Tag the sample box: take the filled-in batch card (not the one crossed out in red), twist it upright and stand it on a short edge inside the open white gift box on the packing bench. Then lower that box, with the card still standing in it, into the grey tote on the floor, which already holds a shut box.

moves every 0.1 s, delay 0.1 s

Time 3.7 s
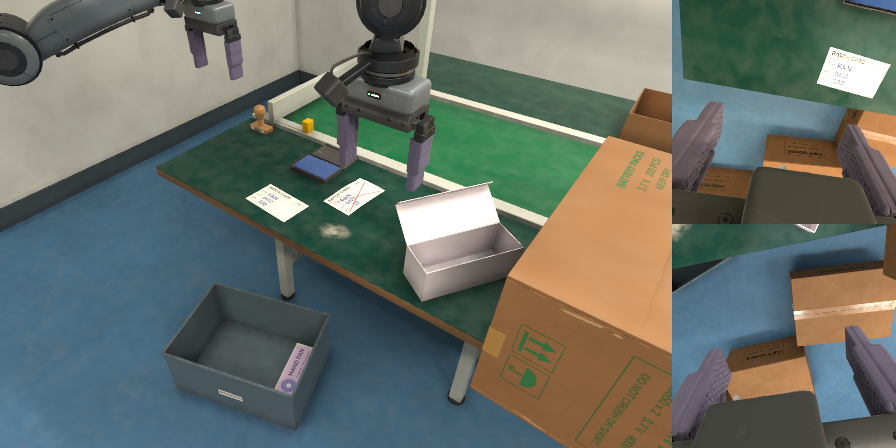C540 R515588380500600500580500440094e498495314 L440593481500600500580500440094e363569445

hold
B500500504
B500498513
B501497525
B502495538
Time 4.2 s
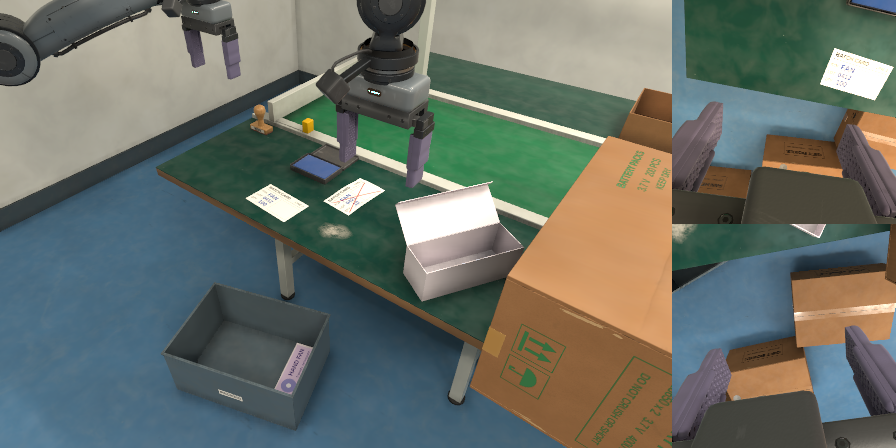C540 R515588386500600500582500443094e501495319 L437593483500600500582500443094e361569445

B502494549
B502493559
B502492566
B503491571
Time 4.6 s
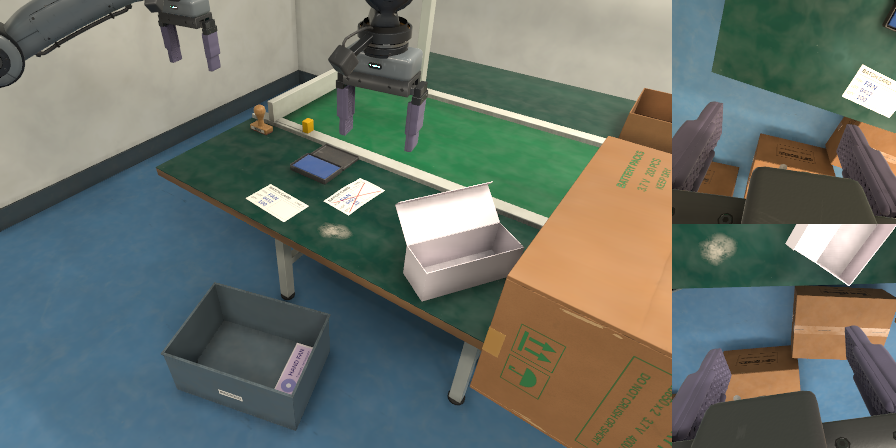C540 R515588411500600500591500458094e513495342 L421593493500600500591500458094e353569442

B503491574
B503491575
B503491573
B503491569
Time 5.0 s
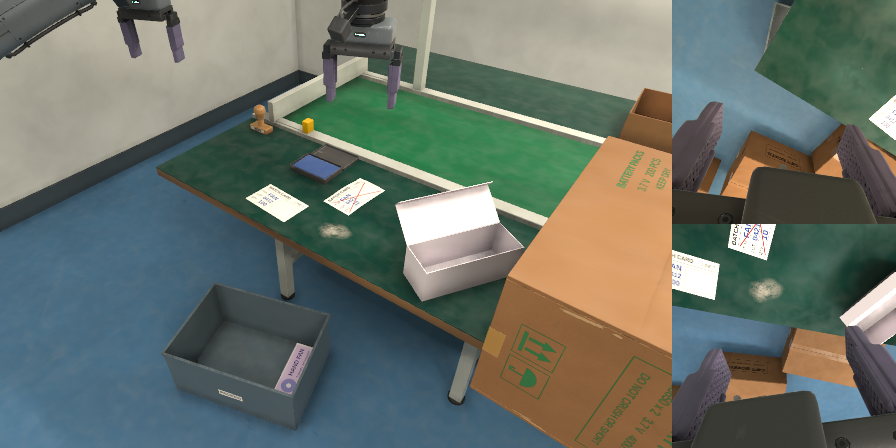C540 R508588442500600500598500480094e522495375 L398593501500600500598500480094e343569436

B502492563
B502493555
B502495545
B502496534
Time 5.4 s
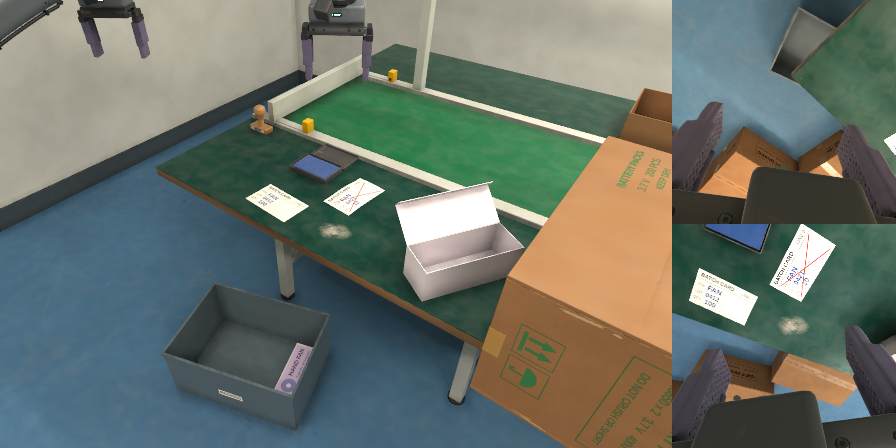C540 R498588465500600500600500497094e523495401 L380593504500600500600500497094e337569430

B501497522
B500499510
hold
hold
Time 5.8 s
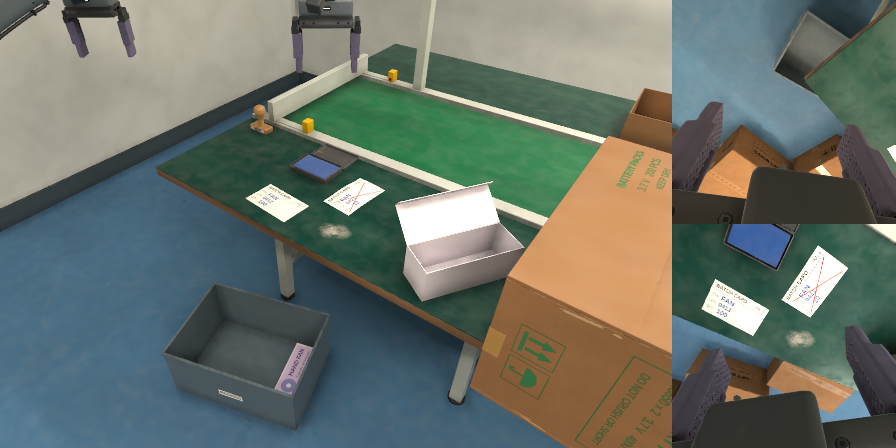C540 R495588470500600500600500501094e523495407 L375593504500600500600500501094e336569429

hold
hold
hold
R498506499501503501460 L492507500
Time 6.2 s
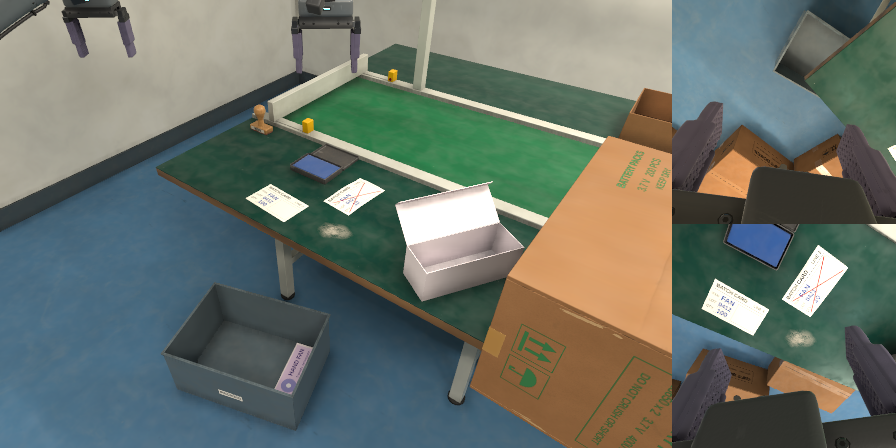C540 R495588470500600500600500501094e523495407 L375593504500600500600500501094e336569429

R495513499501507502460 L484515500
R491522497501511503460 L473524499
R489528498503515503500 L466530500
R488530498503516504460e500510498 L463533500e490507491
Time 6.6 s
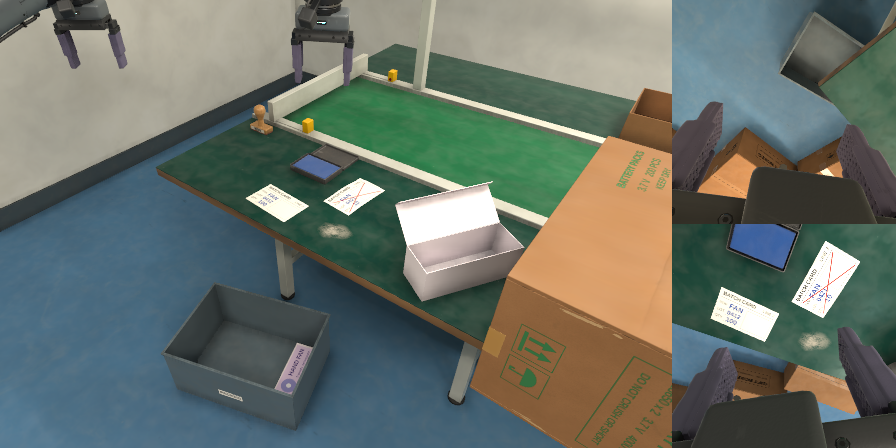C540 R492597469497600503599504485069e523497407 L364603504500600500600500501094e330573424

R488531497503516504460 L462534500e485509485
R489531497503517504460 L462534501
R488530498504517504460 L461534500
R489531498504516504460 L463533500
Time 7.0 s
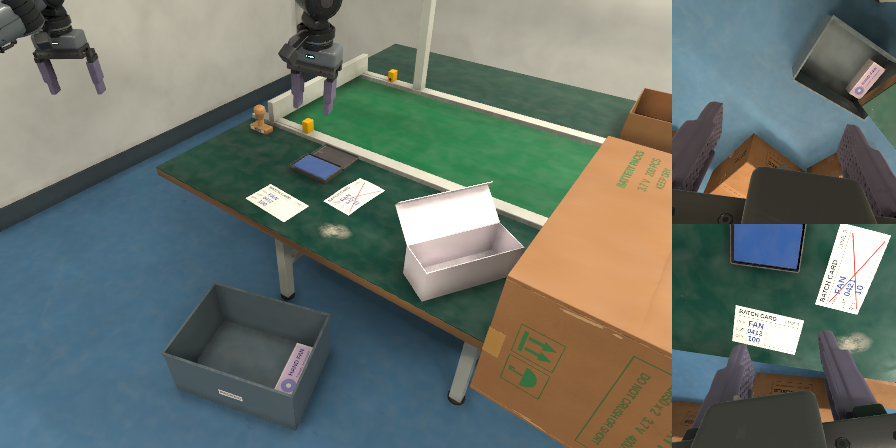C540 R487610468492599509591511461042e523501408 L348618504500600500600500501094e324577417

R489531498503516504460 L465532500
R489530498503517504473 L473525501
R489530498504516504500e498513503 L482516501
R489530498504516504500 L491508500
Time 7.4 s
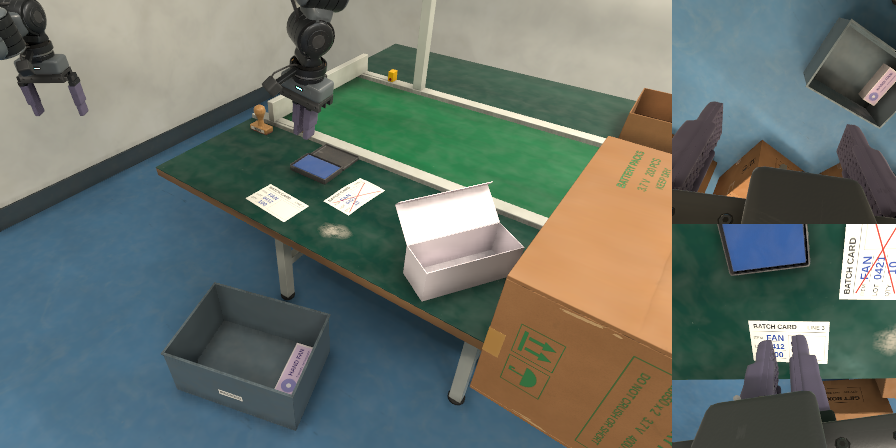C540 R482624467489598516578518440012e522505411 L336629504500600500600500501094e321578414

R489531498503517504500
R489530499503516504500
R489530498504516504500 L500499501
R490530498504517504500e494522505
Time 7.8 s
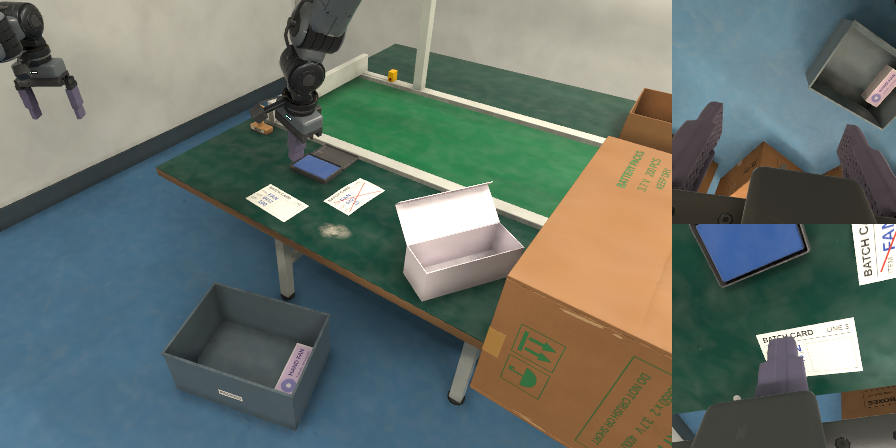C540 R477638466488597523559526423000e519512416 L335629504500600500600500501094e321578414

R489530498503516504500e494524502
R490529497503515504500e492523505
R491527499503515504500e493523500
R492521499503512503500e494524493
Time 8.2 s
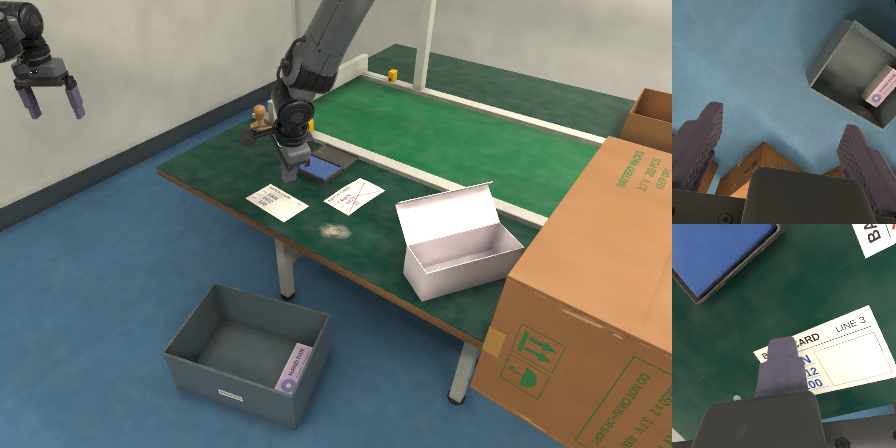C540 R472651466488595530537532413000e516523417 L335629504500600500600500501094e321578414

R495516498502508502500e496520489
R497508499501504501500e498512492
hold
hold
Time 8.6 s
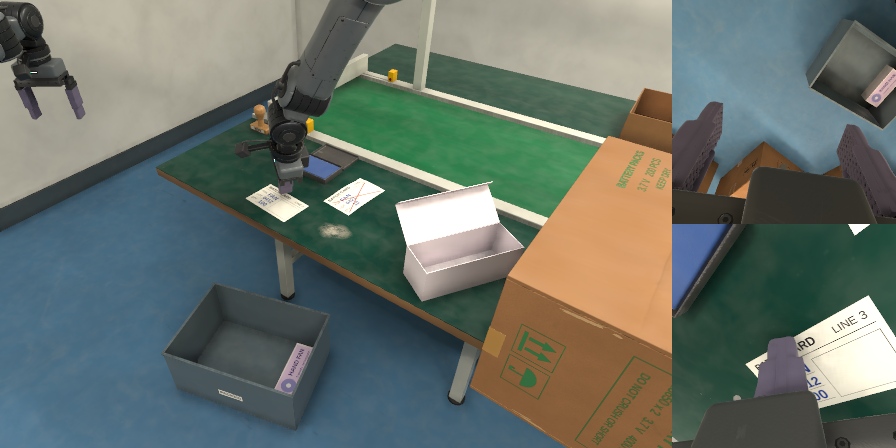C540 R471655465489594532530534411000e515529414 L335629504500600500600500501094e321578414

R501500500
hold
R498503500500501500500
R495505501
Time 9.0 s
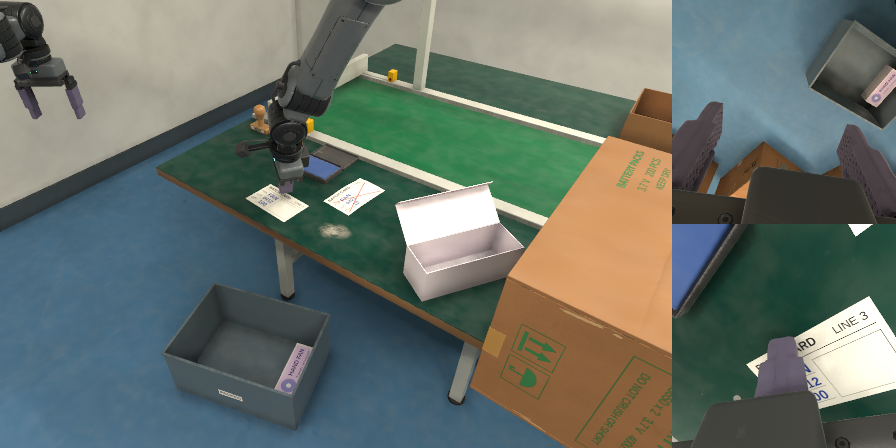C540 R471656465489594532529534411000e515529414 L335629504500600500600500501094e321578414

R496504501
R498503500
R500503499
R500503499
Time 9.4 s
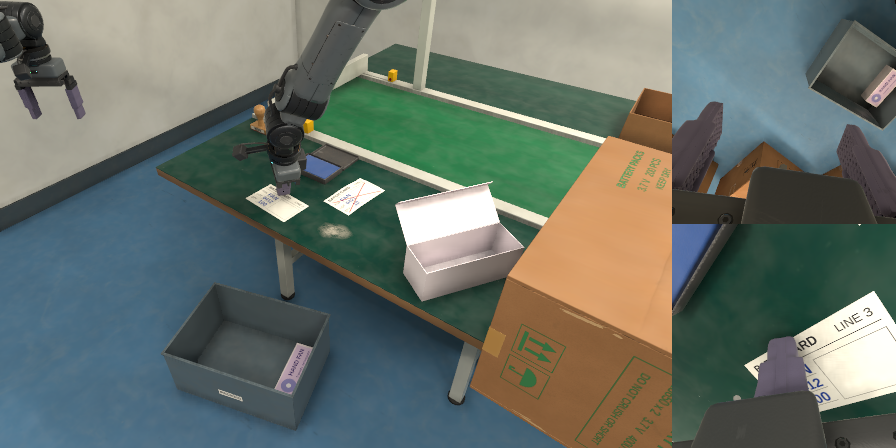C540 R470657465489594533529534411000e514530415 L335629504500600500600500501094e321578414

R497502496
R494503492
R491504488
R489504486
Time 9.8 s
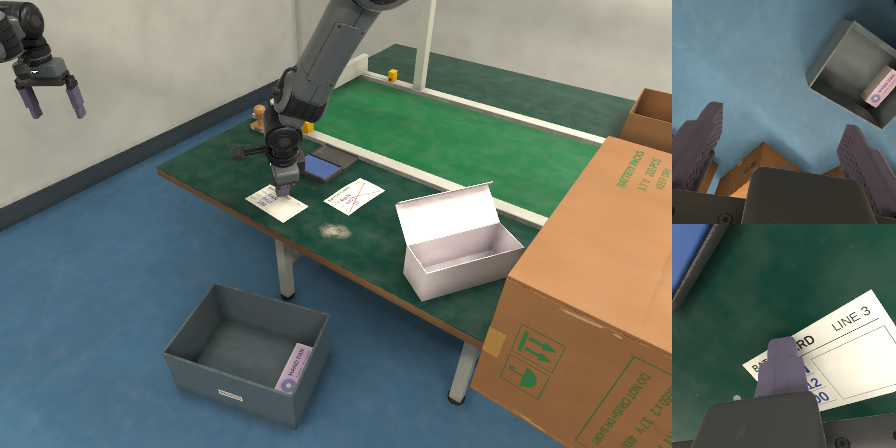C540 R468657463490594533529535411000e514531414 L335629504500600500600500501094e321578414

R489504486
R488504485
R488504485
R488504484
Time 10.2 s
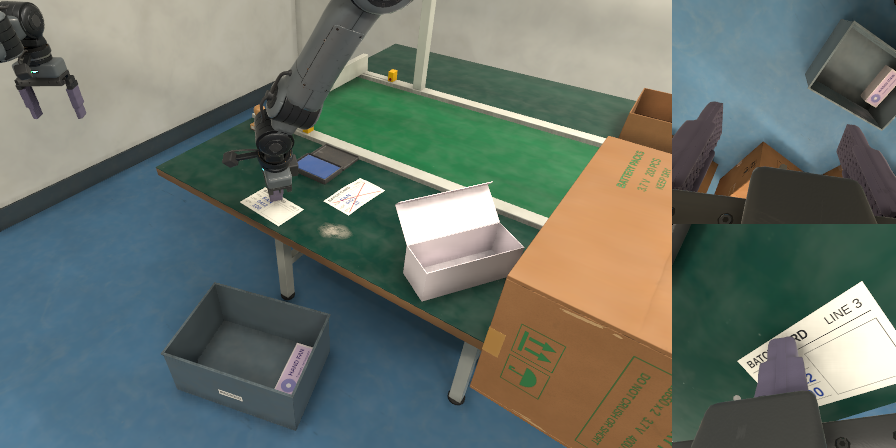C540 R465657459490594534529535411000e514531413 L335629504500600500600500501094e321578414

R488504484
R487505483
R488505485
R487504484
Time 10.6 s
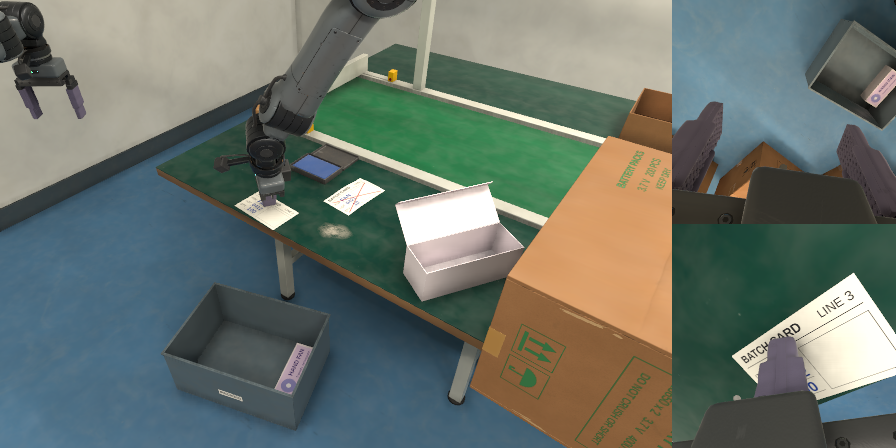C540 R462657455490594534529535411000e514532411 L335629504500600500600500501094e321578414

R487504484
R487505483
R488505484
R488504484
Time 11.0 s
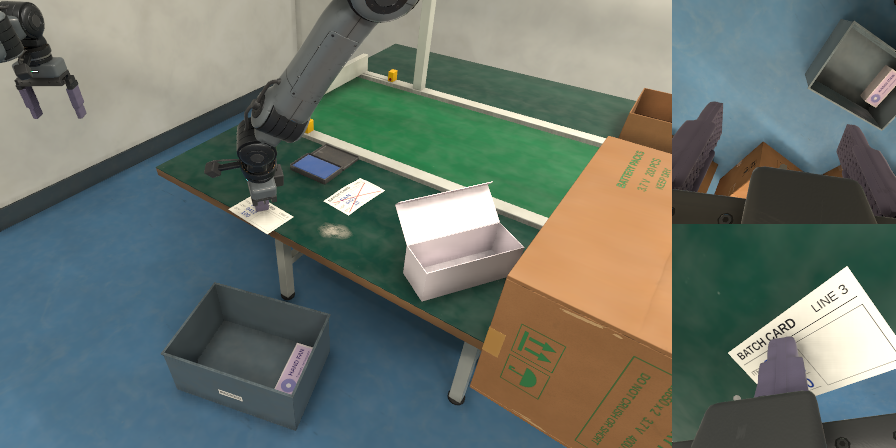C540 R458657450490594534529535411000e514533410 L335629504500600500600500501094e321578414

R490504486
hold
R496504494
hold
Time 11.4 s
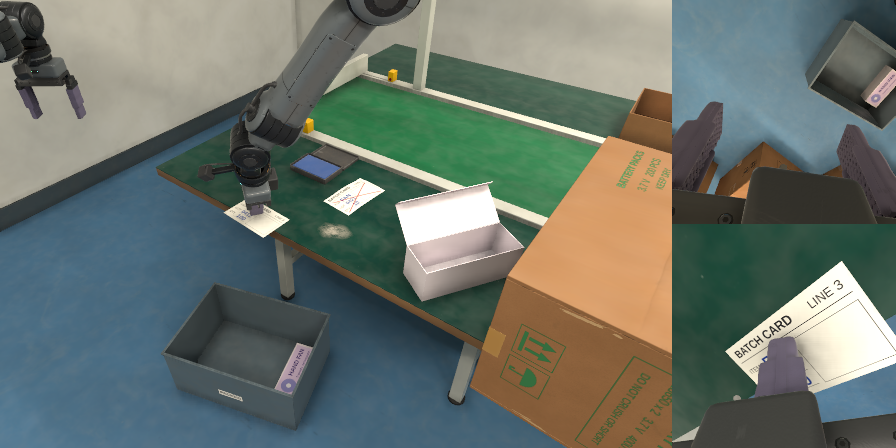C540 R457657448490594533529535411000e514534410 L335629504500600500600500501094e321578414

R497504496499499500528
R498499497
R499494499499500501500
R501490499502500502500
R503488496506500502500
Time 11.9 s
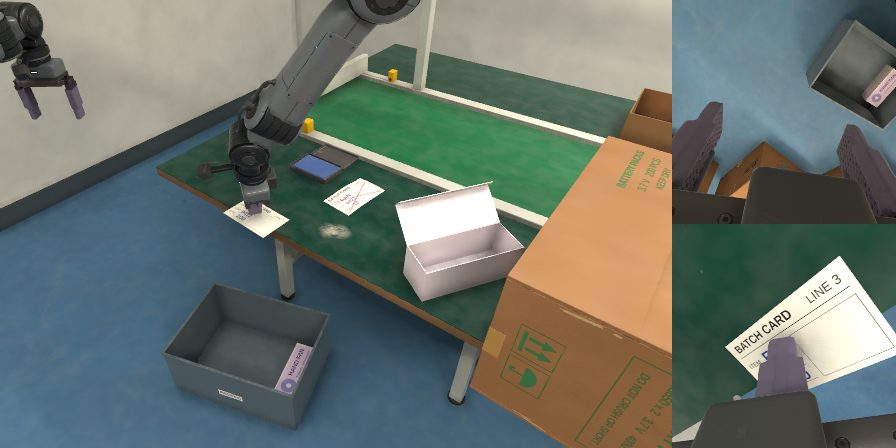C540 R456655447488593534529536411000e515532409 L335629504500600500600500501094e321578414

R504490489511500503500
R503491484516500505500
R505492480518500506500
R507494479519500505500
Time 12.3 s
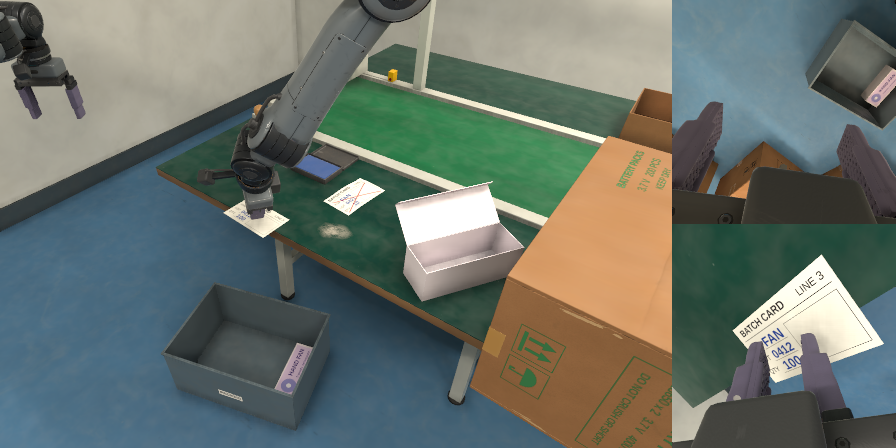C540 R458651441482583552525555420028e517532401 L335629504500600500600500501094e321578414

R507496479519500505500
R506497479519500505500
R506499481519500505500e485528487
R505501483519500506500
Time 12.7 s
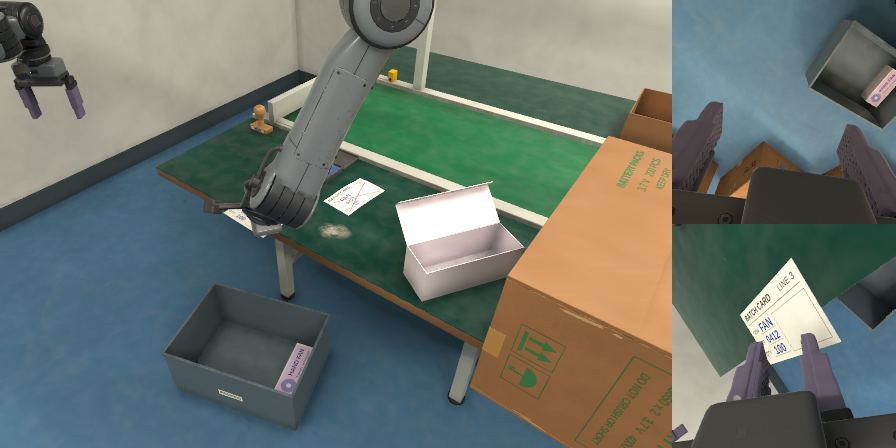C540 R461649432476565573520576439028e512541395 L335629504500600500600500501094e321578414

R502503488519500506500
R501505490518501506500e473534470
R501506492518501506500e468534463
R503507491518501505500e460535461
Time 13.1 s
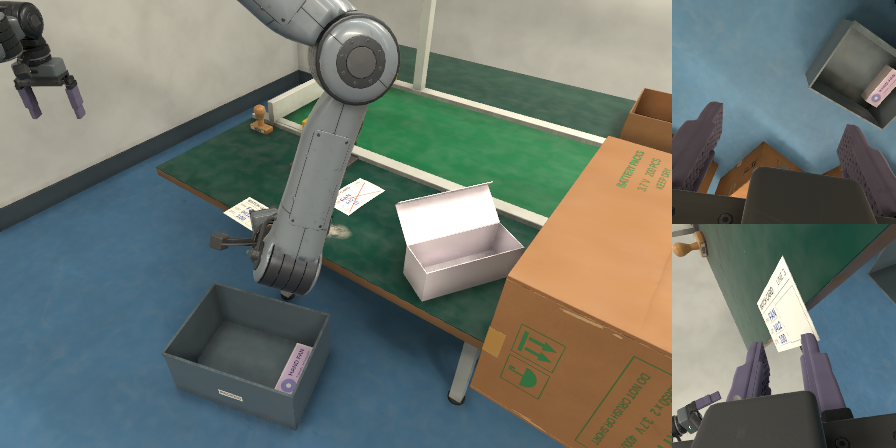C540 R462651427471539587511592462028e501555383 L335629504500600500600500501094e321578414

R501506493516500504500e457531464
R500505496512500503500e458525468
R501504499511500503500e453523471
R502504502510500502500e446524478
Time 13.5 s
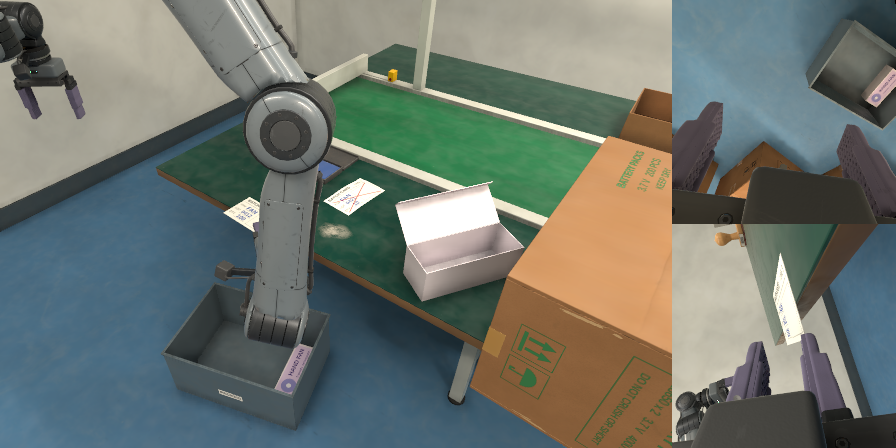C540 R463653426469518593505598483028e482568368 L335629504500600500600500501094e321578414

R502504505509500501500e447522491
R502504502506501501500
R501508495503501502500
R501509494503500502500
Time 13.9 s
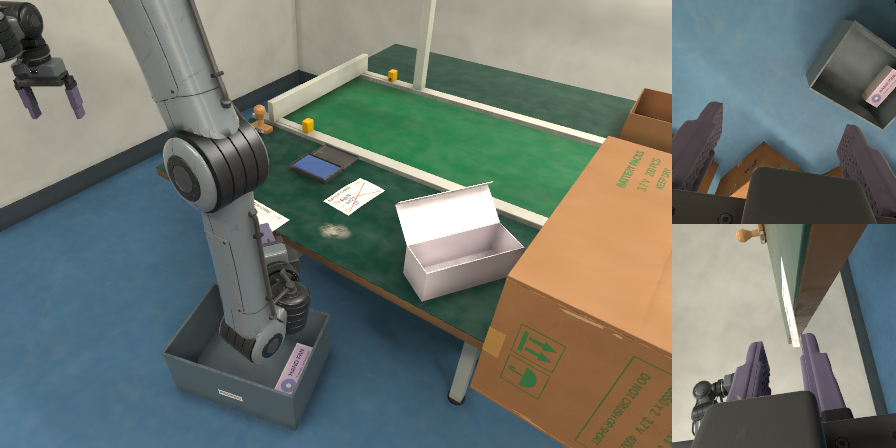C540 R463656425469509595503600492028e462575365 L335629504500600500600500501094e321578414

R500504498505500502500
R499500508506501501500e494502503
R497500517505501501500e499501505
R494501521e503501504
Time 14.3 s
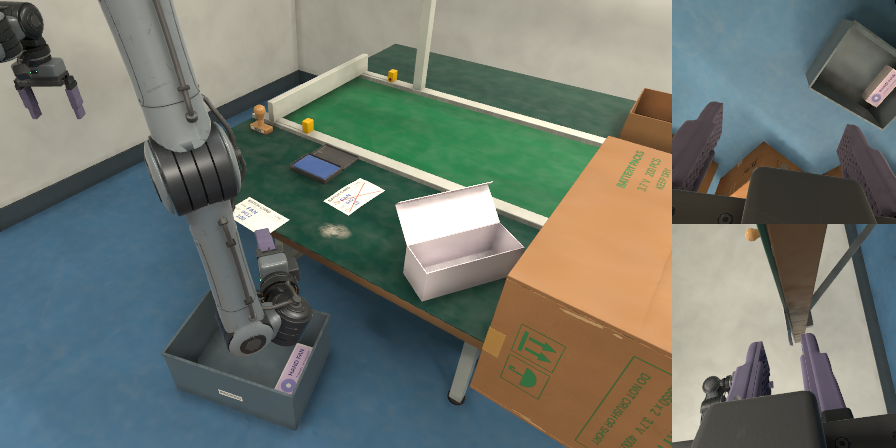C540 R462657427470501595500600499028e458577367 L335629504500600500600500501094e321578414

R494501521e507499501
R496500514e507498499
Re503499499
hold
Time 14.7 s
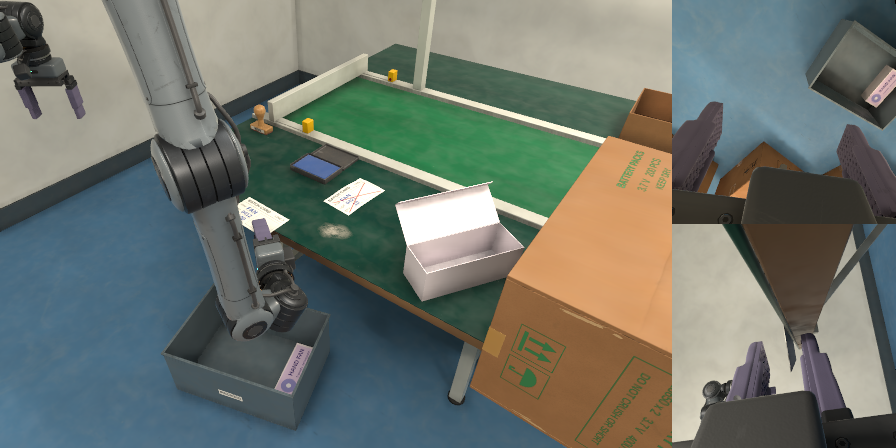C540 R460657434470500595500600500028e460576367 L335629504500600500600500501094e321578414

hold
R500500500500500500472 L500500500
hold
hold
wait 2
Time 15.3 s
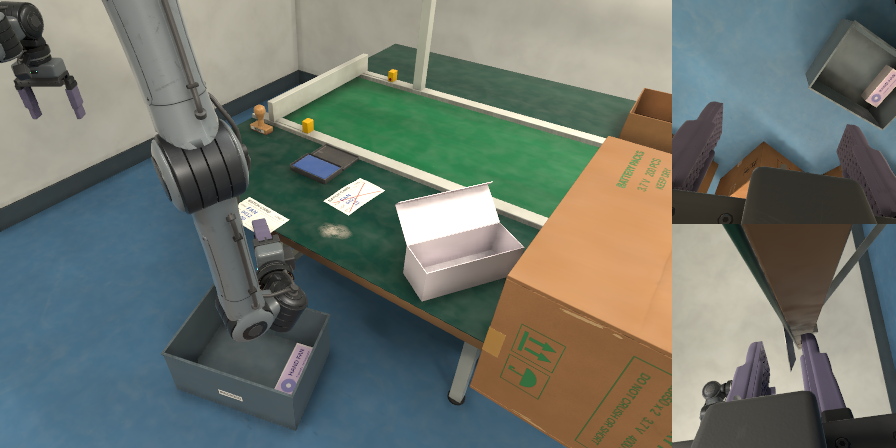C540 R460657433470500595500600500017e460577367 L335629504500600500600500501094e321578414

hold
hold
R501493501e511494490
R502482501e528484478
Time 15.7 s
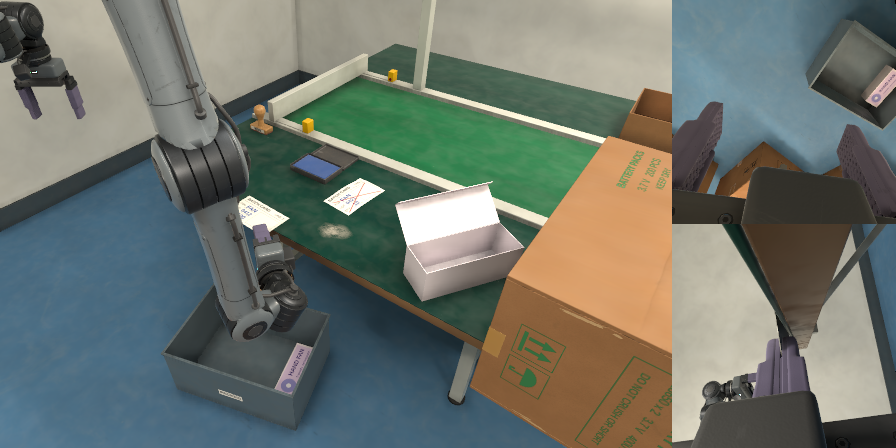C540 R460657434470500595500600500000e462576365 L335629504500600500600500501094e321578414

R506472497498500498500e549471471
R510467493494501495500e565459475
R514468489490503494500e567452484
R517476487487504492500
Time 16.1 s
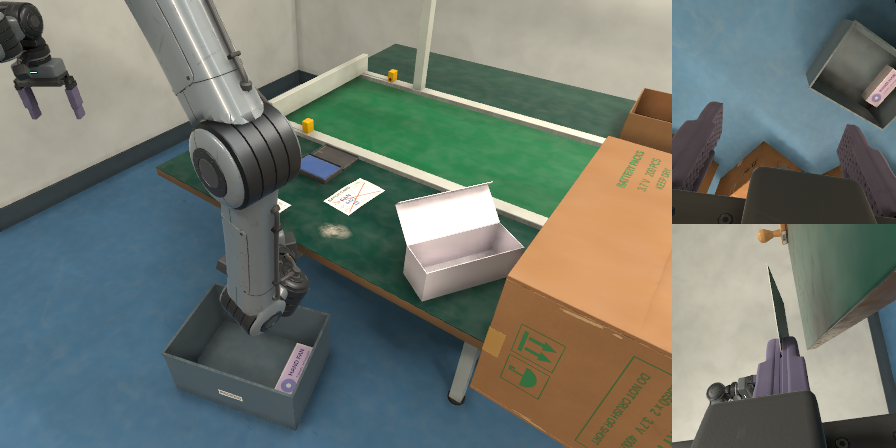C540 R463644432471508595505600493000e487559356 L335629504500600500600500501094e321578414

R519483486486504491500
R521485485486504491500
R521485486486504490500e536460509
R521485486486504490500e533461515
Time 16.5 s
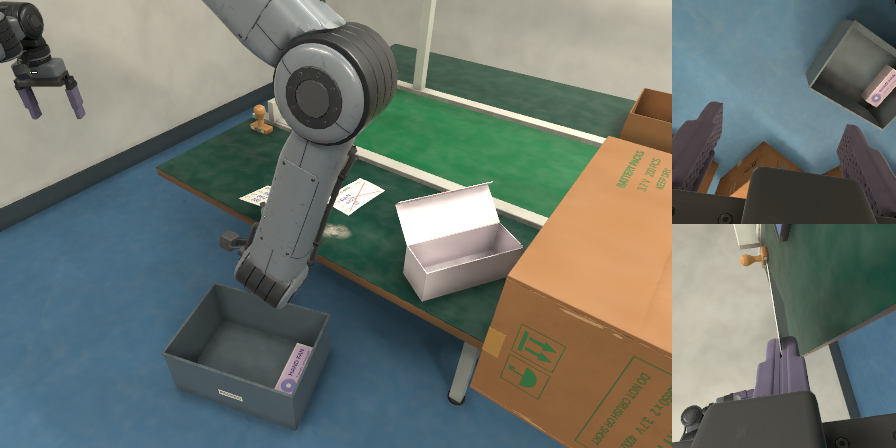C540 R472637426480532593517594472000e506540357 L335629504500600500600500501094e321578414

R521485486486504491500
R522485485486504491500
R522485485486504490500
R521485486485504490500e519470530
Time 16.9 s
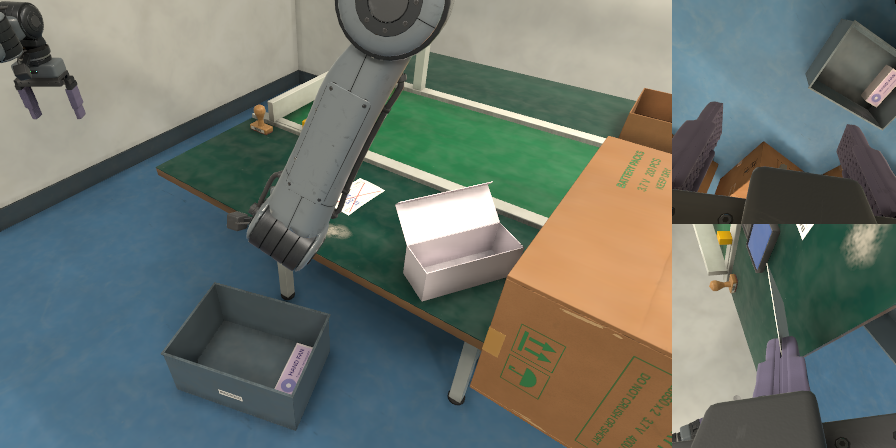C540 R482630420492553584528582451000e517523366 L335629504500600500600500501094e321578414

R522485486485505490500e517471534
R523484486486505490500e513473531
R522485483486504490500e511473531
R522484483486504490500
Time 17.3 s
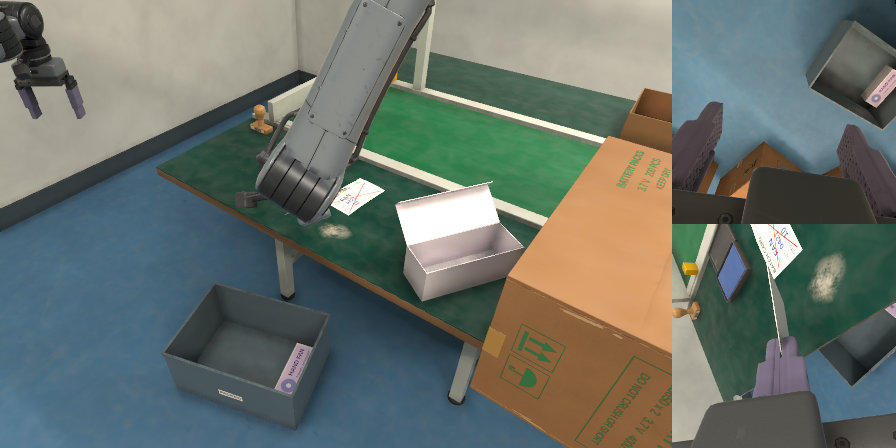C540 R492623413507571570536564432000e523511380 L335629504500600500600500501094e321578414

R523483485486505490500
R522483484485505490500
R522483483485504490500
R522483484486504490500
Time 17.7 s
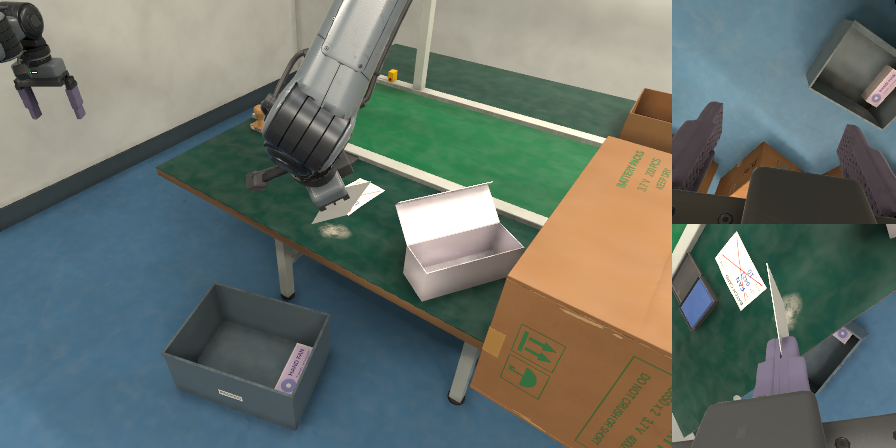C540 R502615406523582552539541418000e525499393 L335629504500600500600500501094e321578414

R523483484486505490500
R523483483485505490500
R527483485485505491500e492467533
R535485489486504491500e489460533
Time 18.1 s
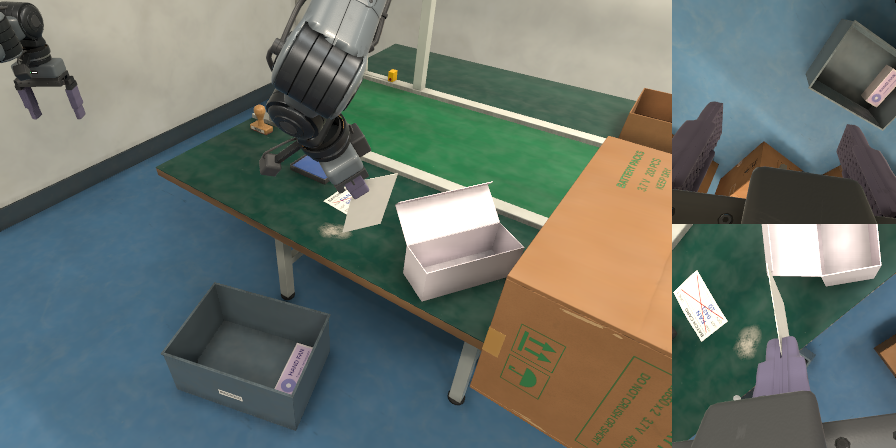C540 R512608399539587531538516409000e523487406 L335629504500600500600500501094e321578414

R544488495488503492500e486459529
R550495503491503494500
R552501509494502496500
R551504513e496485499
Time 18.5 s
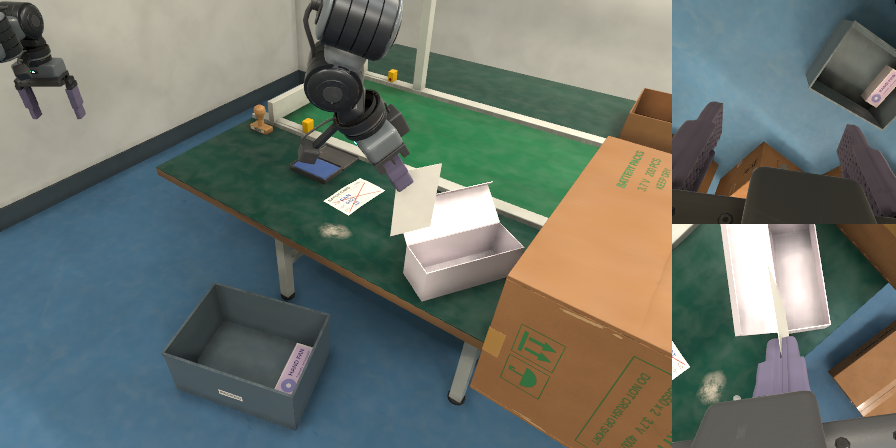C540 R532604398550585516534497406000e517473416 L335629504500600500600500501094e321578414

R544505514499501500500e500492492
R533505510
R519504506
R508502503
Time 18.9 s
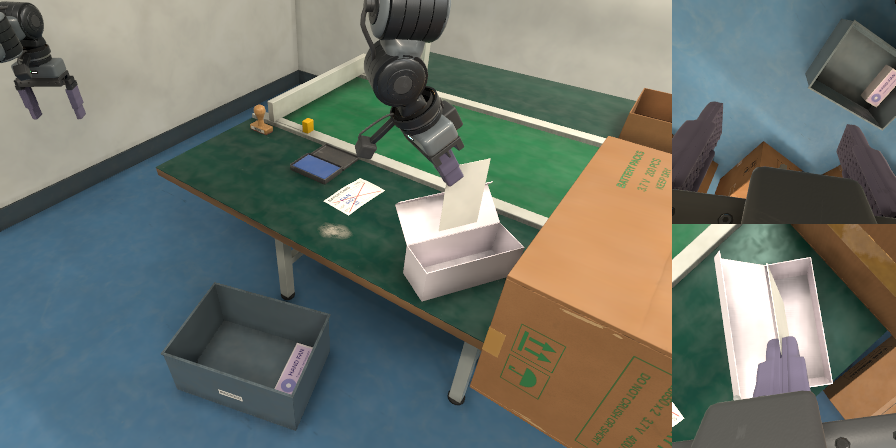C540 R549606404551585514534496406000e517471413 L335629504500600500600500501094e321578414

hold
hold
hold
R499510501
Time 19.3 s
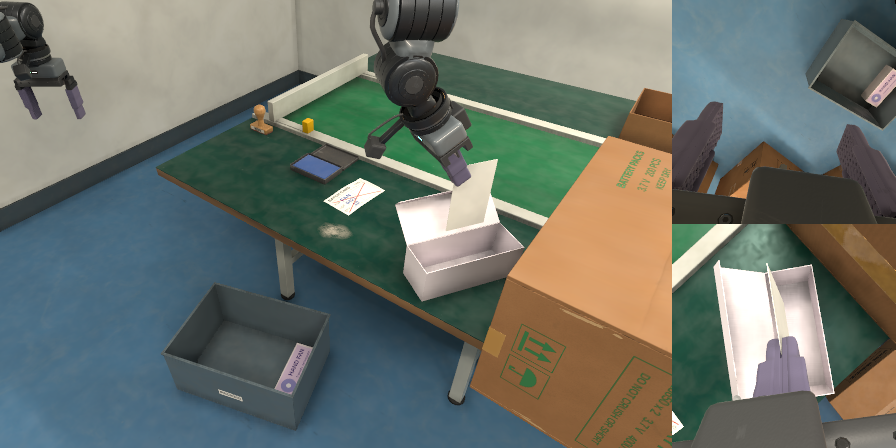C540 R550606404551585514533496406000e517471413 L335629504500600500600500501094e321578414

R498521502499500500500
R497528502497500499500
R497531504497500499500
R498532506497501499500
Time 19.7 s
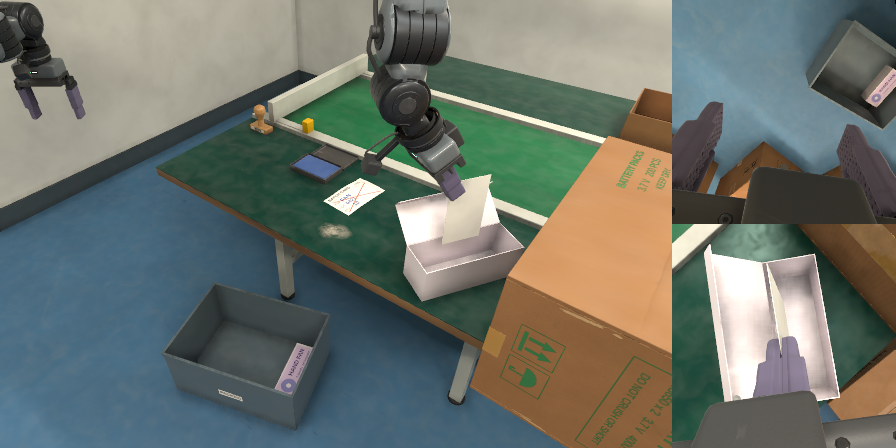C540 R549618405551585512534493406000e522481407 L335629504500600500600500501094e321578414

R498531506497501499500
R498525504497500499500
R498518503
R499513502
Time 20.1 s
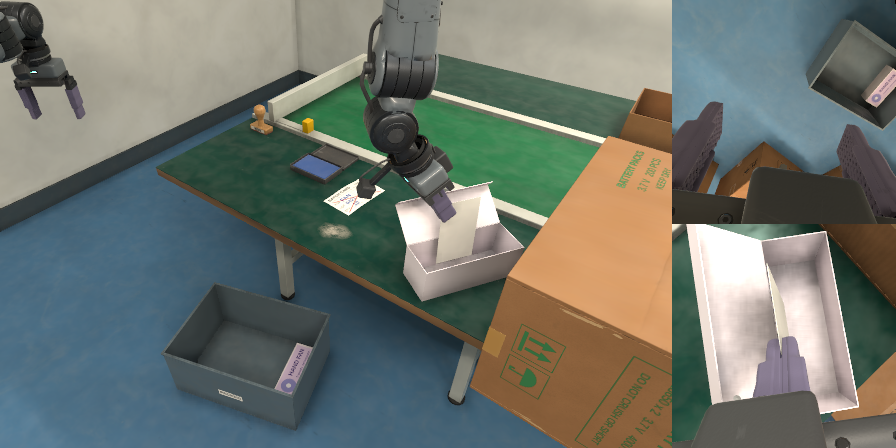C540 R548629407553585508533488406000e524492399 L335629504500600500600500501094e321578414

R500511501499500500500
R500507500
hold
hold
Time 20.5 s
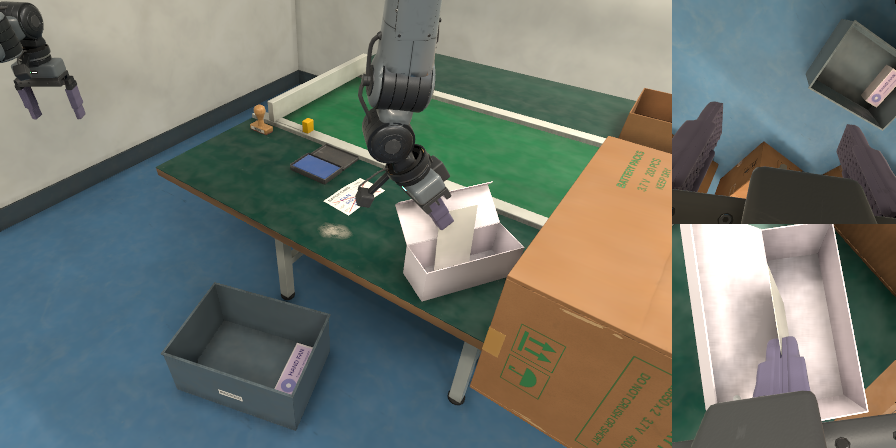C540 R548632407553585507533488406000e524495397 L335629504500600500600500501094e321578414

hold
R500500500500500500525
hold
hold
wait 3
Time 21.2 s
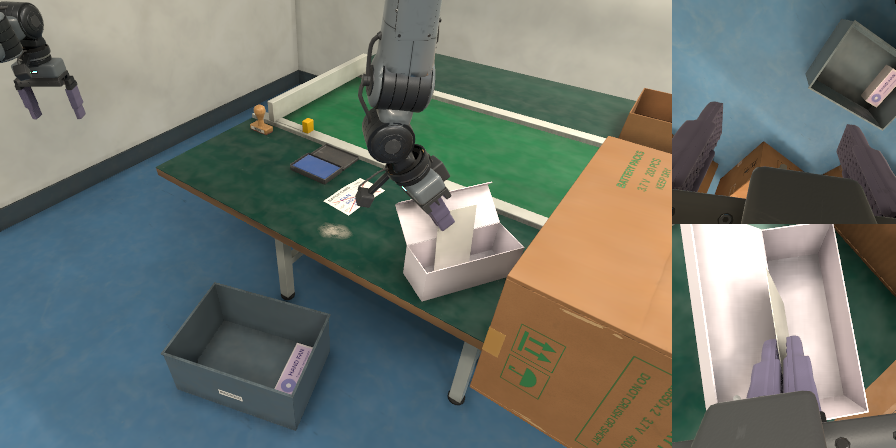C540 R548632407553585507533488406020e524495397 L335629504500600500600500501094e321578414

hold
hold
R498494500
R495484500
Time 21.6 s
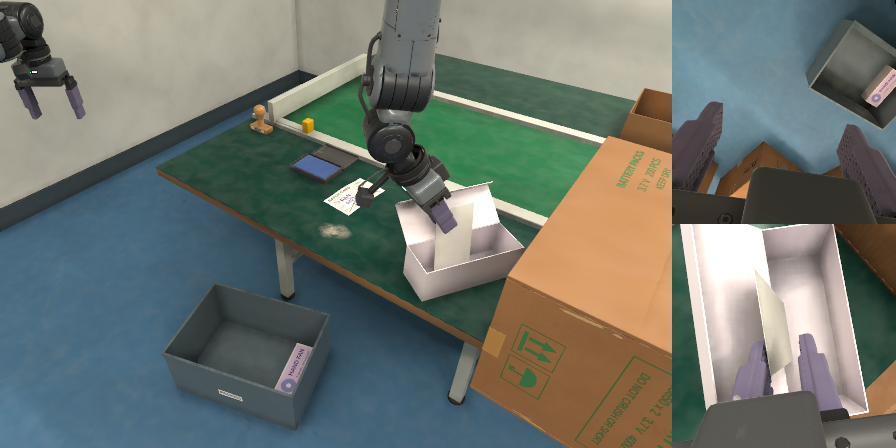C540 R548631407553585507533488406025e524494398 L335629504500600500600500501094e321578414

R495476500500500502500e496473520
R496472498500500505500e493466525
R500480493499501510500e492470522
R506494490498501515500
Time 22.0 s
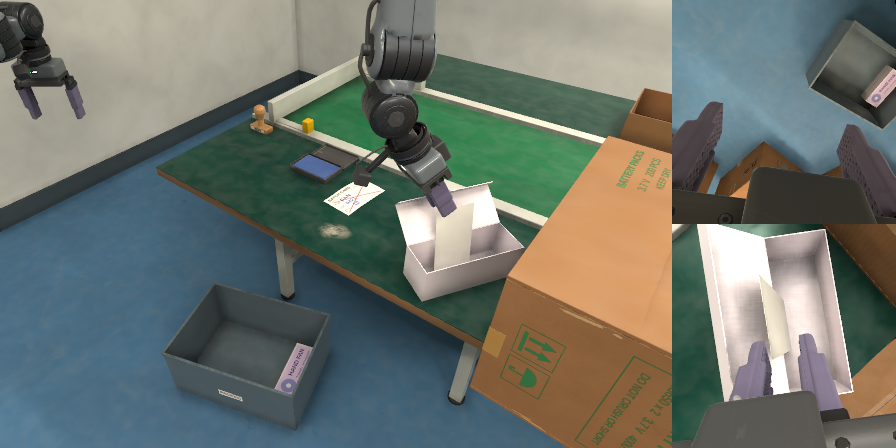C540 R546621406546589507533490406025e522482407 L335629504500600500600500501094e321578414

R510503488498501518500
R512505488498501518500
R512505488498501518500
R512505487498501518500
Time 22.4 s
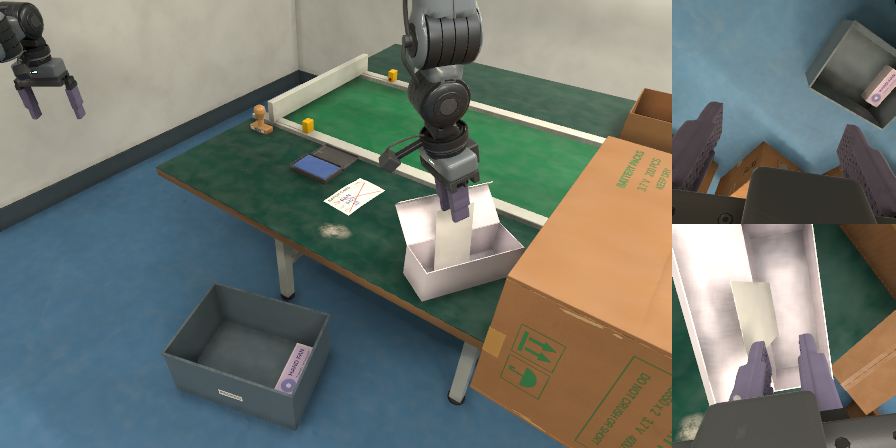C540 R551623401521598503534496406025e521481407 L335629504500600500600500501094e321578414

R513513486498501517500
R516526485498501514500
R515532486499501509500
R511527490
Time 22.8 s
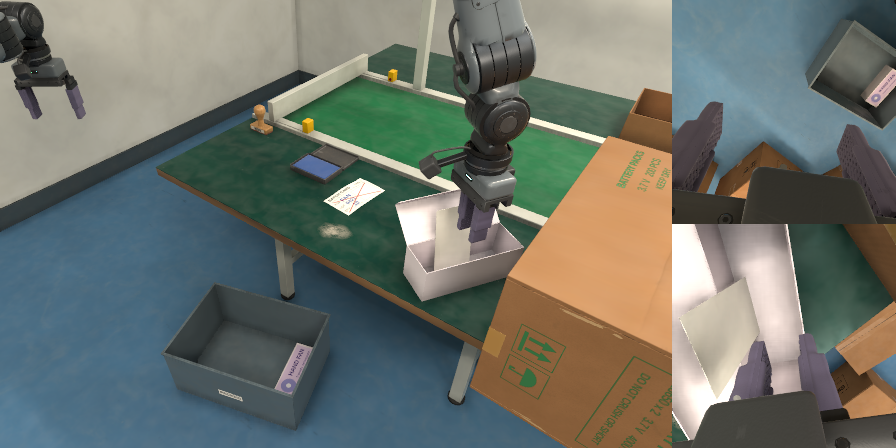C540 R558632395500600500533500406025e524493398 L335629504500600500600500501094e321578414

R506517495
R503507499
hold
hold
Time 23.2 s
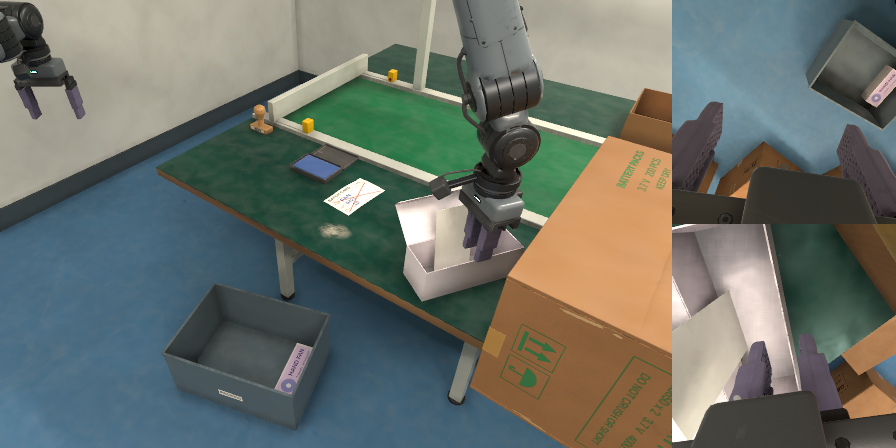C540 R560637394500600500533500406025e525498395 L335629504500600500600500501094e321578414

hold
R500506500500500500503
R500513500
R499517499
R500518500
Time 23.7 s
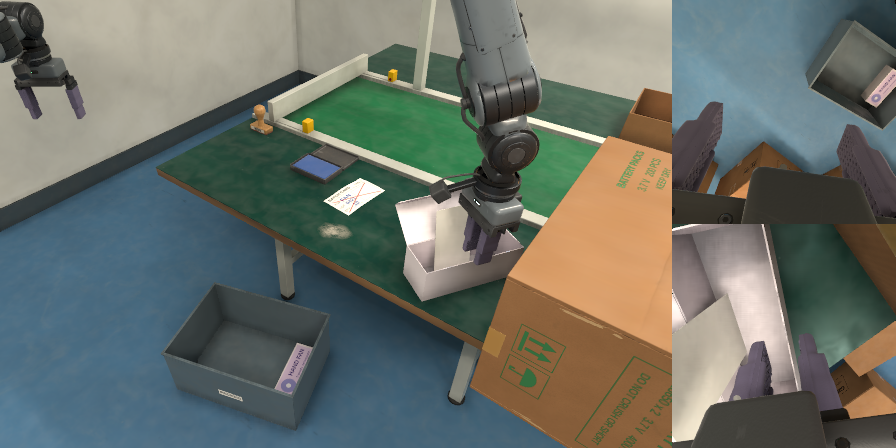C540 R560641394500600500533500406027e525503392 L335629504500600500600500501094e321578414

R500516500
R500513501
R500507500
hold
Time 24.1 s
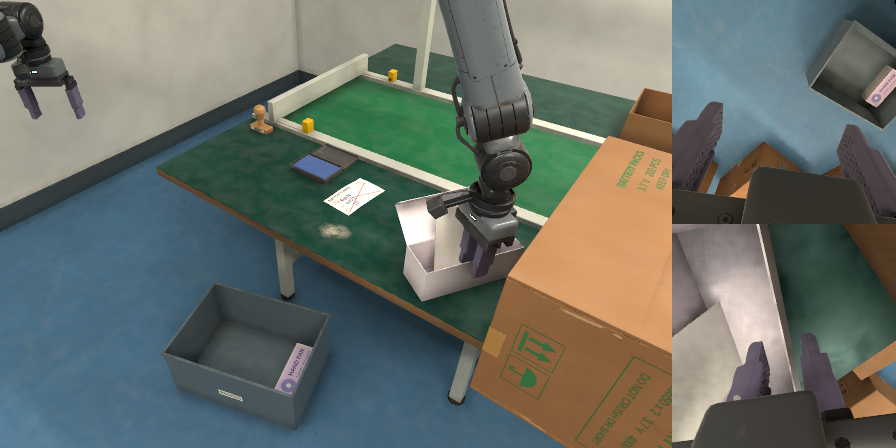C540 R560647394499600500533500406028e524509388 L335629504500600500600500501094e321578414

hold
hold
hold
Re500501493
hold
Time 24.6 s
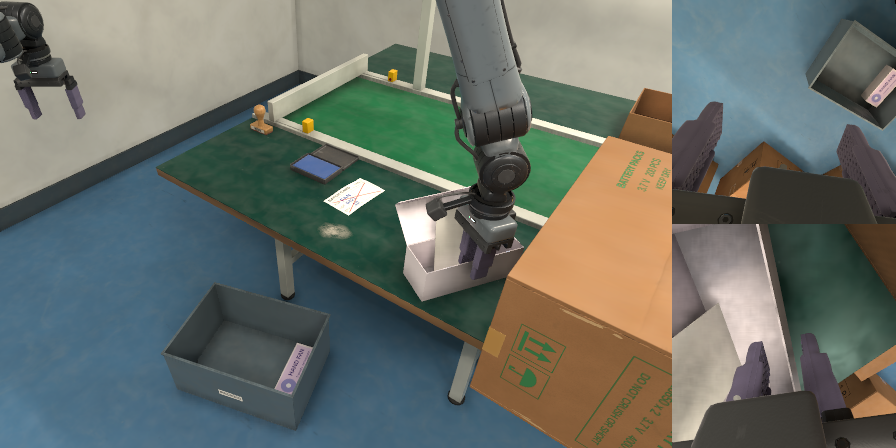C540 R560647394500600500533500406028e524509388 L335629504500600500600500501094e321578414

Re499502487
R500501501e498504486
Re498506484
Re496507480
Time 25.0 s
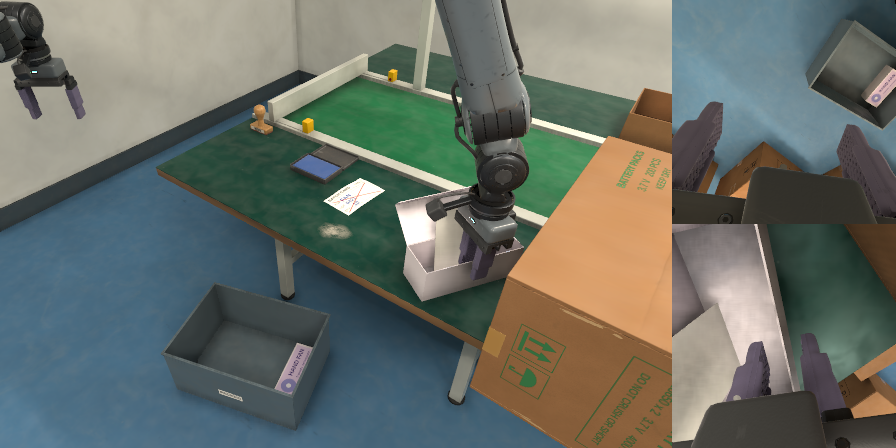C540 R559647393500600500533500406028e523511382 L335629504500600500600500501094e321578414

Re495509479
Re494512478
R500500501e492515477
Re490517478
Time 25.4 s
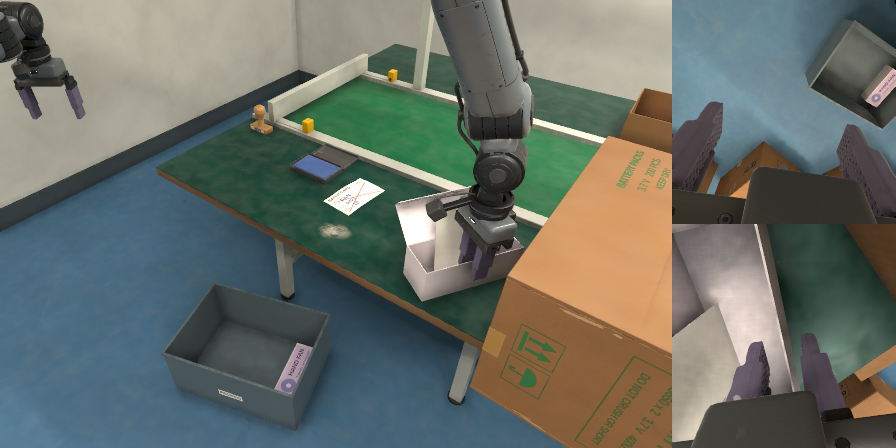C540 R560647394500600500533500406028e521516372 L335630504500600500600500501094e321578414

Re489519480
Re488522482
R500500500e487523484
Re486524487
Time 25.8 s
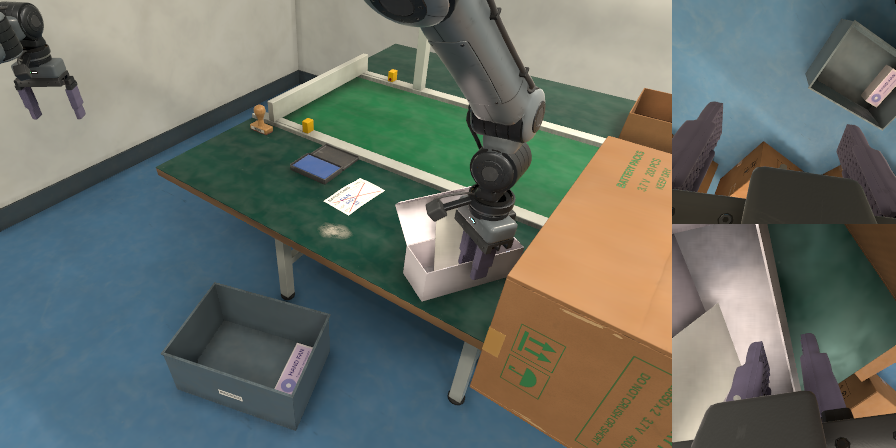C540 R560647394500600500533500406028e516525364 L335629504500600500600500501094e321578414

Re485525489
Re484526492
Re484526495
Re484525497
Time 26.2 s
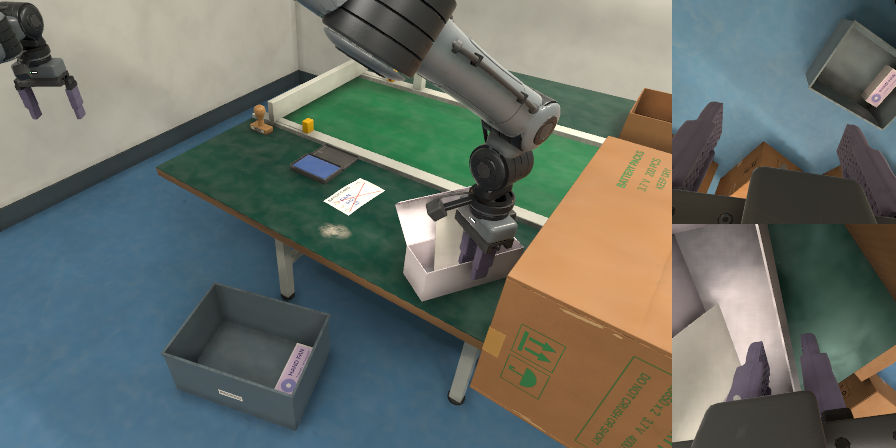C540 R560647394500600500533500406028e509536360 L335629504500600500600500501094e321578414

Re484525499
Re483525502
Re483524504
hold
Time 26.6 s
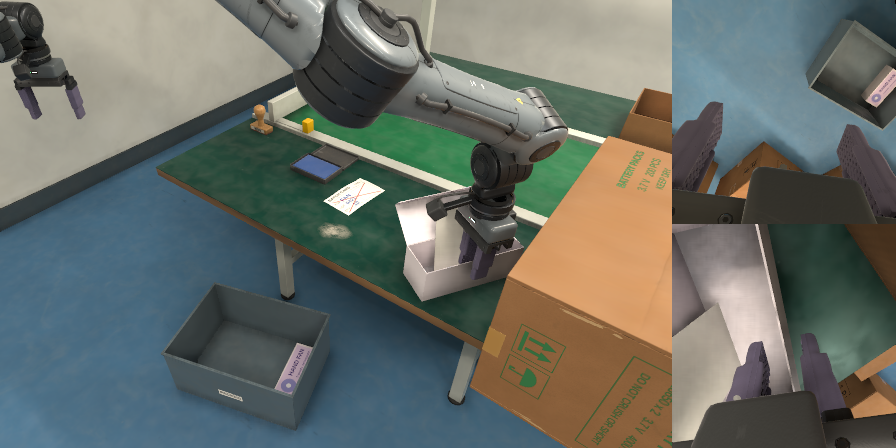C540 R560647394500600500533500406028e502547360 L335629504500600500600500501094e321578414

Re496506501
hold
hold
hold
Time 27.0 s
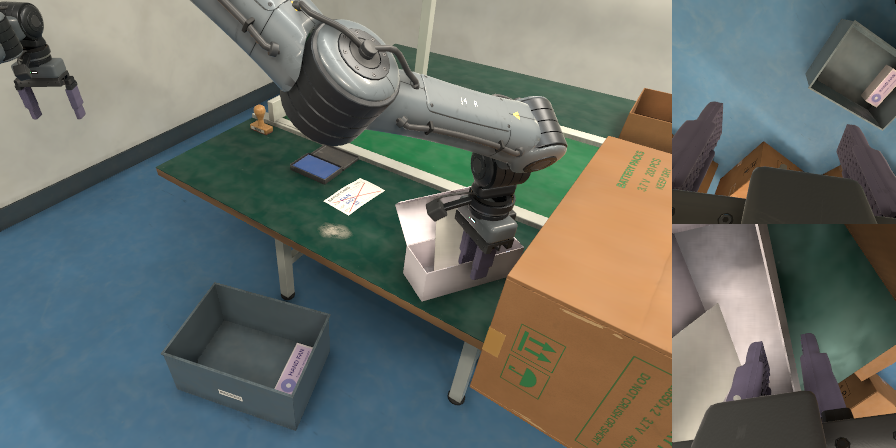C540 R560647394500600500533500406028e501549360 L335629504500600500600500501094e321578414

Re495506502
Re488516506
Re483522510
Re482523512
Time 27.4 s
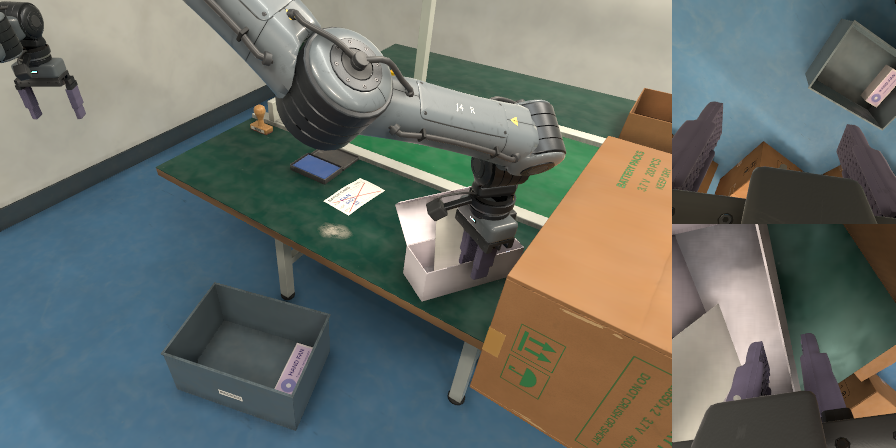C540 R560647394500600500533500406028e496555363 L335629504500600500600500501094e321578414

Re482522514
Re482521515
Re482520517
Re481519518
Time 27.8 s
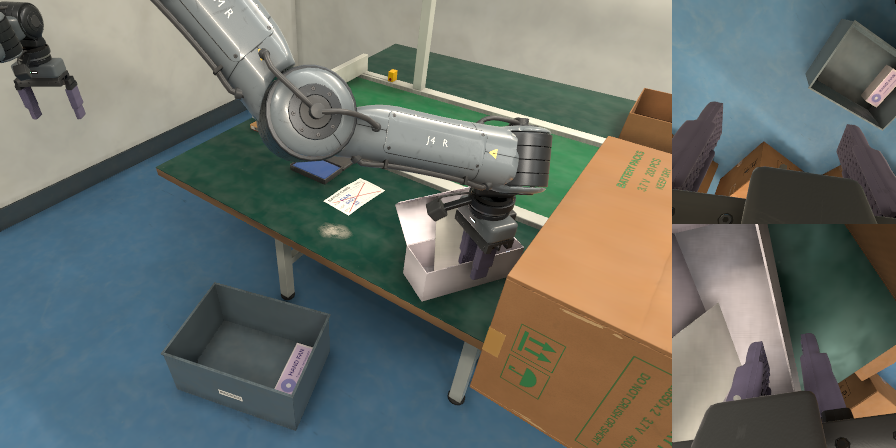C540 R560647394500600500533500406028e488564369 L335629504500600500600500501094e321578414

Re481517519
Re482516518
Re482514518
Re483512517
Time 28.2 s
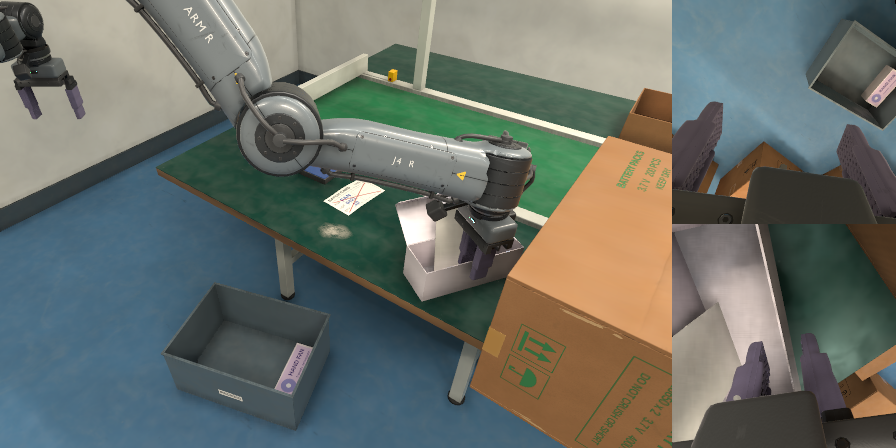C540 R560647394499600500533501406028e481571378 L335629504500600500600500501094e321578414

Re486509513
hold
hold
hold
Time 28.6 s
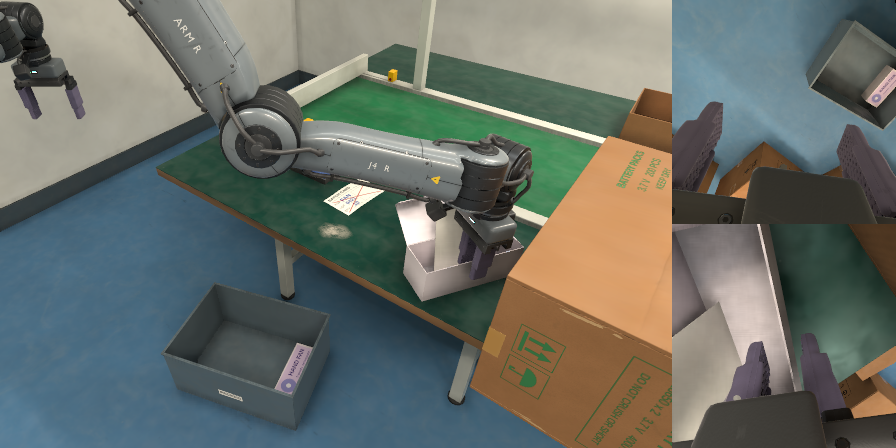C540 R559647394499600500533500406028e477573381 L335629504500600500600500501094e321578414

hold
R500500500500500500472
R500500500
hold
hold
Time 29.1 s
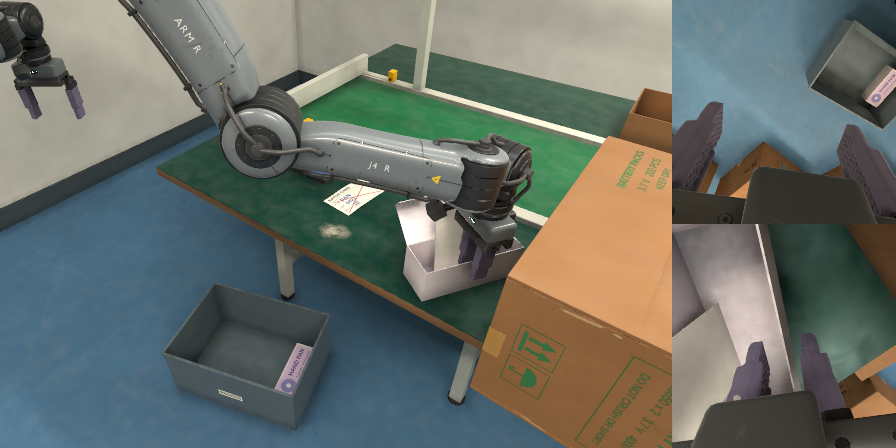C540 R560647394500600500533500406028e477573381 L335629504500600500600500501094e321578414

hold
hold
hold
Re495502504
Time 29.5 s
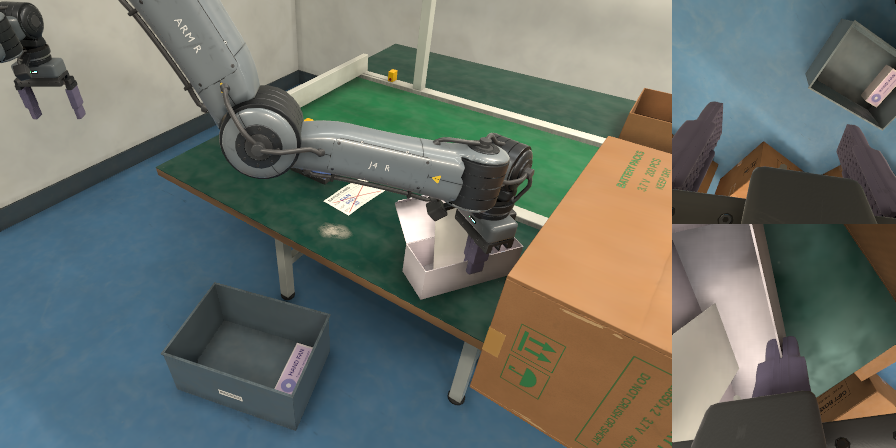C540 R560647394500600500533500406000e477573381 L335629504500600500600500501094e321578414

Re491505509
Re490506511
Re490505511
Re492504511
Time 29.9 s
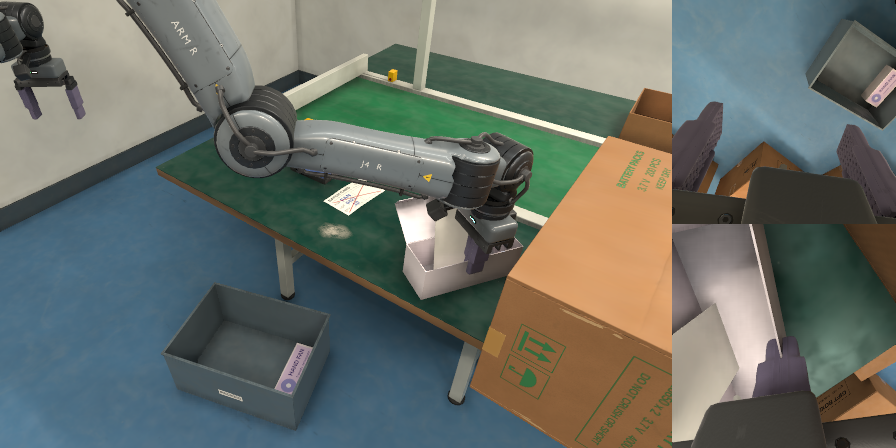C540 R560647393500600500533500406000e473575385 L335629504500600500600500501094e321578414

Re493503510
Re495503509
Re496502509
hold
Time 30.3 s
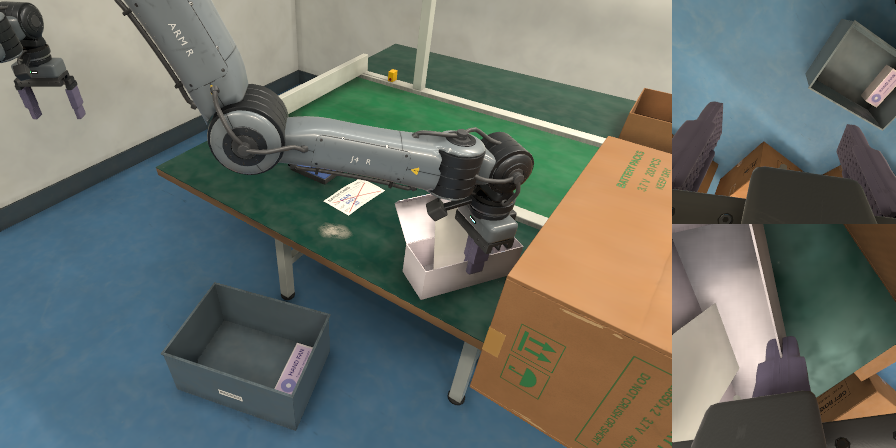C540 R560647393500600500533500406000e471576389 L335629504500600500600500501094e321578414

Re500500509
Re501499512
Re503498510
Re504497510
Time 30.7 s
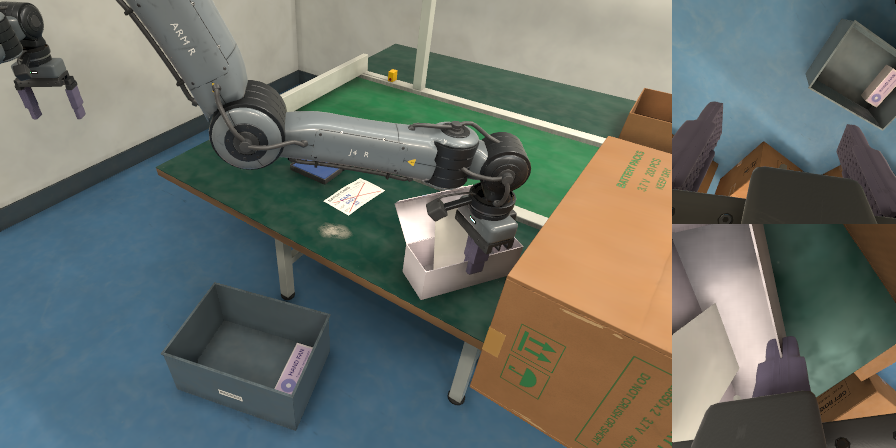C540 R560647393500600500533500406000e471576393 L335629504500600500600500501094e321578414

Re506497510
Re508496511
Re509495512
R500499501e509495511
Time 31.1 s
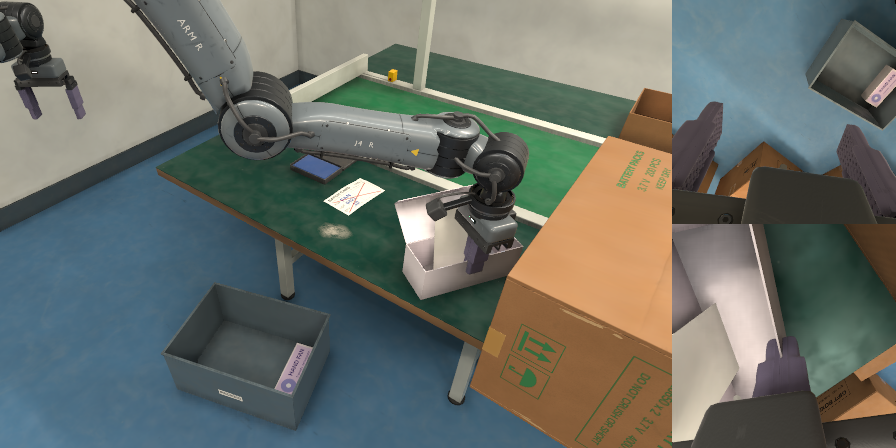C540 R560647393500600500533500406000e474574398 L335629504500600500600500501094e321578414

R500492501e504498504
R499484501
R496479500500499500500
R492478502500498500500
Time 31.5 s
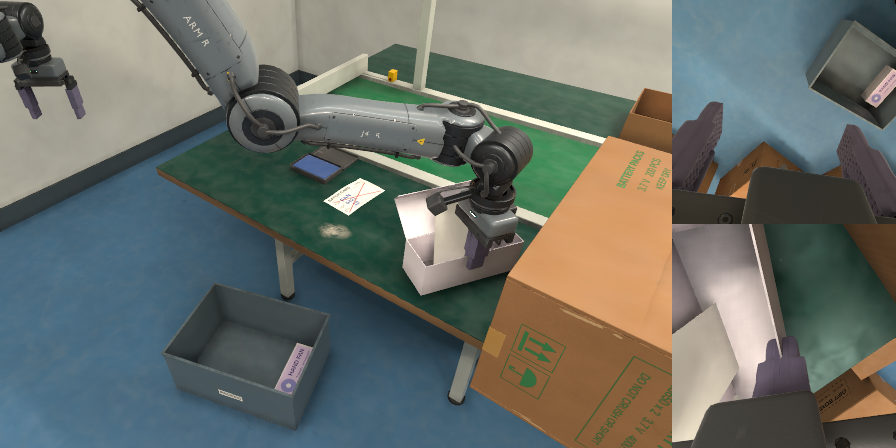C540 R559642394500600500533500406000e474575397 L335629504500600500600500501094e321578414

R486481505500497500500
R478488507500496501500
R469494509500495501500
R462499512500494500500
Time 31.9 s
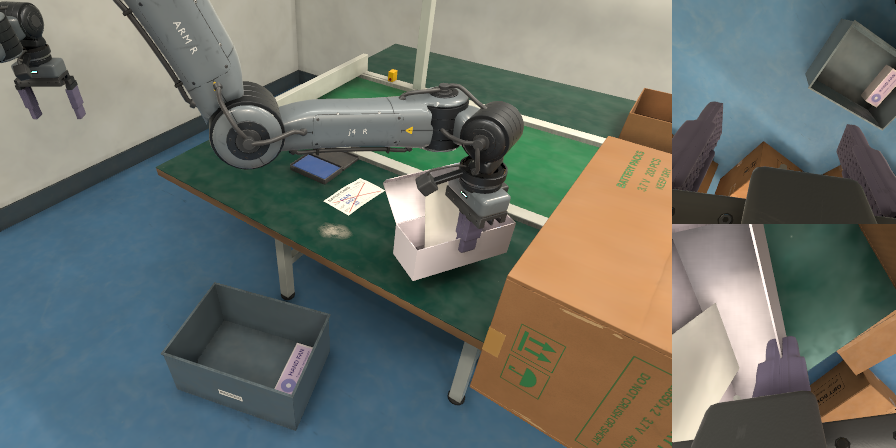C540 R552635396500600500538500408000e465578390 L335629504500600500600500501094e321578414

R457501513500492500500
R455502514501492501500
R455501514501492501500
R456501514500492500500
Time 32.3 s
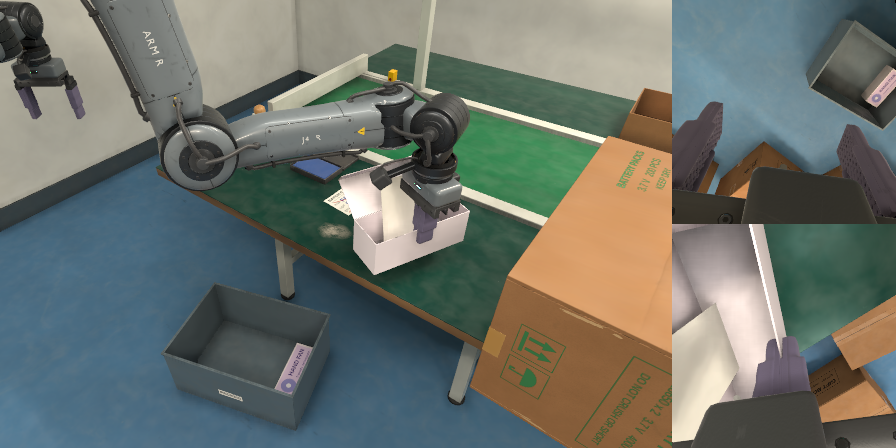C540 R532635402500600500548500412000e447581383 L335629504500600500600500501094e321578414

R455502514500492500500
R455502514500492501500e469497482
R455501514500492501500e472495481
R456501514500492500500e474494480
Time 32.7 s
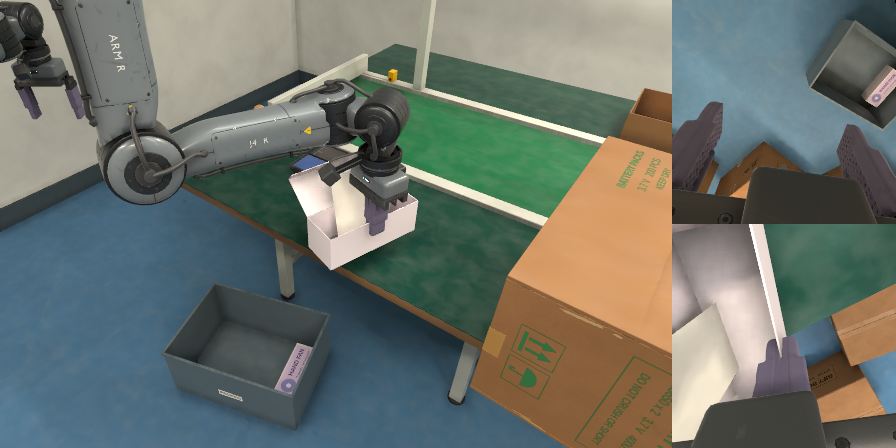C540 R512636408500600500559500419000e433580374 L335629504500600500600500501094e321578414

R455501514500492500500e477493479
R455501514500492501500e484493477
R456501514501492501500e493492476
R455501514501492500500e501493476
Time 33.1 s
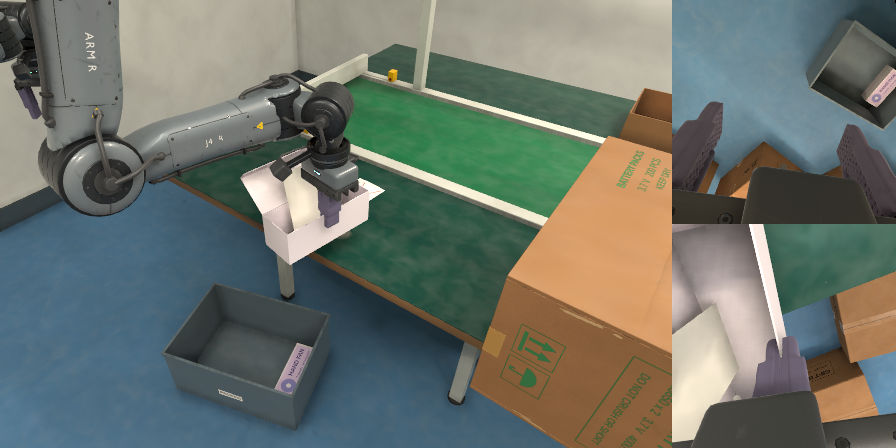C540 R492636413500600500568500427000e426577364 L335629504500600500600500501094e321578414

R455501514500492500500e501492478
R455501514500492501500e499491480
R456501514500492501500e499491481
R456501514500491501500e503491480
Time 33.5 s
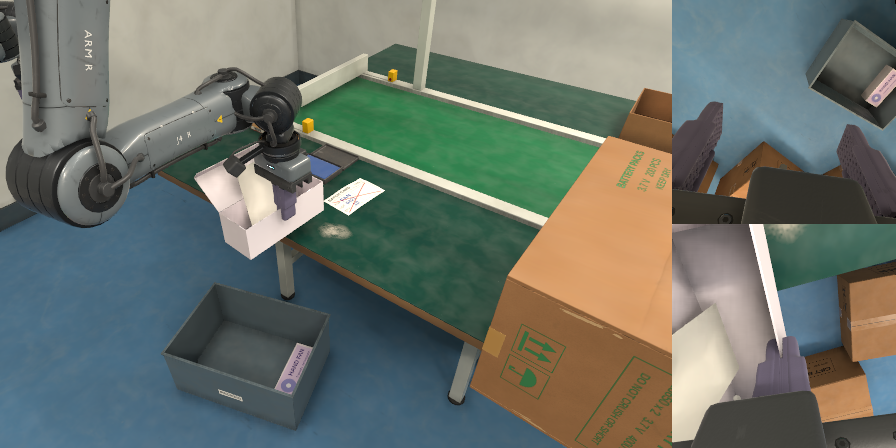C540 R472636419500600500577500436000e426573354 L335629504500600500600500501094e321578414

R456501515500491500500e512492480
R455501515500492500500e523495482
R455500515501492501500e535498491
R455501515501492501500e542503502
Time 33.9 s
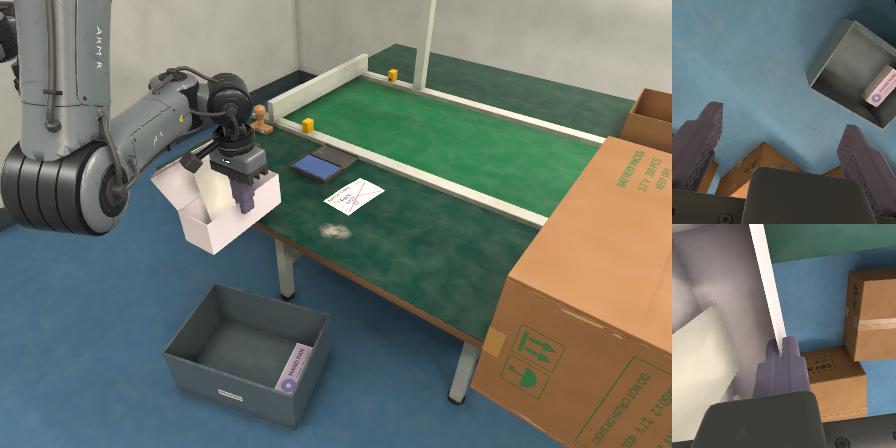C540 R452637425501600499584499446000e438571347 L335629504500600500600500501094e321578414

R456503516500492501500e540504511
R456505516500492501500e535506519
R456506515500492501500e527509527
R458506514500492501500e518511532
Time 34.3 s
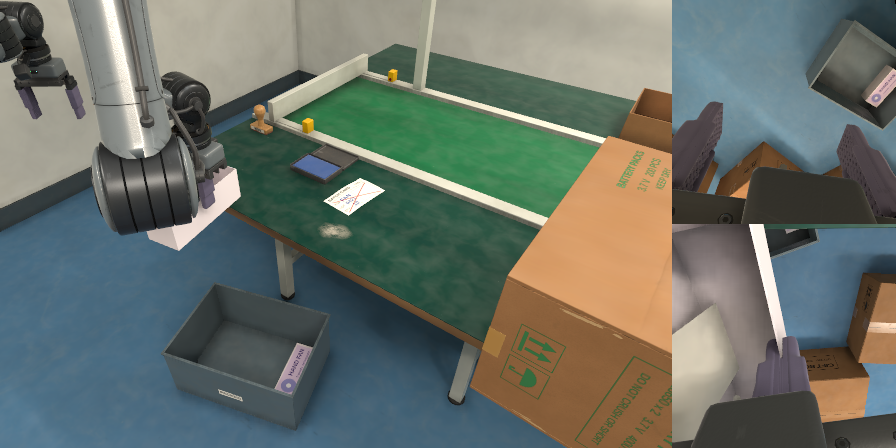C540 R432639431500600499590500457000e455573356 L335629504500600500600500501094e321578414

R463505514501493500500e509510530
R470504512501495500500
R479503509500497501500
R487501506500498501500
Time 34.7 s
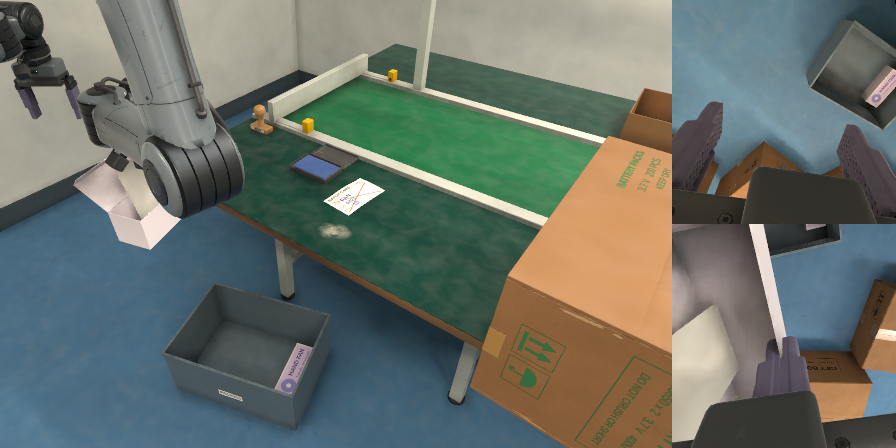C540 R417642435501600500594499466000e458577367 L335629504500600500600500501094e321578414

R493500503
hold
hold
hold
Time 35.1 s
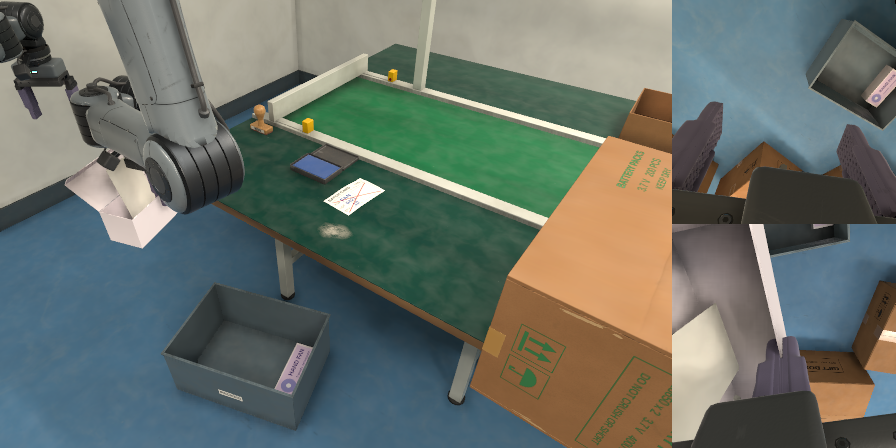C540 R415642436500600500594500467000e457577368 L335629504500600500600500501094e321578414

hold
R501502500e500502500 L500502500
R500505500e501505501 L500505500e500505500
R500509500e501509501 L500509500e500509500
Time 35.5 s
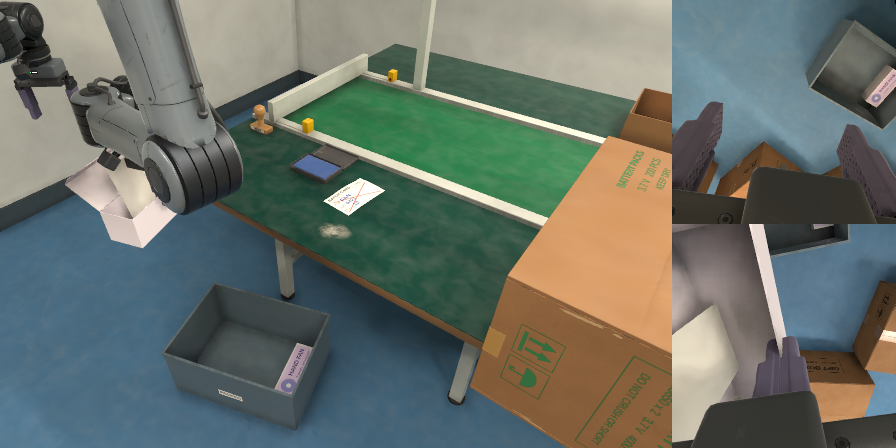C540 R415643436500600500594500467000e457578368 L335630504500600500600500501094e321579414

R500512500e501512500 L500512500e500512500
R500515500e501515500 L500515500e500515500
R500517500e501518501 L500517500e500518500
R500520500e499520500 L500520500e500520500
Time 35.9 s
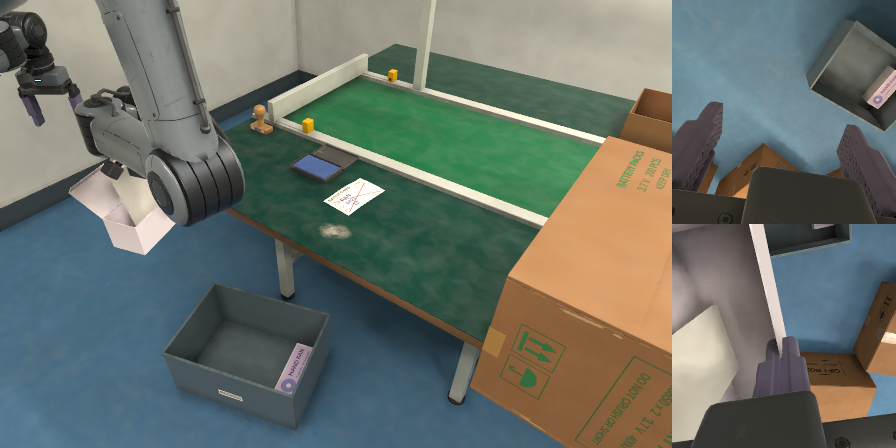C540 R415649436500600500594500467000e457585368 L335636504500600500600500501094e321586414

R500523500e495521497 L500523500e500521500
R500526499e490521494 L500526500e500521500
R500526499e491521494 L500525500e500521500
R500522500e500521499 L500522500e500521500
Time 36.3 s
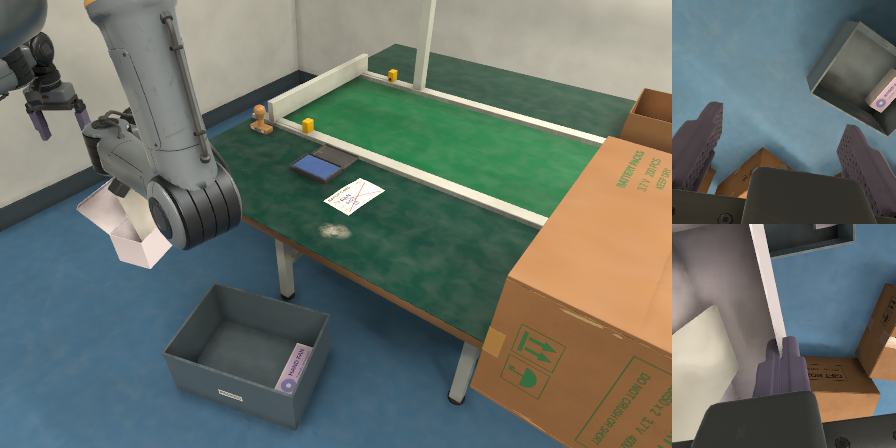C540 R415659436500600500594500467000e454594366 L335647504500600500600500501094e321595414

R500520501e502521501 L500520500e500521500
R501520501e501521501 L500520500e500521500
R500520500e501521500 L500521500e500521500
R499521500e501521500 L500521500e500521500
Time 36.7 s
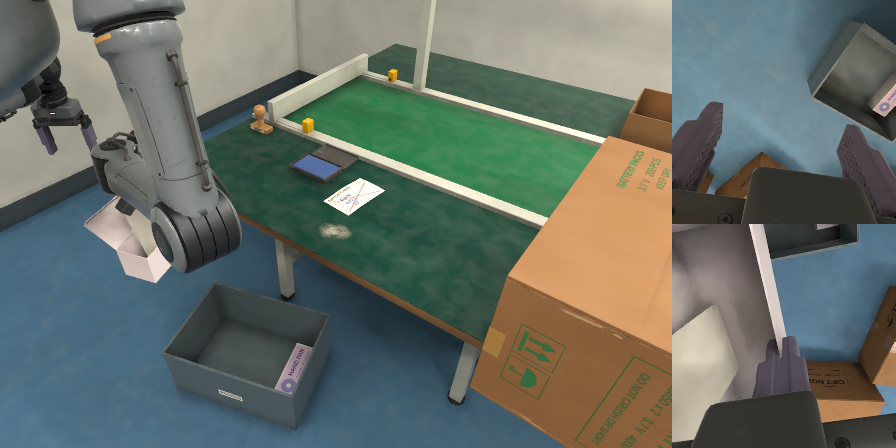C540 R415669436500600500594500467000e454604366 L335656504500600500600500501094e321604414

R500521500e500521500 L500521500e500521500
R500522500e498521499 L500521500e500521500
R500522500e497521499 L500522500e500521500
R500521500e501521501 L500521500e500521500
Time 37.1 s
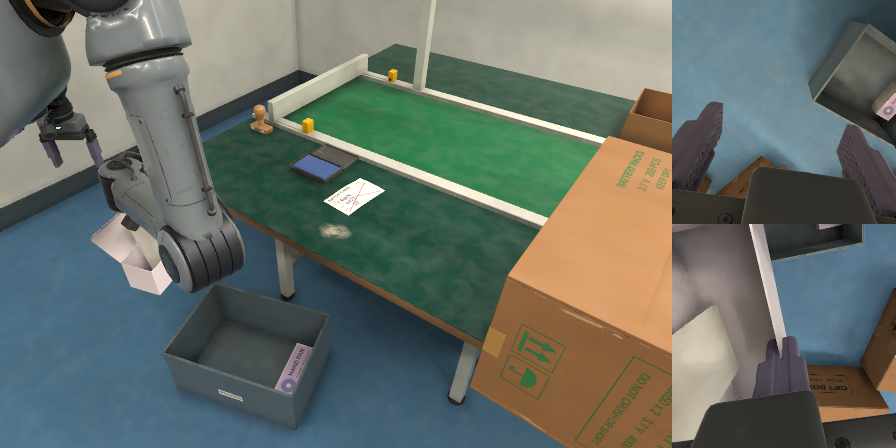C540 R415678436500600500594500467000e453613366 L335666504500600500600500501094e321614414

R500521500e501521500 L500521500e500521500
R501520500e502521501 L500520500e500521500
R500521500e499521500 L500522500e500521500
R500521500e500521500 L500521500e500521500
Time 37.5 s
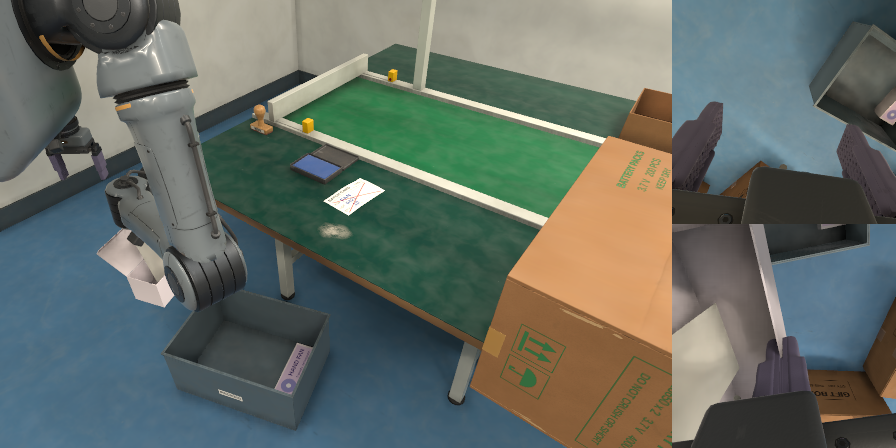C540 R415688436500600500594500467000e454623366 L335675504500600500600500501094e321623414

R500522500e499521500 L500521500e500521500
R500521500e501521501 L500521500e500521500
R500521500e500521500 L500522500e500521500
R500520500e501521500 L500521500e500521500
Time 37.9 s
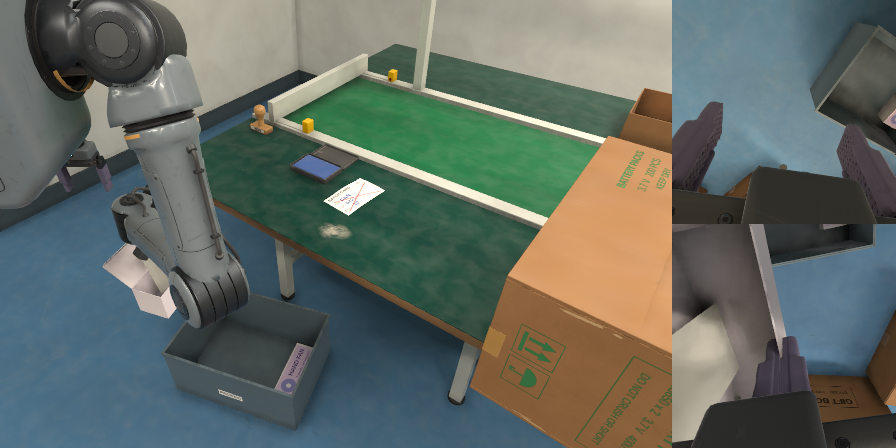C540 R415697436500600500594500467000e454632366 L335685504500600500600500501094e321633414

R500521500e500521499 L500521500e500521500
R500520500e502521501 L500520500e500521500
R500521500e501521501 L500521500e500521500
R500522501e499521500 L500522500e500521500
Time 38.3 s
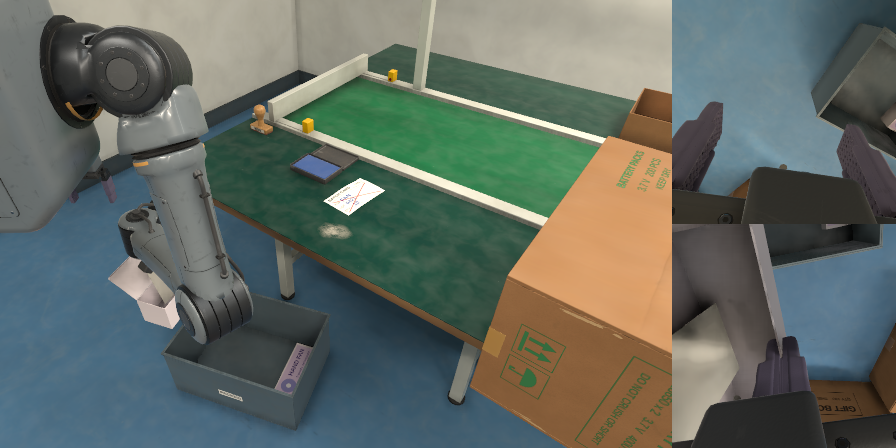C540 R415706436500600500594500467000e454642366 L335694504500600500600500501094e321642414

R500522500e499521499 L500522500e500521500
R500521500e500521500 L500521500e499521500
R500520500e501521501 L500520500e499521500
R500520500e502521501 L500520500e500521500
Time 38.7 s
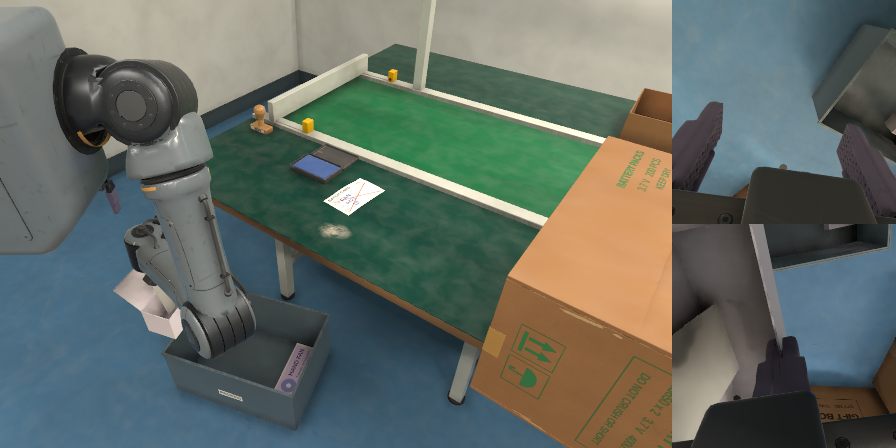C540 R415716436500600500594500467000e454651366 L335704504500600500600500501094e321651414

R500521500e501521500 L500521500e500521500
R500521500e500521500 L500521500e500521500
R500520500e501521501 L500521500e500521500
R500520500e501521500 L500521500e500521500
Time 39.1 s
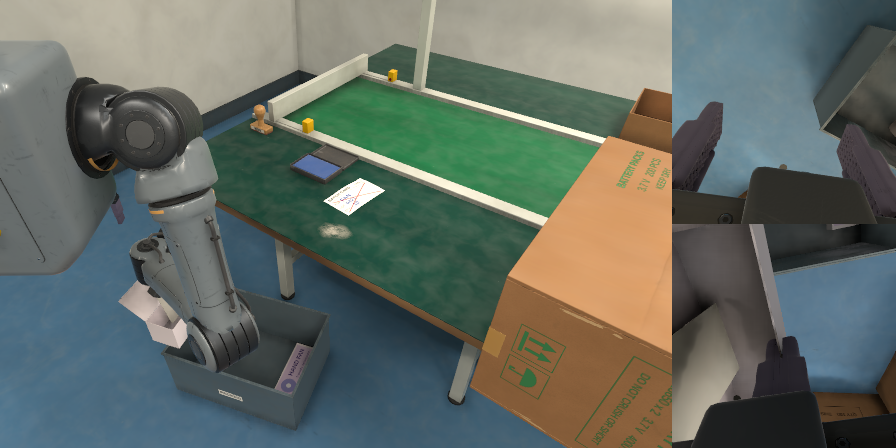C540 R415725436500600500594500467000e454660366 L335713504500600500600500501094e321661414

R500522500e499521499 L500521500e500521500
R500522500e500521500 L500521500e500521500
R500520500e502521501 L500520500e500521500
R500518500e506521503 L500518500e500521500
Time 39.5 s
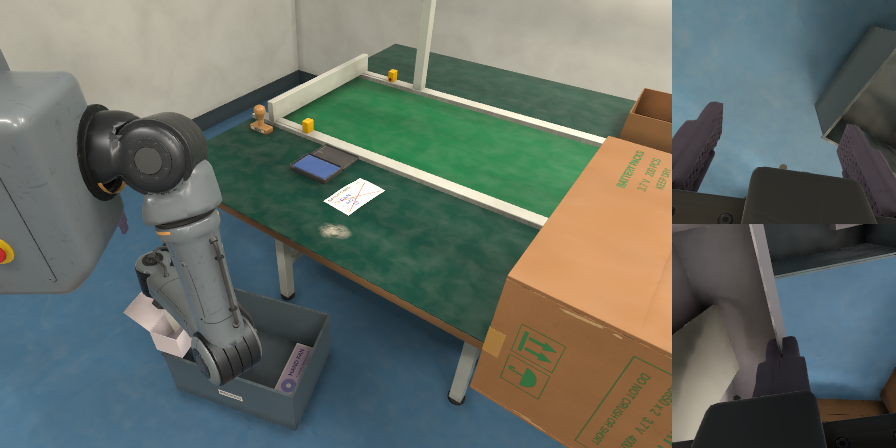C540 R415735436500600500594500467000e454670366 L335722504500600500600500501094e321670414

R500515500e512521507 L500515500e500521500
R500512500e508516505 L500513500e500516500
R500509500e501510501 L501510500e500510500
R500506501e498505499 L500506500e500505500
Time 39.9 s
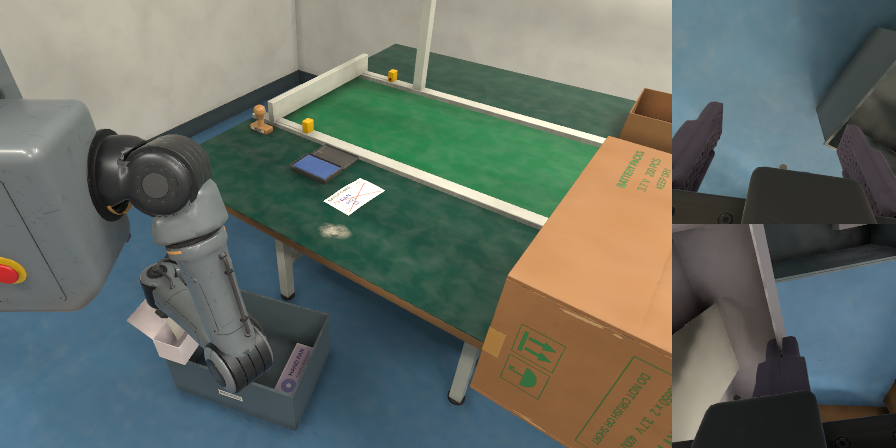C540 R415741436500600500594500467000e458677368 L335728504500600500600500501094e321677414

hold
hold
hold
hold
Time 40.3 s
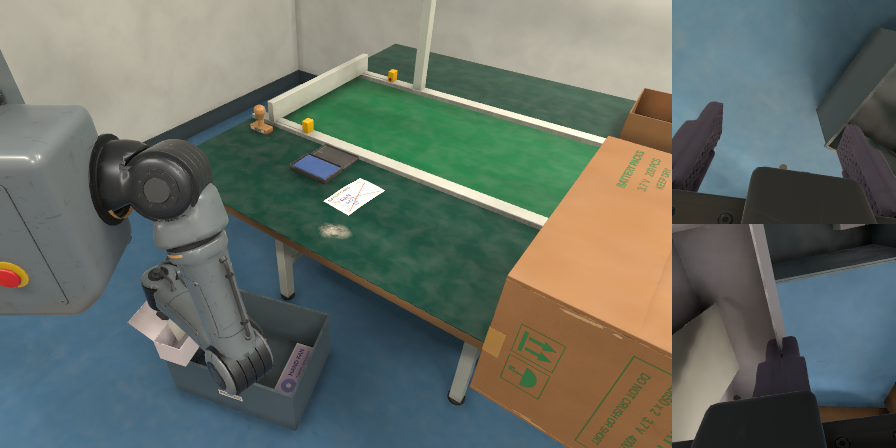C540 R415742436500600500594500467000e458677368 L335729504500600500600500501094e321678414

hold
L500501500
R499504499e499503500 L500504500e500503500
R500510500e500509500 L500509500e500509500
R500516500e501516500 L500516500e500516500
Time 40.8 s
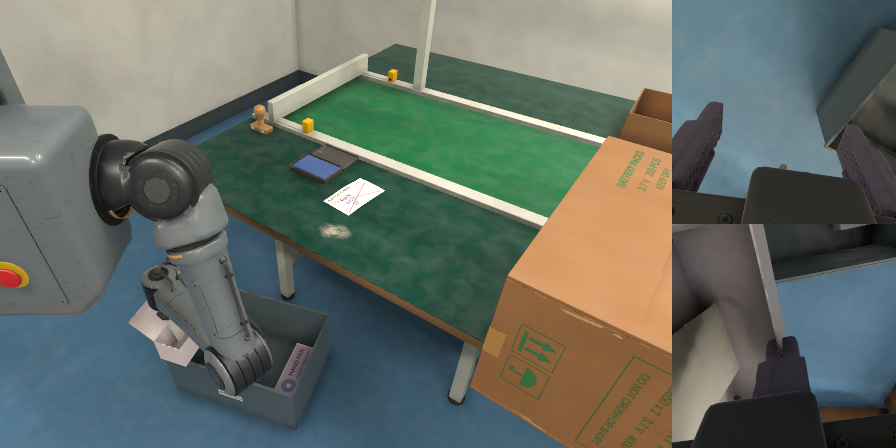C540 R415743436500600500594500467000e457679368 L335731504500600500600500501094e321680414

R500521499e497520498 L500522500e500520500
R500526499e489521493 L500526500e500521500
R500526500e490521494 L500525500e500521500
R499522500e498521499 L499522500e500521500
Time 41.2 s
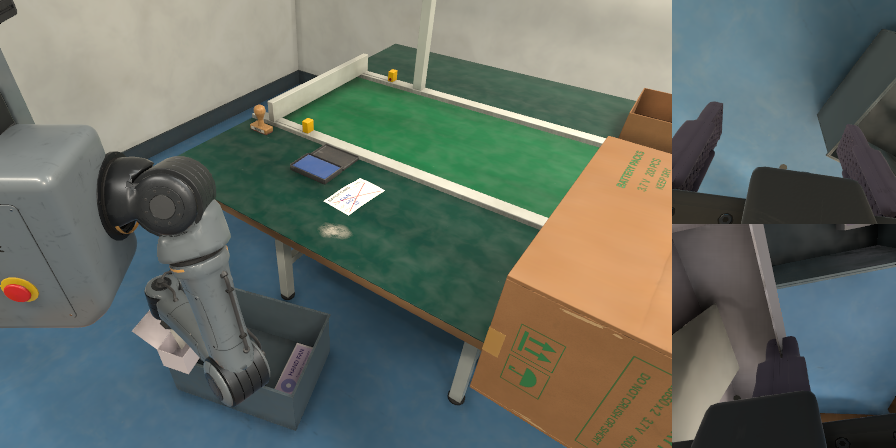C540 R415753436500600500594500467000e454688366 L335741504500600500600500501094e321689414

R500519501e502520501 L500520500e500521500
R501521501e499520499 L501521501e500520500
R501521500e499521500 L501521500e500520500
R500520499e501521501 L500520500e500521500
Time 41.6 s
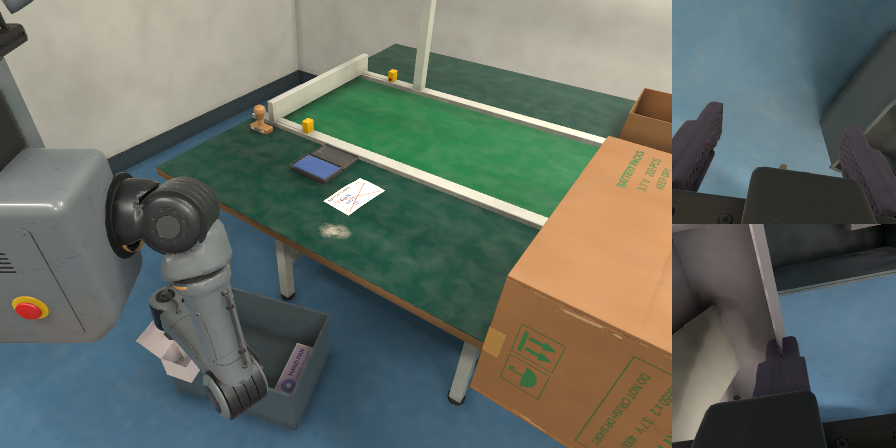C540 R415763436500600500594500467000e454697366 L335750504500600500600500501094e321698414

R499521500e501521500 L499521500e500521500
R499521500e500521500 L500521500e500521500
R500519500e503520502 L500519500e500521500
R501515501e512520507 L500515500e500521500
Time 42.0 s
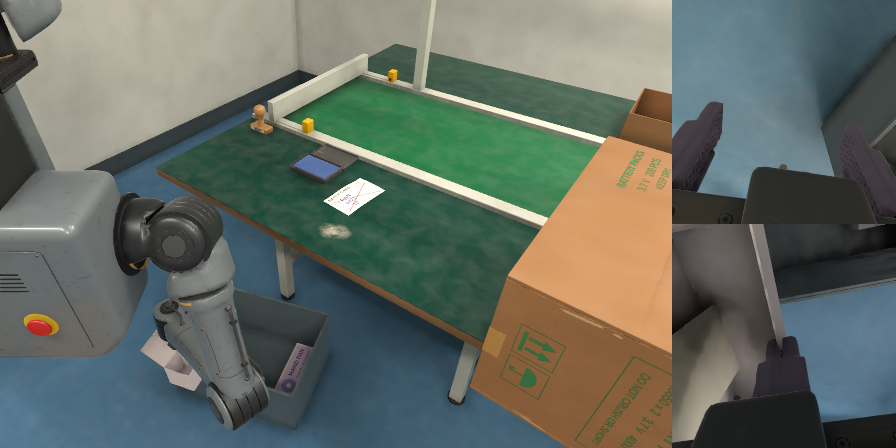C540 R414772436500600500594500467000e454707366 L335759504500600500600500501094e321707414

R501508501e512514507 L500509500e500514500
hold
R500500500
hold
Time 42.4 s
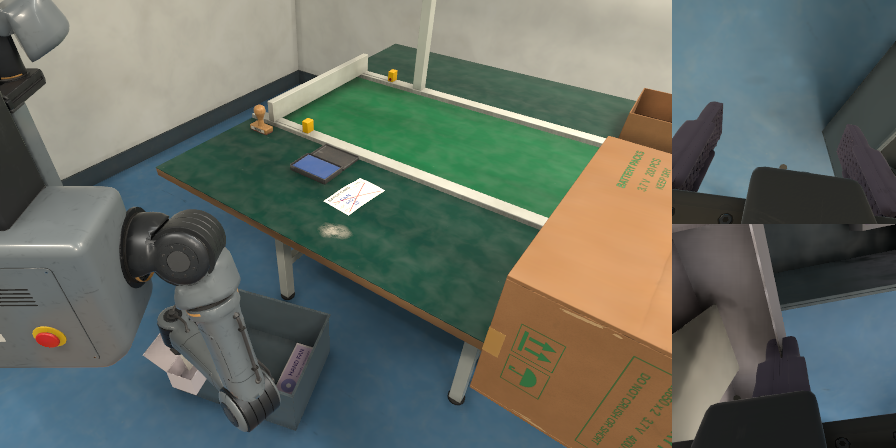C540 R415775436500600500594500467000e458710368 L335762504500600500600500501094e321711414

hold
hold
L501500500
Re501498493
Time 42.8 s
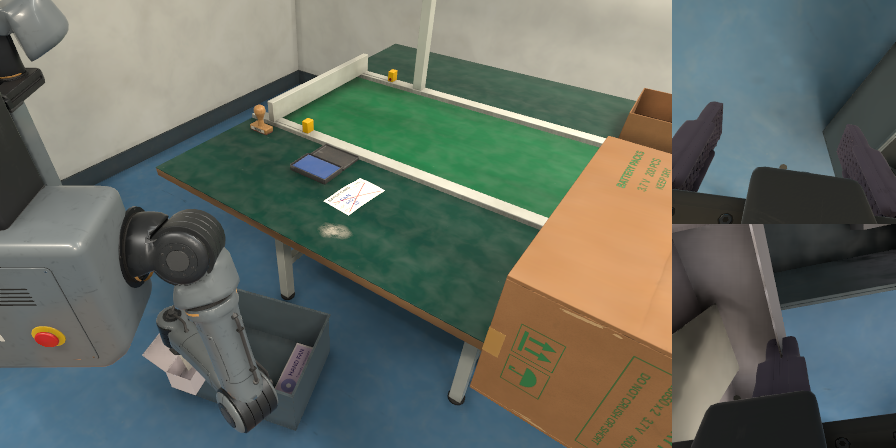C540 R415775436500600500594500467000e457710368 L334762504500600500600500501094e321711414

Re502496489
Re502496489
Re500496489
Re500496489
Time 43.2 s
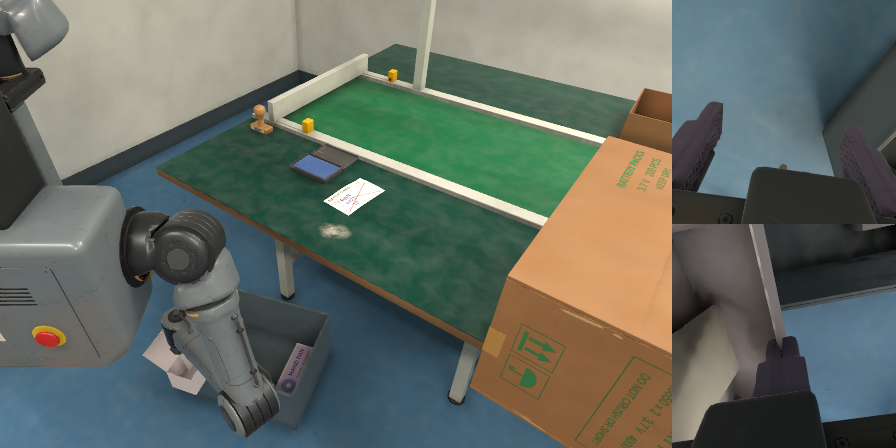C540 R415775436500600500594500467000e459709364 L335762504500600500600500501094e321711414

hold
R502500503e496498492
R505501508e492499493
R511502514
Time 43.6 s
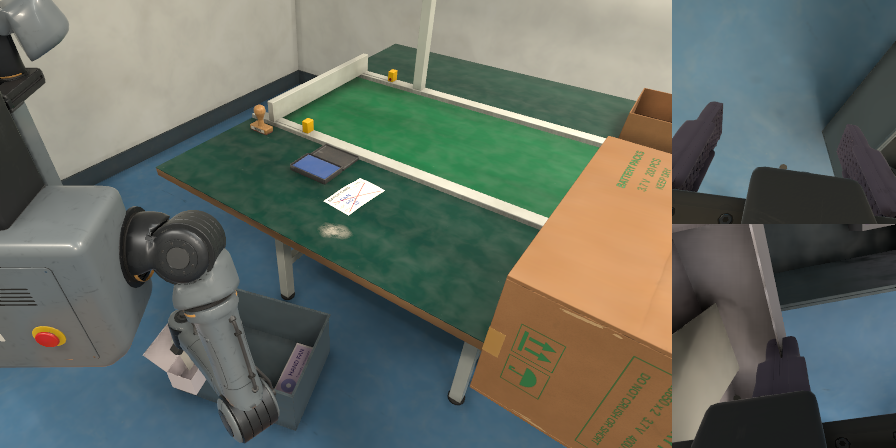C540 R415775437500600500594500467000e457708361 L335762504500600500600500501094e321711414

R516503521
R521503528500499500500
R525503533
R527503536
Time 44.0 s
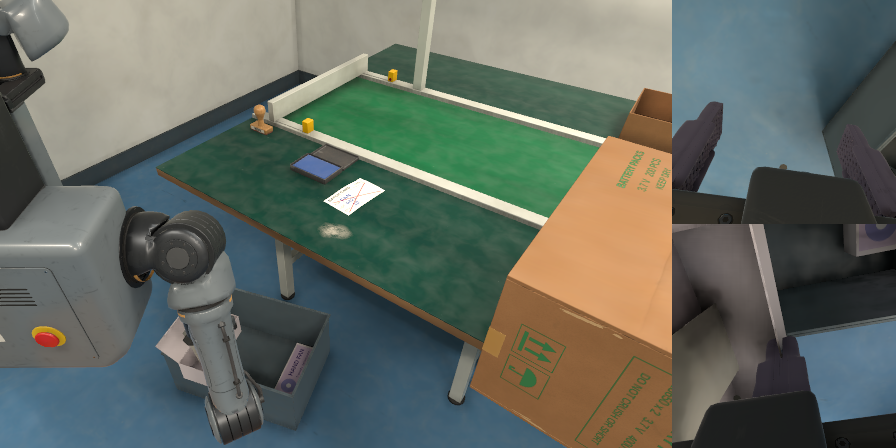C540 R423776447500600500595500468000e448711365 L335762504500600500600500501094e321711414

R528504536
R525507532
R520511525
R515517519
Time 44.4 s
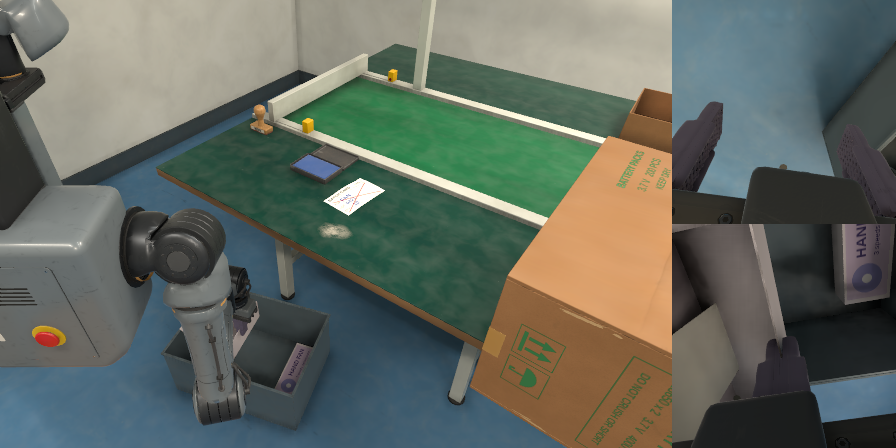C540 R434779462500600500595500468000e441714375 L335762504500600500600500501094e321711414

R511523514
R507530508
R504537504
R501542501
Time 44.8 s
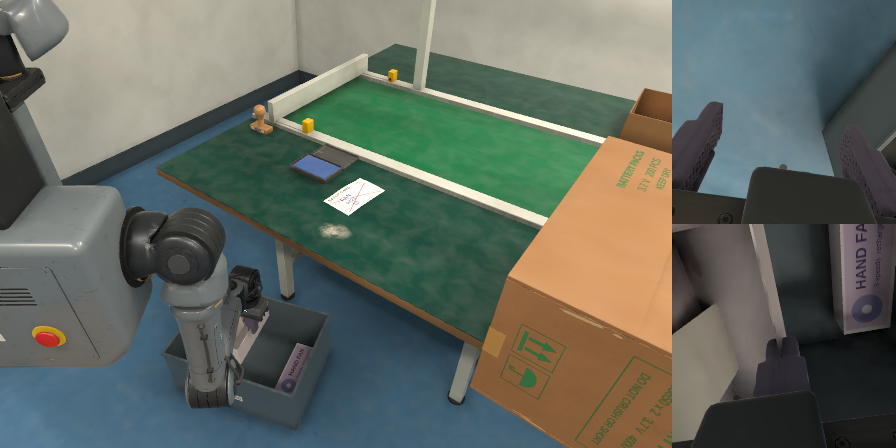C540 R438791467500600499595500468000e435714381 L335762504500600500600500501094e321711414

R500544500
R500545500
R500545500
R500542500
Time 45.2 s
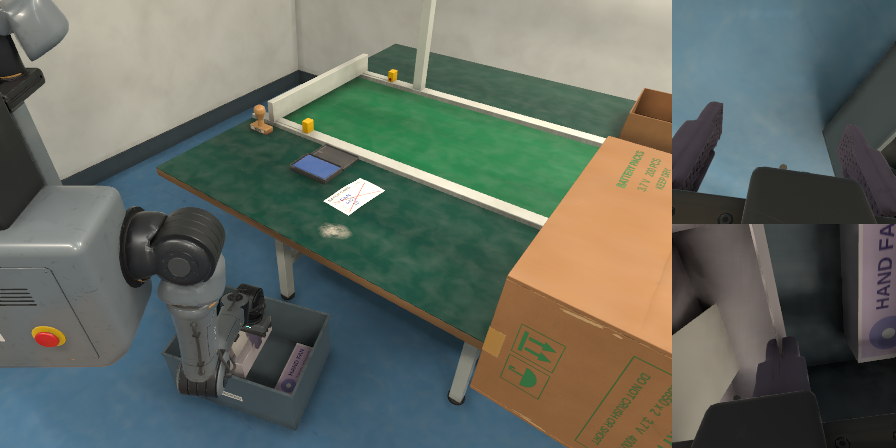C540 R438811468500600500595500468000e431714390 L335762504500600500600500501094e321711414

R500537500
R501530500
R501524500
R501519500
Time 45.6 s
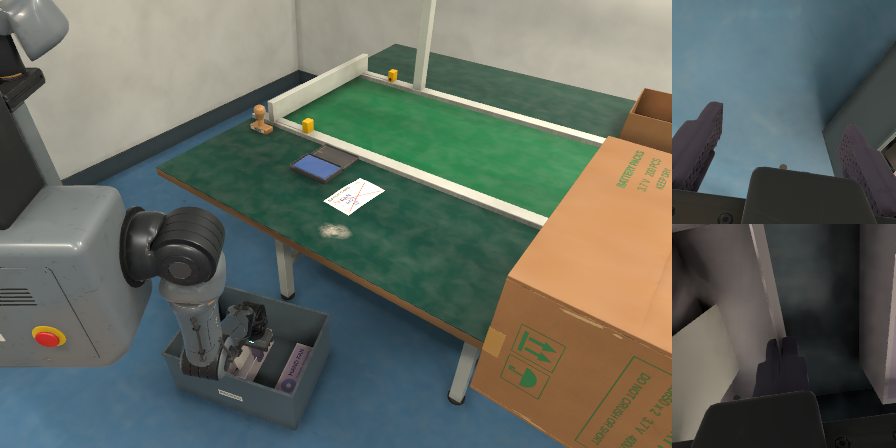C540 R439826468500600500595500468000e431714399 L335762504500600500600500501094e321711414

R500515500
R500510500
R500504500
R500501499
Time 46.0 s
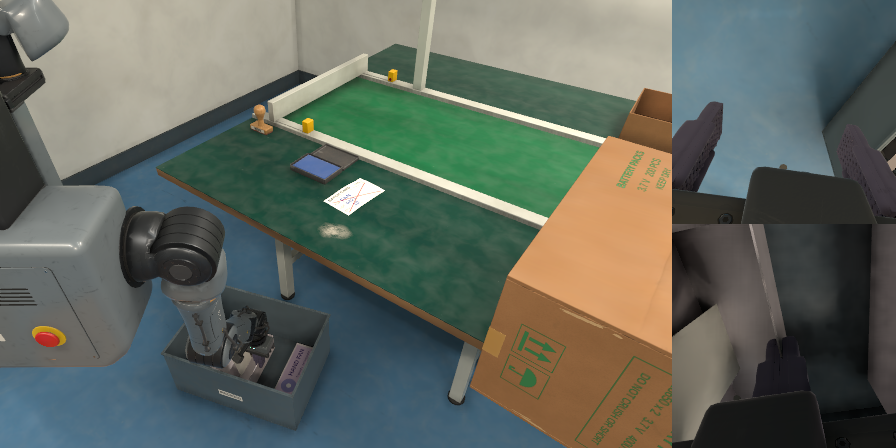C540 R439832468500600500595500468000e432713404 L335762504500600500600500501094e321711414

hold
hold
R500501500
R500503501
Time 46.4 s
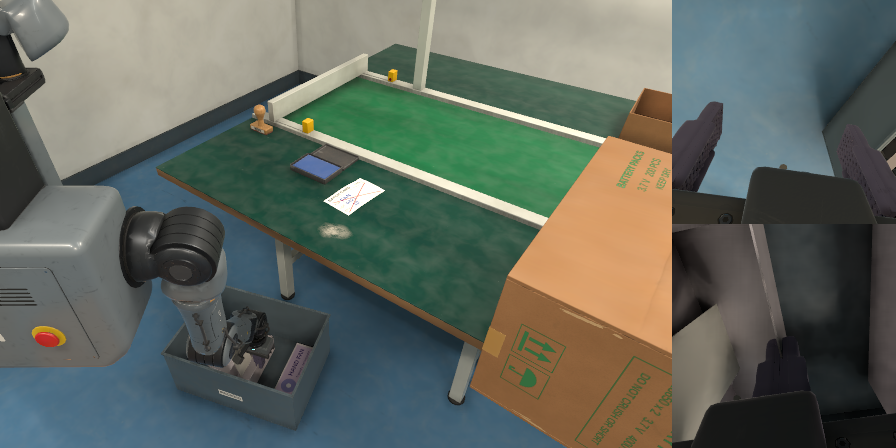C540 R439832467500600500595500468000e432713404 L335762504500600500600500501094e321711414

R500505501
R500506501
R500500500
hold
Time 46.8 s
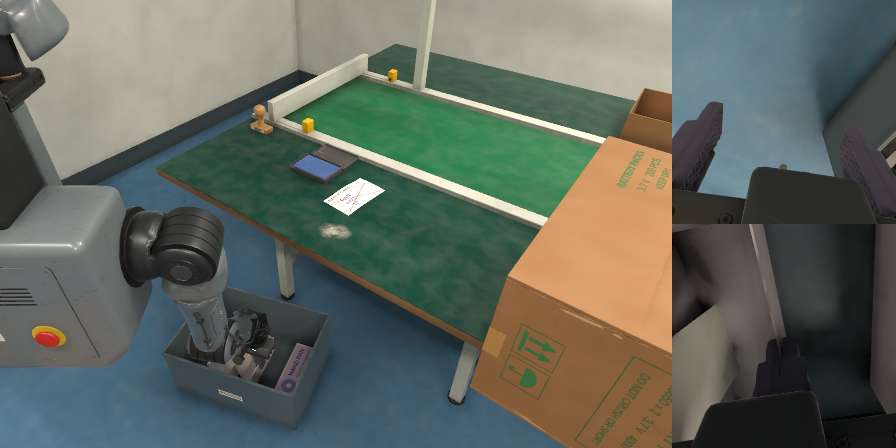C540 R439833468500600500595500468000e433713405 L335762504500600500600500501094e321711414

hold
hold
hold
hold
R500500500500500500522
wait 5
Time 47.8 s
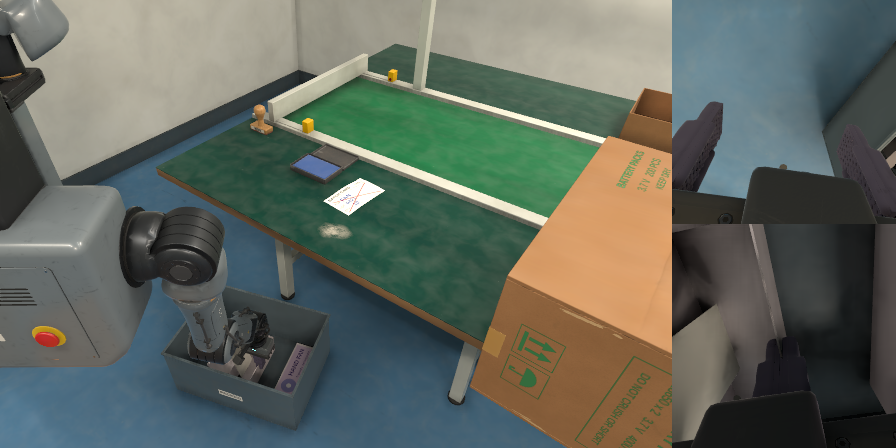C540 R439833468500600500595500468000e433713405 L335762504500600500600500501094e321711414

hold
hold
hold
R500495500
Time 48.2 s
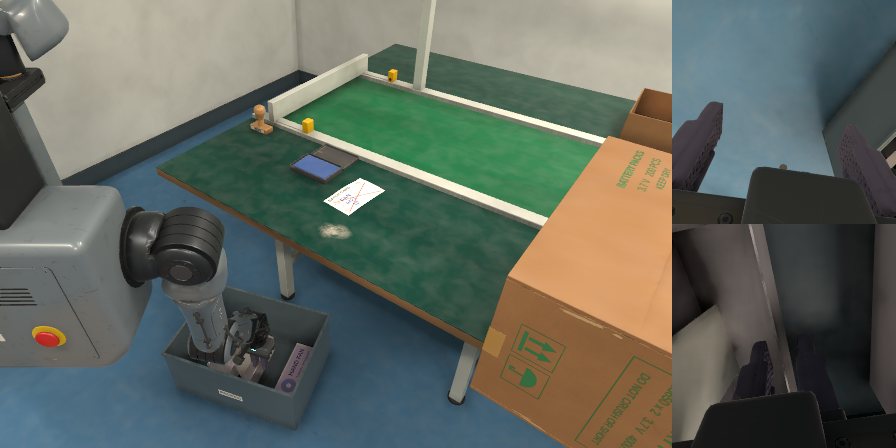C540 R439833468500600500595500468022e433713405 L335762504500600500600500501094e321711414

R500486500
R499474499
R500462499
R500456499
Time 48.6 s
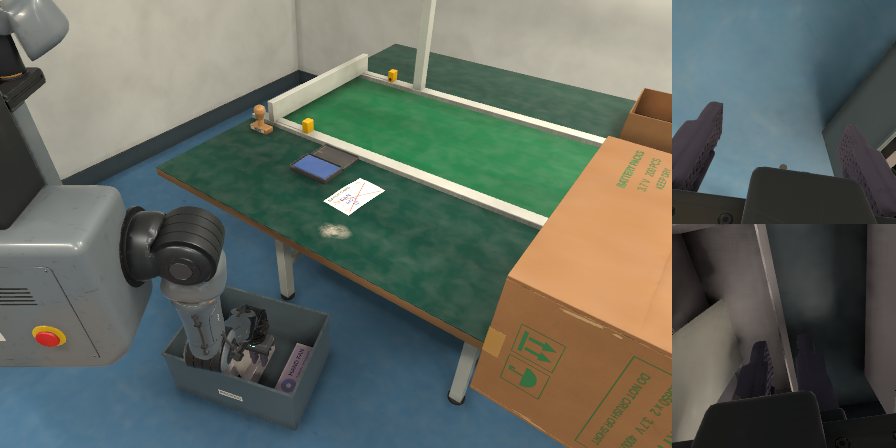C540 R439825468500600500595500468022e431714395 L335762504500600500600500501094e321711414

R500453500
R500452501
R501452501
R501454501
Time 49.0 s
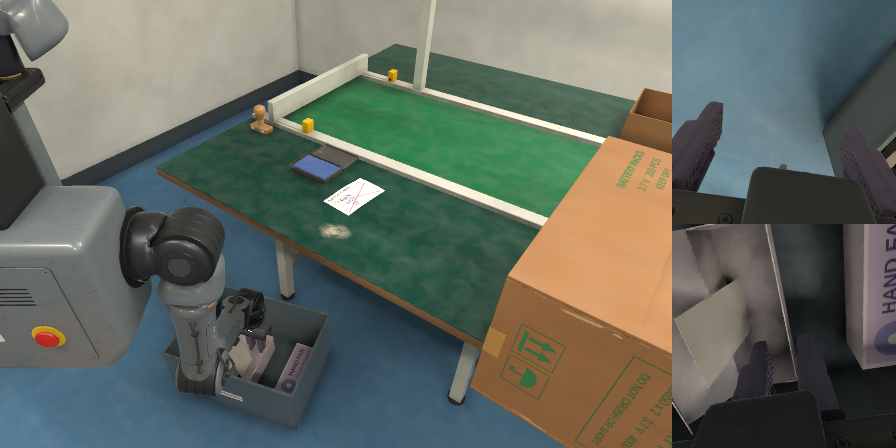C540 R438804467500600500595500468022e432714384 L335762504500600500600500501094e321711414

R500455500
R500462500
R500473500
R500485501
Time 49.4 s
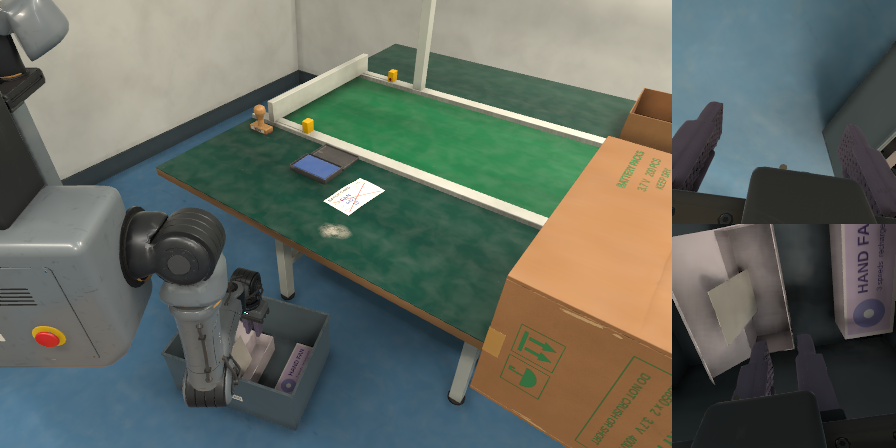C540 R438786467500600500595500468022e438714379 L335762504500600500600500501094e321711414

R500494501
hold
hold
hold
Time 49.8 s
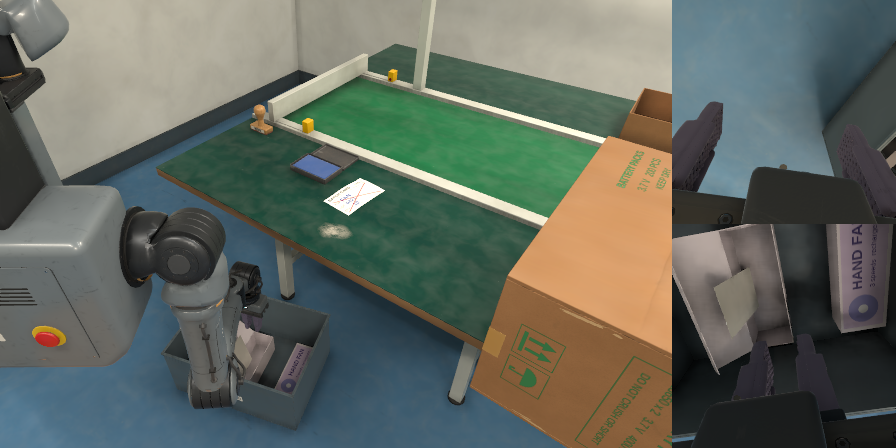C540 R438783468500600500595500468022e438714379 L335762504500600500600500501094e321711414

hold
hold
hold
hold
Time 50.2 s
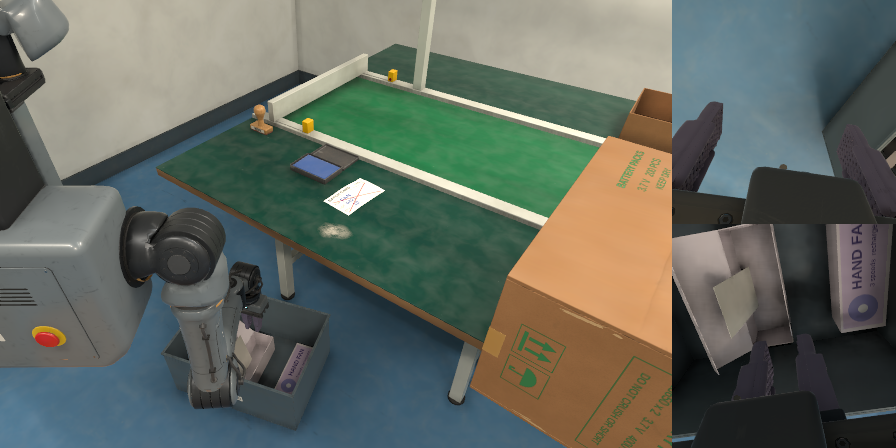C540 R439783468500600500595500468022e438714379 L335762504500600500600500501094e321711414

hold
hold
hold
hold
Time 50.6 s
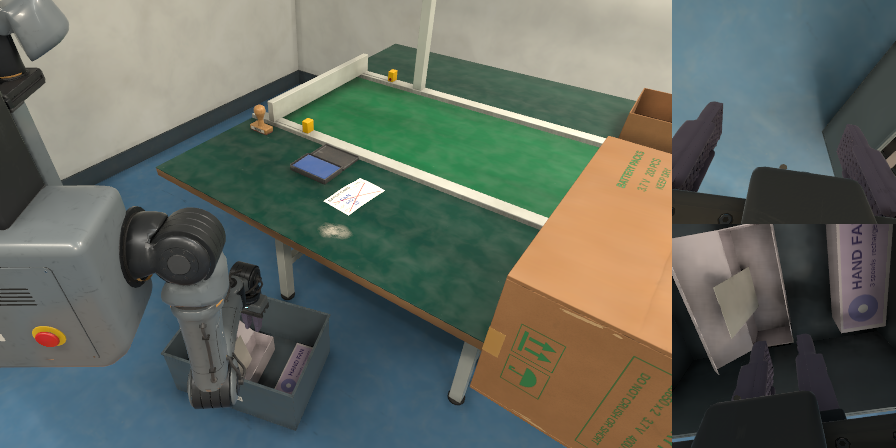C540 R439783468500600500595500468022e438714379 L335762504500600500600500501094e321711414

done
